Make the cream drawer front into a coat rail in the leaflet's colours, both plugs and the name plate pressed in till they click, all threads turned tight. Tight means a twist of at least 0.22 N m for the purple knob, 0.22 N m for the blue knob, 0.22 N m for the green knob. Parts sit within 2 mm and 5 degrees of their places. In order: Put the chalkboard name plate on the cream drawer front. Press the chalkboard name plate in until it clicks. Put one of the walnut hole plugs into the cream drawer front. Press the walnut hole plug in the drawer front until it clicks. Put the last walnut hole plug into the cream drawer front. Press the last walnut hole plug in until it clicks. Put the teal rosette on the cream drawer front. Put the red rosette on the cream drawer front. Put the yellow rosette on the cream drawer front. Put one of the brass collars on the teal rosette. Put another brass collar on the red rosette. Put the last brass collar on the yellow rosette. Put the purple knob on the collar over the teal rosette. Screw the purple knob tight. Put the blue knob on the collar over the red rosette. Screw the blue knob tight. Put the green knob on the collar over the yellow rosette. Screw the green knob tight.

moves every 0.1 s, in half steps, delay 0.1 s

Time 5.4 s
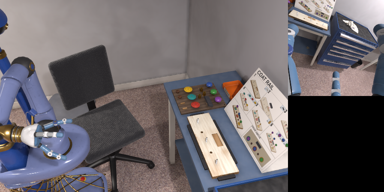C542 R415689405598519500499503400142t500418647i571541647m429541647e358662485

hold
R500496500
R500484500e500484500
R500470500e500468500
R500458500e500460500
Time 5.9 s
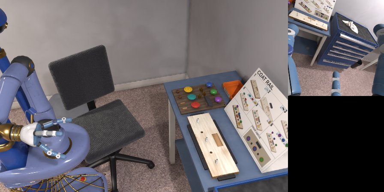C542 R415686405598519500499503400142t500418647i571541647m429541647e358661486

R500448500e499460502
R500452500e499460502
R500458500e500460500
R500460500e500460500
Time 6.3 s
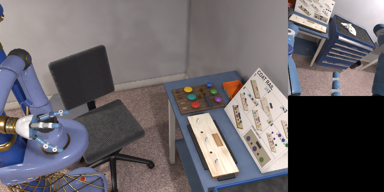C542 R415676405598519500499503400142t500418647i571541647m429541647e358652486

R500462500e500460500
R500460500e500460500
R500460500e500460500
R500460500e500460500
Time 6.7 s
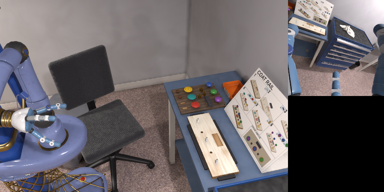C542 R415667405598519500499503400142t500418647i571541647m429541647e358643486

R500462500e500460500
R500472500e501460498
R500486500e501472498
hold
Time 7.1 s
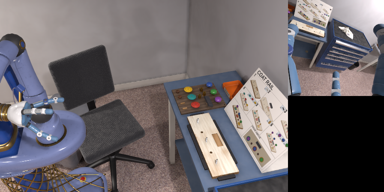C542 R415660405598519500499503400142t500418647i571541647m429541647e358634486

hold
hold
hold
R506504522503500503500
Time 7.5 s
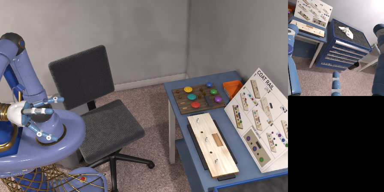C542 R415660405598519500499503400142t500418647i571541647m429541647e358633486

R514510546505502509500
R519512568506502513500
R520514581507502514500
R522516591509502516500e496536593
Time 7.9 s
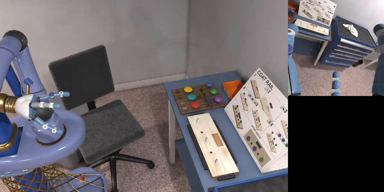C542 R418663417597526499498507400142t500418647i571541647m429541647e357635495

R525518596510500519500e500544592
R528520599510500519500e499550590
R526518598510502517500e498554587
R526520598510502517500e500560582
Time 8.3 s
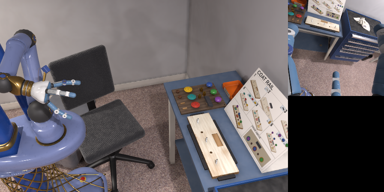C542 R424667438592538500494514401142t500418647i571541647m429541647e356645516

R526520598510500517500e501564574
R526518598510500519500e500566566
R526518598510500519500e499564558
R528518599510500517500e499564551
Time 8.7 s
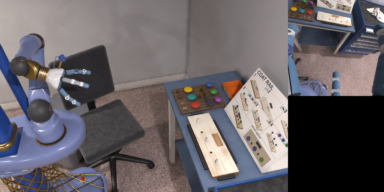C542 R430672460586550501490520402142t500418647i571541647m429541647e356660534

R528518599513500516500e498560544
R526518598512500518500e496556537
R526516598510500517500e495552530
R528516599511500515500e495548524
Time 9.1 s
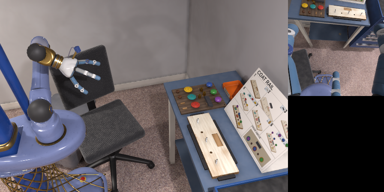C542 R435677482579561504485526405142t500418647i571541647m429541647e356675545

R526518598511500515500e476534512
R525518596510500517500e461514500
R524514591511498515500e454496491
R522512580510498513500e469494492
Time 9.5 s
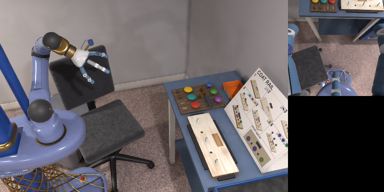C542 R441682503570571507479530407142t500418647i571541647m429541647e352683548

R516508562507498509500e479494494
R509502536505498504500e483490493
hold
hold
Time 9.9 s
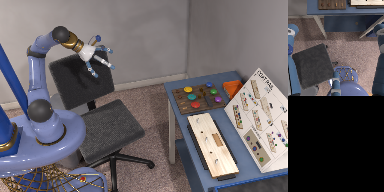C542 R444684515566574510477533408142t500418647i571541647m429541647e347682547

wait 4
R500498500
hold
hold
hold
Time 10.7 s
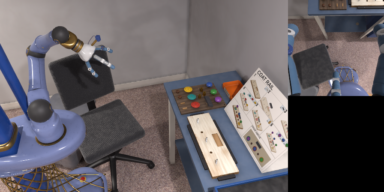C542 R444684515566574511478533408142t500418647i571541647m429541647e346682547

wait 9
B499497502
B498487507
B496475513
B494466518
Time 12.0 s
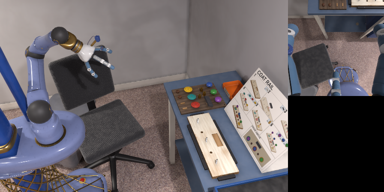C542 R443684513566574512480533408142t500418647i571541647m429541647e346682544

B493461521
B494462521
B495466519
B495478512
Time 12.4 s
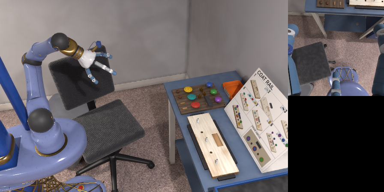C542 R443685502564575516485533407142t500418647i571541647m429541647e340682528

B498491505
B505495499
B512490495
B518482492
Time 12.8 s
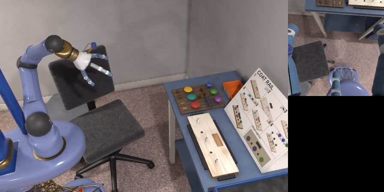C542 R442684498565574517486533407142t500418647i571541647m429541647e338682521

B525475489
B531470488
B535466486
B538462484
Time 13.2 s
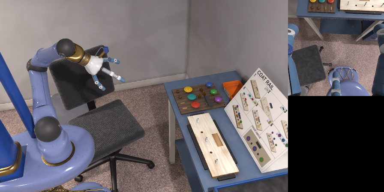C542 R458684486565574515483533407142t500418647i571541647m429541647e354682514

B540459483
B542458484
B544458483
B541459484
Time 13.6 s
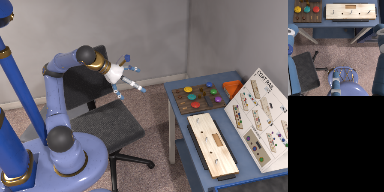C542 R483684468566575511478533408142t500418647i571541647m429541647e381682501

B537462485
B533466487
B528472489
B522478491
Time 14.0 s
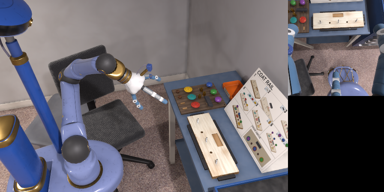C542 R502684450566574509474533409142t500418647i571541647m429541647e404682488

B515486494
B508493497
B505499500
B508505501
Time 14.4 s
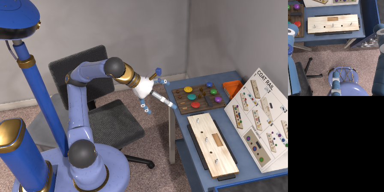C542 R509684444567574508473533410142t500418647i571541647m429541647e413682482

B514510501
B521515502
B527520503
B533524504
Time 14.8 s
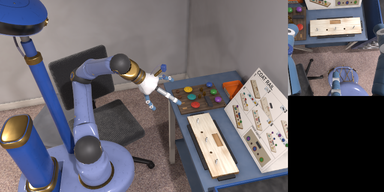C542 R515684451567574508474534410142t500418647i571541647m429541647e419682486

B538527505
B542530505
B545532505
B545532505
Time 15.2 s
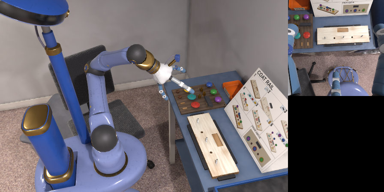C542 R531684467567574509475533409142t500418647i571541647m429541647e433682500

B546532505
B546532505
B543530504
B539527504
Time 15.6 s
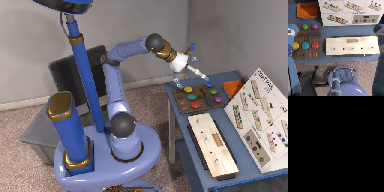C542 R548684485566574510476533409142t500418647i571541647m429541647e449682517

B534524504
B530521503
B524517503
B516511502
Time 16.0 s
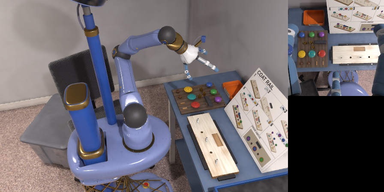C542 R560684498566574510477533408142t500418647i571541647m429541647e462682530

B509506501
hold
hold
hold
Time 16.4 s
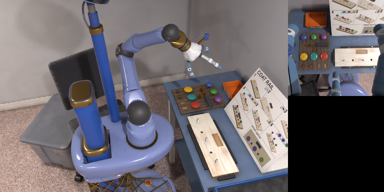C542 R563684501566574511477533408142t500418647i571541647m429541647e466682534

hold
hold
hold
R506516507497488503500t500502500i498499500m502499500
R514534514491476505500t500508500i493496500m507496500
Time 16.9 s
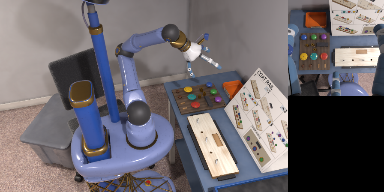C542 R563684501566574511477533408142t500418647i571541647m429541647e466682534

R520550521488464508500t500512500i490494500m510494500e503482493
R523562528486456509500t500511500i491495500m509495500e513476490
R526574532483448510500t500508500i491495500m509495500e520468487
R530582533481440514500t500506500i491495500m509495500e534462485
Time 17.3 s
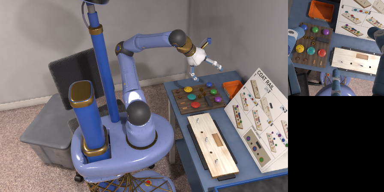C542 R567695506558579520500524403124t500430647i561535647m439535647e467678532

R532586534481438514500t500505500i491495500m509495500e549464485
R533586537480436513500t500505500i491495500m509495500e559470487
R531586536480434513500t500507500i491495500m509495500e568478490
R532586534479432515500t500508500i491494500m509494500e578490494
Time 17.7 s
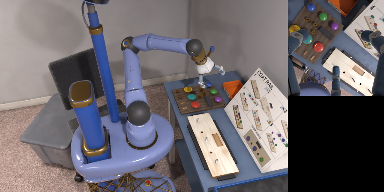C542 R573714514537588529543512410103t500437647i550529647m450529647e477670529

R530586533479430515500t500508500i490494500m510494500e582504498
R528588533476428516500t500508500i490494500m510494500e585520503
R527590530476424516500t500508500i490494500m510494500e583534507
R526588527476420516500t500508500i490494500m510494500e579546507
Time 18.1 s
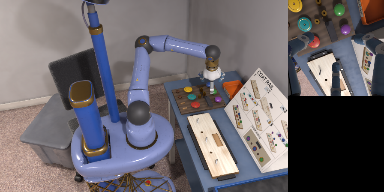C542 R579733522510596526582507443079t500447647i539522647m461522647e494671529

R520580521476424516500t500510500i495497500m505497500e565552509
R513570516479432515500t500512500i495498500m505498500
R507554509482444512500i498499499m502499499
R503538503486458509500t500509497i486492495m514492495
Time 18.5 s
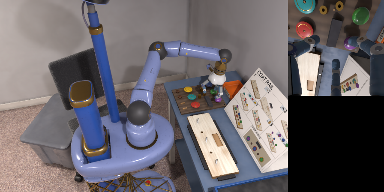C542 R582752526488599507599513495058t500459647i530517647m470517647e510682531

R502520501492478503500t500503500i499499500m501499500
Rt500507498i494496498m506496498
R500500500500498500500t500500501i506503502m494503502
hold
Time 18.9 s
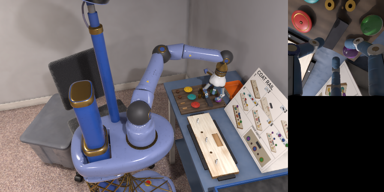C542 R583757527483599497598517514043t500468646i524514645m476514645e513687531

hold
hold
hold
R497514501
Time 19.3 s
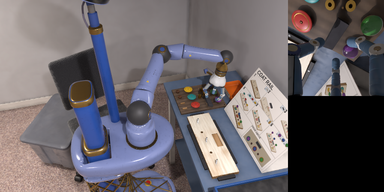C542 R583757527483599497597517514049t500467647i528516647m472516647e513687531

R494530504
R492536503
R493534502
R496528500
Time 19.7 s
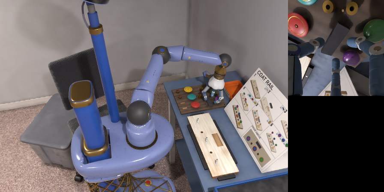C542 R581763527483598497597517514050t500467647i528516647m472516647e512689532

R496522499
Re501494498
hold
hold
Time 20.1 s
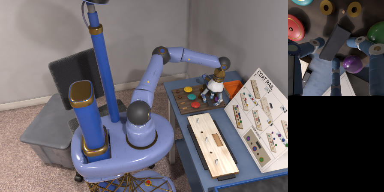C542 R581767527483599497597517514049t500467647i528516647m472516647e512690533

hold
hold
Ri501501500
R499502502
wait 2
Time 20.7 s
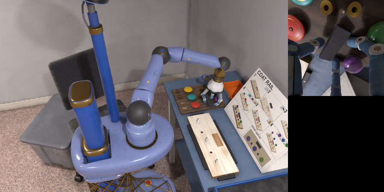C542 R581767527483599497598517514049t500467647i528516646m472516647e512689533

hold
Rt500503500i499499500m503499500
R500500500500502500500t500508500i494496500m507496500
Rt500507500i496497500m505497500
R500500500500500500500t500504499i495497499m505497498
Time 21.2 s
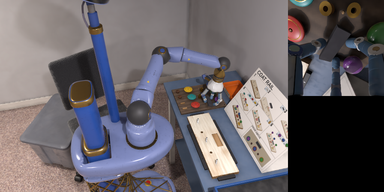C542 R581767528483599498598517513041t500472647i525514646m475514647e512689533

R500500500500498500500t500506497i492495497m508495496
Rt500508497i490494496m510494496
hold
Rt500509497i494494497m506494498
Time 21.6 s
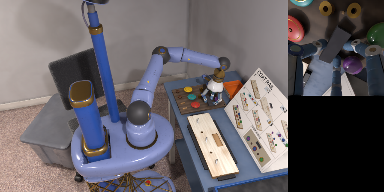C542 R581767528483599498598517514031t500473646i518513644m482513644e512689533

Rt500510497i497495499m503494499
R500496500
R500486500i499495499m501494499
R500474496t500509497i497495498m503495498
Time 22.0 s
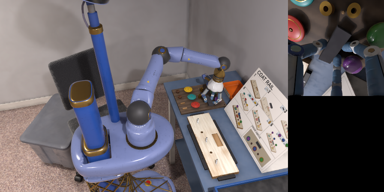C542 R581767528483599498598517514029t500473646i516512644m484512645e512689533

R499466476501498496500
R499466452502498494500
R498474428500498494500
R498482413500498494500
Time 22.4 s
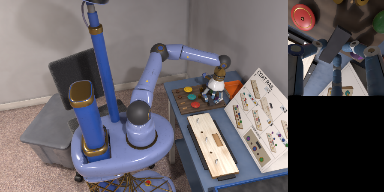C542 R581760520486599499598514515028t500473646i515512644m485512644e510684531

R498484407500500496500e507482488
R498488400500500496500
R498492400
R497494400499498497500
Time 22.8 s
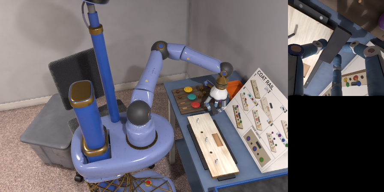C542 R581757499491600500598509516028t500473646i515512644m485512644e512679528

R498498400500498496500
R498500400500500496500e533490476
R498502400500500496500e537494476
R499504405498500495500
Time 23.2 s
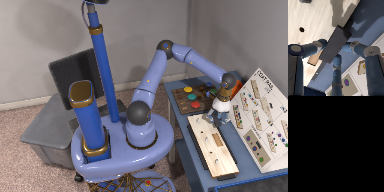C542 R580757477494600500598506517028t500473646i515512644m485512644e518675522

R499508416498500495500
R497510430500498496500
R499514448500498494500
R499516465
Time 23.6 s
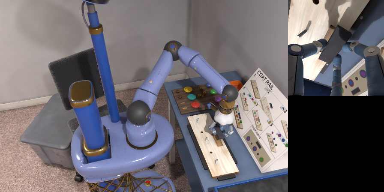C542 R580759460498600501598502518028t500473646i515512644m485512644e526673516

R498510484499500497500
R500502496
hold
hold
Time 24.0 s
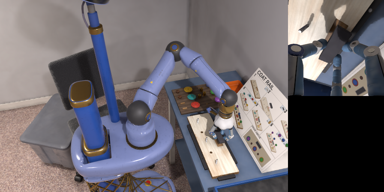C542 R580761456500600500598500518028t500473646i515512644m485512644e529672513

R499508502
R497516503499500502500
R495518502
R495516502501500503500
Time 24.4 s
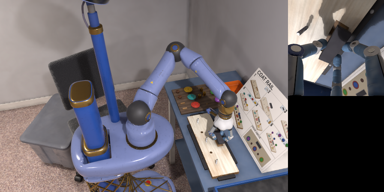C542 R580763457499600500598501518028t500473646i515512644m485512644e529673514

R497512501e507512503
R500510500
hold
R498504499
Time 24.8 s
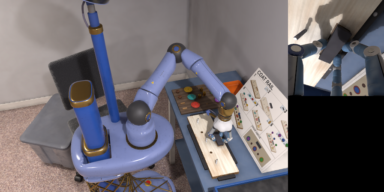C542 R579766457498600500598502518028t500473646i515512644m485512644e530675514

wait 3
Rt500505499i499497499m501497499
Rt500501500i499500500m501500500
R500498500t500499500i501500500m499500500
R500498500t500498500i502501500m498501500
R500492500499500497500t500498500i503501500m497501500
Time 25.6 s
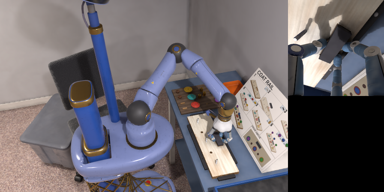C542 R579766457498600500598502518030t500471647i516513644m485513645e530675514

R500486500500500496500t500498499
R500482500
R500482500t500501500i505501501m495501501
R500488500i506501501m494501501
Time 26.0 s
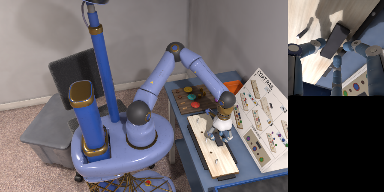C542 R579764457500600500598500518035t500469646i518514644m482514645e529674515

Ri506501502m494501502
hold
Rm497500501
Rt500503500i499498500m501498500
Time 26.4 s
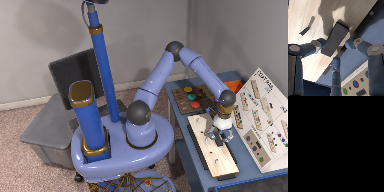C542 R579762457500600500598500518042t500470647i525515646m475515647e528673514

R497500501t500505500i497497500m504497500
R496500500t500505500i496497500
R496500500t500505500i496498500m504498500
R496500500t500505500i496498500m504498500
R496500500t500505500i496498500m504498500
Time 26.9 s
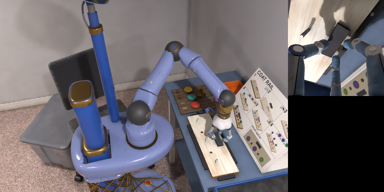C542 R579762457500600500598500518034t500475647i522512646m478512647e528673515

R496502500t500505500i496498500m504497500
R495502502t500505500i496498500m504497500
R495500502t500505500i496498500m504497500
Rt500505500i496498500m505498500
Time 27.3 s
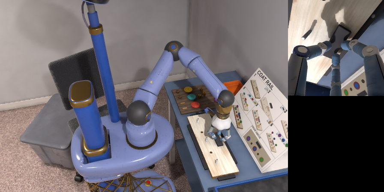C542 R577763458500600500598500518021t500483647i517510646m483509647e527673515

Rt500505500i496498500m505498500
R501502498t500505500i496497500m505498500
R500506500t500505500i496497500m505497500
R500510500t500505500i496497500m505497500
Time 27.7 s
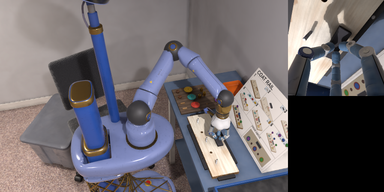C542 R577763458500600500598500518010t500489647i512507647m489507647e527673515

R500512500t500505500i496498500m505497500
R498516499t500504500i495498500m505497500
R497524501i495498500
R499530502i495497499
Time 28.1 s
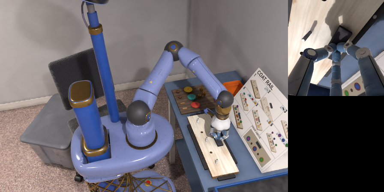C542 R577763457501600500598499518001t500494647i509505647m493505647e527673515

R499534502t500515492i483490489m518489488
Rt500527481i469482472m532481471
R499534504t500535471i461478456m540476455
Ri462477458m538476457
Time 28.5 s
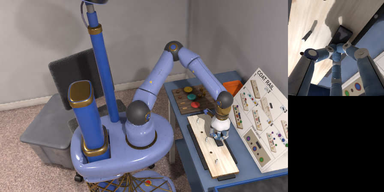C542 R577764457501600500598499518000t500495646i506504646m495505646e528673515

Rt500532473i463477459m537476458
R502528505t500531474i464478460m537476459
R502510505t500521484i473483474m527482474
R500490506500496500500t500498496i495496493m504495493
R493472517500486500500t500481501i513507501m486506501
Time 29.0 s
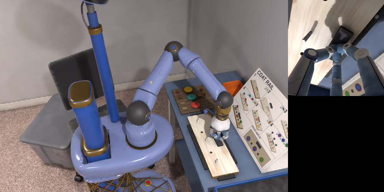C542 R577764457500600500598500518000t500496645i506504645m496505645e528673515

R486460529500474500500t500481502i515509502m484508502e461478511
R477464553500468500500e440478521
R466472575499466502500t500494501e423478527
R459478587501468503500e413480530
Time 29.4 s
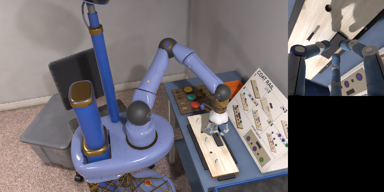C542 R574757464501600500594499534027t500477647i518511646m482511646e518669518

R458484591502472501500e412488528
R460488592502476501500m499500500e411492525
R460492592499478502500e417498519
R459494593499476502500e419500515
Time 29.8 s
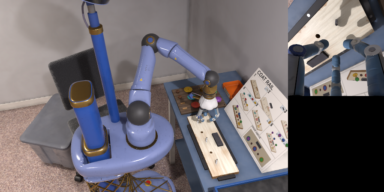C542 R565753484501600500584499554033t500475647i521512647m479512647e498666524

R459496593502476501500e421502510
R458498591502478501500e427506506
R458500591502478501500e432508503
R459502593502478501500e439508502
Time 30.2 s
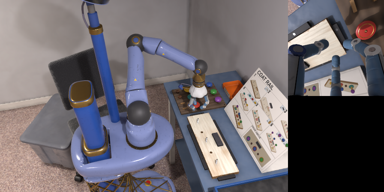C542 R555752505501600499573500568033t500475647i521512647m479512647e480667527

R459504593502476501500e446510500
R460508592502474501500
R460510590502472501500
R465514579502472501500
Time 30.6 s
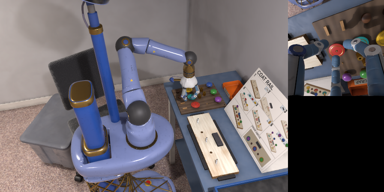C542 R546753526500600500560500580033t500475647i521512647m479512647e467669527

R472516566502472501500
R479520548502470501500e488512504
R488522532502472501500
R494514515502484501500
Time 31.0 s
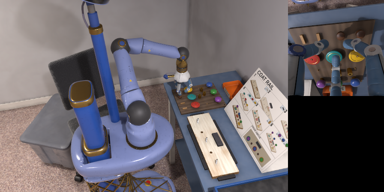C542 R539757540500600500540500592033t500475647i521512647m479512647e462671527

hold
R500500500500500500500
R500498500
R500502500
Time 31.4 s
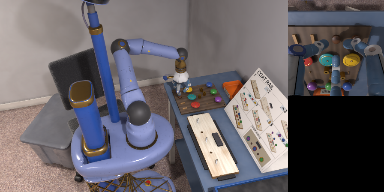C542 R538759543500600500534500594033t500475647i521512647m479512647e462672528

R498514499
R498528499
R500534500
R500534500
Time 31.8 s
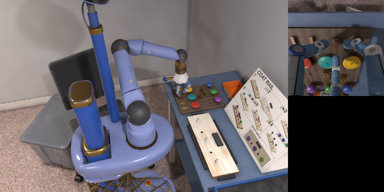C542 R538762543500600500534500594033t500475647i521512647m479512647e462673529

R498528499
R498520499
R500510500
hold
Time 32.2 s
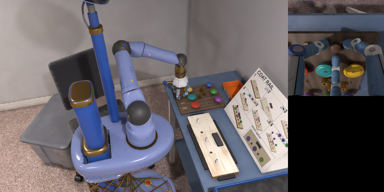C542 R538768543500600500534500594033t500475647i521512647m479512647e463676530

hold
R501502498500502500500t500503500i498499500m503499500
Rt500505500i496498500m505498500
R500502500t500505500
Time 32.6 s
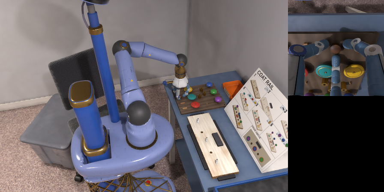C542 R538768543500600500534500594031t500477647i521512646m480512647e463676530

Rt500505500i496498500m504497500
Rt500505500i495498500m504497500
R501502498500498500500t500505500m504497500
Rt500500499i495497500m501500500
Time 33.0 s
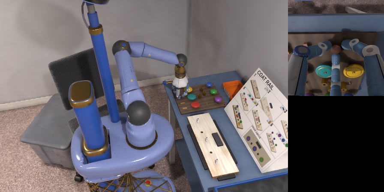C542 R538768543500600500534500594023t500482647i519510647m484509647e463676530

Ri494497499m500500499
R500504500i497499499
R500500500t500508498i494497497m508495497
R503486499t500513495i488493494m515492493
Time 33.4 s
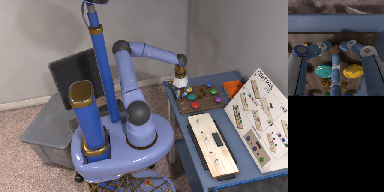C542 R538768543500600501534499594020t500481646i515508647m484509647e463675530

R501468496t500514494i486492492m517490491
R505452481t500511496i488493494m513491493
R511444461e498472482
R519450436t500511495i488493493m514490492
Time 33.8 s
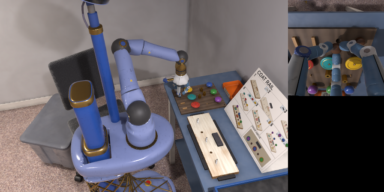C542 R539760540500600501534499594017t500484647i514508646m486509647e463672528

R526460413t500512494i486492492m516489491
R530470402t500514493i484491491m517488490
R532478397i483491490m518488489e536472486
R531486394497500501500t500514493e543478489
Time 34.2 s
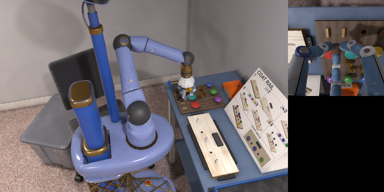C542 R545752521500600501534499594016t500484647i514508646m486509647e467663523

R531492394e550476488
R533496395e558476484
R533502395e565478483
R533508395e572482481
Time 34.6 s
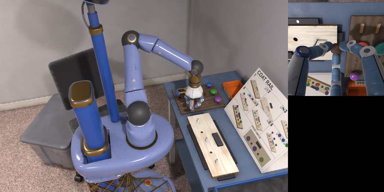C542 R552750497500600501534499594016t500484647i514508646m486509647e478658519

R531514398e577486479
R527524410e577492479
R521530425e572498481
R516534448e556504488
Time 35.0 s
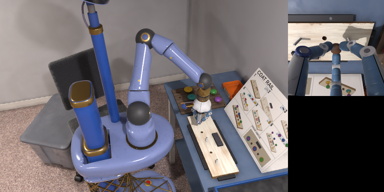C542 R558755477500600501534499594016t500484647i514508646m486509647e495654514

R509532471498500499500e539508494
R503520488e520506499
Re504502501
Rt500510495i489494494m512490492
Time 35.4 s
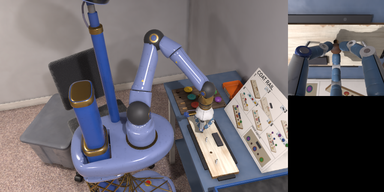C542 R560760471500600500534500594016t500484647i514508646m486509647e504655512

hold
hold
R500506500m513490493
R500512500
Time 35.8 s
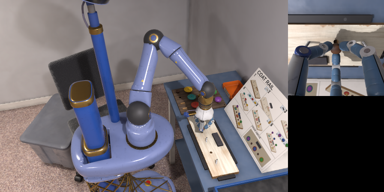C542 R560760471500600500534500594017t500484647i514508646m486509646e504655512

R502514501
R500512500
R500510500
R500508500
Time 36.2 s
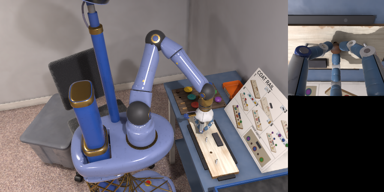C542 R560763471500600500534500594017t500484647i514508646m485509647e506656512

R500506500
R500506500
R500508500
R500508500
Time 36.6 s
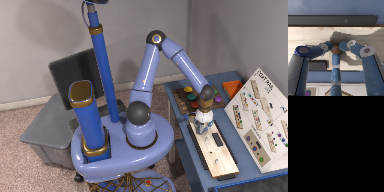C542 R560765471500600500534500594017t500484647i514508646m486509647e507656512

hold
hold
Ri489495495m512490493
hold
Rt500508496i492496496m509492495
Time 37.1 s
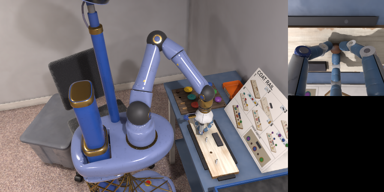C542 R560766471500600500534500594017t500484647i514508646m486508647e508656512

R500500500500498500500t500503499i497499499m503498499
R500498500t500499500i501500500m500501500
R500492500500498500500t500499500m499501500
R500488500t500498500i501501500m499501500
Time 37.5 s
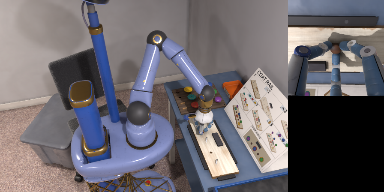C542 R560766471500600500533500594018t500483647i515508646m485509647e507656512

R500484500500498500500t500498500i502501500m498501500
R500484500t500497499i503502499m497501499
R500490500500498500500i502501500
Rt500499500i501501500
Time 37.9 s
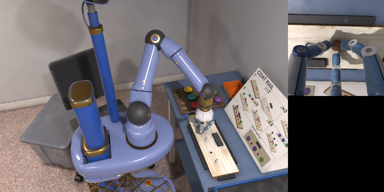C542 R560762471500600500532500595024t500480647i517509646m483510647e505655512

hold
hold
R500500500500502500500t500505500i496498500m504498500
hold
R500502500500502500500t500506500i496498500
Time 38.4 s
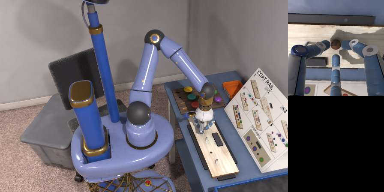C542 R560762471500600500532500595025t500480647i517510646m482511646e505655512

Rt500505500i496498500m504498500
R500502500500502500500t500505500i496498500m504498500
R500502500t500505500i496498500m504498500
R500504500500502500500t500505500i496498500m504497500
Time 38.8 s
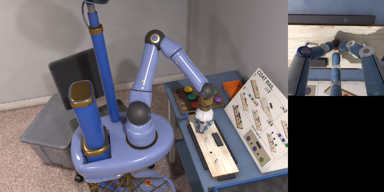C542 R560762471500600500533500594013t500487647i512507646m486508646e505655512

R501508498t500505500i496498500m504497500
R501510498t500505500i496497500m504497500
R500514500t500501500i499499500m501500500
R499518502t500506497i492495496m507496496
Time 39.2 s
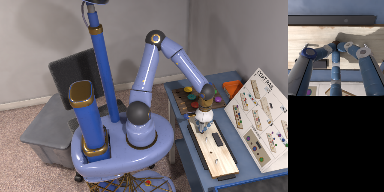C542 R560763471500600500534500594005t500492647i510506647m490506647e506655512

R499522502t500506496
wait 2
R500522500
hold
R499518502t500506497i493495496
R499500502t500501499i497498498m502499498e498506506
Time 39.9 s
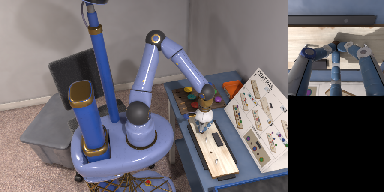C542 R560764471500600500534500594005t500492646i510506647m490506646e507655512

R500480506500498500500t500491500i505503500m495503500e481498503
R493462528500490500500t500484501i512507501m488507501e455488504
R483456554500482500500t500485501i512507502
R478466577500482500500i508505501
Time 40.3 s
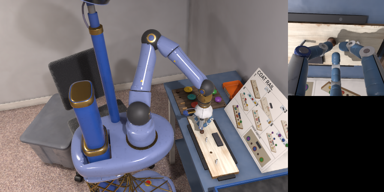C542 R559758475500600500529500596021t500481647i515509646m484509646e501654512

R476476594500484500500i504502500e424502517
R474484599500484500500e430510520
R473490601500486500500e436512516
R473492601502488501500e444514512
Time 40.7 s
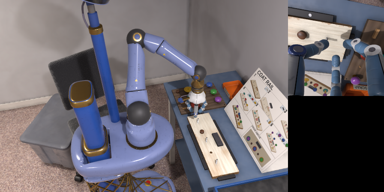C542 R554753493501600499518500598032t500476647i521512647m479512647e485654516

R473494601502488501500e450516512
R473496601502488501500e457516511
R473500601502488501500e463518511
R473502601502488501500e469520514
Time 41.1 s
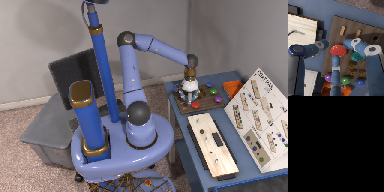C542 R547752518501600499508501600032t500476647i521512647m479512647e473658519

R473504601502488501500e475522514
R473506601502488501500e481524514
R474510599502486501500e487526516
R476514587502486501500e492524516
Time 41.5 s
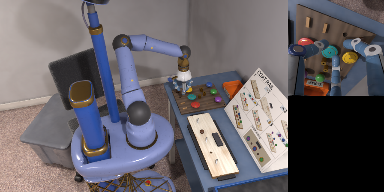C542 R541753540500600499499501600032t500476647i521512647m479512647e466664523

R480518574502486501500e496522516
R486522552502486501500e501518513
R493522534502486501500e505512510
R498512516e502506505
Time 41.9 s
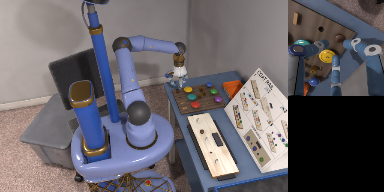C542 R537757554500600499488501599032t500476647i521512647m479512647e465669526

R498504506
hold
hold
R497514497
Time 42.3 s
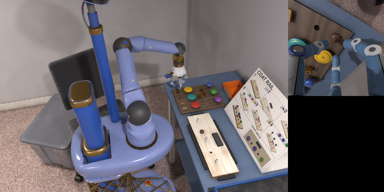C542 R537759556500600499486501599032t500476647i521512647m479512647e465670527

R494528493
R495534496
R496534499502498501500
R499528497
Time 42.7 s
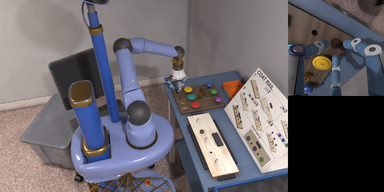C542 R536765555500600500486500599032t500476647i521512647m479512647e465671528

R499522497500500500500
hold
R500504500
Rm499501500
hold
Rt500503500i498499500m502499500
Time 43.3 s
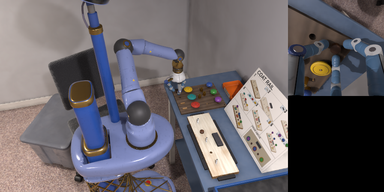C542 R536768555500600500485500599032t500476647i521512646m479512646e466673529

R500502500500502500500t500505500i496498500m503498500
Rt500505500
Rt500505500i496498500m504498500
Rt500505500i496498500m504498500
Rt500505500
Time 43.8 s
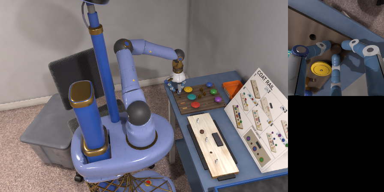C542 R536768555500600500486500599024t500480647i518510646m482510646e466673529

R499502502500498500500t500505500i496498500m504498500
Rt500503499i497498499m503498499
Rt500508496i491494495m509494495
Rt500513493i485491491m515491491
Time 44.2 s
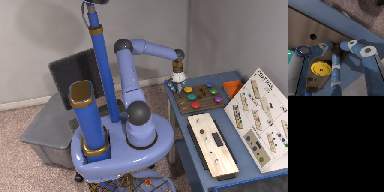C542 R536768555500600500486500599019t500483647i516509647m485509647e466673529

R499500502t500514493i483490490m517490490
R499486502
R501470498i484491491m515491491
R505454483500506500500
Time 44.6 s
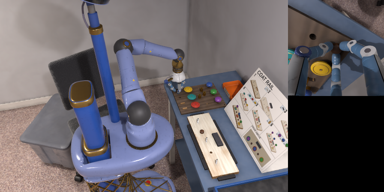C542 R535767555500600500485500599016t500485646i515508646m486508646e466673529

R510448463500512500500
R517452436500514500500e496468477
R521460414500514500500e501466475
R523468404500512500500e510466476
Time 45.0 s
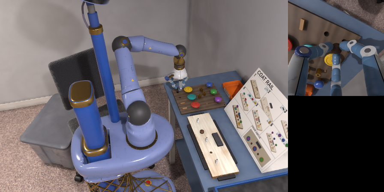C542 R538757547500600500493500600016t500485646i515508646m486509646e465666524

R527476399499512502500e516468476
R528482397497510501500e523472479
R528484397498510499500e524474482
R526488396498510499500e530476484
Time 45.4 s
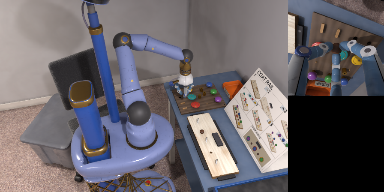C542 R543751525500600501501499600016t500485646i515508646m486509646e468658518

R527492394497508501500e537478482
R528494397497508501500e543480483
R528494395498508499500i483492490m514490491e548482482
R527498394498508499500e552482482
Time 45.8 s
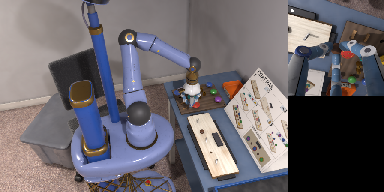C542 R549749505500600501507499600016t500485646i515508646m486509646e477653514

R527500394497510501500e559484480
R528502397496510499500e565486476
R528504397496508499500e569488473
R527508394498508499500e575492469
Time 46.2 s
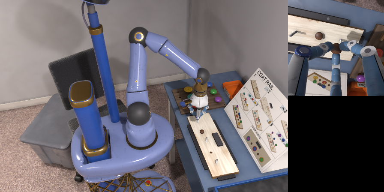C542 R555749479500600501515499599016t500485646i514508646m486508646e490648508

R527512394498510499500e578496466
R528514397498512499500e581502463
R526518401497512501500e582508461
R524526413498512499500e579514464
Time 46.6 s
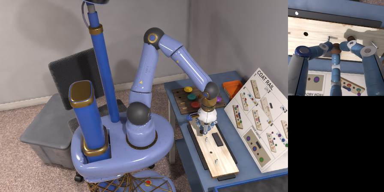C542 R561751457500600501522499597016t500485646i514508646m486508646e507647500

R520530426498512499500
R513532449498512499500
R507530471498510499500
R503518488
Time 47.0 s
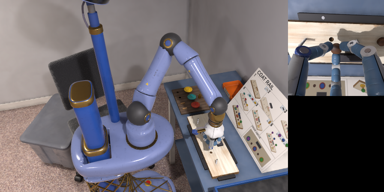C542 R565758441499600501531499595016t500485646i514508646m486508646e523651493

hold
R500500500
hold
hold
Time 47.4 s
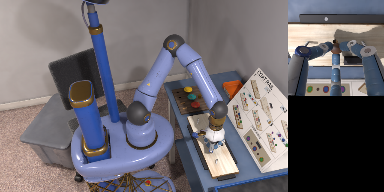C542 R566760439500600500533500594016t500485646i514508646m486508646e525652492

R500506500
R499512497
R499512497
R501510498
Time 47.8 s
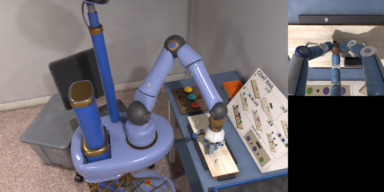C542 R566762439500600500533500594016t500485646i514508646m486508646e526652492

R500510500
R500508500
R500506500
R500508500
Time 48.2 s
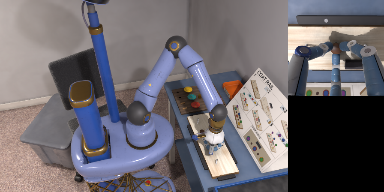C542 R566764439500600500533500594016t500485646i514508646m486508646e527653492

R500508500
R500506500t500513493i484492491m515491491
R500504500
hold
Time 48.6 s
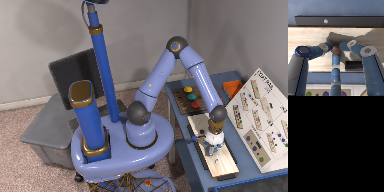C542 R566765439500600500533500594016t500485646i514508645m486508646e528654491

hold
Rt500510495i488494494m512493494
R500498500500498500500t500503498i496498498m504497498
R500492500t500499500i501500500m499500500
R500488500500498500500t500499500i501501500m499501500
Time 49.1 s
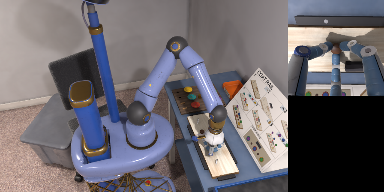C542 R566765439500600500533500595018t500484646i515509646m485509646e528654491

R500484500t500499500i501501500m499501500
R500484500500498500500t500498500i501501500m498501500
R499490502
Rt500498500
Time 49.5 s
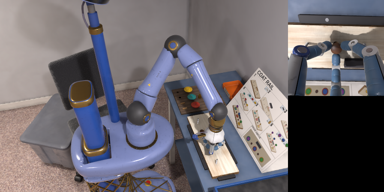C542 R566762439500600500531500595022t500482646i517510646m483510646e526652491

Rt500498500i501500500
Rt500498500
Rt500503500i499499500m502499500
Rt500504500i497498500m503498500
R500500500500502500500t500505500m503498500
Rt500505500i497498500m504498500
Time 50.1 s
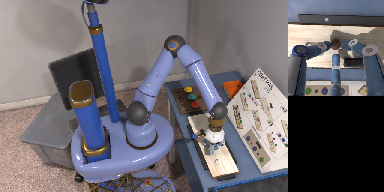C542 R566762439500600500531500595022t500481646i517510646m483510646e526652491

R500502500500502500500t500504500i497498500m504498500
Rt500504500i497498500m504498500
R500502500500502500500t500505500i496498500m504498500
R500504500m504498500
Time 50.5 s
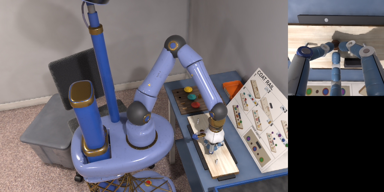C542 R566762439500600500533500595012t500487646i513507646m488507646e526652492

R500508500t500505500i496498500m504498500
R500512500t500505500i496498500m504497500
R500514500t500499500i496498500m500499500
R499518502500500500500t500506497i493496496m507495496
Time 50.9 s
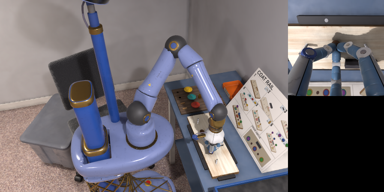C542 R566763439500600500533500594003t500492647i509505647m491506647e527653491

R500522500
R500522500t500506497
hold
hold
R499500502t500502498i496498497m505496497
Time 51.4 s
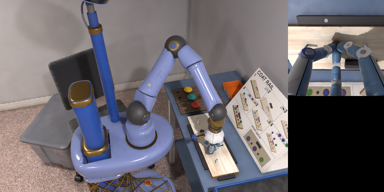C542 R566763439501600500534500594004t500492646i509505646m491506646e527653491

R500478506499504502500t500489501i507504500m493503500
R497458525500518500500t500477501i521512502m479511501
R494450547500530500500t500471501i525514502m475514502
R492460574500532500500t500480500e440502560
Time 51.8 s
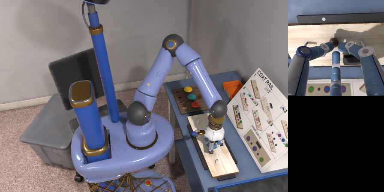C542 R565759441500600500539500592019t500482647i515509646m486508646e522651494

R490470595500530500500e432510570
R487476604500528500500e429514566
R486482606502524501500i501501500e429518560
R488488607502522501500e431524555
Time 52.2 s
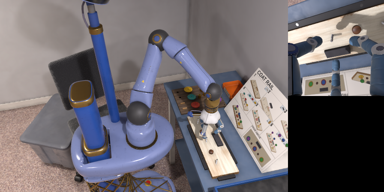C542 R563751460501600499559500581059t500462647i533519647m468519647e508653508

R488490607500522500500e433528549
R490492608502520501500e437528544
R488496607502520501500e442530537
R488498607502520501500e446532533
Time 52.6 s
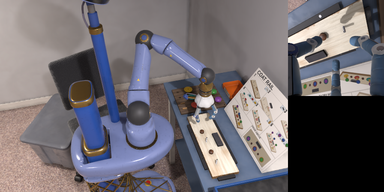C542 R561749481501600499570500571060t500462647i533519647m467519647e493659520

R487500609502520501500e450532530
R489502610503522499500e455532527
R490504608503522499500e462534526
R488508607502524501500e467536524
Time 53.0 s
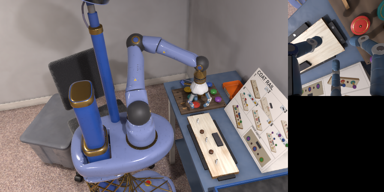C542 R558749508500600499582500557060t500462647i533519647m467519647e481667527

R489514605502526501500e474538522
R490518595503526499500e479536520
R490522580503526499500e486536518
R492524557502526501500
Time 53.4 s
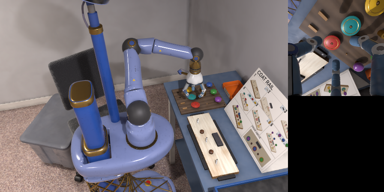C542 R555752530500600499591500541060t500462647i533519647m467519647e475675532

R497526535502524501500
R498516516503516499500
hold
R500500500
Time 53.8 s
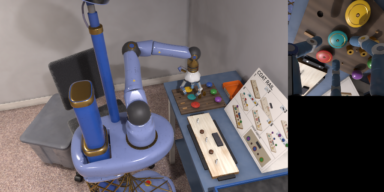C542 R554756539500600499597500525060t500462647i533519647m467519647e474681535

hold
hold
hold
R504514501
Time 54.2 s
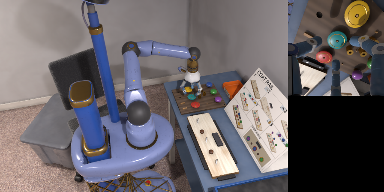C542 R554756539500600500597500525060t500462647i533519647m467519647e474681535

R506530502
R506536502
R502534501
R502528501
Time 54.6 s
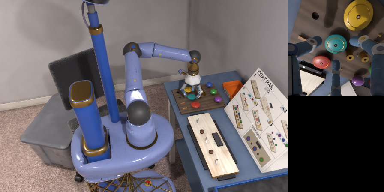C542 R555762539500600500597500525060t500462647i533519647m467519647e476683536

R500520500
R501510498
hold
R500500500
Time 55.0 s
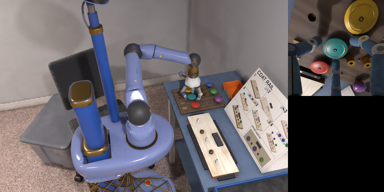C542 R555767539500600500597500525060t500462647i533519647m467519647e476685537

hold
Rt500503500i497498500m503498500
Rt500505500i495497500m505497500
R500500500500502500500t500505500m505497500
Rt500505500i495497500m505497500
R500498500500498500500t500505500i495497500m505497500
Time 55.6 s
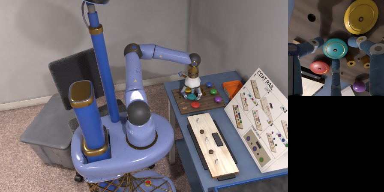C542 R555767539500600500597500525053t500466647i530517647m470517647e476685537

R500498500500498500500t500505500i495497500m506497500
R500500500500502500500t500502499i498499499m503498498
Rt500505498i494496497m508496497
R500498500500498500500t500508497i490494496m512493495
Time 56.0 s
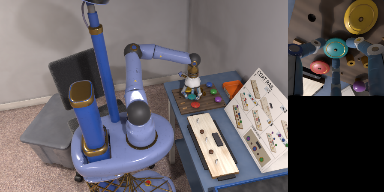C542 R555766539500600500597500525046t500469647i526515647m473515648e476685537

R501484498500496500500t500510497i488493496m513493495
R500470496500494500500i489494496
R499466487500484500500
R500468474500470500500e500476489
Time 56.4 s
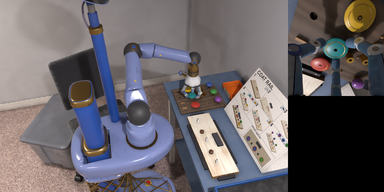C542 R555763539500600500596500527044t500469647i526515646m474515647e476683536

R501470453499464502500e503472486
R502472436499464502500e507466483
R502478419499464502500
R503480411500464500500
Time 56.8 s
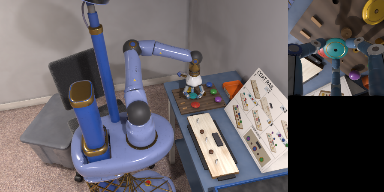C542 R555757532500600500588500547044t500469647i526515646m474515647e476676533

R503484406498466499500
R502488402497466501500e525464475
R503494405497464501500e531466476
R504498409497464501500e534466473
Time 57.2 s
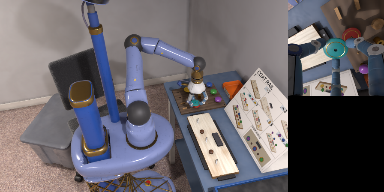C542 R556753509500600501570499571044t500469646i526515646m474515647e481666527

R503500417497464501500e534468473
R502504430498464499500e530472473
R502510451498464499500e526478478
R502514468498468499500e522486483
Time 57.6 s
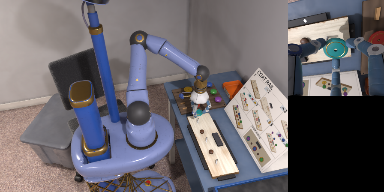C542 R557753491500600501548499588044t500469646i526515646m474515647e488659520

R500510483498480499500
hold
hold
hold
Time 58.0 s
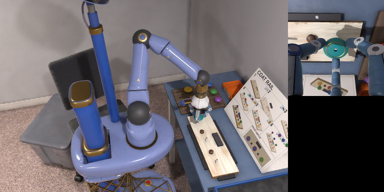C542 R557756487500600500533500594044t500469646i526515646m474515647e491656517

R501506503m511492496
R499512504
R499512502
R500508500
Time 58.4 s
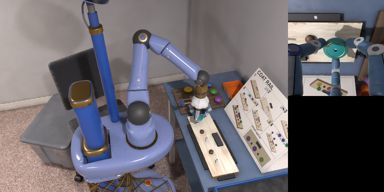C542 R557757487500600500533500594044t500469647i525515646m474514647e491657518

R500506500
R500506500
R501506498
R500504500
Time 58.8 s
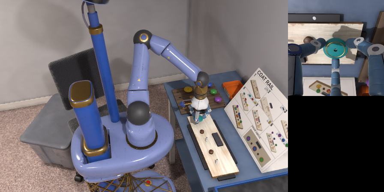C542 R557759487500600500533500594044t500469647i525515646m474514647e492657518

R500502500
Ri490493496m512494496
hold
hold
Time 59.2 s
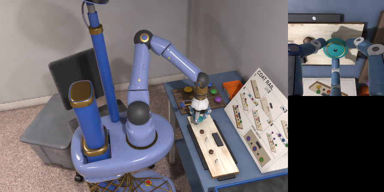C542 R557759487501600500533500594044t500469647i525515646m474514647e493657518

R500508500
R500518500
R500522500
R498520499
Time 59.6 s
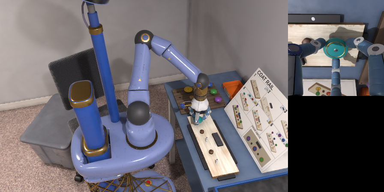C542 R557761487500600500533500594044t500469647i526514646m474515647e494658519

R498516499
R500514500
hold
hold
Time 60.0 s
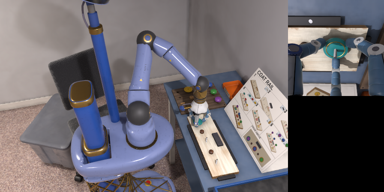C542 R557766487500600500533500594044t500469647i526514646m474515647e496659519

R500500500
hold
Rt500507498i492495497m509495497
Rt500502499i497498499m503498499
Rt500499500i501500500m499500500
R500500500500498500500t500499500i501501500m499501500
R500496500t500499500i501501500m498501500
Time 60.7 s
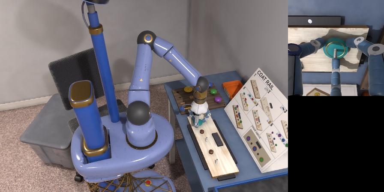C542 R557766487501600500533500594046t500468647i527515646m473515647e496659519

R500480500t500498500i502501500m498501500
R499462502t500495500i505503500m495503500e478492496
R500450511m495503500e469492496
R502446527e465494497
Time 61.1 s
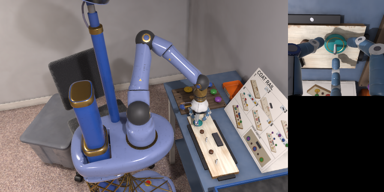C542 R557761488501600500533500595052t500465647i529516647m471517647e493658519

R504462555e465504508
R504480583i501501500e469518520
R505494597e473524524
R506500595502502501500e480526522
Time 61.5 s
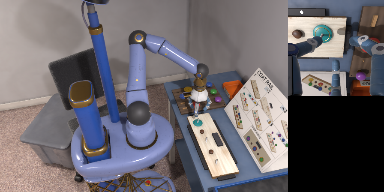C542 R557753496501600500533500595059t500462647i532518647m467519647e485659521

R504506583502502501500
R503510568
R504514551
R502516533
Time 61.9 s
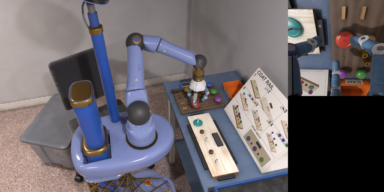C542 R558754516500600499533501594060t500462647i533519647m467519647e482664525

R502512518
hold
hold
hold
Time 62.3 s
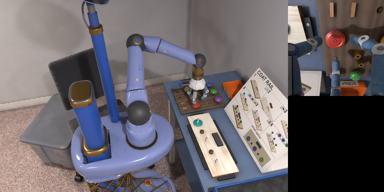C542 R558757522500600500533500594060t500462647i533519647m467519647e482666527

R499514497
R499528497
R501534498
R500534500
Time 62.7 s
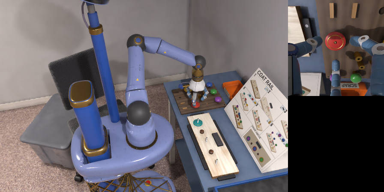C542 R558760522500600500533500594060t500462647i533519647m467519647e483667527

R498528499
R501520498
R500510500
hold
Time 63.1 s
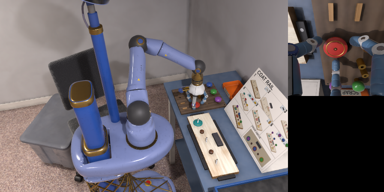C542 R558766522500600500533500594060t500462647i533519647m467519647e485670529

hold
hold
R501500498500502500500t500503500i498499500m503499500
Rt500505500i496497500m505497500
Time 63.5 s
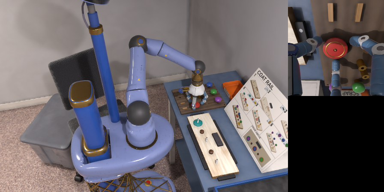C542 R558766522500600500534500594060t500462647i533519647m467519647e485670529

Rt500505500e498506506
Rt500505500i496498500m505497500
Rt500505500i496498500m505497500
Rt500505500i496498500m505497500
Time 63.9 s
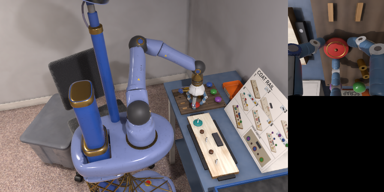C542 R558766522500600500534500594048t500468647i528516647m472516647e485671530

Rt500502499i499499499m502499499
R500496500500498500500t500505498i494497498m507496497
R500484500500500500500t500508497i490494496m511494495
R500468496500504500500t500510497i488493496m512493495
R501458475500512500500
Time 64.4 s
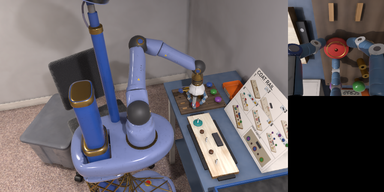C542 R558765522500600500534500594046t500470647i528515646m474515646e484670529

R503456449500518500500i488494496
R505462422500522500500t500509497m511493496
R505470405500520500500e521478480
R507478395499518502500e531482482
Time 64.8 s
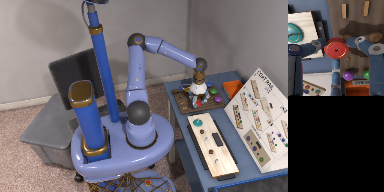C542 R559756511500600500545499589045t500470646i527515646m474515646e484664525

R508484393497518501500e538482481
R507488391498518499500e543482478
R507492391498516499500e552484477
R507498391497516501500e560488474
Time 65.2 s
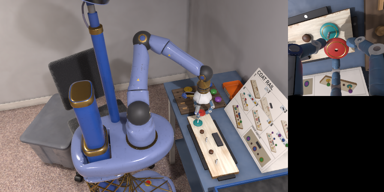C542 R561752488500600501557499582045t500470646i527515646m474515646e492659520

R506502393497518501500e565492472
R507506402498520499500e565496472
R505512416498520499500e560500474
R504518441497518501500e550508481
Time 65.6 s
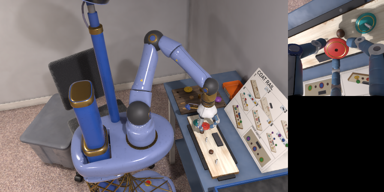C542 R562752465500600501568499573045t500470646i527515646m474515646e506657513

R502522462498516499500e538512491
R501514481498510499500e520508497
Re504504500
hold
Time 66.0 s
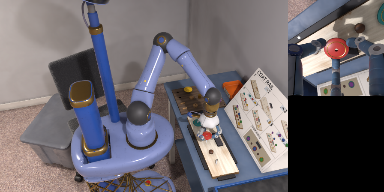C542 R563756455500600500576500565045t500470646i527515646m474515646e515658510

hold
R501502496
R500504494
R501506496
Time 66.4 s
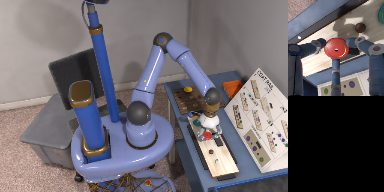C542 R563757455500600500576500565045t500470646i527515646m474515646e515658510

R501508498
R500506500
R500506500
R500506500i488495496m510493497
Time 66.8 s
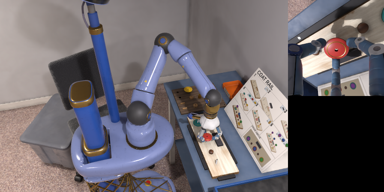C542 R563758455500600500576500565045t500470646i527515646m474515646e516659510

R500504500
R500502500
hold
hold
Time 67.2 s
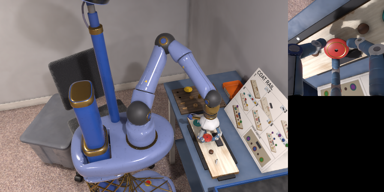C542 R563759455500600500576500565045t500470646i527516646m473515647e517659510

R500508500
R500518500
R500522500
R498520499
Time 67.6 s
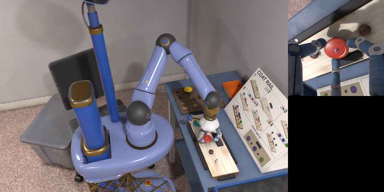C542 R563762455500600500576500565045t500470646i527516646m473515647e518660510

R498518499
R500514500
hold
hold
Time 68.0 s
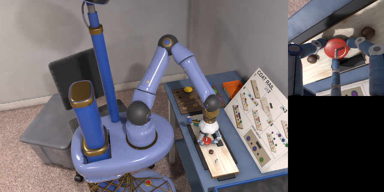C542 R563765455500600500576500565045t500470646i527516646m473515647e520661510

R500500500i489493496m512493495
hold
Rt500506498i492495497m509495497
Rt500502499i497499499m503498499
Rt500499500i500501500m499500500
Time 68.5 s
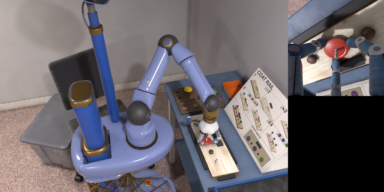C542 R563766455500600500576500565045t500470646i527515646m474515646e520661510

Rt500499500i501501500m498501500
R500496500t500499500i501501500m498501500
R500476500500498500500t500498500i502501500m498501500
R499456502t500494500i505503500m495503500
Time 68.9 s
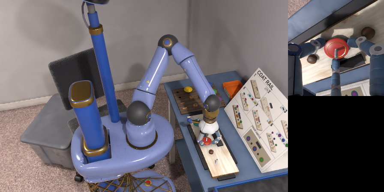C542 R563765455500600500576500565049t500468646i529517646m471516647e520661509

R497446518500492500500i503502500e459484512
R496446543500486500500i502501500m497502500e443488520
R495460573500484500500i501500500e429494528
R492476598500482500500e424504535
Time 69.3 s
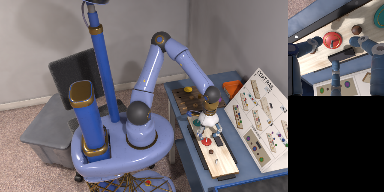C542 R562754459500600500572500570059t500463647i532519646m467519647e510657512

R490486608500484500500e426510535
R489492610502488501500e432514531
R490494608502488501500e438516525
R489496610502488501500e444516521
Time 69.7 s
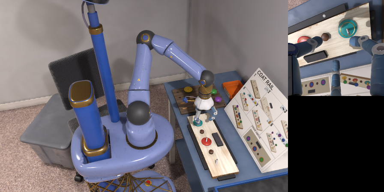C542 R560751479501600499564500577060t500463647i533519646m467519647e494659520

R490498612502490501500e450518519
R489500610502490501500e457520517
R489502610502488501500e464520516
R491502610502488501500e471520514
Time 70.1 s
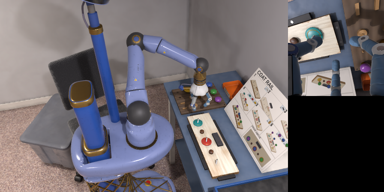C542 R558750503500600499558500582060t500462647i533519646m467519647e482664525

R491504610502488501500e477522515
R489506610503488499500e483526517
R489508610503488499500
R492512608502488501500
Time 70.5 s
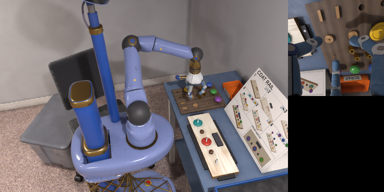C542 R555751530500600499549501587060t500462647i533519646m467519647e476669528

R492516598502486501500
R493516583503486499500
R495518562503486499500
R496520542504486501500
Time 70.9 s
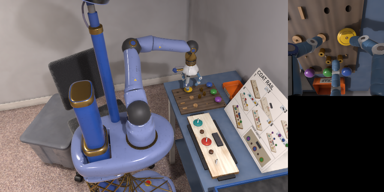C542 R553753550500600499541501591060t500462647i533519646m467519647e476675532

R498514521504490501500
hold
R502500501
hold
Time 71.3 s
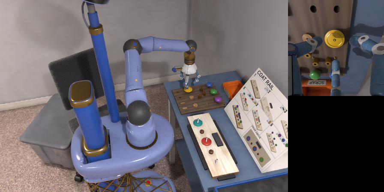C542 R552756557500600500533500594060t500462647i533519646m467519647e477676533

R501502498
R499514497
R498528495
R498534495
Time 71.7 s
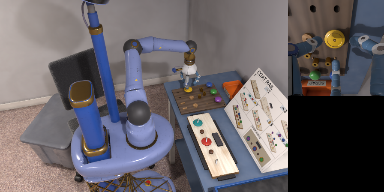C542 R552758557500600500533500594060t500462647i533519646m467519647e477677533

R499534497e498522510
R501528498e498520510
R500520500e500512506
Re501504503
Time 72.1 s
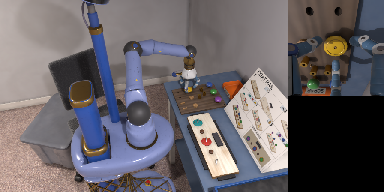C542 R552764557500600500533500594060t500462647i533519646m467519647e477681535

R500502500
hold
hold
R500500500500502500500t500505500i496498500m505498500
hold
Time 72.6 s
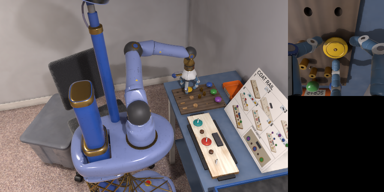C542 R552766557500600500533500594060t500462647i533519646m467519647e477681535

Rt500505500i496498500m505497500
Rt500505500i496498500m505497500
Rt500505500i496498500m505497500
Rt500499500i496498500m500499500
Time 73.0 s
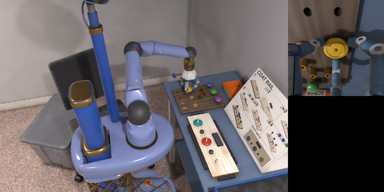C542 R552766557500600500534500594048t500468647i528516646m472516647e477681535

Rt500502499i498499499m503498498
R500498500t500506498i494496498m508495497
R501484498500498500500t500511497i491494497m512493496
R500470494i490494496m512493496
R502464473i489494496
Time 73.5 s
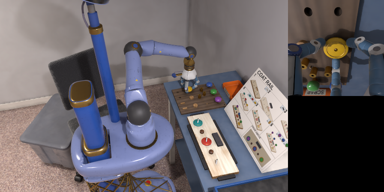C542 R552766557500600500534500594046t500469647i527515646m473516646e477681535

R505462448
R508466426
R511472407
R514478400
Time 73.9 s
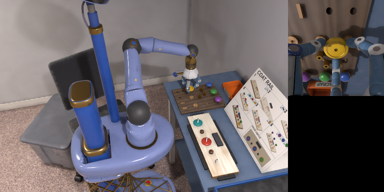C542 R553757546500600501533499594045t500470647i527515646m474516646e476673531

R513482396e512472481
R511486395
R513488396
R513490396
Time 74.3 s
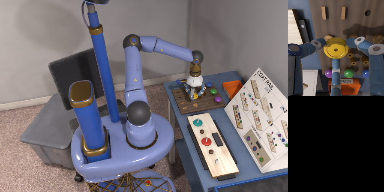C542 R556753524500600501533499594045t500470647i527515646m474516646e479666526

R513492396e533478483
R513492396e539482483
R514494394497500501500e545480479
R514494394e549480474
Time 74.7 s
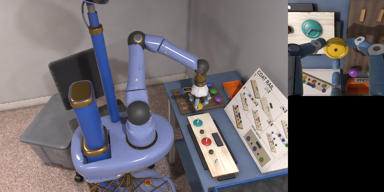C542 R559751501500600501533499594045t500470647i527515646m474516646e486660521

R514496394e552480471
R514496394e556482468
R514498394e559484465
R513500396e562486462
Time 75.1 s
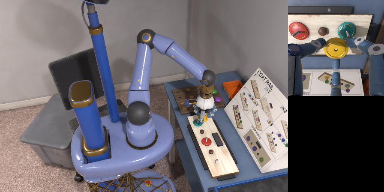C542 R562751477500600501533499594045t500470647i527515646m474516646e498655514

R514500394m510492496e564488457
R514500394e566492453
R514502394e567496449
R513506396e567500445
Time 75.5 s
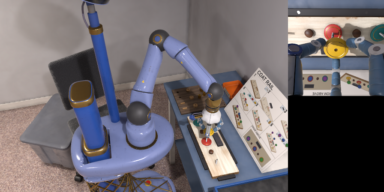C542 R565751454500600501533499594045t500470647i527515646m474515646e512652504

R513508397e566506442
R513510408e559510448
R511512423
R508516443
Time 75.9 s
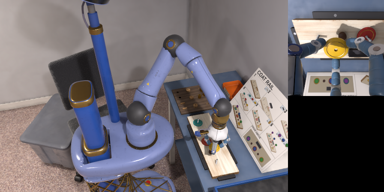C542 R568753432500600501533499594045t500470647i527515646m473515646e527652491

R504518463
R501512481
R500504494500500500500
hold
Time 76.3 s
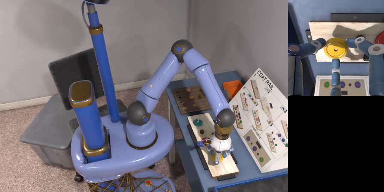C542 R569756423500600500533500594045t500470647i527515646m473515646e533654485

hold
R500502500
R499506497
R499506497
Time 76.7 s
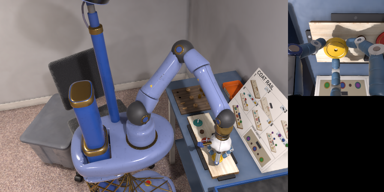C542 R569757423500600500533500594045t500470647i527515646m473515646e533655485

R500506500
R500506500
R500506500
R500506500
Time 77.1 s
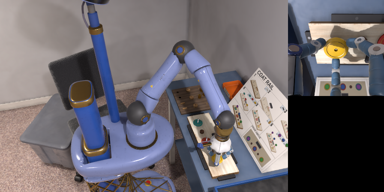C542 R569758423500600500533500594045t500470647i527515646m473515646e534655484

R500506500
hold
hold
hold
R500508500
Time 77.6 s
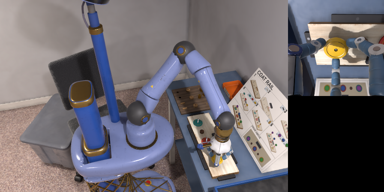C542 R569759423500600500533500594045t500470647i527515646m473515646e535656484

R500518500m511494497
R500522500
R498520499
R498518499
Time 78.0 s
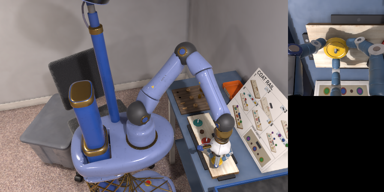C542 R569762423500600500533500594045t500470647i527515646m474515647e537657483

R500514500
R500508500
hold
hold
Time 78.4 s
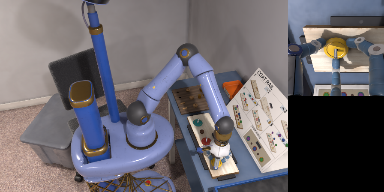C542 R569766423500600500533500594045t500470647i527515646m474516647e538658483

Rt500507497i492495497m508494497
Rt500502499i497498499m503498499
R500500500500498500500t500499500i501500500m499500500
R500496500t500499500i501501500m499501500
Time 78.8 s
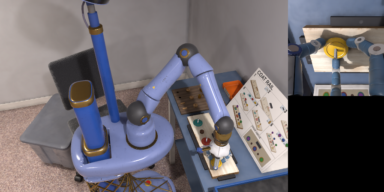C542 R569766423500600500533500594046t500469646i527515646m473516647e538658483

R500484500500500500500t500499500i501501500m498501500
R500472500500502500500t500498500i502501500m498501500
R500480500t500497500i503502500m497502500
Rt500497500i502501500
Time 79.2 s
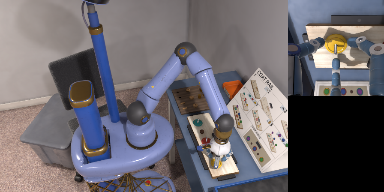C542 R569762423500600500533500594051t500467647i529517646m471517647e536656483

Ri501501500m498501500
hold
R500496500t500503500i498499500m503498499
R500478500t500509500i493496500m508495499
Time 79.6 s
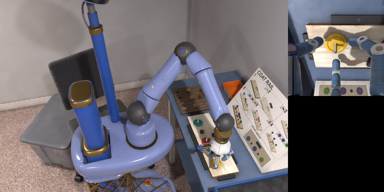C542 R569762423500600500533500594055t500464647i531518646m469518647e536656483

R500460506500502500500t500512500i490494500m511493500
R499458534500508500500t500503500i498499500m501499500
R500464566500514500500t500504498i494497498m506497498e456492556
R499474590500514500500t500502500i498499500m502499500
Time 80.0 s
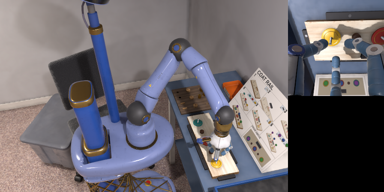C542 R569754428501600500537500593039t500473647i524514646m476514647e531653487

R498484603499512502500t500504500i497498500m503498500
R499490607499510502500i498499501m502499501
R499492607500510500500t500502499i497498499m504498499e441510563
R499494607502508501500t500501500i499500500m501499500e442516559
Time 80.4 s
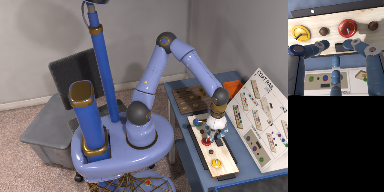C542 R568750451500600499546501589031t500477646i520512646m480512646e518653502

R498496609502508501500t500502500i498499499m502498499e443518551
R499498607502508501500t500505499i494497498m506497498e446518545
R499500607502508501500t500500501i499499500m501499500e449520542
R501500606503508499500t500498501i502501501m498501501e452522539
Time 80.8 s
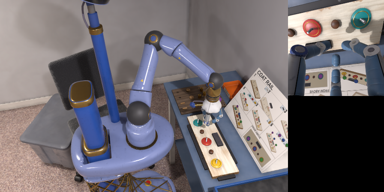C542 R568749475500600499551501586022t500481645i517510645m484509645e505657514

R501500608503506499500e456522534
R501502608502506501500i502501501e460524531
R501504608502508501500e465528529
R500506610503508499500e470528527
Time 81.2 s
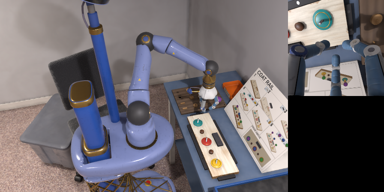C542 R567750498500600499556501583028t500478647i519511646m481511646e495663523

R501506608503508499500e475528525
R501510608502508501500e482530523
R501512606502510501500e487532523
R501514595503510499500e492530520
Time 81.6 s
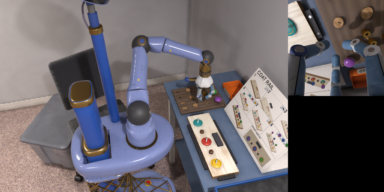C542 R567751522500600499561501579028t500478647i519511646m481511646e488670529

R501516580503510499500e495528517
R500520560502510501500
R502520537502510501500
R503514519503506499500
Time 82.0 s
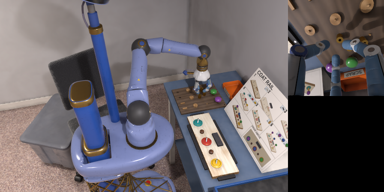C542 R567755538500600499567501574028t500478647i519511646m481511646e487676533

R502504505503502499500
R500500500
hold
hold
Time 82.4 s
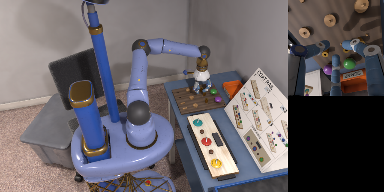C542 R567756540500600500569500572028t500478647i519511646m481511646e487678534

hold
R511490487500466500500
R524482473500430500500
R535486460499418502500
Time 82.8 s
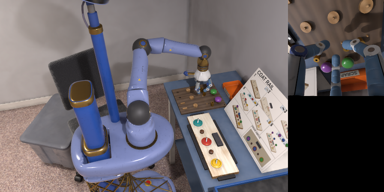C542 R569755538500600500555500584028t500478647i519511646m481511646e489676533

R541496452499418502500e545478479
R535510460500422500500
R524516473500432500500
R510510485498458499500
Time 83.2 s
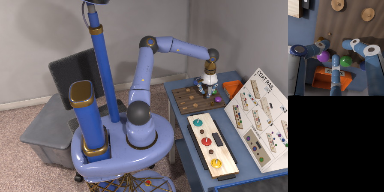C542 R576755529500600500498500600028t500478647i519511646m481511646e497671528

hold
R500500500500498500500
hold
R500500500
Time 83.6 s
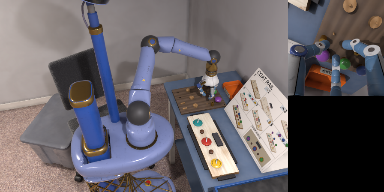C542 R577756528500600500485500599028t500478647i519511646m481511646e500670527

R500498500500506500500
R505490493500534500500
R512484485500564500500
R519488479501580498500
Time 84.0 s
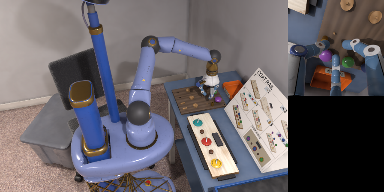C542 R578755527500600500503500600028t500478647i519511646m481511646e500670527

R522498476501582498500
R520508478500578500500
R513514484500570500500
R507512492500544500500e506524511
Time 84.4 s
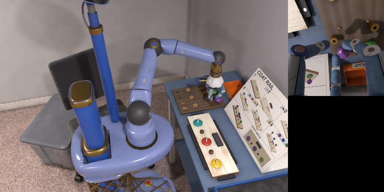C542 R582755522500600500559500580028t500478647i519511646m481511646e503675529

hold
hold
hold
R498514499
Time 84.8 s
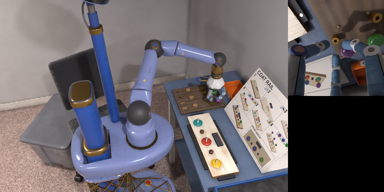C542 R583756522500600500569500572028t500478647i519511646m481511646e504678530

R498530499
R498534499
R500532500
R500528500
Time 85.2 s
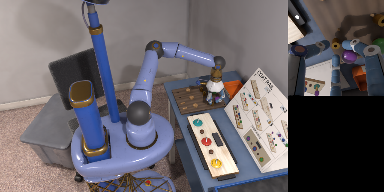C542 R583762522500600500569500572028t500478647i519511646m481511646e504680531

R501522498
hold
R500502500
hold
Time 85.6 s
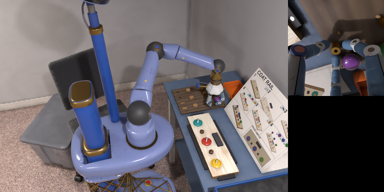C542 R583766522500600500569500572028t500478647i519511646m481511646e505682532

hold
Rt500503500i498499500m502499500
R500500500500502500500t500505500i496498500m504498500
Rt500505500i496498500
Rt500505500i496498500m504498500
Rt500505500i496498500m504498500
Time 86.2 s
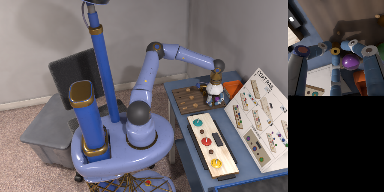C542 R583766522500600500570500572021t500482647i517510646m484509646e505682532

Rt500505500i496497500m504498500
Rt500505500i496497500m504498500
R498496499500498500500t500502499i498499499m502499499
R498486499t500505497i494496496m506496496
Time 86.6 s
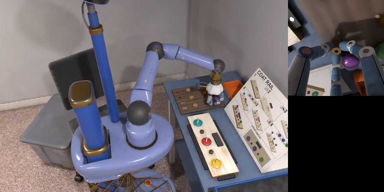C542 R583766522500600500569500572014t500486648i514508647m486508647e505682532

R499474497500498500500t500508495i490494494m510494494
R492462488500492500500t500509495i489494494m511493494
R482456476500484500500
R467458457500480500500
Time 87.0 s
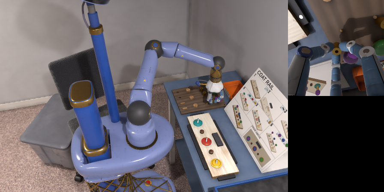C542 R581760520500600500566500575012t500487646i513508646m487507646e504678531

R457464440500480500500m510494495
R448472430499482502500e466460482
R446478425499482502500
R445484427497482501500
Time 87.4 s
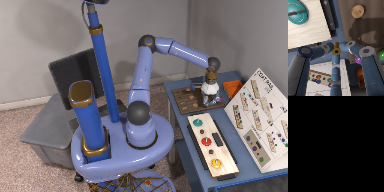C542 R573753509500600501555499583012t500487646i513508646m487507646e497669527

R447488427497484501500
R452494436497484501500
R459502445499482502500e486478481
R471508459499482502500
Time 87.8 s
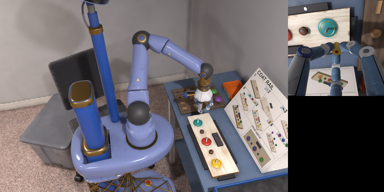C542 R561751492501600501542499591012t500487646i513508646m487507646e490660520

R481512473497484501500
R489508485
hold
hold
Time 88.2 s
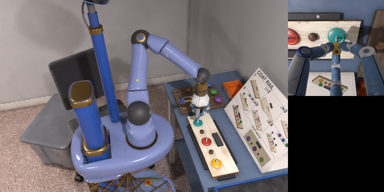C542 R557752487500600500534500594012t500487646i513508646m487507646e489657518

hold
R500506500
R500514500
R500512500
R499508502
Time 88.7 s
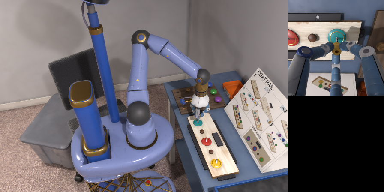C542 R557754487500600500534500594012t500487646i513508646m487507646e490657518

R499506502500498500500
R500506500t500507497i489493494m510495495
R501506498
R500506500
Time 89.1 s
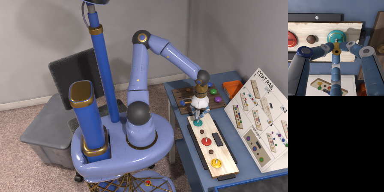C542 R557756487500600500533500594012t500487646i513508646m487507646e491658519

hold
hold
hold
R501508498
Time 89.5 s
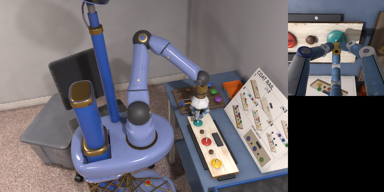C542 R557757487500600500533500594012t500487646i513508646m488508646e491658519

R501516498
R500520500
R499522502
R500518500
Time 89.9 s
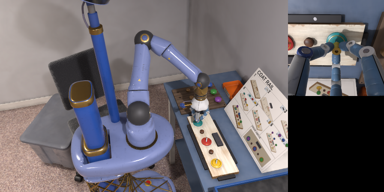C542 R557760487500600500533500594012t500487646i513508646m488508646e493659519

R501514498
hold
R500502500
hold
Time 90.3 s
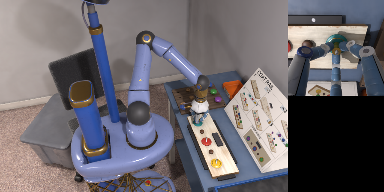C542 R557763487500600500533500594012t500487646i513508646m488508646e495659520

hold
Rt500506497i492495495m507496496
Rt500502499i497498499m503498499
Rt500499500i501500500m499500500
R500498500500498500500t500499500i501501500m499501500
R498482499t500498500i501501500m498501500e489498500
R500464504500498500500t500498500i502501500m498501500e479492498
R506456522500492500500t500494500i505503500m495503500e475490497
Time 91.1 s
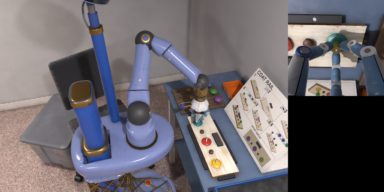C542 R557760487500600500532500595017t500485647i515509647m486509646e494659520

R515458543500482500500t500494500e477494499
R522472569500480500500t500495500i503502500e483506506
R528484586500482500500e492516514
R532490594500484500500e499522519
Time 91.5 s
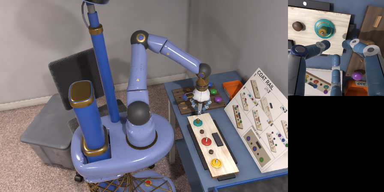C542 R560753499500600500521500598028t500478647i519511647m481511646e489658520

R531496596502486501500e507524520
R531500596502486501500
R531502596502486501500
R531504596503484499500
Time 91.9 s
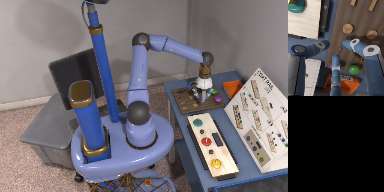C542 R567752520500600499509501600029t500478647i519511647m481511646e489664524

R531506592503484499500
R528510582503486499500
R522514569503486499500
R516516552503484499500
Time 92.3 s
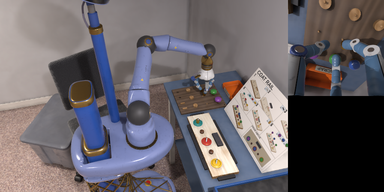C542 R573753539500600499498501600029t500478647i519511647m481511646e494671528

R513518533503484499500
R507512516
R502504505
hold
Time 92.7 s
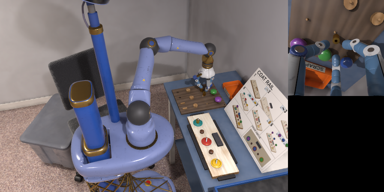C542 R575756545500600499489501599029t500478647i519511647m481511646e498674530

hold
R499514497
R497528497
R498534499
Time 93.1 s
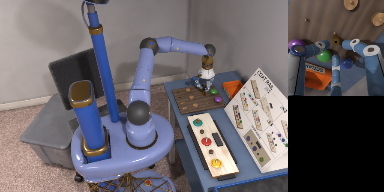C542 R575758545500600500489500599029t500478647i519511647m481511646e498675530

R500534500
R500528500e503518510
R500520500
R501510498
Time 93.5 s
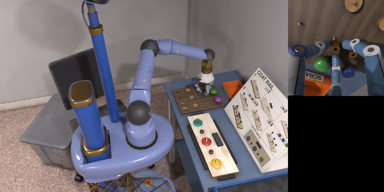C542 R575765545500600500489500599029t500478647i519511647m481511646e498678532

hold
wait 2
Rt500506500i496498500m504497500
hold
Rt500506500i496497500m504497500
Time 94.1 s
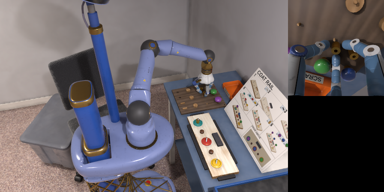C542 R575766545500600500489500599028t500478647i519511647m481511646e498679532

Rt500506500i496497500m504498500
Rt500506500i496497500m504498500
Rt500506500i495498500m504498500
Rt500502499i498499499m502499499
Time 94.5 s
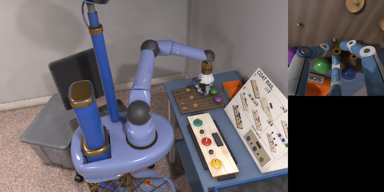C542 R575766545500600500489500599015t500486647i514508647m486508647e498679532

R500498500t500505497i493496496m506496496
R498484499t500508495i489493493m510494494
R498468495500502500500t500509495i488493493m511494494
R496460473500508500500
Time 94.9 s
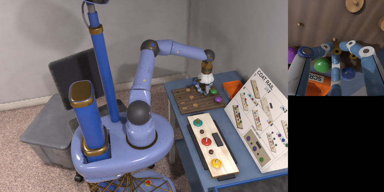C542 R575765545500600500489500599012t500488647i513508647m487507646e498678532

R493458448500514500500i489493494
R489464425499516502500
R486470404499514502500
R485476395500512500500
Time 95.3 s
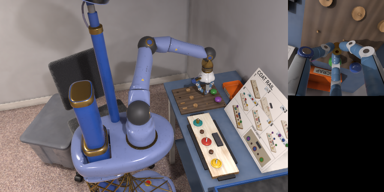C542 R573756534500600500498500600012t500488646i513508647m487507646e495671529

R484480393499512502500e494468478
R484484393497512501500
R486488393497512501500
R484490393497510501500
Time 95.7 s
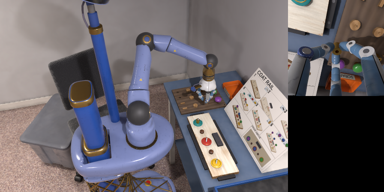C542 R570752511500600501508499600012t500488646i513508647m487507646e494663523

R485492391497510501500e515478474
R487494392497510501500e520482476
R485496391497510501500e527482474
R485498391498512499500e533482472
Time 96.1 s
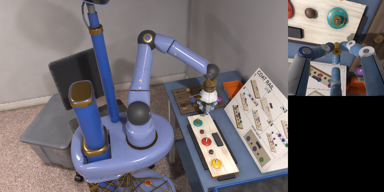C542 R567750488500600501516499599012t500488646i513508647m487507646e498657516

R486502393498514499500e538484470
R487504402497514501500e541490471
R489508418497512501500e540496475
R492514439498514499500m511496494e535500482
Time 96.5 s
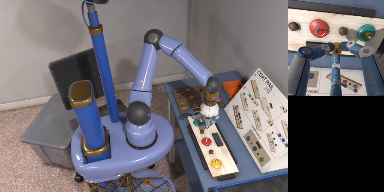C542 R564750465500600501525499597012t500488646i513508647m487507646e506653509

R495516459498514499500e528504489
R497510480e517506496
hold
hold
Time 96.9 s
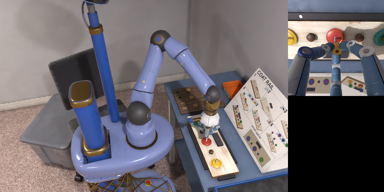C542 R563753455500600500533500594012t500488646i514508647m488508646e512653506

hold
R499502497
R500504496
R500506496i488493493m509495495
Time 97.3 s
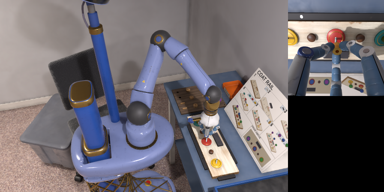C542 R563753455500600500533500594012t500488646i514508647m488508646e512653506

R501508498
R500508500
R500506500
R500504500
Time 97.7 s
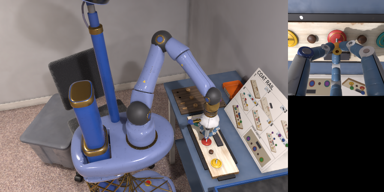C542 R563755454500600500533500594012t500488646i514508646m488507646e513653505

R500504500
hold
hold
hold
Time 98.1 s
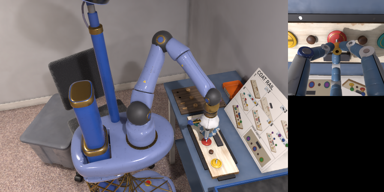C542 R563756454500600500533500594012t500488646i514508646m488507646e513653505

R500508500
R500518500
R500522500
R498520499
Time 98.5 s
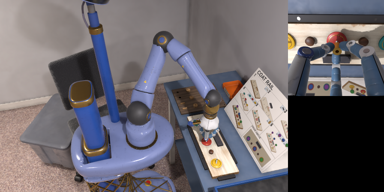C542 R563759454500600500533500594012t500488646i514508646m488507646e515654505

R498518499
R500514500
R500508500
R500502500
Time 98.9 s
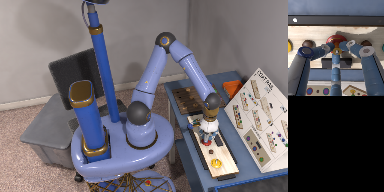C542 R563763454500600500533500594012t500488646i513508646m488507646e517655505

hold
hold
Rt500504498i494496497m505498498
Rt500499500i499500500m501500500
Ri501500500m499500500
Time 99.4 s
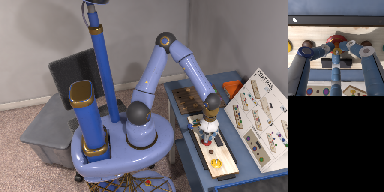C542 R563763454500600500533500594012t500488646i513508646m488507646e517655505

R500496500500498500500t500499500i501501500m499501500
R500480500t500498500i502501500m498501500
R500462504500502500500t500497500m498502500
R503456525500514500500t500492500i505503500m495503500e465500523
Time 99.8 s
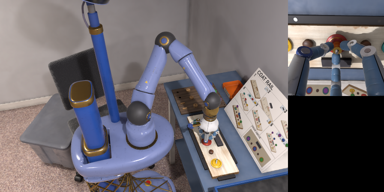C542 R563761454500600500532500595017t500486647i516509647m486508646e516654505

R505460552500522500500i503502500m496502500e459512540
R508470578499524502500e450520549
R510482594500524500500m498501500e450526549
R513488604500520500500e451530547
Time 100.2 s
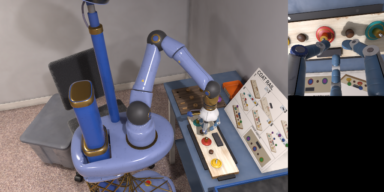C542 R564752465500600499545500589027t500478647i519511647m482511646e506656512

R511492608502518501500e458530541
R511496608502516501500e462530537
R511496608503514499500e466528532
R511498608503514499500e471530529
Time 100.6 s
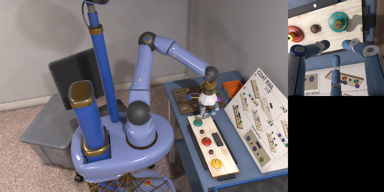C542 R566750488500600499557501582028t500478647i519511647m481511646e496663522

R512500606502516501500e476530527
R512502606502516501500e482530523
R511504608503514499500e487532523
R511504608503514499500e491532522
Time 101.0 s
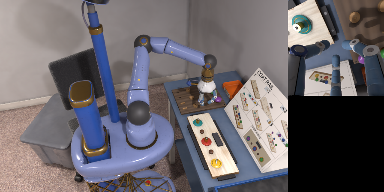C542 R568750511500600499566501575029t500478647i519511647m481511646e491670528

R511506608503516499500e498534521
R512508606503518499500
R510512605503518499500
R510514594503518499500
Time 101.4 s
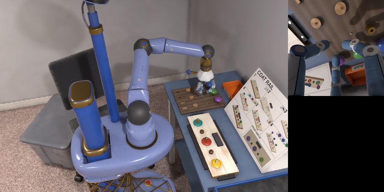C542 R571751535500600499575501566029t500478647i519511647m481511646e490678533

R509516581503518499500
R507518559503520499500
R504520538502520501500
R503514520502512501500
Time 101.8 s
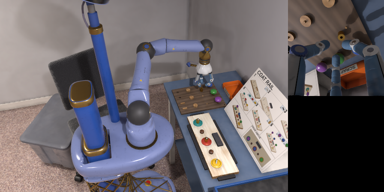C542 R572754552500600499583500555029t500478647i519511647m481511646e493684536

hold
R500500500503500499500
hold
hold
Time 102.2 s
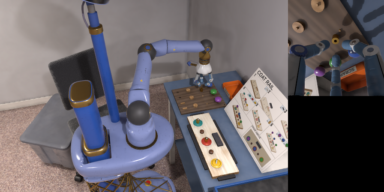C542 R573756555500600499586500551029t500478647i519511647m481511646e494686537

R498514499
R498530499
R498536499
R498534499
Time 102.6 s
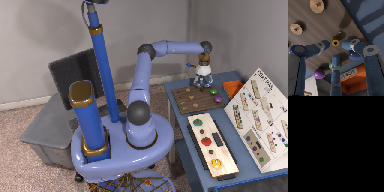C542 R572759555500600500586500551029t500478647i519511647m481511646e494687537

R500528500
R501520498
R501510498
hold
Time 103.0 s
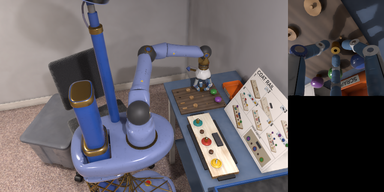C542 R572765555500600500586500551029t500478647i519511647m481511646e494690538

R500500500
hold
Rt500503500i497498500m502499500
Rt500505500i495497500m504498500
R500500500500502500500t500505500
Rt500505500i495497500m504498500
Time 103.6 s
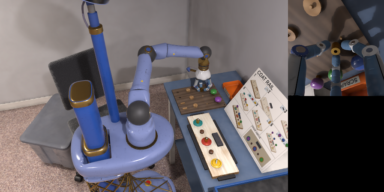C542 R572766555500600500586500551024t500480647i517510647m482511646e494690538

R500500500500500500500t500505500i495497500m504498500
Rt500505500i495497500m504498500
Rt500501499i499499499m504497500
Rt500503498i495497497m503498498
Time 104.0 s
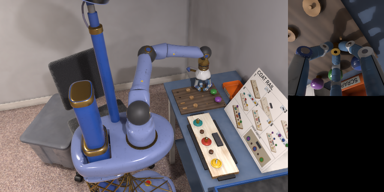C542 R572766555500600500587500550015t500485647i513507647m486509647e494690538

R500496500t500507497i491495495m507496496
R499484497500498500500t500507497m507496496
R498470493500496500500
R499462476500490500500
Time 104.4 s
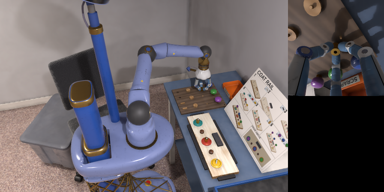C542 R572765555500600500586500551013t500486647i511507647m486508646e494689538

R499460454500482500500i492495496
R498464428499480502500
R497470411499482502500t500507497i491494495m508495496
R496474402499484502500t500508496i490493494m509494495
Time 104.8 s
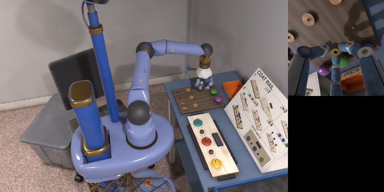C542 R572757545500600500580500560013t500486647i511507647m486508646e492682535

R495478397497486501500t500509496i489493494m510494494
R498484396497488501500
R498486396498488499500
R496488395498488499500
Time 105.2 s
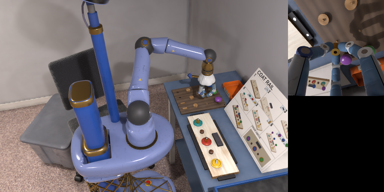C542 R571752523500600501573500568012t500486646i511507647m487508646e492672530

R496488395497490501500e520474478
R498490396497490501500e526478478
R498492396497488501500e530474473
R497492393497488501500e534474468
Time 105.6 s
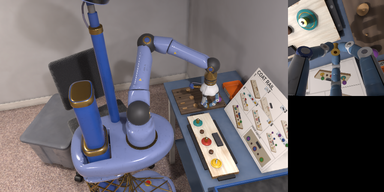C542 R571750500500600501567499574012t500486647i511507647m487508646e496665524

R496494395500490500500e537476467
R498494396498490499500
R498496396497490501500
R499498394497490501500
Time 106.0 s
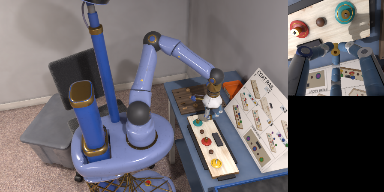C542 R570749480500600501561499579012t500486647i511507647m487508646e504659516

R497498393498488499500e551482453
R496500395498488499500e551486453
R498502396497488501500e552488445
R498504396498488499500e551490441
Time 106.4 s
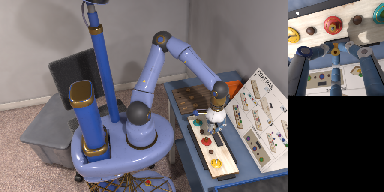C542 R569748454500600501553499585012t500486647i511507647m487508646e515654505

R497506398498486499500e550494438
R498508411498484499500e544496442
R500512425500484500500i490492494e539500449
R499516444498484499500
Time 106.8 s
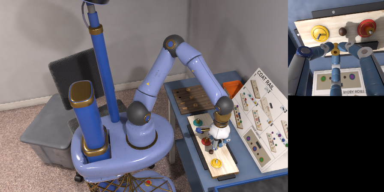C542 R569750432500600501543499590012t500486647i511507647m487508646e526652491

R498516461498484499500
R498510482
Rt500508496i491494495m508496496
Rt500506497i493495496m507497497
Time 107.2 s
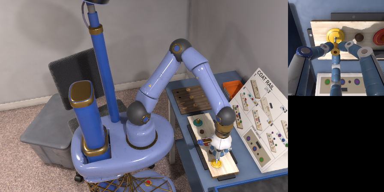C542 R569753423500600501534499594012t500486647i511506647m487508646e531653484

hold
hold
R498502499m506496497
R496506499
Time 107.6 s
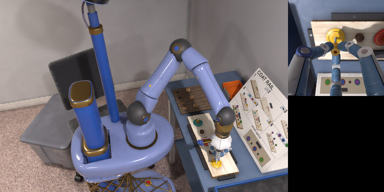C542 R569753423500600500534500594013t500486647i512506647m487508646e531653484

R498508499
R500508500
R499506502
R499506502
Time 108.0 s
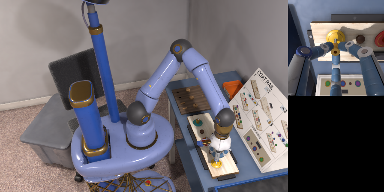C542 R568755423500600500534500594013t500486647i512506647m487508646e532653484

R500506500
hold
R500502500
hold
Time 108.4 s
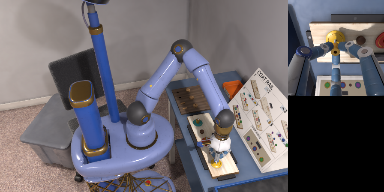C542 R568756423500600500534500594013t500486647i512506647m487508646e532654484

hold
hold
R500508500
R500518500
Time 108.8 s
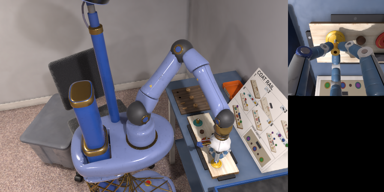C542 R568756423500600500534500594013t500486647i512506647m487508646e532654484

R500522500
R498520499
R498518499
R500514500
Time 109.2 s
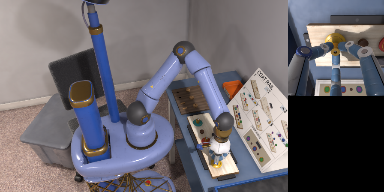C542 R568760423500600500534500594013t500486647i512506647m487508646e535655483

R500508500
hold
hold
R500500500500498500500t500505498i495497498m505497498
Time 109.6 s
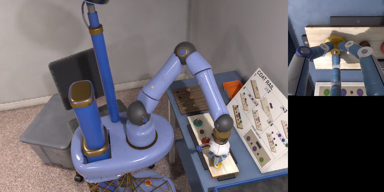C542 R568763423500600500534500594013t500486646i512506647m486508646e536656483

Rt500502499i498499499m502499499
R500500500500498500500t500499500i501500500m499500500
R500496500t500499500i501500500m499501500
R500480500t500498500i502501500m498501500
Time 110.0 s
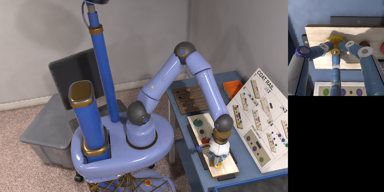C542 R568763423500600500533500594014t500485647i512507647m486508646e536656483

R501462503t500498500i502501500m498501500
R506454524500498500500t500494500i506504500m495503500
R511456547500494500500t500489500i510506500m491505500
R516466573499494502500t500485500i514508500m487508500
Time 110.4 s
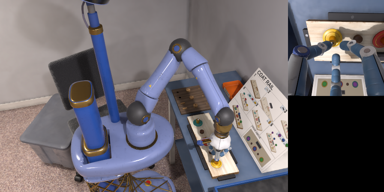C542 R569755426501600500531500595024t500480647i516509647m482511646e531653485

R520478590499496502500m491505500e459500555
R521486599500496500500e461506556
R521490599502496501500e464506548
R523492599502496501500e468508543
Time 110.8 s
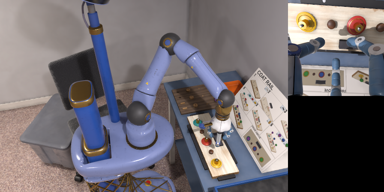C542 R573750447500600499528501596049t500467647i528516647m472516646e521652496

R524496598e469512541
R521496599503496499500e472514538
R521496599
R523498599500496500500
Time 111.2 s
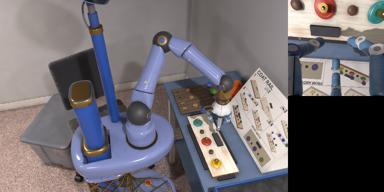C542 R578749469500600500525500597050t500467647i529516647m472516646e514655506

R524500598
R521502599503498499500
R524502598503496499500
R523502599
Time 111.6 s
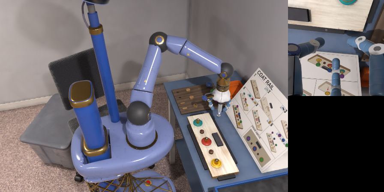C542 R583749491500600499523501597050t500467647i529516647m472516646e510659514

R523504599503496499500
R522506597503496499500
R523510595500496500500
R521512583500496500500
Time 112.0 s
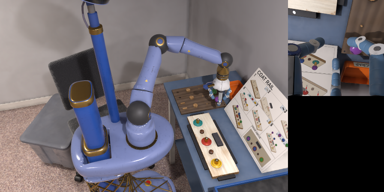C542 R588750513500600499520501598050t500467647i529516647m472516646e510665520

R517514571503496499500
R512516550503496499500
R508518533503496499500
R504512517
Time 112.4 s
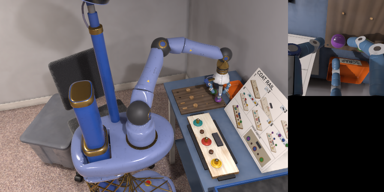C542 R591753527500600499517501598050t500467647i529516647m472516646e512672524

R502504505
hold
hold
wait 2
R501498498
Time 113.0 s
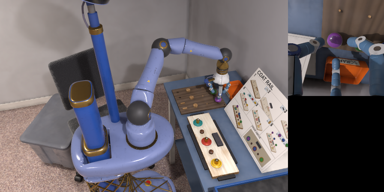C542 R591754528500600500517500599050t500467647i529516647m472516646e512673524

hold
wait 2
R501514498
R501530496
R501536496
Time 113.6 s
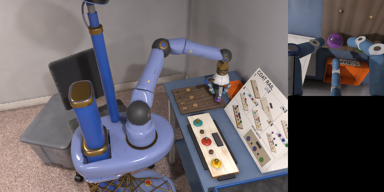C542 R591756528500600500517500599050t500467647i529516647m472516646e513673524

R501534498e505520510
R500528500
R500520500
R498510499
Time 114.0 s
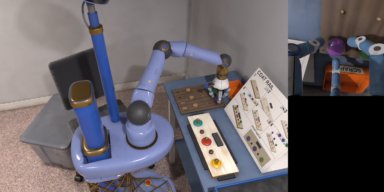C542 R592763528500600500517500599050t500467647i529516647m472516646e514677526

hold
R500500500
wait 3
Rt500506500i495497500m504498501
Rm504498501
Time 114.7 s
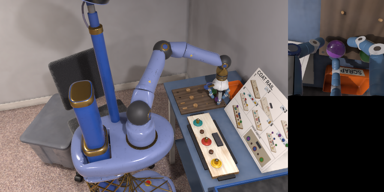C542 R592764528500600500517500599050t500467647i529516647m472516646e514678526

Rt500506500i495497500m504497500
Rt500506500i495497500m505497500
Rt500505500i495497500m506497500
Rt500506500i494497500m505497500
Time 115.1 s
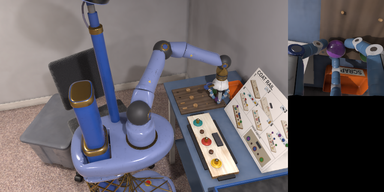C542 R592764528500600500517500599039t500473647i524513647m475514647e514678526

Rt500502499i498499499m502499499
R500498500t500505498i493496497m507496497
R500484500500498500500t500509496i487493494m512493494
R497468497t500512495i484491492m515491493
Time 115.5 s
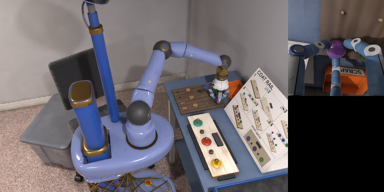C542 R592764528500600500517500599033t500476647i522512647m478512647e514678526

R484458481500496500500
R468454462500492500500
R452456442500492500500i486491493
R440464429499492502500m515493493
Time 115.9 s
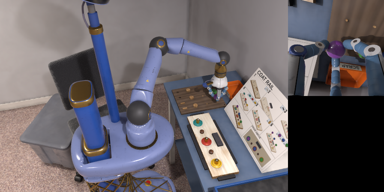C542 R587755522501600500512499599031t500477647i521512647m479512647e510671524

R432474422499492502500
R429480418499492502500
R429484418497494501500
R431490419497494503500e457460468
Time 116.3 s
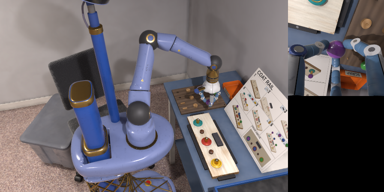C542 R574750507501600501507499600031t500477647i521511647m479512646e499658517

R437496426499492504500e465468469
R448502436499492502500
R461508452497492501500
R472512467497494501500
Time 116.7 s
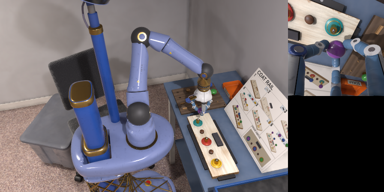C542 R560749489501600501501499600031t500477647i521511647m479512646e490649509

R487510484497496501500
hold
hold
hold
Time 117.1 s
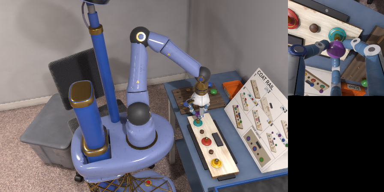C542 R557751486500600500498500600031t500477647i521511647m479512646e489648507

R497506501
R497512503
R499512502
R500510500
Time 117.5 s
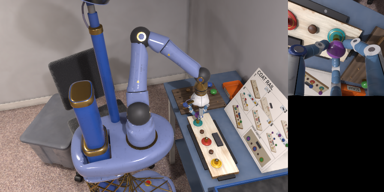C542 R557752487500600500499500600031t500477647i521511647m479512646e490648507

R501508498
R500506500
R500506500
R500506500
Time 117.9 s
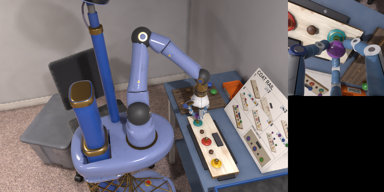C542 R557754487500600500498500600031t500477647i521511647m479512646e491648508

hold
hold
R500502500500546500500
R500502500500592500500e495538552
R500502500500606500500i485492493m513491494
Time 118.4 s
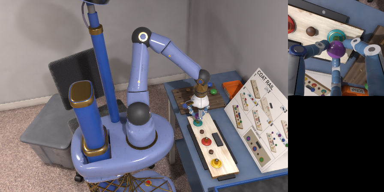C542 R557755487500600500512500599031t500477646i521511647m480512646e491650510

R500502500501608498500e497550552
R500500500499608497500
R500500500498608499500
R500500500500608500500e505550541
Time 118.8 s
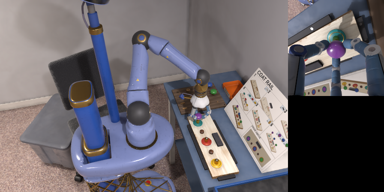C542 R557755487500600500580500560031t500477646i521511647m479512646e490660521

R501500498501606498500
R501500498501606498500e505550532
R501500498500608500500
R500500500500606500500e506550528
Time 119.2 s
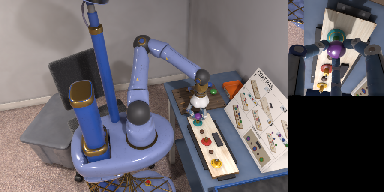C542 R557755487500600500600500492031t500477646i521511647m479512646e491671529

R500500500501606498500i484493493
R501500498498606499500
R501500498498606499500e503518508
R501500498501606498500
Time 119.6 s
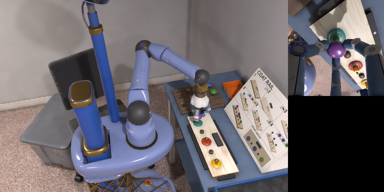C542 R557755487500600500554500416031t500477646i521511647m479512646e492681535

R501500498501606498500e502502501
R500500500498606499500
R501500498500606500500e498498499
R500500500500606500500e501494496
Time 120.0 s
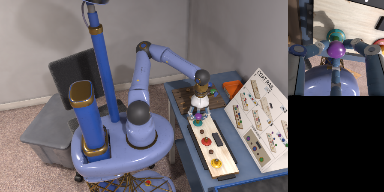C542 R557755487500600500476500403031t500477646i521511647m479511646e492683536

R499500497500608500500e499494497
R500500500498608499500e499502502
R500500500498606499500e500502500
R498500499498606499500
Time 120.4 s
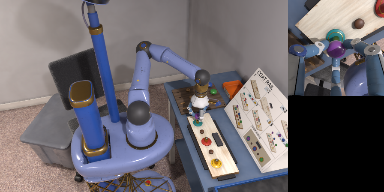C542 R557755487500600500413500452031t500477646i521512647m479512646e492682535

R498500499500608500500e502512505
R500500500500606500500e503506503
R500500500500598500500
R500500500500562500500
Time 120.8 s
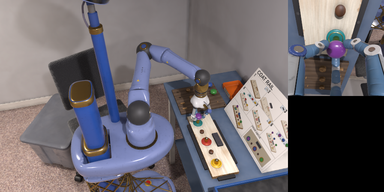C542 R557755487500600500405500530031t500477646i521512647m479512646e493684536

hold
hold
R500498500500500500500
Rt500510496i487494495m512494495
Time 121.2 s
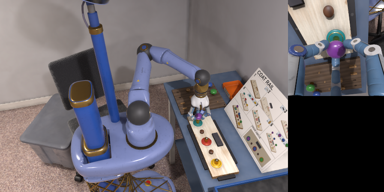C542 R557755487500600500416500555031t500477646i521512647m479512646e493686537

R500500500t500508497i490495496m509495496
Rt500503499i496498499m503498499
R500500500500498500500t500499500i501500500m499500500
Rt500499500i501501500m499500500
R500500500500490500500t500498500i501501500m499501500
R500500500500452500500t500498500i502501500m498501500
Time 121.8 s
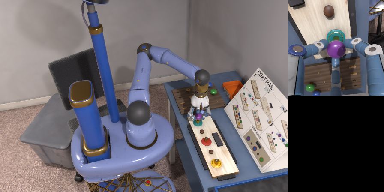C542 R557755487500600500416500554035t500475647i523512647m477512647e493686537

R500500500499412502500t500494500i504502500m495503500e492468488
R498500499499396502500
R500500500500392500500m498502500e493458480
R501498498500392500500
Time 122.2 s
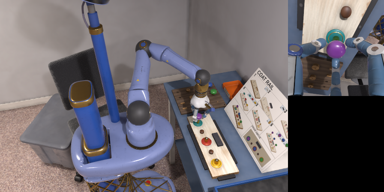C542 R557755487500600500400500501044t500470647i526514647m474515647e492679534

R501498498500392500500
R500500500500392500500e494454472
R498500499500392500500
R500498500500392500500
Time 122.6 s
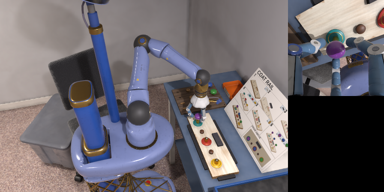C542 R557755487500600500439500421046t500469647i527515647m473516647e491669528

R500498500500392500500e500454461
R500500500499394502500
R500500500499392502500
R501500498502392501500
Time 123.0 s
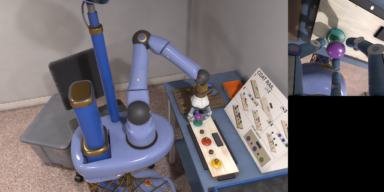C542 R557755487500600499517499402046t500469647i527515647m473516647e491658520

R501498498502392501500
R500498500500394500500
R500500500500394500500
R500500500499392502500
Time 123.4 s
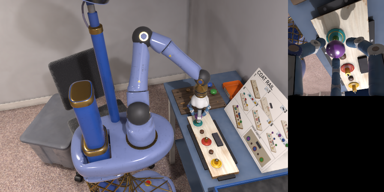C542 R557755487500600500584500446046t500469647i527515647m473516647e492648507

R500500500499392502500
R500500500502394501500
R500498500502392501500
R500498500500392500500
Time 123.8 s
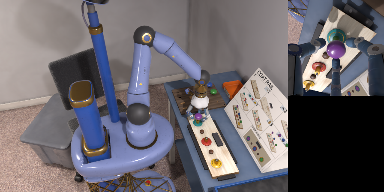C542 R557755487500600500597500526046t500469647i527515647m473516647e494641495

R500500500500394500500
R500500500499392502500
R501500498499392502500
R500500500500394500500
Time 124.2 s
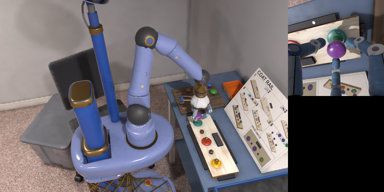C542 R557755487500600500546500589046t500469647i527515647m473516647e497637486

R500500500502394501500
R500500500499394502500e503500488
R500498500500392500500e499502497
R500498500500392500500
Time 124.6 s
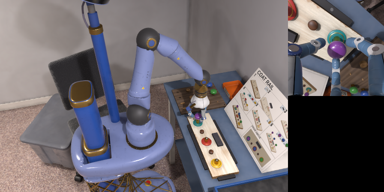C542 R557755487500600500467500594046t500469647i527515647m473516647e498636481

R500500500499392502500e503498497
R500500500499392502500
R500500500502400501500
R501500498502438501500
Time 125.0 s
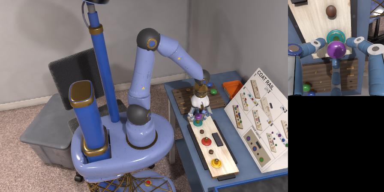C542 R557755487500600500408500540046t500469647i527515647m473516647e498636480

R500500500500480500500
hold
hold
Rt500503500i496498500m503498500
R499500502500502500500t500505500i494497500m505497500
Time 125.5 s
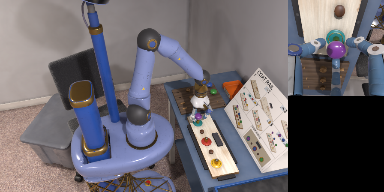C542 R557755487500600500403500523046t500469647i527515647m473516647e499636479

Rt500505500m505497500
R499500502500504500500t500505500i494497500m505497500
R499498502500504500500t500505500i498499499m505497500
R500498500500510500500t500501500m502499500
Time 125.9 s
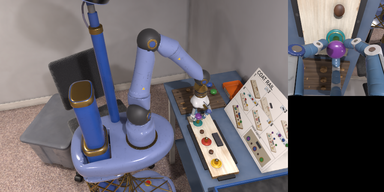C542 R557755487500600500403500524036t500474647i522512647m478513647e499636479

R500500500500548500500t500506498i491496496m506496497
R500500500500588500500t500510496i486493494m511493494
R500500500498604499500t500511495i485492493m513492493e493504517
R500500500498608499500t500512495i484492493m513491493
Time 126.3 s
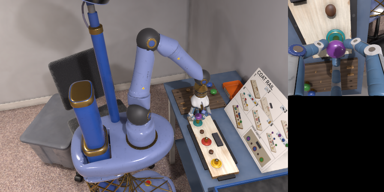C542 R557755487500600500418500557032t500475647i521511647m480512647e498636481

R500498500501608498500t500513494i482491492m514490492
R500498500501608498500m515489492
R500498500500608500500t500514494
R500498500498608499500
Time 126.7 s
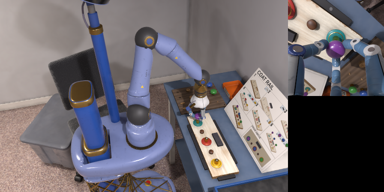C542 R557755487500600500486500599031t500475646i520511646m480512646e496638486

R500498500498606499500e488514541
R499498497500606500500
R499498497501608498500
R500498500499608497500
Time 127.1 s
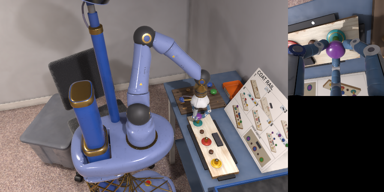C542 R557755487500600500563500577031t500475646i520511647m480512646e494642496

R500498500498606499500
R500498500500608500500
R500498500500606500500
R501498498500608500500
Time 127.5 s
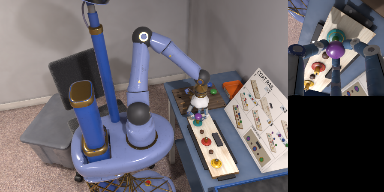C542 R557755487500600500600500506031t500475646i520511647m480512647e492649508

R501498498498608499500e493550555
R500498500498608499500
R498498499498606499500
R499498497501606498500e500550543
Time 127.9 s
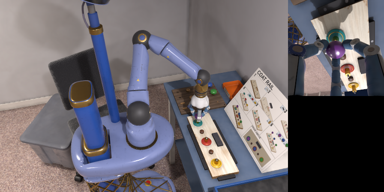C542 R557755487500600500572500430031t500475646i520511647m480512647e491659520

R501496498501608498500
R500496500500608500500
R500498500500608500500
R499498497500608500500e505550530
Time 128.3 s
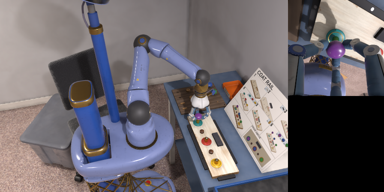C542 R557755487500600500498500400031t500475646i520511647m480512647e491670529

R501496498500608500500m515488491
R501498498500608500500
R498498499500608500500
R500496500498606499500e502516505
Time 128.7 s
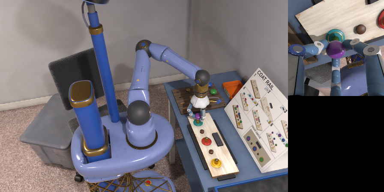C542 R557755487500600500425500434031t500475646i520511647m479511647e492680534

R501496498500606500500e501506503
R501496498500608500500e503500499
R501498498500610500500
R500498500500600500500
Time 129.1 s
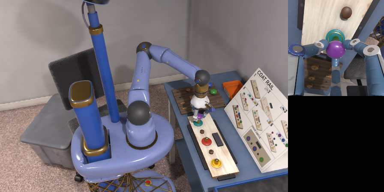C542 R557755487500600500400500509031t500475646i519511647m479511647e493683535

R500496500500562500500
Ri485490492m516489491
Rt500512495i487492494m514490493
Rt500510496i490493495m511492494
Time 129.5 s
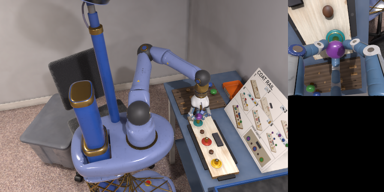C542 R557755487500600500416500555031t500475646i520511647m479511646e493687537

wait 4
R500494500
hold
hold
hold
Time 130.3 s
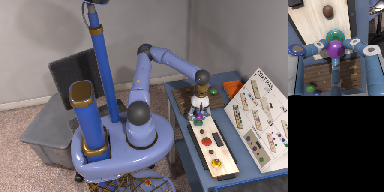C542 R557755487500600500416500555032t500475647i520511647m479511646e493686537

Rt500505498i495496498m506496498
Rt500501500i499500500m500500501
R500496500500498500500t500499500i501500500m499500500
R500498500500490500500t500499500i501501500m499501500
R500498500500452500500t500498499i502501499m498501499
R498498499500412500500t500497499i502501499m498501499e492466488
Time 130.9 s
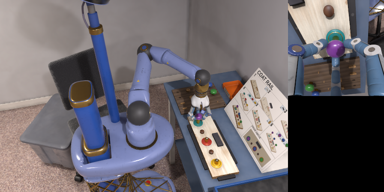C542 R557755487500600500414500552036t500473647i522512647m478512647e493686536

R498500499500396500500t500496500i506503499m496503499
R500500500500392500500
R500500500500392500500i503502500e494458478
R500500500500392500500
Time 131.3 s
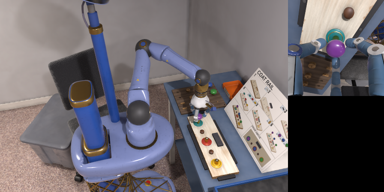C542 R557755487500600500402500480044t500469647i526515646m474515646e492677533

R500500500500392500500
R498498499500392500500e495456468
R498498499500392500500
R500500500500392500500
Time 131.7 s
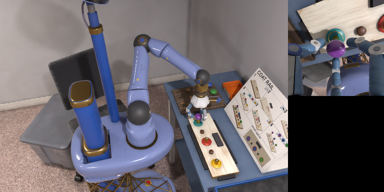C542 R557755487500600500448500415046t500469647i527516646m473515646e491667527

R501500498500392500500
R500498500499394502500
R500498500499394502500
R500500500500394500500e504460452
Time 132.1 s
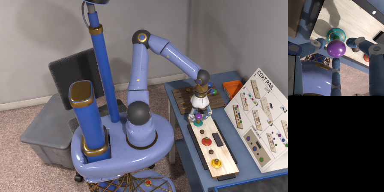C542 R557755487500600500528500404046t500469647i527516646m473516646e491656517

R500500500502392501500
R500498500502392501500
R500498500500392500500
R500500500500394500500
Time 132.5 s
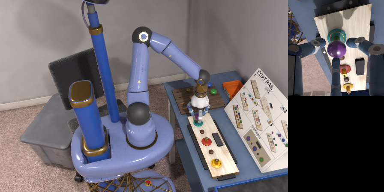C542 R557755487500600500590500456046t500469647i527516646m473516646e492646505

R500500500499394502500
R502500501499392502500
R500498500500392500500
R500498500502394501500
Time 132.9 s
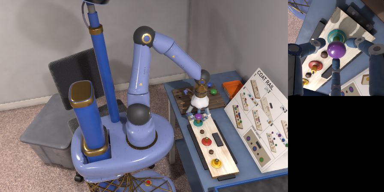C542 R557755487500600500593500536046t500469647i527516646m473516646e495640493

R500500500502394501500
R500500500499392502500
R500500500499394502500
R499500502500394500500
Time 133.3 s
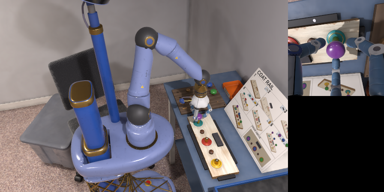C542 R557755487500600500537500593046t500469647i527516646m473516646e497637484

R500500500500392500500
R500498500500392500500e501498496
R500500500500392500500e499500504
R499500502499392502500
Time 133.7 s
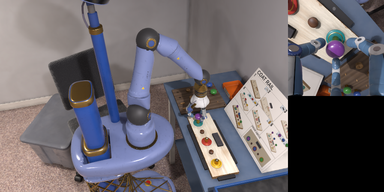C542 R557755487500600500457500590046t500469647i527516646m473516646e498636481

R500500500501394503500
R501500498502400501500
R498500499500438500500
hold
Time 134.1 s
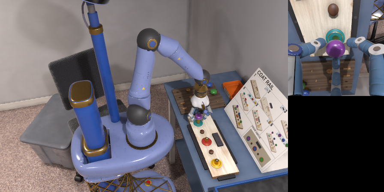C542 R557755487500600500405500532046t500469647i527516646m473516646e499636479

R500500500500498500500
hold
hold
hold
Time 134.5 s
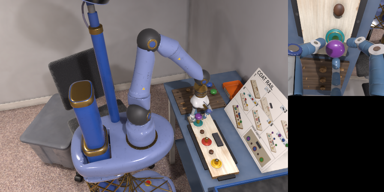C542 R557755487500600500403500523046t500469647i527516646m473516646e499636479

hold
hold
R499502502
hold
R500500500
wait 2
R503500499t500505500i496498500m503498500
hold
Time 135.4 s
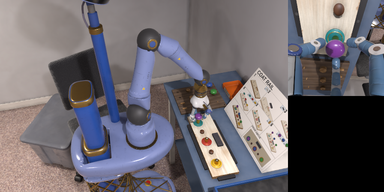C542 R556755487500600500403500523046t500469647i527516646m473516646e499636479

R503500499500502500500t500505500i496498500m503498500
R501500498500504500500t500505500i496498500m503498500
R500500500500504500500t500505500i496498500m503498500
R500500500500510500500t500501500i496497500m503498501
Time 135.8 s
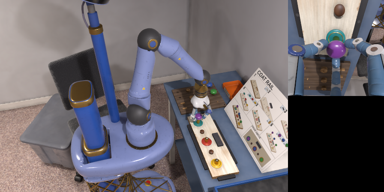C542 R557755487500600500403500525037t500475647i523514647m477513646e499636479

R500500500500548500500t500499500i501500500m503498501
R500500500500588500500t500503499i498499499m501500500
R500500500499604497500t500509497i491497497m506496497
R498500499499608497500t500514495i485492494m512492494e491506522
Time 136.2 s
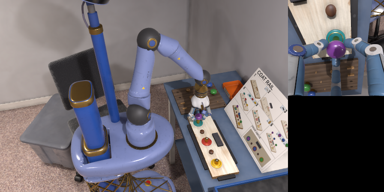C542 R557755487500600500418500557035t500474647i523513647m479513647e499637482

R498500499500608500500t500516494i483490492m515490492
R500498500500608500500t500516493
R499498502500608500500
R499498502500608500500
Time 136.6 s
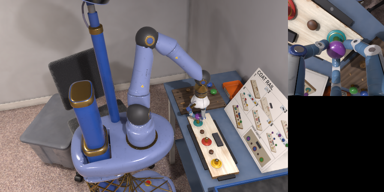C542 R557755487500600500486500599032t500476647i521512646m480512646e496638488

R500498500500606500500t500515494i485490492m514490492e488518541
R500498500499606497500
R500498500499608497500
R500498500500608500500
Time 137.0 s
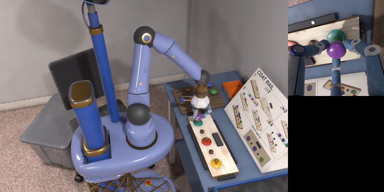C542 R557755487500600500563500578031t500477647i521512646m480513646e494643498

R501498498500606500500
R501498498498606499500
R501498498499608497500
R501498498499608497500m513489493
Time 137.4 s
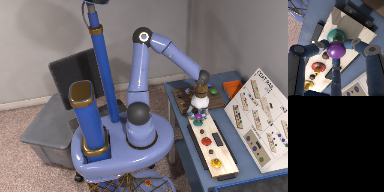C542 R557756487500600500600500506031t500476647i521512646m480512646e492651511

R501498498500608500500
R501498498500608500500e498550549
R501498498498606499500
R501498498498608499500i486490493m514489492
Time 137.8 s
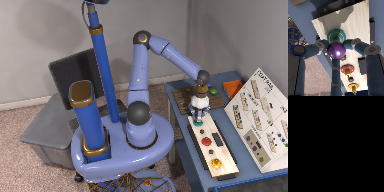C542 R557756487500600500572501431031t500476647i521512646m480512646e491661521

R501498498499608497500
R501496498499608497500e501550535
R501496498500608500500
R501498498500608500500
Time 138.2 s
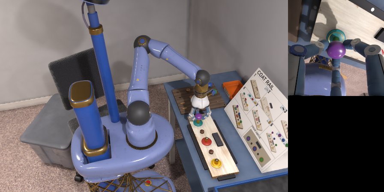C542 R557756487500600500508500400031t500476647i521512646m479512646e491671530

R499498497498606499500e503548525
R498498499498606499500
R500498500500608500500e503518508
R499496497500608500500i486489493m513487492
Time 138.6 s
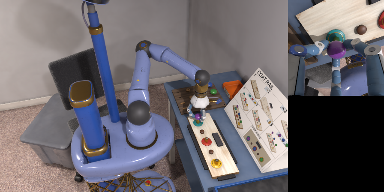C542 R557756487500600500426500433032t500476647i521512646m480512646e492682535

R499496497500608500500e500500500
R500498500500608500500
R500498500500608500500
R500496500500602500500
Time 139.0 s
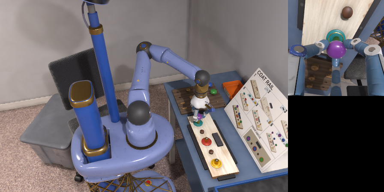C542 R557756487500600500400500509031t500476647i521512646m479512646e493683536

R500496500500562500500
hold
R498496499500502500500t500513494i489491494m511489493
Rt500511495i492492496m508491495
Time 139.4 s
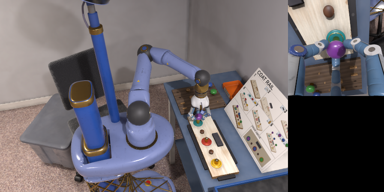C542 R557756487500600500416500555032t500476647i521511646m480512646e493688537

hold
Rt500509496i494494497m506493496
Rt500503499i498498499m502498499
Rt500499500i500501500m500501500
R501498498500498500500i501501500m499501500
R501498498500490500500t500499500i501501500m499501500
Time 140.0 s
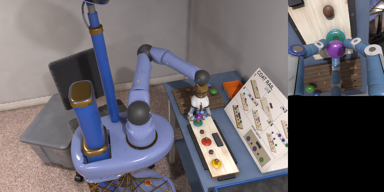C542 R557756487500600500416500554035t500474647i522512647m478513647e493688537

R500498500500452500500t500498500i502501500m498501500
R500500500500412500500t500494500i505502500m495502500e494466487
R500500500499396502500t500495500i504502500m496502500
R500500500499392502500e495458481
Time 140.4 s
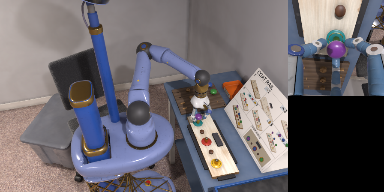C542 R557755487500600500402500521040t500471647i524514647m476514647e493683536

R500498500502392501500
R500500500500394500500e494456476
R500500500500394500500
R498500499500392500500t500501499e494456472
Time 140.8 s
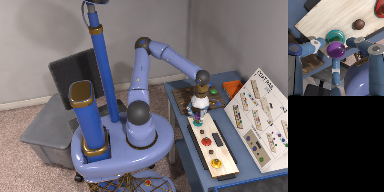C542 R557756487500600500424500435046t500468647i527515647m473515647e492673531

R498498499500392500500
R500498500500392500500
R502498501500392500500
R500500500499392502500e503456460
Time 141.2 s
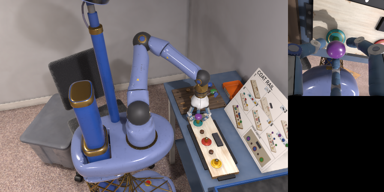C542 R557756487500600500497500400046t500469646i527515647m473515647e491663523

R500500500499392502500
R500500500502392501500
R501498498502392501500
R500498500500394500500
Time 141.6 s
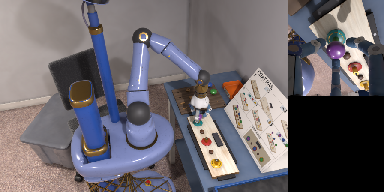C542 R557756487500600500572500430046t500469646i527515647m473515647e492652513

R500500500500394500500
R500500500499392502500
R500498500499392502500
R500498500500392500500
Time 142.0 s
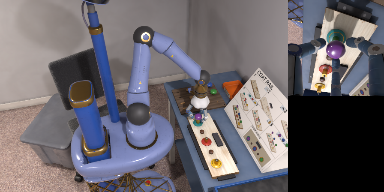C542 R557756487500600500600500506046t500469646i527515647m473515647e494644501

R500500500502394501500
R500500500501394503500
R502500501499392502500
R500500500500392500500
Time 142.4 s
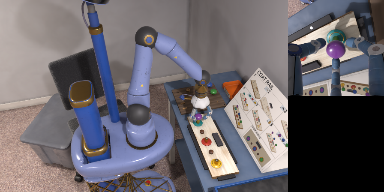C542 R557756487500600500564500577046t500469646i527515647m473515647e496639489

R500500500500392500500
R500500500500394500500
R500498500500394500500
R500498500499394502500e500500494
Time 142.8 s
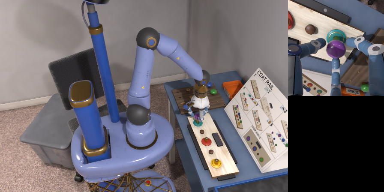C542 R557756487500600500486500599046t500469646i527515647m473515647e498637483

R500500500499394502500e501502503
R499500502502392501500e500500500
R498500499502392501500
R500500500500400500500
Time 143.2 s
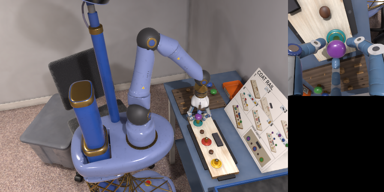C542 R557755487500600500418500557046t500469646i527515647m473515647e498637482

R502500501500438500500
hold
hold
hold
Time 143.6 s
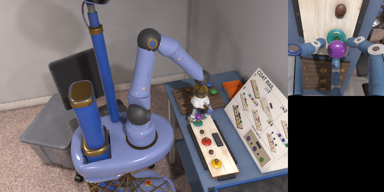C542 R557756487500600500403500523046t500469646i527515647m473515647e499636480

Rt500504500i495497499m505498500
R498500499500502500500
Rt500504500i495498500m504498500
R498498499500502500500t500504500i496498500m504497500
R500498500500504500500t500504500i500501500m504497500
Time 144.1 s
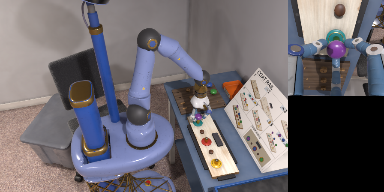C542 R557756487500600500403500524038t500473646i524513646m477514647e499636480

R500500500500512500500t500504500m505497500
R500500500500548500500t500502499i494497498m504498498
R498500499500588500500t500507497i487493495m509494495e496504516
R498500499498606499500t500509496i485491494m512492494
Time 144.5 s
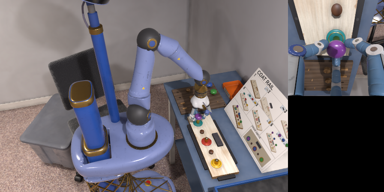C542 R557755487500600500408500540034t500475647i523513647m480512647e498636481

R501500498498608499500t500511495i485492493m513492493
R501500498500608500500t500512495i484491493m515492493e493508528
R501498498500606500500t500512495i483490492m516491492
R500498500500606500500
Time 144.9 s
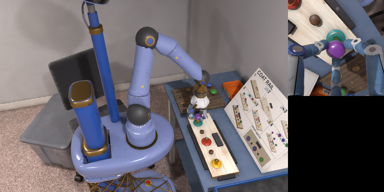C542 R557756487500600500467500594032t500476646i521512646m480511646e497638486

R500498500499608497500m515491492
R500498500498608499500
R500498500500606500500
R500498500501606498500
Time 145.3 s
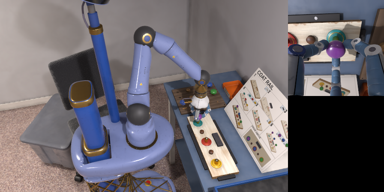C542 R557756487500600500537500593032t500476646i521512646m480511646e494642496

R500498500499608497500
R500498500498608499500
R500498500500608500500
R500498500500608500500
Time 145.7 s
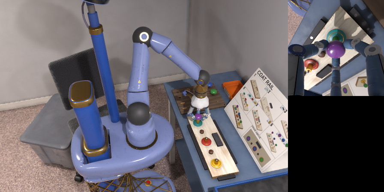C542 R557756487500600500597500526031t500476646i521512646m480511646e492649509

R500498500498606499500
R500498500499606497500
R498498499499608497500
R498498499500608500500e499552545
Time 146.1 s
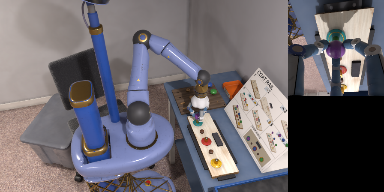C542 R557756487500600500585500447031t500476646i521512646m480511646e491659519

R500498500500608500500
R501498498500606500500
R501498498500606500500
R501498498498608499500e503552531
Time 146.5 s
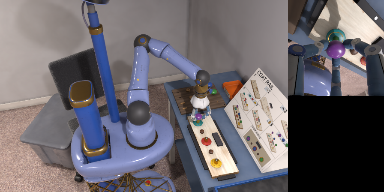C542 R557756487500600500529500404031t500476646i521512646m480511646e491669528

R501498498498608499500
R500498500500608500500
R501496498500608500500i484490492e507542520
R501498498498608499500e503520510
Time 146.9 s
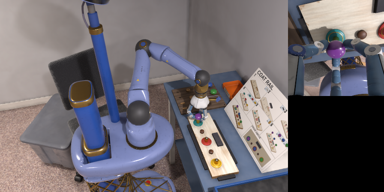C542 R557756487500600500441500419031t500476646i521512646m480511646e492679534

R503498499498608499500e502502501
R501496498500608500500e501494498
R501496498500608500500
R501498498500606500500
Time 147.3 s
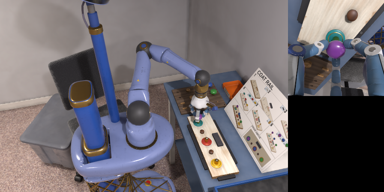C542 R557756487500600500401500489032t500476646i521512646m480511646e493682535

R500498500498600499500
R501496498500562500500
R501496498500520500500
hold
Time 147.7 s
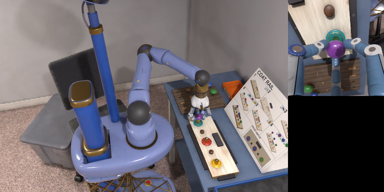C542 R557756487500600500416500554032t500476646i521512646m480511646e494688537

R501498498500500500500
Rt500509497i488492495m511493495
Rt500503499i496497499m504498499
R501496498500498500500t500499500i501500500m499500500
R500498500500496500500t500499500i501500500m499500500
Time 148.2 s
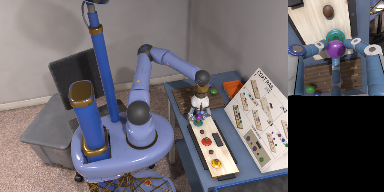C542 R557756487500600500416500555032t500476646i522512647m480512647e494688537

R500498500500490500500t500498499i501500499m499501499
R500498500500456500500t500497499i501501499m498501499e498488495
R498500499500416500500t500495500i504502499m495503499
R498500499500400500500m495503500e491462486
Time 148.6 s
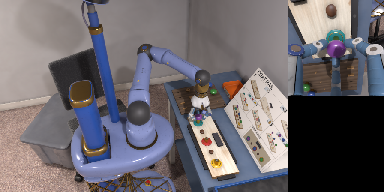C542 R557756487500600500409500541037t500473646i524513646m478513646e493686537

R500500500500398500500t500498501
R501500498500398500500i501501501e495460481
R500500500500396500500
R500498500500396500500
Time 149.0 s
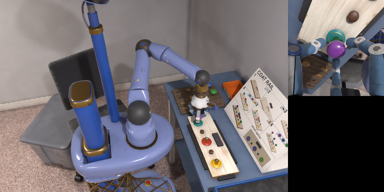C542 R557756487500600500406500466046t500469646i527515646m473516646e492677533

R500498500499398502500e497460475
R500500500499398502500
R500500500500398500500t500499500
R499498497502398501500e498456467
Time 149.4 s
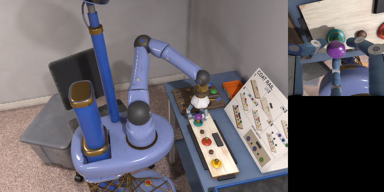C542 R557756487500600500459500409046t500470647i527515647m473516646e491668527

R498498499502398501500
R500500500500398500500
R500500500500398500500
R500500500500398500500
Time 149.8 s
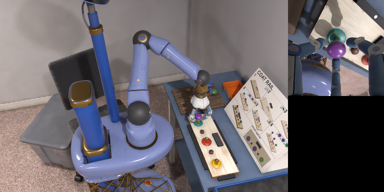C542 R557756487500600500535500406047t500469647i527515647m473516646e491657518

R500498500500398500500
R500498500499398502500
R500500500499398502500
R500500500502398501500
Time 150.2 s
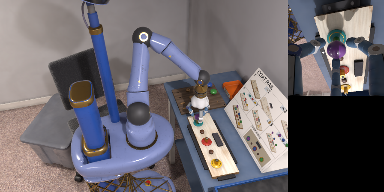C542 R557756487500600500587500450047t500469647i527515647m473516646e492648507

R500498500502398501500
R500498500500400500500
R500500500499398502500
R500500500499398502500
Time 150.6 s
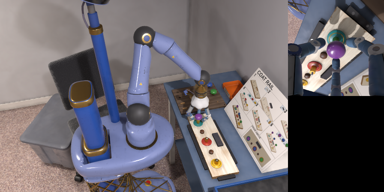C542 R557756487500600500593500536047t500469647i527515647m473516646e495641495

R500500500500398500500
R500500500500398500500
R500500500500406500500
R500500500500442500500
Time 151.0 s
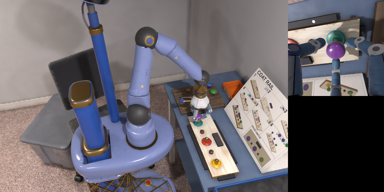C542 R557756487500600500550500587047t500469647i527515647m473516646e497638486

hold
R500498500500498500500
hold
R500500500t500503500i497498499m502499500
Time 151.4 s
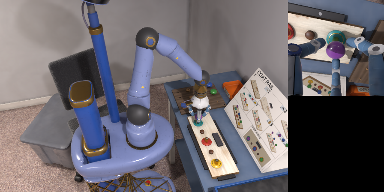C542 R557756487500600500516500599047t500469647i527515647m473516646e497637484

Rt500505500i495497499m503498500
R502500501500502500500t500505500i495497500m503498500
Rt500505500i496498500m503498500
R502500501500502500500t500505500i496498500m503498500
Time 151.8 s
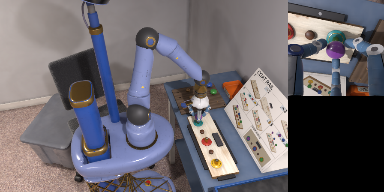C542 R557756487500600500516500599040t500472647i524514646m475515646e497637484

R500500500500504500500t500501500i499500500m503498500
R500500500500512500500t500499500m503498501
R500500500500544500500m504498501
R500500500500580500500t500504499i495498499m503498499
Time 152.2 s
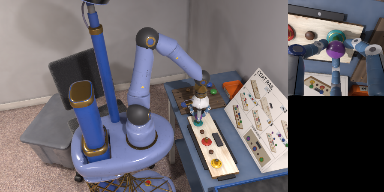C542 R557756487500600500521500598035t500474647i523513647m478513647e497638485

R500500500500596500500t500513496i486492494m512493494e494510532
R500500500500596500500t500520492i478487488m520487488
R500498500500596500500t500522490i477487486m522485486
R500498500499598497500
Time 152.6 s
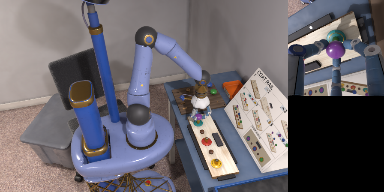C542 R557756487500600500577500564031t500475647i520512646m481513646e496640492

R500498500499598497500t500520490
R500498500501598498500i478487487
R500498500500598500500
R500496500500598500500
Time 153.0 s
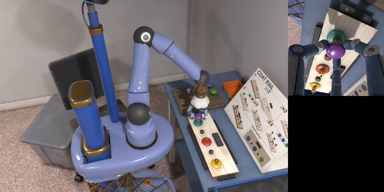C542 R557756487500600500600500494031t500476646i520511646m481513646e493645503

R500496500501598498500m520483487
R499498497499598497500
R501498498498598499500
R500496500500598500500i475490487m518482487
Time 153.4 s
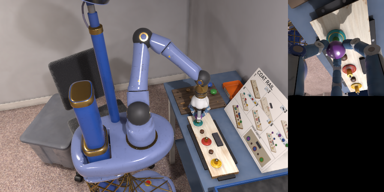C542 R557756487500600500569500427030t500476646i521510646m482514646e492653514

R500496500500598500500i474492487m517480487
R501498498498592499500t500519491i474494487m515478487
R501498498498558499500
Ri473496487m514475487
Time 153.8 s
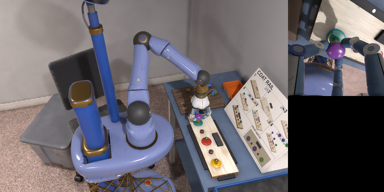C542 R557756487500600500503500400030t500477646i522507646m484516646e491662523

hold
R500496500500502500500i472498487m513473486
Rt500515494i479495491m513481490
Rt500505499i492499498m504494498
Rt500499500i501500500m499500500
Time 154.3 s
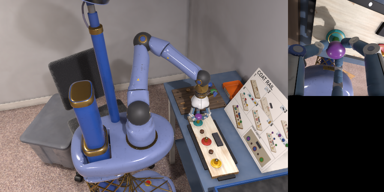C542 R557756487500600500496500400030t500477646i522507646m484517646e491663523

R501498498t500499500i501501500m499500500
R499494497500500500500t500498499i501501499m498500499
R498478499t500498499i501502499m498500499
R499464502500498500500t500495499i505505500m493502500
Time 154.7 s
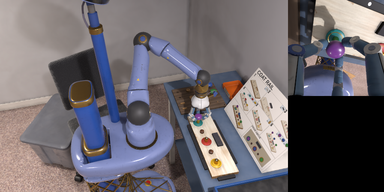C542 R557756487500600500495500400035t500474647i524507646m483518646e491663523

R503468508500484500500t500493500i505507501m491501501
R507478516500472500500t500496501i504506501m492499501
R511484528500466500500t500498501i502505501
R514488540500464500500m497498500
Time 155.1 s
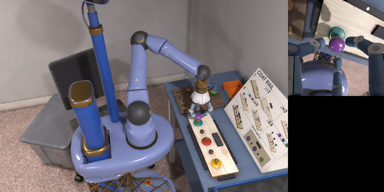C542 R557749488500600500504500400046t500468646i528513646m476519646e488660521

R520490553500464500500i500502500
R525492562500466500500
R528494571500466500500
R529496578500466500500e511514511
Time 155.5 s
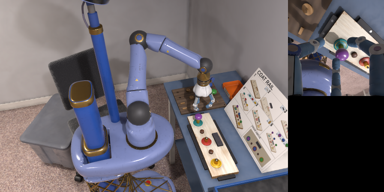C542 R562747500500600500533500406050t500467647i529516647m472517646e487659520

R532498583502466501500e516518515
R534500589502464501500
R535502591502464501500
R535504591503466499500
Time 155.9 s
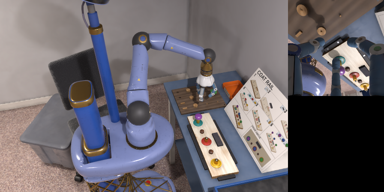C542 R569746518500600499557499418050t500467647i528516647m472516646e491663524

R536506589503466499500
R534506589503466499500
R533508586503466499500
R530510581503464499500
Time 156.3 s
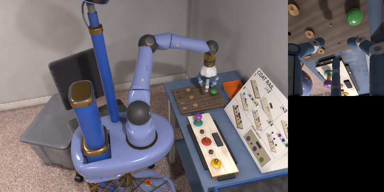C542 R575747536500600499575500434050t500467647i528517647m472516646e498669527

R529512574503464499500
R526514566502466501500
R523516556502466501500
R518518546504464500500
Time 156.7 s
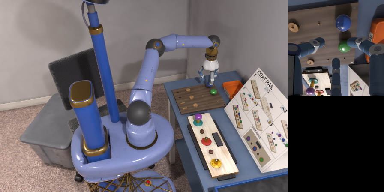C542 R581749553500600499590500456050t500467647i528517647m472516646e506677529

R514520531504464500500
R508518518503468499500
R505510510501480498500
R501504503500494500500
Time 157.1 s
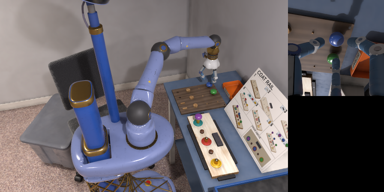C542 R585754563500600500599500484050t500467647i528517647m472516646e511682530

hold
hold
R500514496
R500528494
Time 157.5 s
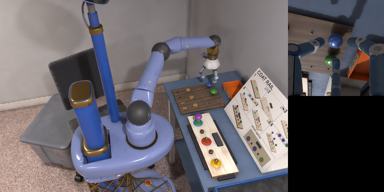C542 R585754563500600500599500487050t500467647i528517647m472516646e512682530

R500534496
R501534498
R501530498
R500522500
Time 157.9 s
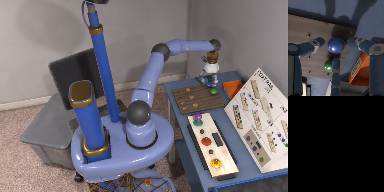C542 R585762562500600500599500487050t500467647i528517647m472516646e512685531

R498510499
hold
hold
hold
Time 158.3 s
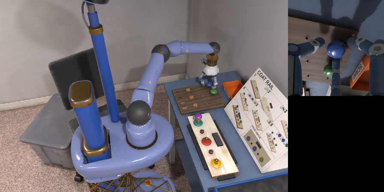C542 R585765562500600500599500487050t500467647i528517647m472516646e512686531

Rt500503500i498499500m502499500
Rt500505500i496497500m504498500
Rt500505500
Rt500505500i496497500m504498500
Rt500505500i496498500m504498500
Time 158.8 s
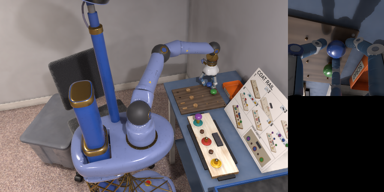C542 R585765562500600500599500487041t500472647i525514647m475515646e512686531

Rt500505500i495498500m504498500
Rt500503500i495498500m504498500
R500498500t500500499i500500499m504497500
R500484500500498500500t500504498i496497498m503498499
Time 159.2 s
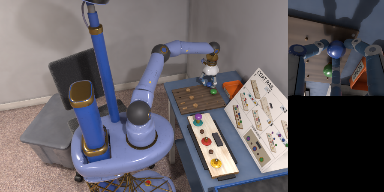C542 R585764562500600500599500487035t500475647i522513647m478513647e512686531

R500470496500494500500t500509497i491494496m508495496
R497462481500480500500t500510497i489493496m509495496
R492460465500468500500
R488462444500464500500i489493496m509495496
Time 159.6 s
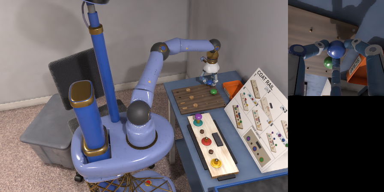C542 R585758559500600500600500498032t500477647i522513647m479512646e511682530

R483466422499464502500t500510496i488492494m510494495
R481470407499466502500t500511496i486491494m512493495
R478474397499466502500i486491493m512493494e478434459
R477480394497470501500e481436456
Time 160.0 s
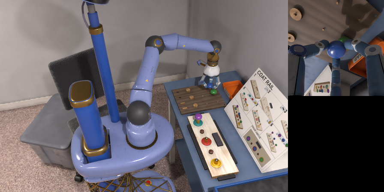C542 R581751542500600501597499524032t500477647i521513646m480512646e505669525

R477484394497472501500
R477486394497472501500
R477488394497474501500
R478490392497474501500
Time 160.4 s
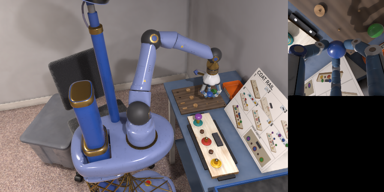C542 R576748518501600501589499545032t500477647i521513646m480512646e501656514

R478490392497474501500
R478492392497474501500
R478496392497474501500
R478498392499474502500
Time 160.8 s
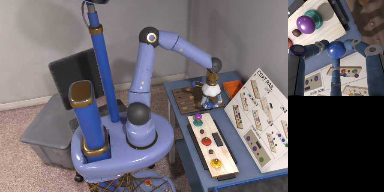C542 R571746495501600501578499562032t500477647i521513646m480512646e500646502

R477500394499472502500
R478504392497470501500
R479506395497468501500
R481510407498466499500
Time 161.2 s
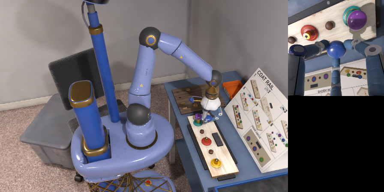C542 R566747472500600501562499578032t500477647i521513646m480512646e500639489

R484514421498464499500i487490494
R489520442497464501500
R493520463497466501500
R498512482498480499500
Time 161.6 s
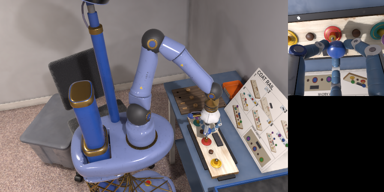C542 R563751456500600501539499592032t500476647i521512646m480512646e503637479

R500504494
Rt500510496i489492495m510495496
Rt500509497i491493496m508496497
hold
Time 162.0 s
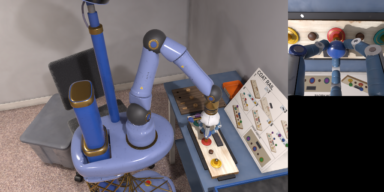C542 R563752455500600500534500594032t500476647i522512646m480512646e505637479

R500502500
R500504500
R498506499
R498508499
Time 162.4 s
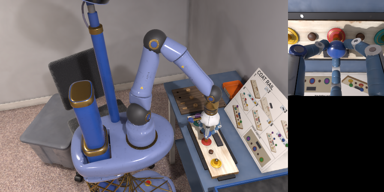C542 R563753455500600500534500594032t500476647i522512647m480512646e505637479

R500508500
R500506500
R500506500
R500506500
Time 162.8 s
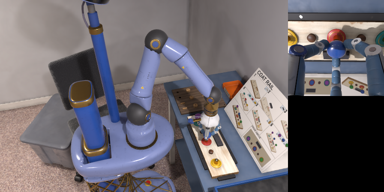C542 R563754455500600500534500594032t500476647i522512647m480512646e506638480

hold
Rt500510496i489492495m509495496
Rt500511495i488491494m510494495
Rt500512495i486491494m512493495
R500502500500506500500
R500502500500544500500e504506512
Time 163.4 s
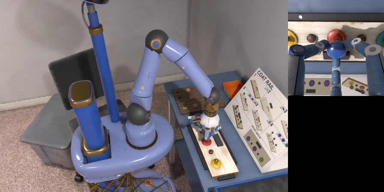C542 R563755455501600500534500594032t500477647i522512646m480512646e507638480

R499502502500586500500m511493495
R499502502500604500500
R500502500500608500500
R500502500500608500500
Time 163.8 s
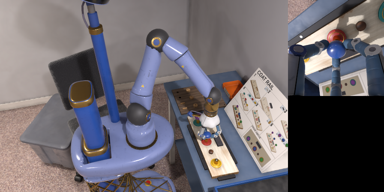C542 R563755455500600500577500564032t500476647i522512646m480512646e508641486

R500502500500608500500
R502502501498608499500
R502502501498608499500
R502500501498608499500
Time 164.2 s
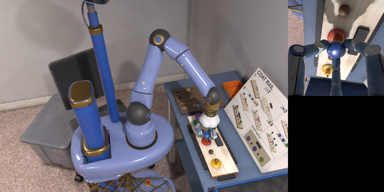C542 R563755455500600500597500478032t500476647i522512646m480512646e511647498

R502500501500608500500
R502502501501608498500
R503500499499608497500
R503500499498608499500
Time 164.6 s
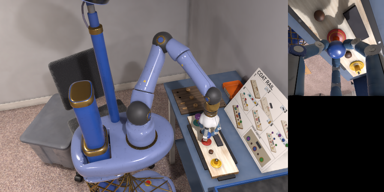C542 R563755455500600500550500414032t500476647i521512646m480512646e514657509

R503500499498608499500
R503500499498608499500e518552537
R501500498500608500500
R501500498500608500500
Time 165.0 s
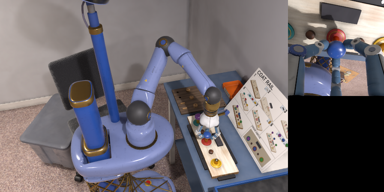C542 R563755455500600500472500404032t500476647i521512646m480512646e517667517

R501500498498608499500e513552527
R501500498498608499500
R501500498498608499500
R501500498498608499500
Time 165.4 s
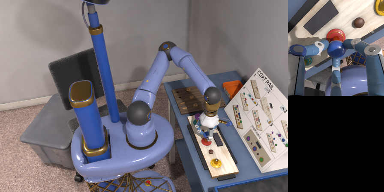C542 R563755455500600500410500455032t500476647i521512647m480512646e521677523

R501500498500606500500e505514509
R501500498501608498500
R499500497500606500500e503506503
R500500500499606502500
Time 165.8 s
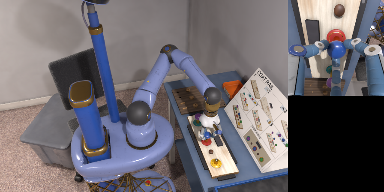C542 R563755455501600500406500535032t500476647i521512647m480512646e522683525

R498500499500598500500
R500500500498562499500
hold
Rt501510496i488492494m508493496
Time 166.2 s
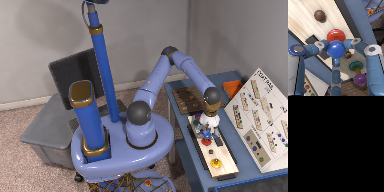C542 R563755455500600500440500580032t500476647i521512647m480512646e523686526

Rt501509497i490494496m506495498
Rt500507498i493495497m505496498
Rt500502499i497498499m502499499
Rt500500499i501500500m500501500
R498500499500498500500t500499500i501500500m499501500
R498500499500490500500t500499500i501501500m499501500
R500500500500452500500t500498500i502501500m498501500
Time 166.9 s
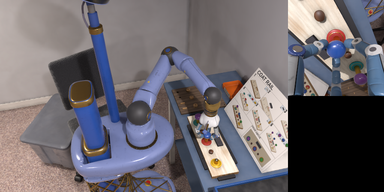C542 R563755455500600500440500580035t500475647i523513647m479513646e523686526

R500500500502412501500t500494500i504502500m495503500
R500500500502396501500t500495500
R501498498500392500500i502502500m497501501e486460486
R500498500500392500500
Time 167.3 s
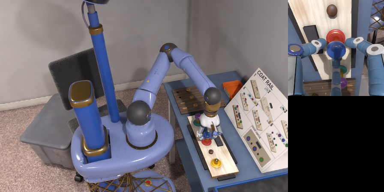C542 R563755455500600501407500536044t500470647i526514647m475515646e521678523

R500500500500392500500
R500500500500392500500
R500498500500392500500e484458476
R500498500500392500500
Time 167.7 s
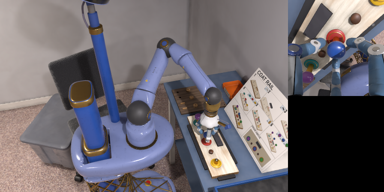C542 R563755455500600500410500456046t500469647i527516647m473515647e518668518

R500500500500394500500
R498500499500392500500
R498500499500392500500
R501500498500392500500
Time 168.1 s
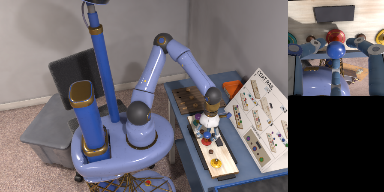C542 R563755455500600500472500404046t500469647i527516647m473515647e514658510

R501498498500392500500
R500498500499392502500e488464454
R500500500501392503500
R502500501502394501500
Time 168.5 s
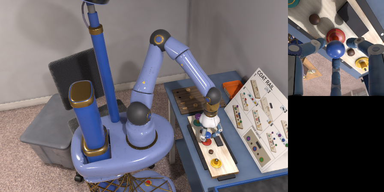C542 R563755455500600500552500415046t500469647i527516647m473515647e511648500

R501500498500394500500
R500500500500392500500
R499500502502392501500
R500498500502392501500
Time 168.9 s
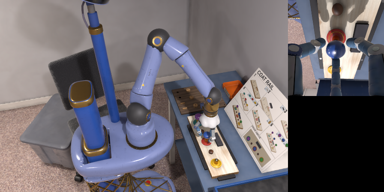C542 R563755455500600500598500480046t500469647i527516647m473515647e509642488

R500498500500394500500
R500500500500394500500
R500500500499394502500
R501498498500392500500e498498493
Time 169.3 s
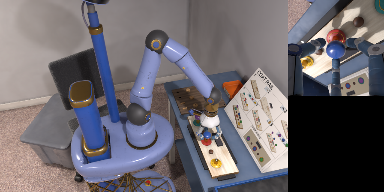C542 R563755455500600500581500559046t500469647i527516647m473515647e507638478

R500500500502392501500e501502503
R499500502499392502500e501502503
R500500500500392500500e500500500
R500500500500394500500e500498496
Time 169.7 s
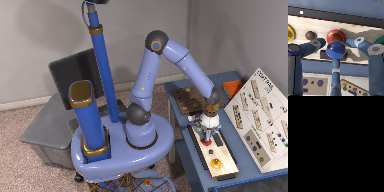C542 R563755455500600500512500599046t500469647i527516647m473515647e507638477

R501500498500394500500
R500500500502392501500
R500498500502400501500e498498488
R500498500500438500500
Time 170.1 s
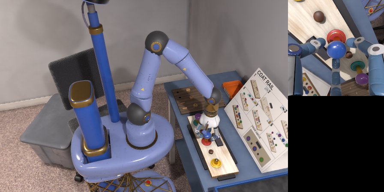C542 R563755455500600500435500576046t500469647i527516647m473515647e507637474

hold
hold
R500500500500500500500
R500500500
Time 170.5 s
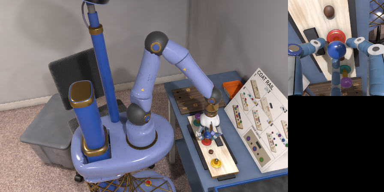C542 R563755455500600500417500555046t500469647i527516647m473515647e506637474

hold
Rt500504500i497498500m504498500
Rt500506500i495497500m506497500
R500500500500502500500t500506500i495497500
Rt500506500i495497500m506497500
R500500500500504500500t500506499i497498499m501499499
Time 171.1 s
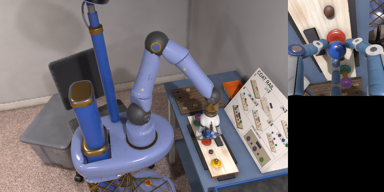C542 R563755455500600500417500556036t500474647i523514647m478513647e507637474

Rt500503500i499499499
R500500500500510500500t500505498i492495497m509495496
R497500501500548500500t500509496i486492494m515491494
R497500501500588500500t500509496i485492494
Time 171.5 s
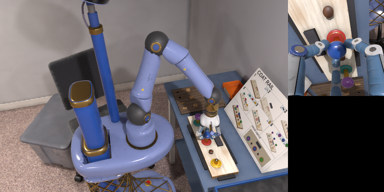C542 R563755455500600500420500559033t500477647i522513647m478513647e507637474

R500500500498606499500t500510496m514492494
R500500500498608499500t500512495i484493493m516492493
R500498500500608500500t500513494i482493492m517491492
R500498500500608500500t500514494i481492491
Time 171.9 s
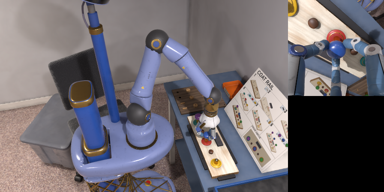C542 R563755455500600500480500598031t500477647i522511647m480512647e507639482

R500498500500608500500m517490491
R500498500498606499500
R500498500498606499500
R500498500500608500500
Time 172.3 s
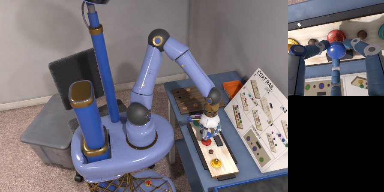C542 R563755455500600500559500581031t500477646i522511647m480511647e510644493

R502498501500608500500
R502498501498608499500
R500498500498606499500i481493491m517491492
R500498500500606500500
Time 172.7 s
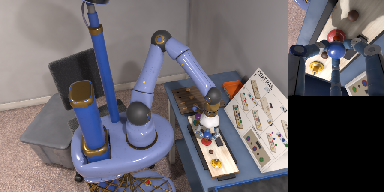C542 R563755455500600500599500511031t500477647i521511647m479511647e513653505

R500498500501608498500
R501498498499608497500e515550543
R501498498498608499500
R502498501500608500500
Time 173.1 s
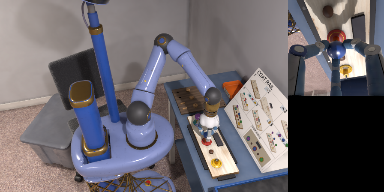C542 R563755455500600500576500435031t500477647i521512647m479511647e516663514

R500498500500606500500e517548528
R501498498500606500500
R501498498498608499500e515548523
R501498498498608499500
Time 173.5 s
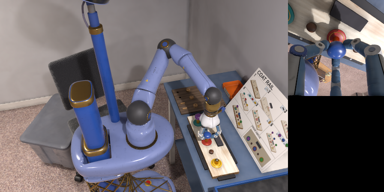C542 R563755455500600500514500401031t500478646i521512647m479511647e520673521

R500498500500608500500m519491491e514546519
R498498499501608498500e507526509
R498498499498608499500e501508503
R498498499500606500500e500500500
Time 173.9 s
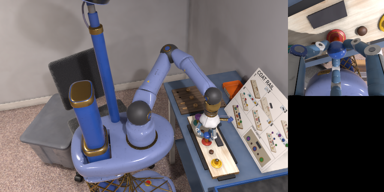C542 R563756455500600500429500430031t500478646i521512647m479512647e522682524

R500498500500606500500e502502501
R498496499498608499500e497500503
R498498499498608499500i481493491e499502504
R500498500500608500500
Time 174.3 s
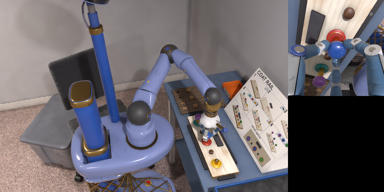C542 R563756455500600500400500493031t500478646i521512647m480512647e522682524

R500496500500608500500
R499498502498600499500e500512504
R499498502500562500500
R499496502500522500500
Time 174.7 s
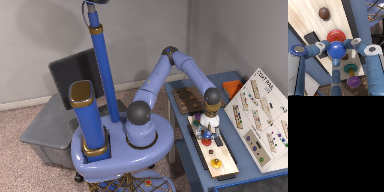C542 R563756455500600500433500575031t500478646i522512647m480512647e524686525

hold
R500498500i480494491
Rt500510496i485495494m514493494
R500496500500498500500t500503499i495498499m505497499
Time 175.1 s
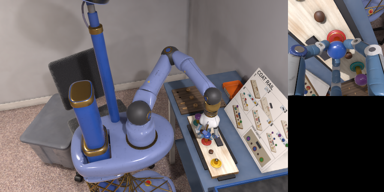C542 R563756455500600500441500581031t500478646i521512647m480512647e524686525

Rt500499500i501500500m499500500
R500498500500498500500t500499500m499501500
R500498500500490500500t500498499i501501499m499501499
R500500500500452500500t500498499i502501499m499501499
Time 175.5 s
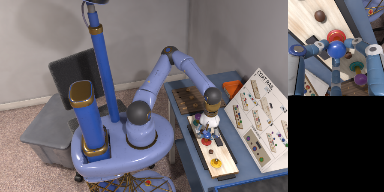C542 R563755455500600500439500579035t500476647i523513647m478513647e524686525

R500500500500412500500t500494500i505503500m495503500
R498500499500396500500m495503500
R498498499499392502500t500496501i502501500
R500498500499392502500t500498500m499501500e484458481
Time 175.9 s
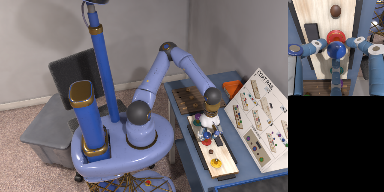C542 R563755455500600500404500527045t500471646i527516647m473515647e521678523

R500500500500392500500
R500500500502392501500
R500498500502392501500e485454473
R500498500500392500500
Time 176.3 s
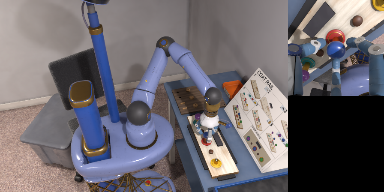C542 R563755455500600500415500447046t500469646i527515647m473516647e518667517

R500500500500392500500
R501500498500394500500
R500500500500392500500
R499500502500392500500
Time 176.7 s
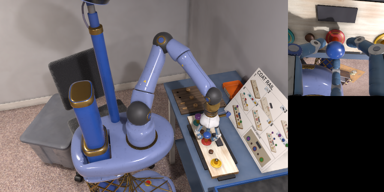C542 R563755455500600500482500402046t500469646i527515647m473516647e514657509

R500498500502392501500
R501498498502392501500
R500500500500392500500
R498500499500394500500
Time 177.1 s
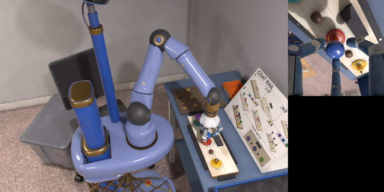C542 R563755455500600500561500420046t500469646i527515647m473516647e511647497

R500500500500394500500
R500500500499394502500
R499498502499392502500
R500498500502392501500
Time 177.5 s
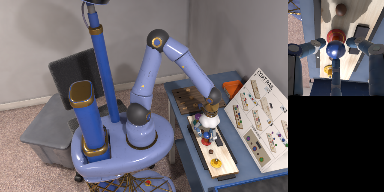C542 R563755455500600500600500490046t500469646i527515647m473516647e508641486

R501500498502394501500
R500500500500394500500
R499500502500392500500e499494487
R500500500499392502500e502500501
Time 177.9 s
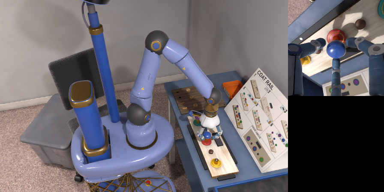C542 R563755455501600500575499566046t500469646i527515647m473516647e507638477

R500500500499392502500e501502503
R500498500502394501500e499500502
R500498500502394501500e501500503
R500500500500392500500e502500501
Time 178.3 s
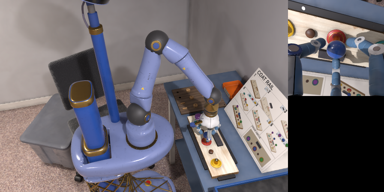C542 R563755455500600500502500600046t500469646i527515647m473516647e507638477

R500500500500392500500
R500500500500394500500
R500500500500400500500
R500500500500438500500
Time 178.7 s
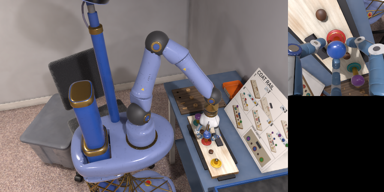C542 R563755455500600500435500576046t500469646i527515647m473516647e507637475

hold
R500500500500498500500
hold
Rt500502500i497499500m503498500
Rt500505500i495498500m505497500
R500498500500502500500m505497499
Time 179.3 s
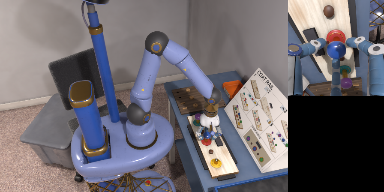C542 R563755455500600500417500555045t500470646i527515647m473516647e507637473

Rt500505500i496497500m505497499
R500500500500502500500t500504500i496497500m505497500
R500500500500504500500t500505500i495497500
R500500500500512500500t500503499i495498498m503498498
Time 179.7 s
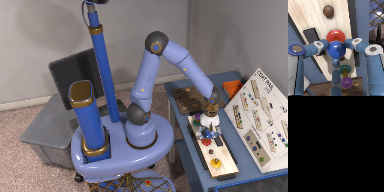C542 R563755455500600500417500556035t500475647i522513647m479513647e507637473

R500500500500548500500t500508497i489494495m510494495
R500502500500588500500t500512494i483491491m515490491
R500500500498604499500t500513494m515490492
R500500500498606499500t500512495
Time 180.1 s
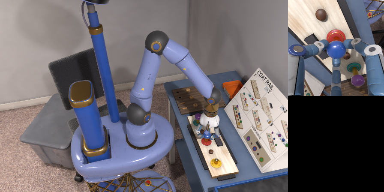C542 R563755455500600500435500576032t500476647i522512647m480513646e507637476

R500498500500608500500e504512534
R500498500500608500500
R500500500500608500500
R500498500498608499500
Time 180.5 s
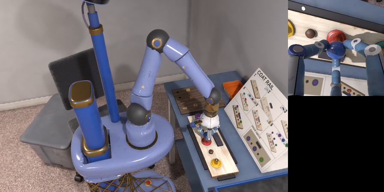C542 R563755455500600500522500598032t500476646i521512646m480512646e508640485

R500498500498606499500
R500498500500606500500
R500498500501608498500
R500498500498608499500
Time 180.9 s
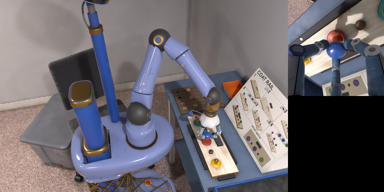C542 R563756455500600500581500559032t500476646i521512646m480512646e511647496

R502498501498608499500
R502498501500606500500e516546552
R500498500501606498500
R501498498498608499500
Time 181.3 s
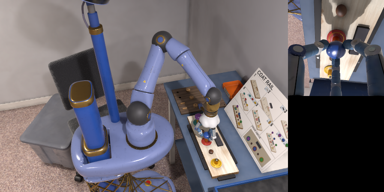C542 R563756455500600500596500471032t500476646i521512646m480512646e514656508

R501498498498608499500
R501498498498608499500e516550536
R500498500501606498500
R500498500501608498500e517550528
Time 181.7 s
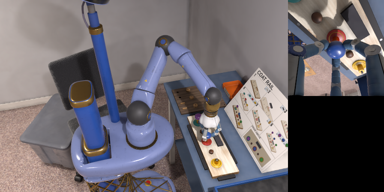C542 R563756455500600500543500410032t500476646i521512646m480512646e517666517

R501498498500608500500
R500498500497606501500
R500498500498608499500e512546520
R501498498498608499500
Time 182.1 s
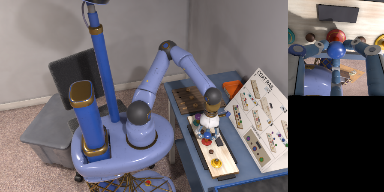C542 R563756455500600500464500407032t500476646i520512646m480512646e521677522

R501498498500608500500e507516505
R500498500500608500500i486491493
R500498500498606499500e498498499
R500498500498608499500
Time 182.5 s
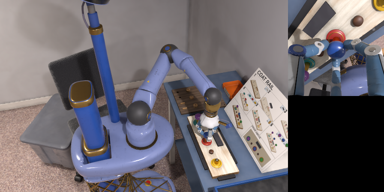C542 R563756455500600500407500464032t500476646i521512646m480512646e523683524

R499498497500608500500e500496500
R500498500500608500500
R500498500500608500500
R500498500498600499500
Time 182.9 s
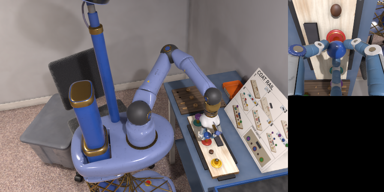C542 R563756455500600500410500544032t500476646i521512646m480512646e523683525

R500498500500562500500
hold
hold
R500496500500500500500
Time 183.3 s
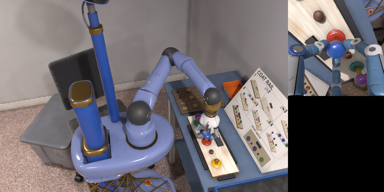C542 R563756455500600500441500580032t500476646i521512646m480512646e524688526

Ri484492493m513490493
Rt500509496i488494495m510492495
Rt500503499i496498499m504497499
R500498500500498500500t500499500i501500500m500501500
Rt500499500m499501500
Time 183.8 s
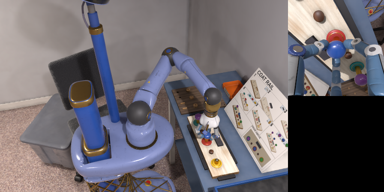C542 R563756455500600500441500580032t500476646i522512647m480512646e524688526

R500498500500490500500t500498500i501501500m499501500
R500498500500452500500t500498500i502501500m498501500
R498500499500412500500t500496500i504502500m496502500e490470492
R498500499500396500500t500496500i504502499m496502500
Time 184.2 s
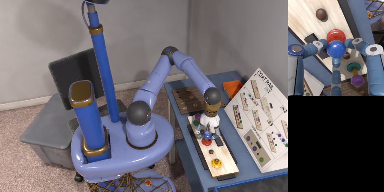C542 R563756455500600500428500569037t500473647i524514647m478514646e523685525

R500500500500394500500i502501500m496501500
R500500500499392502500e487460484
R500498500499392502500
R500498500500392500500e485458479
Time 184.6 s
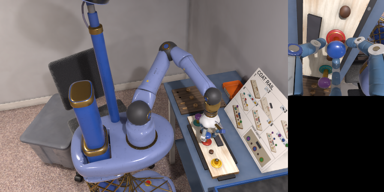C542 R563756455500600500400500496045t500469647i527515647m474515647e521676522

R498500499502392501500
R500500500502392501500
R500498500500392500500e484454470
R498498499500392500500
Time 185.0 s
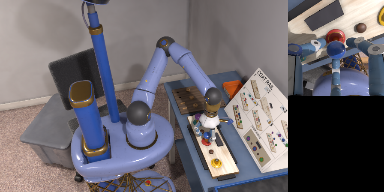C542 R563756455500600500436500423046t500469647i527515647m473515647e518666516

R500500500500394500500
R500500500500392500500
R500500500500392500500
R500500500502394501500e488460454
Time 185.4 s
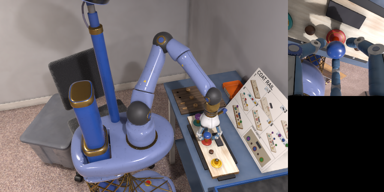C542 R563756455500600500513500401046t500469647i527515647m473515647e514655508

R500498500501392503500
R500498500500392500500
R500500500500392500500
R500500500500392500500
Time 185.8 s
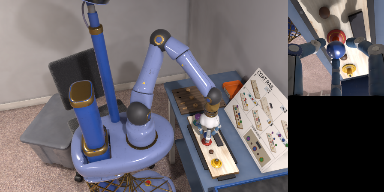C542 R563756455500600500582500442046t500469647i527515647m473515647e511646496

R500500500500394500500
R500500500502394501500
R500498500501394503500
R500498500499392502500
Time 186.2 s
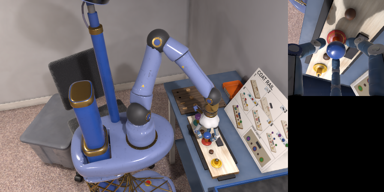C542 R563756455500600500598500521046t500469647i527515647m473515647e508640485

R500500500500392500500
R500500500502394501500e496492477
R500500500500392500500e498498493
R499500502500392500500e499500502
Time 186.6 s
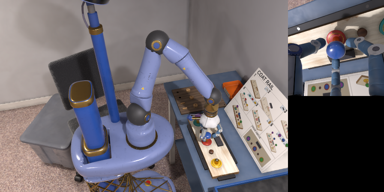C542 R563756455500600500551500586046t500469647i527515647m473515647e507638477

R499500502502392501500e500500500
R500500500502392501500e500500496
R501498498500394500500e498498495
R500498500500394500500
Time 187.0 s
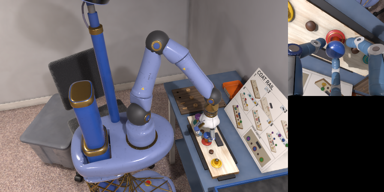C542 R563756455500600501471499596046t500469647i527515647m473515647e507638477

R499500502500400500500
R500500500500438500500
R500500500500480500500
R500500500
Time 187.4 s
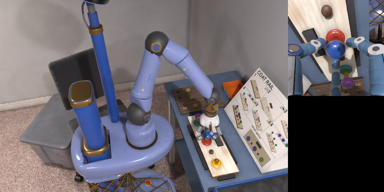C542 R563756455500600500417500556046t500469647i527515647m473515647e507637474

hold
Rt500503500i497499500m503499500
Rt500505500i495497500m504498500
R501500498500502500500t500505500i495497500m504498500
Rt500505500i495497500m504498500
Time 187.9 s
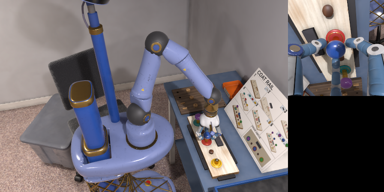C542 R563756455500600500417500556041t500472647i525514647m475514647e507637474

R501500498500502500500t500505500i495497500m504498500
R500500500500504500500t500501500i499500500m504498500
R500500500500512500500t500503498i494497497m504497498
R500500500500548500500t500508496i488493494m510494495
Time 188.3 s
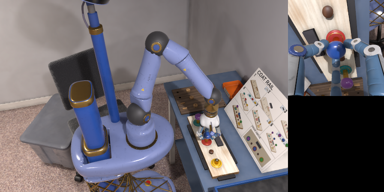C542 R563756455500600500418500557034t500476647i522512648m478513647e507637474

R500500500498588499500t500513494i482490491m515491492
R500498500498604499500t500513495i482490491m516490492e503508529
R500498500500606500500
R500498500500608500500i482492492
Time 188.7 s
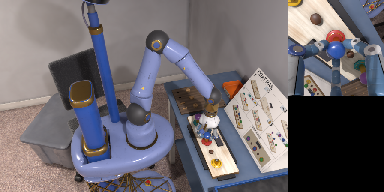C542 R563756455500600500461500592031t500476646i521511647m479512646e508638479

R500498500498608499500
R500498500498606499500
R500498500500608500500
R501498498500608500500
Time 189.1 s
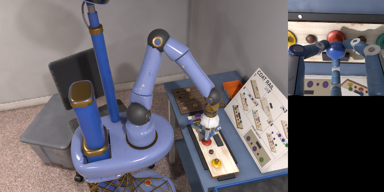C542 R563756455500600500541500591031t500477646i521511647m479512646e509642489

R500498500498608499500
R500498500499608497500
R501498498499608497500
R501498498500606500500
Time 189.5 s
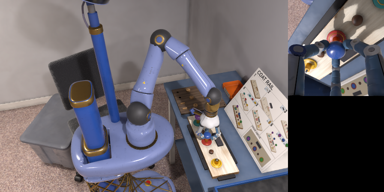C542 R563756455500600500595500531031t500477646i520511647m479512646e512649501

R500498500500606500500
R500498500498606499500
R500498500498608499500e515550544
R501498498500608500500
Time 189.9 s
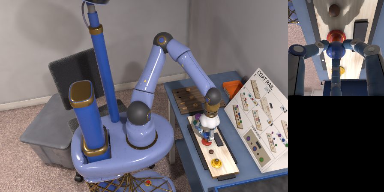C542 R563756455500600500588500452031t500477646i520511647m479512646e515659511

R501498498500606500500e517550534
R500498500498606499500
R500498500498608499500
R500496500501608498500e514546525
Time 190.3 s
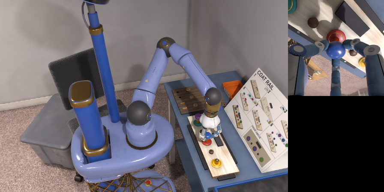C542 R563756455500600500525500403031t500477646i520512647m479512646e519670519

R500496500500606500500
R500498500500608500500
R500498500498608499500e510542517
R500496500498608499500e505522509
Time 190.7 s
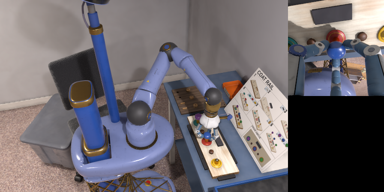C542 R563756455500600500445500416031t500477646i520512647m479512646e522680523

R500498500500608500500e502502501
R500498500500608500500e497490497
R500496500500608500500e497496501
R500496500498608499500e498498499
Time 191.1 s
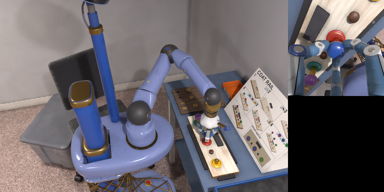C542 R563756455500600500401500484031t500477646i521512647m479512646e523682524

R500498500498608499500
R500498500500608500500
R502496501500600500500
R502496501500562500500
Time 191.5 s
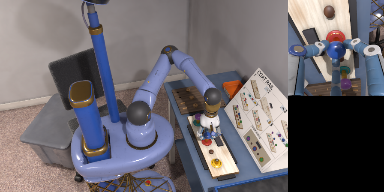C542 R563756455500600500421500561031t500477646i521512647m479512646e523685525

hold
R500498500500502500500
hold
Rt500509497i486494494m512493495
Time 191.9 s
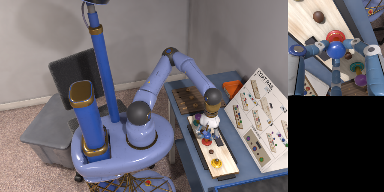C542 R563756455500600500441500581031t500477646i521512647m479512646e524688526

Rt500503499i495498498m504498498
R500496500500498500500t500499500i501500500m499500500
Rt500499500i501501500m499501500e501504503
R500498500500490500500t500498500i501501500m499501500
R500500500500454500500t500498500i501501500m498501500
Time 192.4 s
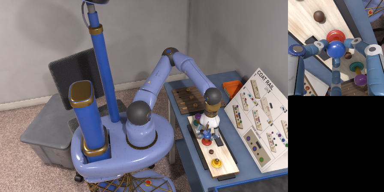C542 R563756455500600500439500579036t500475647i523513647m478513647e524688526

R500500500502418501500t500495500i505503500m496503500e490470492
R500500500502400501500i504502499m496502500
R500500500500398500500t500496500e487462489
R498498499500398500500
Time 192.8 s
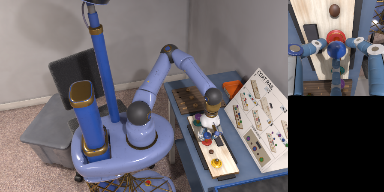C542 R563756455500600500404500529044t500470647i527515647m474516647e523682524

R500498500500398500500
R500500500500396500500e486460481
R500500500500396500500
R500500500500398500500
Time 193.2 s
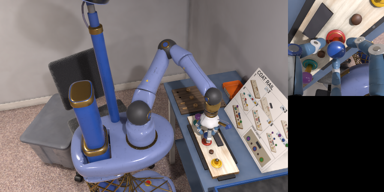C542 R563756455500600500412500453046t500469647i527515646m473516647e520673520

R500498500500398500500e485458473
R498498499500398500500
R500500500500398500500
R500500500502398501500
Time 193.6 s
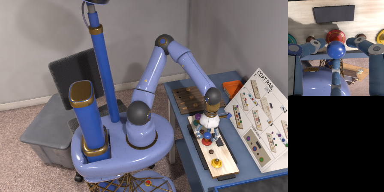C542 R563756455500600500471500404046t500469647i527515646m473516647e516663514

R500498500501398503500e488460461
R501498498500398500500
R500500500500398500500
R498500499500396500500
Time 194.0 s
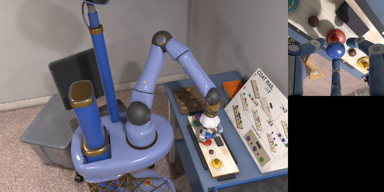C542 R563756455500600500547500412046t500469647i527515646m473516647e513653505

R500500500500398500500
R500500500500398500500
R500498500501398503500
R500498500501398503500
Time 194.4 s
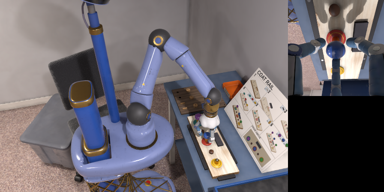C542 R563756455500600500596500471046t500469647i527515646m473516647e510645493

R500500500500398500500
R500500500500398500500
R500500500502398501500
R500500500502398501500
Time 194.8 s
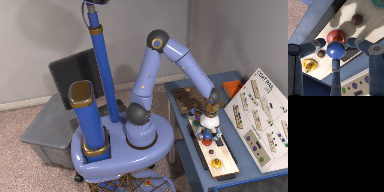C542 R563756455500600500588500548046t500469647i527515646m473516647e508640483

R500498500500404500500e497492481
R500498500500442500500
R499500502500480500500
hold
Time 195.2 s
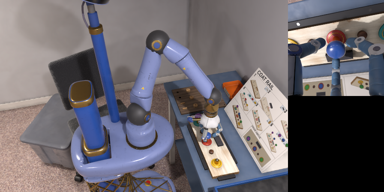C542 R563756455500600500549500587046t500469647i527515646m473516647e508638478

hold
Rt500503500i498499500m503498500
R500500500500504500500t500505500i496498500m505497500
Rt500505500i496498500
Rt500505500i496498500m505497500
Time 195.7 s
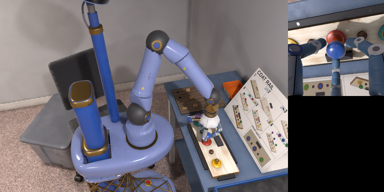C542 R563756455500600500550500587042t500472647i526514646m475514647e508638478

R500500500500504500500t500505500i496498500m505497500
R500500500500512500500t500501500i496498500m501500500
R500500500500544500500i498499500
R500500500500580500500t500509497i491495496m510493495
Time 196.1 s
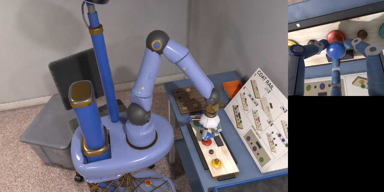C542 R563756455500600500554500584034t500475647i522512647m478513647e508638478

R500500500498596499500t500515494i483492492m519488491
R501500498500598500500t500521490i475488486m525484485
R501498498500598500500i475489486
R500498500500598500500
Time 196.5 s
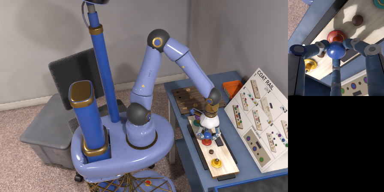C542 R563756455500600500591500541031t500477647i522511646m480513647e509642487

R500498500498596499500m523484486
R503498499498596499500i474490487
R501498498498598499500t500514494i481494491m517487491
R501498498500598500500t500515493i478494490m518486489
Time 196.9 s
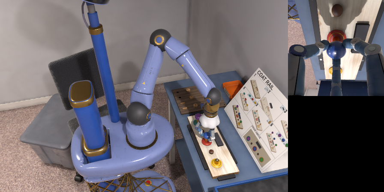C542 R563756455500600500595500468031t500477646i522510646m480513646e512648499

R501498498501598498500t500517492i476493488m520484488
R501496498498600499500t500519491i473492486m522482486
R501496498498600499500
R503498499498598499500i472493486m520481486
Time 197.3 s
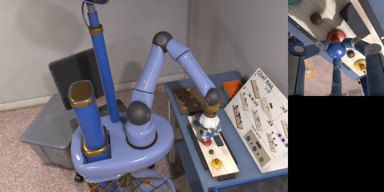C542 R563756455500600500540500408031t500477646i523509646m482514646e514656509

R503498499500600500500i471495486m518480487
R503498499500594500500i470496486m517477487
R498496499498558499500i473500488m516473486
R498496499i473504489m513468486
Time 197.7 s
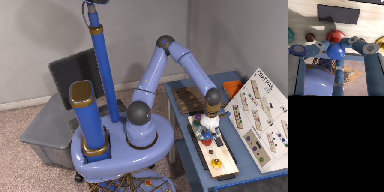C542 R563756455500600500469500405030t500478646i521504645m486520646e518665516

R498496499500506500500m512466485
Rt501519491i472506489m512465485
Rt501515494i478502492m511473489
Rt500505498i493500498m505493498
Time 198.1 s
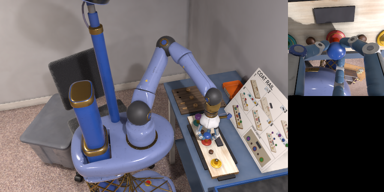C542 R563756455500600500461500408030t500478646i521504645m486520646e518666516

R498498499500502500500t500499500i501500500m500501500
Rt500499500i501501500m499500500
R501494498t500498500m497500500
R500476500500500500500t500498500i501502500m497500500
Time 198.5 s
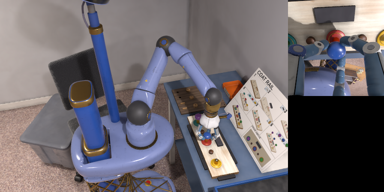C542 R563756455500600500461500408034t500476646i524503645m486522646e518666516

R501460503500494500500t500495500i504505500m492501500
R503466510500482500500t500493500i505509501m490499500
R507478520500470500500i504509501m490497500e477490504
R509484536500464500500i502507501m493496500e473494509
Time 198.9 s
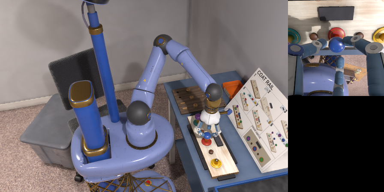C542 R563750456500600500467500406043t500470647i527509646m479522646e514663516

R514486551500462500500m496497500
R517490565500462500500m498498500
R522492575500462500500i500501500
R526494588502462501500i500501500m500499500
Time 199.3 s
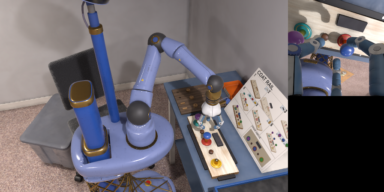C542 R566747466500600500495500400050t500467647i528515647m472518646e507662518

R527496595502462501500
R529498600500462500500e478512517
R529500602501464498500e484516518
R530502604503464499500e490514513
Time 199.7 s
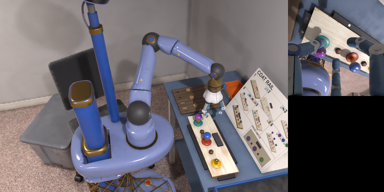C542 R572746487500600499524499403050t500467647i528516647m472517646e501663522

R532502605502464501500
R531504602502464501500
R530508604503464499500
R529510602503464499500
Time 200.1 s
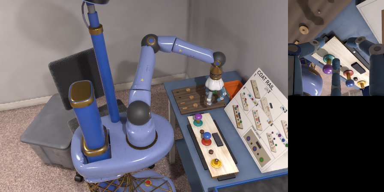C542 R578746510499600499550499413050t500467647i528516647m472517646e500667525

R529512595503464499500
R528512588503462499500
R525514579503462499500
R519516566502462501500
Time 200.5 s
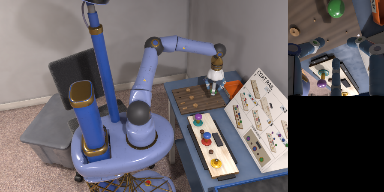C542 R584749532500600499572499431050t500467647i528516647m472517646e504673527

R516518552502462501500
R514520536503464499500
R508520523503466499500
R505512510503478499500
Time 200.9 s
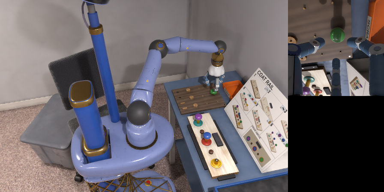C542 R588753544500600499589500455050t500467647i528516647m472517646e509678529

hold
hold
hold
R501514498
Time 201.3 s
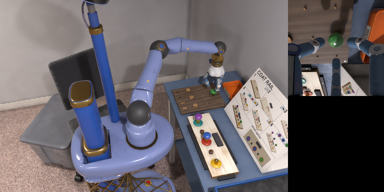C542 R588754545500600500593500464050t500467647i528516647m472517646e510678528

R501530498
R500536500
R498536499
R499528497
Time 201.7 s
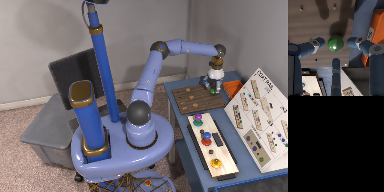C542 R588760545500600500593500463050t500467647i528516647m472517646e510680529

R501520498
R500512500
hold
hold
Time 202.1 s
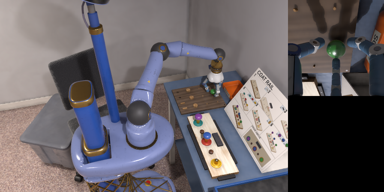C542 R588765545500600500593500463050t500467647i528516647m472517646e511683530

hold
Rt500505500i496498500m504497500
R500498500500502500500
Rt500505500i496498500
Rt500505500i496497500m504498500
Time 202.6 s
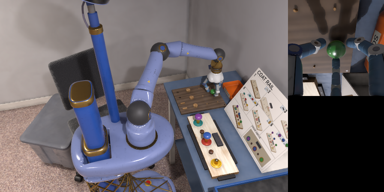C542 R588765545500600500593500463043t500471647i526515647m474515646e511682530

Rt500505500i496497500m504498500
Rt500505500i496497500m504498500
Rt500501500i499500500m504498500
R500498500500498500500t500503499i496498499m503498499
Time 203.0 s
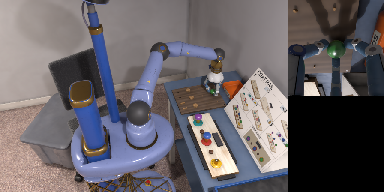C542 R588765545500600500593500462035t500476647i522513647m478513647e511682530

R501486498500496500500t500507497i491495496m508495496
R500472496500494500500t500509497i489494495m509495496
R497466486500482500500t500508497
R495468474499470502500
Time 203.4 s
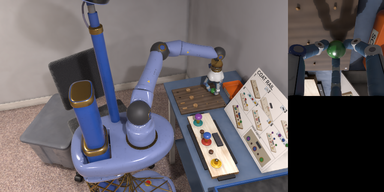C542 R588761545501600500594500465032t500477647i521512647m479512646e510681530

R492470456499466502500t500508497i490494496m509495496
R490472438499464502500t500509496i488493495m511494495
R487474419499464502500t500510496i487492494m512493495
R484476405500466500500i486492494m513493494
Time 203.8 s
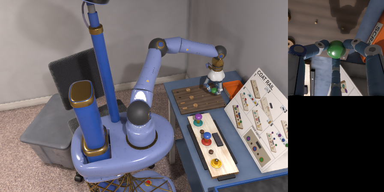C542 R587755535500600500599500490032t500477646i521512646m479512646e508673526

R482480398500466500500t500510496
R482482398497468501500
R484486399497472501500
R483488396497474501500
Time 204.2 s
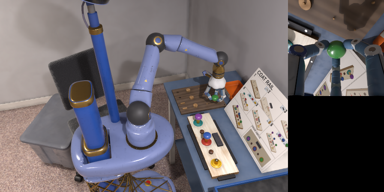C542 R583751514501600501599499516032t500477646i521512646m479512646e506661518

R482488394499472502500
R483490396499472502500
R484492395497474501500
R484492395497476501500
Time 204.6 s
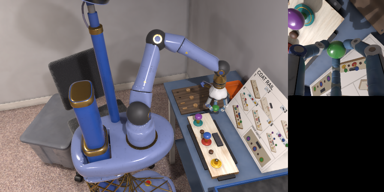C542 R579748491500600501593499536032t500477646i521512646m479512646e507652508

R483494396497474501500
R483494396497474501500
R484496395500474500500
R484498395500472500500
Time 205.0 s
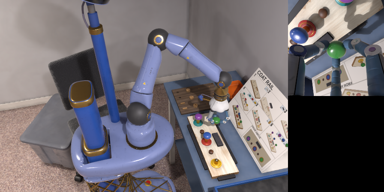C542 R576747468500600500584500554032t500477646i521512646m479512646e510646496

R484500395497470501500
R483502396497470501500
R484504399500468500500
R484506404500466500500
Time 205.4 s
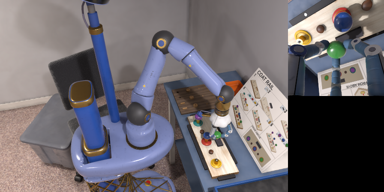C542 R572747445500600501570500571032t500477646i521512646m479512646e514642484

R487508418497464501500
R490512434497464501500e530510479
R492514454498464499500e530514495
R495514470498466499500e524512499
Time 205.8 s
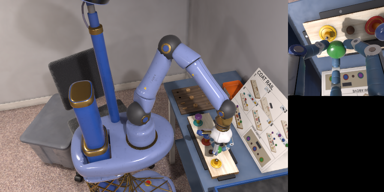C542 R569749427500600501548500588032t500477646i521512646m479512646e521643475

R497510486500480500500e513508499
R499504497500494500500
Rt500507498i490495496m508495497
hold
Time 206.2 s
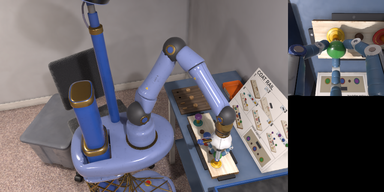C542 R568752423500600500533500594032t500477646i521512646m479512646e524645474

Rt500507497
R499502497m509495496
R500504496e510508508
R501506498e514512514
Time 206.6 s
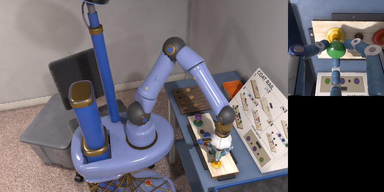C542 R568752423500600500533500594032t500477646i521512646m479512646e524645474

R500506500e513510511
R498506499
R500506500
R502508501
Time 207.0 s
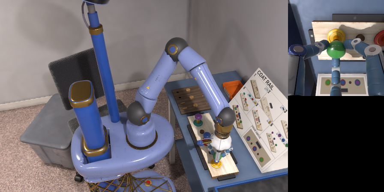C542 R568753422500600500534500594032t500477646i521512646m479512646e526647477

R500506500
R498504499
hold
hold
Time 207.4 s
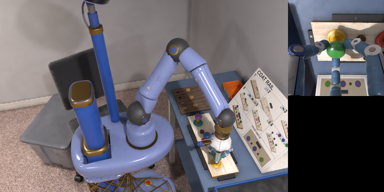C542 R568755422500600500534500594032t500477646i521512646m478512646e527647476

R500500500500544500500t500510496i488492495m512494495
R500500500498588499500t500511496i487492494m514493494
R499500502498600499500t500510496
R499500502500602500500m512493495
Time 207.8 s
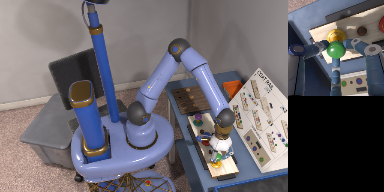C542 R568755422500600500569500572032t500477646i522511646m479512646e529650480

R500500500500602500500
R500500500500602500500
R500500500500602500500
R500500500498602499500
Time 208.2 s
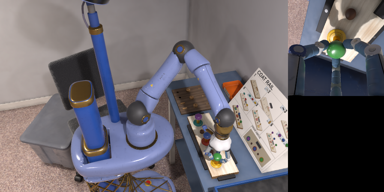C542 R568755422500600500600500502032t500477646i521511646m479512646e535657488

R500498500498602499500
R500498500500602500500e524544527
R500498500500602500500
R500498500498602499500
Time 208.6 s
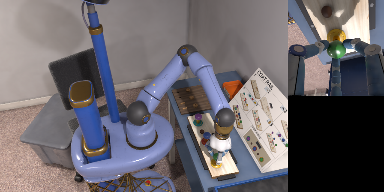C542 R568755422500600500579500439032t500477646i522511646m479512646e540666494

R500498500498602499500
R500498500500602500500e519542516
R501498498500602500500i485494494m512492494
R501498498498602499500
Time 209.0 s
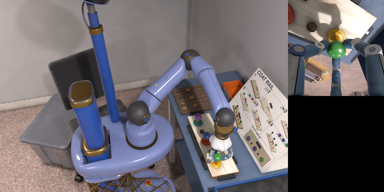C542 R568755423500600500503500400032t500477646i522511646m479512646e544675498

R500498500498602499500e515538510
R500498500500602500500
R500498500500602500500e504506501
R498498499498602499500e498496499
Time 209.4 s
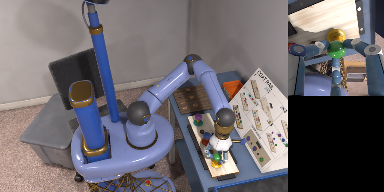C542 R568755423500600500431500427032t500477646i521512646m479512646e547683500

R498498499498602499500e496492499
R500498500498602499500
R498498499500602500500e500500500
R500498500500602500500
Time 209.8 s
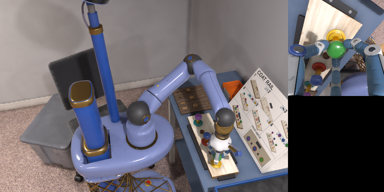C542 R568755422500600500400500497032t500477646i521511646m479512646e547683500

R498498499500602500500e496490499
R500498500498602499500
R498498499498602499500
R499498502500596500500
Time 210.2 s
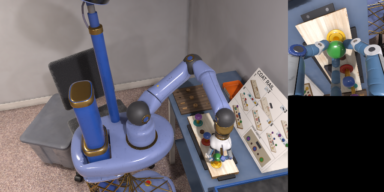C542 R568755422500600500427500568032t500477646i521511646m479512646e547683500

R500498500500560500500
hold
hold
hold
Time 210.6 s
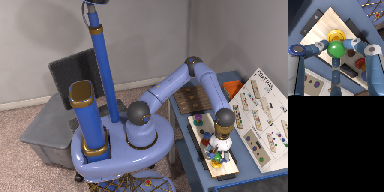C542 R568755422500600500456500590032t500477646i521511646m479512646e549687501

Rt500505498i493497497m506496497
Rt500499500i500499500m501500500
R499498502500498500500i501500500m499500500
R499498502500490500500t500499500i501501500m499501500
R498498499500452500500t500499500i501501500m498501500
R498500499502412501500t500498500i502502500m498502500e491472494
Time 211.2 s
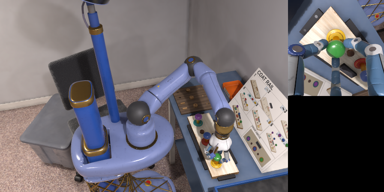C542 R568755422500600500452500588036t500474647i523512647m477512646e548686501

R500500500502396501500t500495500i504503500m496503500
R502500501500392500500t500495499m497502500
R500498500500392500500t500497500
R498498499500392500500e483462489
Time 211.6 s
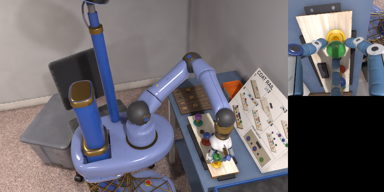C542 R568755422500600500406500533044t500470647i526515647m474515646e546678499

R500500500500390500500
R500500500500392500500
R501498498500392500500
R500498500500392500500e480462479
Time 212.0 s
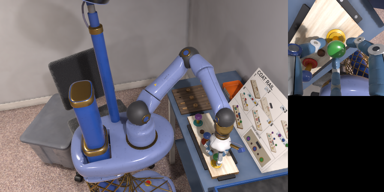C542 R568755422500600500412500452046t500469647i527515647m473515646e542669496

R500500500502392501500
R500500500502392501500
R501498498500392500500
R500498500500392500500
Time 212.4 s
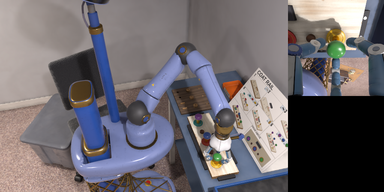C542 R568755422500600500466500406046t500469647i527515647m473515646e537660490

R500500500500392500500
R500500500502392501500
R500498500502392501500
R500498500500392500500
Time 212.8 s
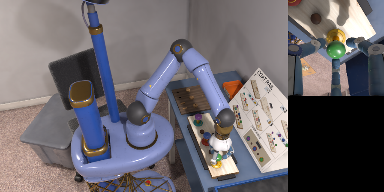C542 R568755422500600500556500417046t500469647i527515647m473515646e531652482

R500500500500392500500e484482476
R500500500502392501500e494494489
R500500500502392501500e501500498
R500498500500392500500e498498499
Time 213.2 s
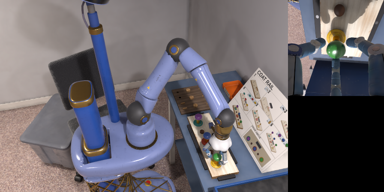C542 R568755422500600500597500475046t500469647i527515647m473515646e528648477

R500498500500392500500e498500499
R500500500500392500500e501502503
R500500500500392500500e502502501
R500500500499392502500e501500498
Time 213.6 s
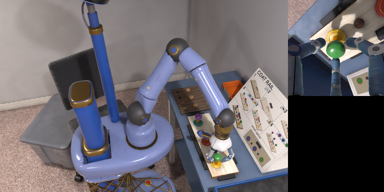C542 R568755422501600500578500563046t500469647i527515647m473515646e527647477

R500500500499392502500e499500497
R500500500502394501500e495494490
R500500500502392501500
R501500498500398500500
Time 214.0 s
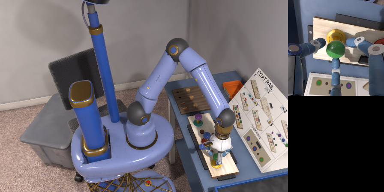C542 R568755422500600500507500600046t500469647i527515647m473515646e527647476

R500498500500438500500
R500498500500480500500
hold
hold
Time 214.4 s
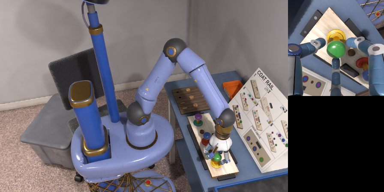C542 R568755422500600500458500591046t500469647i527515647m473515646e524644471

Rt500503500i497499500m502499500
R500500500500502500500t500505500i495497500m504498500
Rt500505500
R500500500500504500500t500505500i495497500m504498500
Rt500505500i495497500m504498500
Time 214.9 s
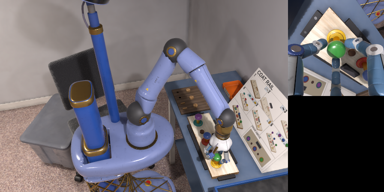C542 R568755422500600500459500591039t500472647i524514647m476514646e524644471

R500500500500512500500t500505500i499500499m504498500
R500500500500548500500t500503499i495498498m503499499
R499500502500588500500t500507497i488494495m509495496
R499500502498606499500t500511495i483491492m514491493
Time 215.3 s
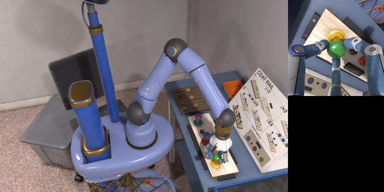C542 R568755422500600500476500597034t500477647i523512647m478513647e526645473

R500500500498608499500t500513494i481491491m515490492
R500498500500608500500
R500498500500606500500
R500498500498606499500
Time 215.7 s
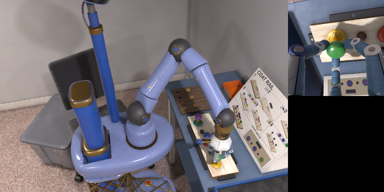C542 R568755422500600500546500589031t500477646i521511646m479512646e531651481

R500498500498608499500
R500498500500610500500
R500498500500608500500
R500498500498606499500e524544531
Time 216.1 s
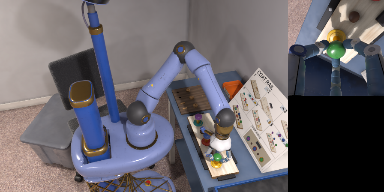C542 R568755422500600500596500526031t500477646i521511646m479512646e536659489

R500498500498608499500
R500498500498608499500
R501498498500608500500e522544521
R501498498500608500500
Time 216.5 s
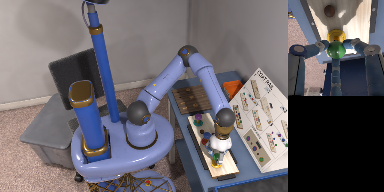C542 R568755422500600500579500438031t500477646i521511646m479512646e541669495

R500498500498608499500
R498498499498608499500e515540517
R498498499498608499500
R500498500498608499500
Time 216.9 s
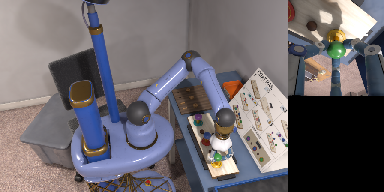C542 R568755423500600500518500402031t500477646i521511646m479512646e545678499

R500498500500608500500e507514503
R498498499500608500500
R498498499498608499500e498496499
R500496500498608499500i483492492m516492492
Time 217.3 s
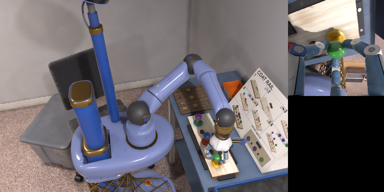C542 R568755422500600500432500426031t500477646i521511646m479511646e548683500

R500496500500608500500e498494499
R500498500500608500500
R498498499498608499500e498496499
R500496500498610499500
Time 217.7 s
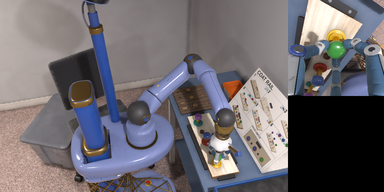C542 R569755422500600500400500500031t500477646i521511646m479512646e548683500

R500498500500608500500e500500500
R500498500500608500500e500500500
R500496500500602500500
R500496500500562500500
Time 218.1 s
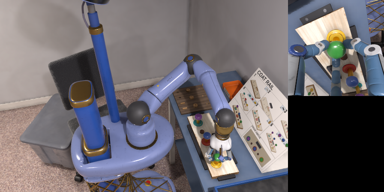C542 R568755422500600500425500566031t500477646i521511647m479512646e548683500

R500498500500520500500
Rt500510496i484494494m513493494
Rt500508497i487496495m511494496
hold
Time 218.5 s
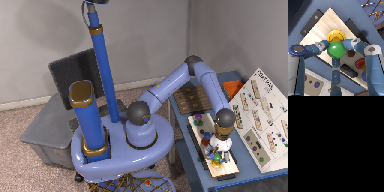C542 R569755422500600500456500590031t500477646i521511647m479512646e548685500

hold
R499496502m511494495
hold
Rt500510496i486495494m512494494
Rt500511495i484494493m514493493
Rt500512495i483493493m515492493
Rt500513494i482492492m516492492
Rt500506498i491496497m508496497
Rt500499500i500501500m500500501
R497496501500498500500i501501500m499500500
Rt500499500i501501500m499501500
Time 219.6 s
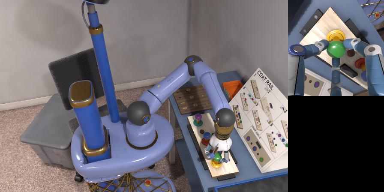C542 R568755422500600500455500589034t500476647i522512647m478512647e548685500

R500498500500474500500t500499499i502501499m499501499
R500500500500430500500t500498499m498502499
R500500500500400500500t500494500i504503500m496503500
R500500500500392500500e484464492
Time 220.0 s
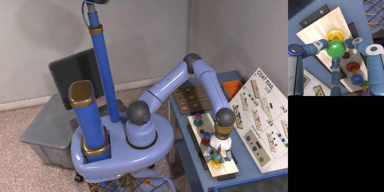C542 R568755422500600500427500568039t500473646i524513646m476513646e547682500

R500498500500392500500m498501500
R498498499500392500500t500499500
R498498499502392501500e482460484
R500500500502392501500
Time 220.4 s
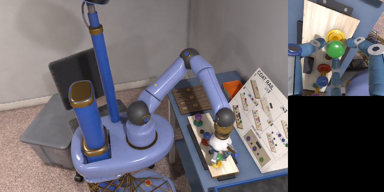C542 R568755422500600500400500492046t500469647i526515647m473515646e543673497

R502500501500392500500
R500500500500392500500
R498500499500392500500
R500498500500392500500
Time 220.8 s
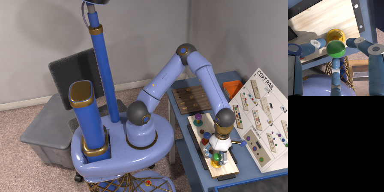C542 R568755422500600500439500421046t500469646i526515647m473515646e539664492

R500498500502392501500
R500500500502392501500
R501500498500392500500
R500498500500390500500
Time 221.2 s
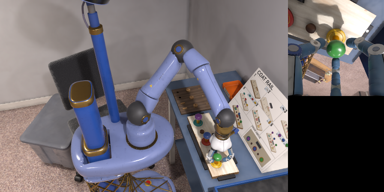C542 R568755422500600500517500401046t500469646i526515647m473515646e533655485

R500498500502392501500
R500500500502392501500e483478472
R500500500500392500500e490488483
R500500500500392500500e496496494
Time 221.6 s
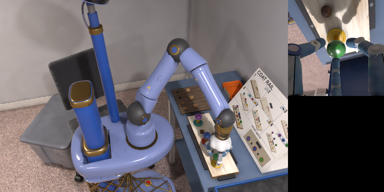C542 R568755422500600500585500447046t500469646i526515647m473515646e528648478

R500498500502392501500e500500500
R500500500502394501500e500500500
R500500500500394500500e501500503
R500500500500392500500e500498500
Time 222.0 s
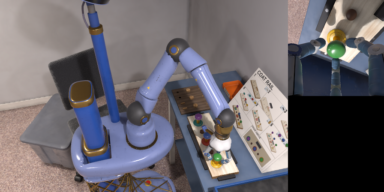C542 R568755422500600500597500526046t500469646i526515647m473515646e527648477

R500500500500392500500e500500500
R500500500500390500500e501504503
R500500500499392502500e499500497
R500498500499392502500
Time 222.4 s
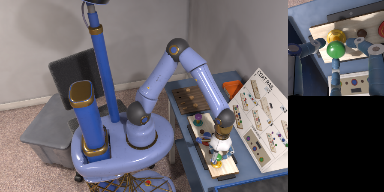C542 R568755422500600500546500589046t500469646i526515647m473515646e527648477

R498498499502392501500
R498500499502392501500
R502500501500416500500
R502498501500460500500
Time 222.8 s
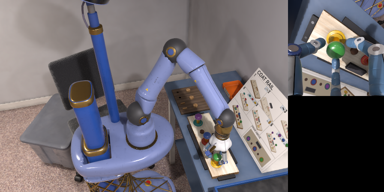C542 R568755422500600500468500595046t500469646i526515647m473515646e524644471

hold
hold
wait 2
R500502500
Re504504506
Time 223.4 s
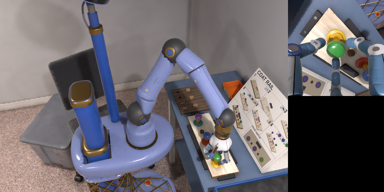C542 R568755422500600500459500591046t500469646i526515647m473515646e523643469

hold
R500500500
hold
hold
Rt500505500i495497500m504498500
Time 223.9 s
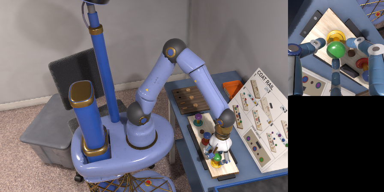C542 R568755422500600500459500591046t500469646i526515647m473515646e524644470

R500500500500502500500
Rt500505500
R502500501500502500500t500505500i495497499m504498500
R502498501500504500500t500505500i495497499
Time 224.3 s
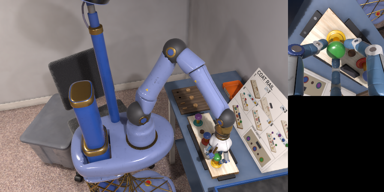C542 R568755422500600500460500591036t500474646i522513647m477513646e524644470

R500498500500512500500t500505500i499500500m504498500
R500500500500548500500t500503499i495497498m504498499
R500500500500588500500t500507496i488494494m509494495
R499500502498606499500t500511494i482491491m514491492
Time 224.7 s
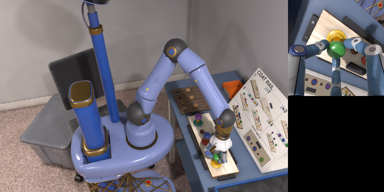C542 R568755422500600500476500597034t500477647i522512647m478513647e525645472

R500500500498608499500t500512494i481491491m515491492
R500498500500608500500
R500498500500608500500m514492493
R500498500498608499500
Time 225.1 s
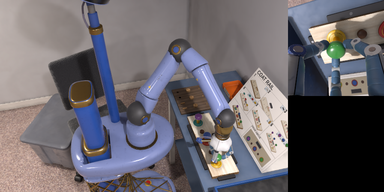C542 R568755422500600500563500578031t500477646i521511646m479512646e530650480

R500498500498608499500i482492492
R501498498500606500500
R501498498500608500500
R501498498498608499500
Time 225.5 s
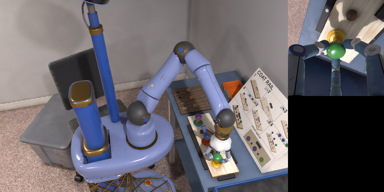C542 R568755422500600500600500506031t500477646i521511646m479512646e536658488

R500498500498608499500
R500498500498608499500e523544528
R498496499500608500500
R498496499500608500500
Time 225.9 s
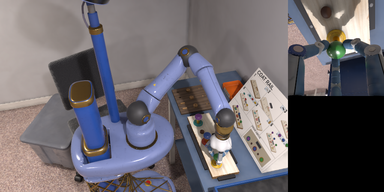C542 R569755423500600500572500431031t500477646i521511646m479512646e541667495

R499498497498608499500e519544518
R500496500498608499500
R500496500500608500500e518542514
R498498499500608500500
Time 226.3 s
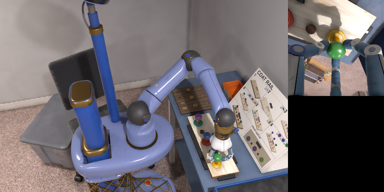C542 R569755423500600500498500400031t500477646i521512646m479512646e545676498

R498498499498608499500
R498496499498608499500e503510503
R500496500500608500500e500500500
R500496500500608500500e499494497
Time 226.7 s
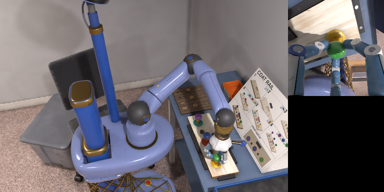C542 R569756422500600500425500434031t500477646i521512646m479512646e547683500

R500496500500608500500e500500500
R500496500498608499500e498496499
R500498500498608499500m516493493e499502502
R498496499500608500500e498496499
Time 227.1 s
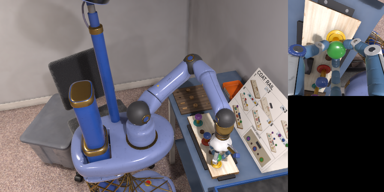C542 R569756422500600500400500500031t500477646i521512646m479512646e547682500

R498496499500608500500
R500496500500608500500
R501496503500600500500
R500498500500562500500
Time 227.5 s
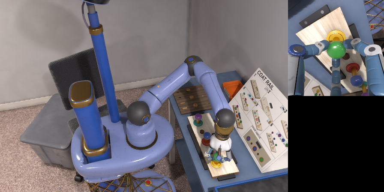C542 R569756422500600500440500580031t500477646i521511646m479512646e548685500

R498498499500522500500
Rt500509496i484494493m513493494
Rt500507498i487496495m510495496
hold
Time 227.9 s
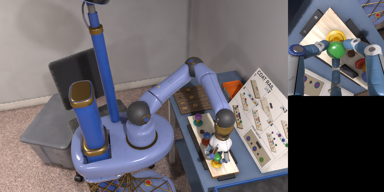C542 R568756422500600500456500590031t500477646i521512646m479512646e549687501

Ri487495495m511495496
R499496502t500508497
R499494502
Ri486494494m512495495
R500496500t500510496i484493493m514494494
Rt500511495i483492492m516493493
Rt500512495i482492491m516492492
Rt500506498i491496497m508496497
R500496500500498500500t500499500i500500501m499500500
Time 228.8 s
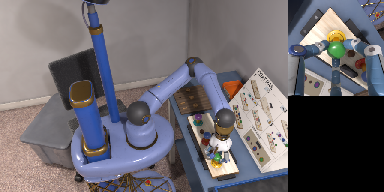C542 R568755422500600500456500590031t500477646i521512647m479512646e549687501

Rt500499500i501500500
R500496500500498500500t500498500i501501500m499501500
R500498500500474500500t500498500i501501499m499501500
R498500499500430500500t500497500i502501499m498502500e492480499
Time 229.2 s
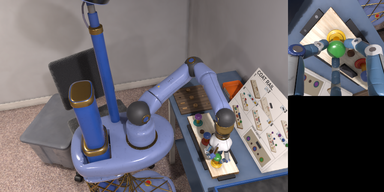C542 R569755422500600500452500588036t500475646i523513647m477513647e549687501

R498500499500400500500t500495500i504502499m496503500
R499500502500392500500
R499498502500392500500t500497500m498501500e486464492
R500498500500392500500
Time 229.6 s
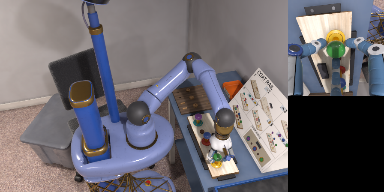C542 R568755422500600500405500532045t500470646i526515646m473515647e546680499

R500500500500392500500
R500500500500392500500
R500498500501392503500e483464483
R500498500501392503500
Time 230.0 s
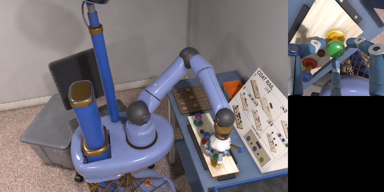C542 R568755422500600500412500452046t500469647i527515646m473515647e543671496

R501500498500392500500
R498500499501392498500
R500500500502392501500
R500498500502392501500
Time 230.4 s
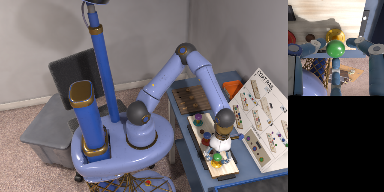C542 R568755422500600500466500406046t500469647i527515646m473515647e538662491

R500498500500392500500
R500500500500392500500
R500500500502392501500
R500500500502392501500
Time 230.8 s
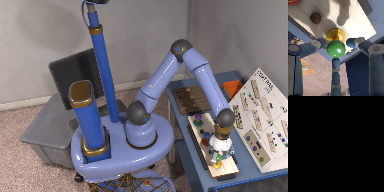C542 R568755422500600500556500417046t500469647i527515646m473515647e532653484

R500498500500392500500
R500498500500392500500e486486481
R499500502502392501500e497498497
R501500503502392501500e501502503
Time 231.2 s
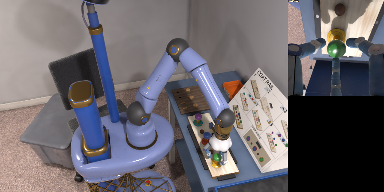C542 R568755422500600500599500485046t500469647i527515646m473515647e528648477

R500498500500392500500e500498500
R500500500500394500500e500498500
R500500500500392500500e499500497
R501500498500392500500e501500498
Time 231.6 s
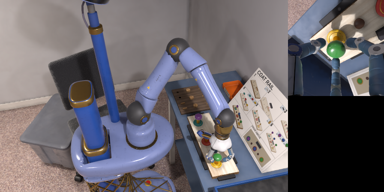C542 R568755423500600500578500563046t500469647i527515646m473515647e528648477

R500500500499392502500e500500500
R500500500499392502500
R500500500502392501500
R498498499502392501500
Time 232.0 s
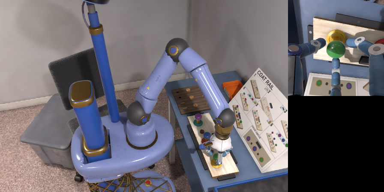C542 R569755422500600500506500600046t500469647i527515646m473515647e527647475

R500498500500416500500
R501500503500460500500
R500500500
hold
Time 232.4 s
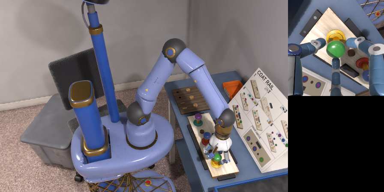C542 R568755423500600500458500591046t500469647i527515646m473515647e523644469

hold
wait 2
R502502501
hold
hold
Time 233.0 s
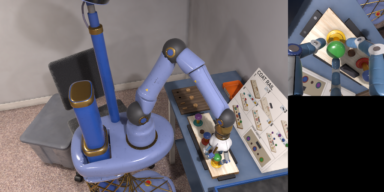C542 R568755422500600500459500591046t500469647i527515646m473515647e524644469

hold
Rt500503500i498499500m503499500
R500500500500502500500t500505500i496498500m504498500
Rt500505500m504498500
R500500500500502500500t500505500i496498500m504497500
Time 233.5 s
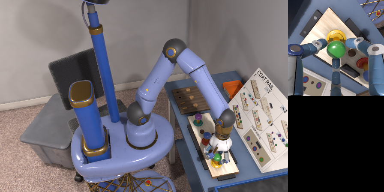C542 R569755422500600500460500592040t500473647i525514646m476514647e524644469

R500500500500504500500t500505500i496498500m504497500
R500500500500512500500t500505500i496498500m504498500
R500500500500548500500t500502499i498499499m503499499
R500500500500586500500t500507497i491495496m509495496
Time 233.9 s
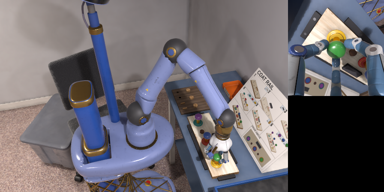C542 R569755422500600500469500595034t500476647i523513647m479513647e524644470

R499500502498604499500t500511495i485492493m514491493
R500500500498610499500t500513494i483491492m516490492
R500498500500608500500m515490492
R500498500500608500500
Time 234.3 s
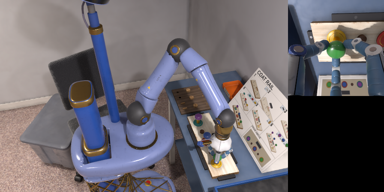C542 R569755422500600500546500589032t500477646i522512646m480512646e528648478

R500498500498608499500
R500498500498608499500
R500498500500608500500
R500498500500608500500e527544536
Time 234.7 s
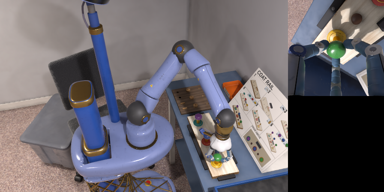C542 R569756422500600500596500527031t500477646i522512646m480512646e534656486

R500498500498608499500
R500498500498608499500
R500498500500608500500
R500498500500606500500e521542523
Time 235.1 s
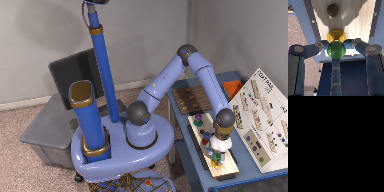C542 R569756423500600500585500447031t500477646i522512646m480512646e540665493

R498498499498608499500
R498498499498608499500
R499498497498608499500e519542516
R501496498498608499500
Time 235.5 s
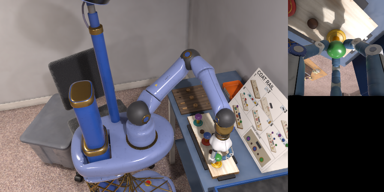C542 R569756423500600500518500402031t500477646i522512646m480512646e544674497

R500498500500608500500e517542511
R498498499500608500500
R498496499498608499500e502506501
R498496499498608499500
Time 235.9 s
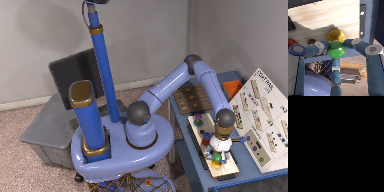C542 R569756422500600500440500420031t500477646i522512646m480511646e548683500

R498498499500608500500e499494497
R500498500500608500500e499494497
R501496498498608499500e496492499
R500496500498608499500
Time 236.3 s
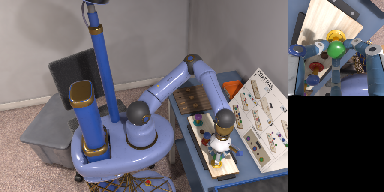C542 R569756422500600500402500480031t500477646i522512646m480511646e547683500

R498496499500608500500e500498500
R500498500500608500500
R500498500500610500500
R500496500500602500500
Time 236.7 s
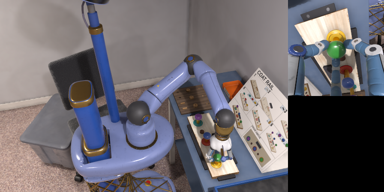C542 R569756422500600500425500566031t500477646i522512646m480512646e548683500

R500496500500562500500m514490493
R500496500500520500500
Rt500511496i486493494m511491494
R498498499500500500500t500509497i489495496m509493496
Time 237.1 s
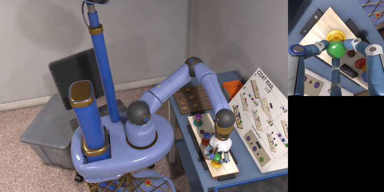C542 R569756422500600500455500590031t500477646i522512646m480511646e549687501

Rt500507498i492496497m507495497
R500496500t500502499i497498499m503498499
R500498500500498500500t500500499i501500500m500501500
Rt500499500i501500500m500501500
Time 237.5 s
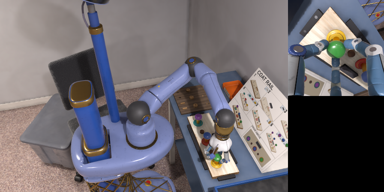C542 R569756422500600500455500589033t500476647i522513646m479512647e549687501

R500498500500490500500t500499500i501501500m499501500
R500498500499454502500t500498500i502501500m498501500
R500500500500414500500t500495500i504502500m496503500e491476496
R498500499502398501500
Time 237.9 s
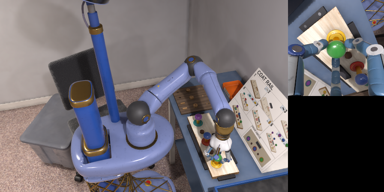C542 R569756422500600500434500575038t500474647i524514647m477513647e548685501

R498498499500394500500i502501500
R500498500500394500500e484464492
R499500502500394500500t500499500
R500500500500394500500
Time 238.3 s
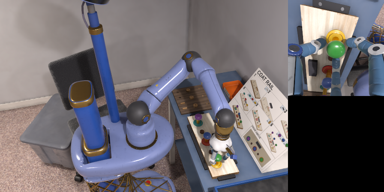C542 R568756422500600500400500505045t500470647i527515647m474515647e546678499

R500498500500394500500e484462485
R500498500500394500500
R500500500502394501500
R500500500502394501500
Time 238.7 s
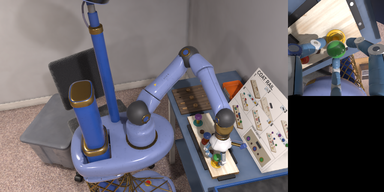C542 R569756422500600500428500430045t500469647i527515647m474515647e542669495

R500500500500396500500
R500498500500394500500
R500498500500394500500
R500500500500396500500
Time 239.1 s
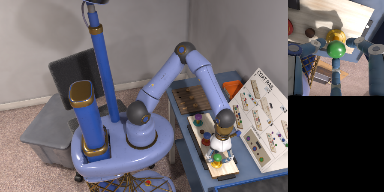C542 R569756422500600500501500400045t500469647i527515647m474515647e537660489

R500500500502396501500
R500500500502394501500
R500498500500394500500
R500498500500394500500
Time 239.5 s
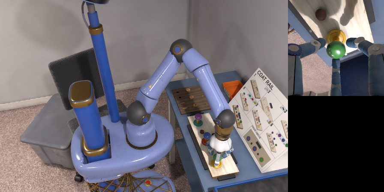C542 R569756422500600500566500425045t500469647i527515647m474515647e531652481

R500500500500396500500e488488480
R500500500502394501500e499500497
R502498501502394501500e500502500
R500498500500394500500e501502503
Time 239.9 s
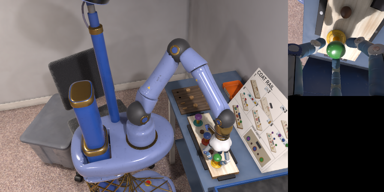C542 R569756422500600500600500507045t500469647i527515647m474515647e528648477

R500500500500396500500e500498500
R500500500500394500500e500500500
R500500500500394500500e500500500
R499500502499394502500e500500500
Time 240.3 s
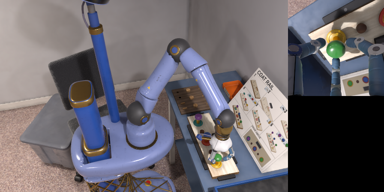C542 R569756422501600500564500577045t500469647i527515647m474515647e528648477

R500500500499394502500
R500500500502396501500
R500498500502404501500
R500498500500440500500
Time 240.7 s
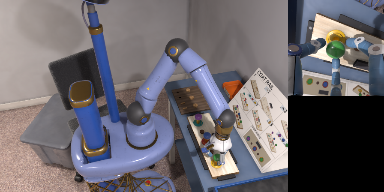C542 R568756422500600500489500599045t500469647i527515647m474515647e526646473

R500500500500478500500
hold
hold
R500500500500502500500t500503500i497499500m503498500
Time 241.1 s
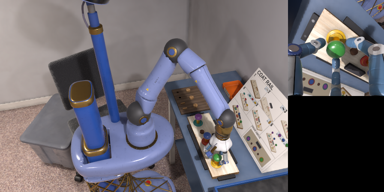C542 R569756422500600500471500596045t500469647i527515647m474515647e525644471

R500500500500504500500t500505500i495498500m505497500
Rt500505500i495498500
R500498500500502500500t500505500i496497500m505497500
R500500500500504500500t500505500i496497500m505497500
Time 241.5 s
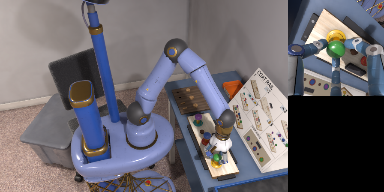C542 R569756422500600500473500596036t500474647i522513647m478513647e525645471

R500500500500512500500t500501500i499499500m502499500
R500500500500546500500t500508497i490494496m510494495
R500500500498584499500t500515493i481490490m519488489
R500500500498602499500t500520490i475487485m524485484
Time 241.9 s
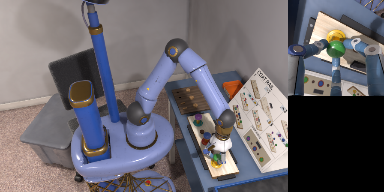C542 R569756422500600500498500600032t500475647i521512647m480512647e526645472

R498498499500604500500m523485486
R500498500500604500500i476488487
R500498500498602499500
R500498500498602499500
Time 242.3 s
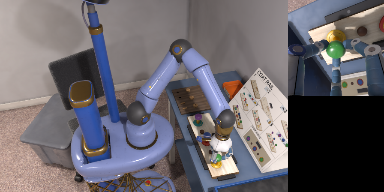C542 R569756422500600500570500571031t500476646i521511646m481512646e531651481

R500496500500604500500
R500496500500604500500e525542536
R500498500498604499500m522484486
R500498500498604499500
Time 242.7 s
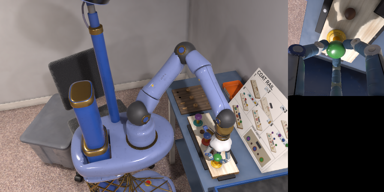C542 R569756422500600500600500510031t500476646i521511646m481512646e536659489

R500496500500604500500
R500496500500604500500t500516493i479491490m518485489
R500496500498604499500t500513494i482494492m514486491e520542525
R500498500498604499500t500514494i480494491m515485490
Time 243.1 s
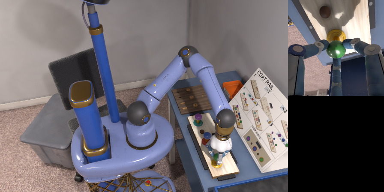C542 R569756422500600500570500429031t500476646i521510646m482513646e541668494

R500498500498604499500t500516493i477494490m517483489
R498496499500606500500t500518492i475494488m518479487e518540516
R498496499500606500500i473496487m518477486
R500498500498606499500t500519491i472498487m517475485
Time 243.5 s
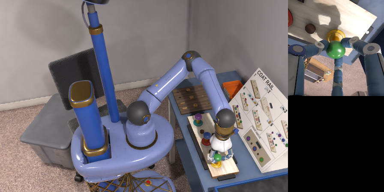C542 R569756422500600500499500400031t500476646i522506646m484517646e545677498

R500496500498600499500i471500487m516473485e513536511
R500496500498562499500i471502487m514471485
R501498498500524500500i470504487m513468485
Ri473507489m514466485
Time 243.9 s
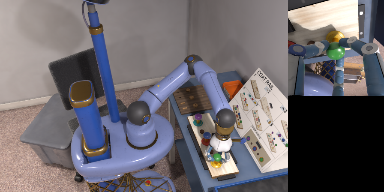C542 R569756422500600500446500416030t500477646i520503645m484520646e548684500

Rt501518492i473509489m514466484
Rt501514494i480505492m513474489
Rt500505498i494500498m505493497
R497496501t500499500i501500500m499500500
R497496501498500499500t500499500i501501500
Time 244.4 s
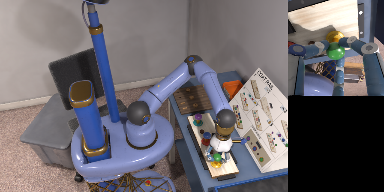C542 R569756422500600500445500416031t500477646i520502645m484521646e548684500

R497492501t500498500i501502500m498499500
R497476501t500498500m498500500
R499458502502502501500t500494500i504506500m494501500
R498440506501502498500t500488500i510512500m488501500
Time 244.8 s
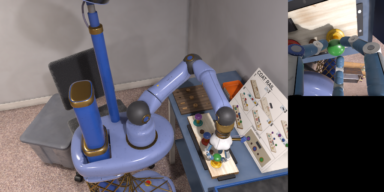C542 R569752422500600500445500416036t500474646i523504645m481521646e547683501

R497430512501500496500t500484500i514514501m484502500e477472510
R495436519504500484500t500482500i515514501m482504500e466466515
R492446527507500472500t500482500i515513501m482506500e455458521
R489446534506500468500t500482500i516512500m483507500
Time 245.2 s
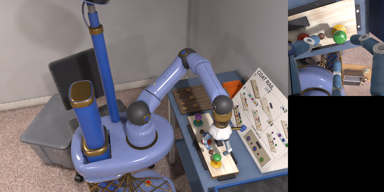C542 R568738426509600501445506417072t500454646i538520647m463524647e542676502

R490444537507500466500t500485500i515510500m485507500
R491444539507500466500t500491500i510506500e440466528
R491442539507500466500e443478531
R490442541506500468500e443484529
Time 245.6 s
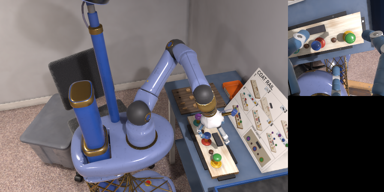C542 R566725434535594506449524418108t500437646i554531647m447531647e529667509

R489444539506498468500e444486527
R490444537508498469500e449492525
R491448535507500471500e456498525
R495458530506500474500e463502522
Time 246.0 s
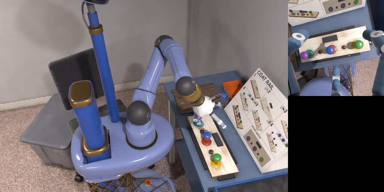C542 R565712443557582510457540419110t500437646i554531647m446532647e516665516

R496470522505500481500e474502516
R497484512
R500494504501498496500
hold
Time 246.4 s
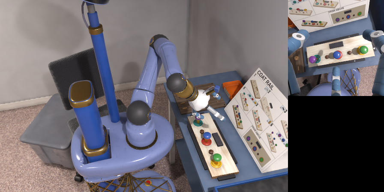C542 R564706447566574512462546420110t500437646i555531647m446532647e510665520

R501500498500500500500
hold
hold
hold
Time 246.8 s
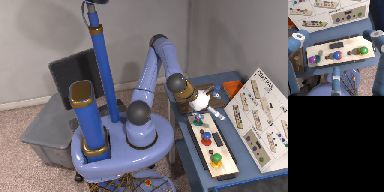C542 R564706447566574512462547420110t500437646i555531647m446532647e510665520

hold
hold
hold
hold
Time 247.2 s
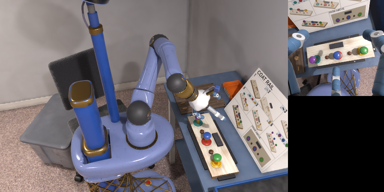C542 R564706447566574512462547420110t500437646i555531647m446532647e510665519

done
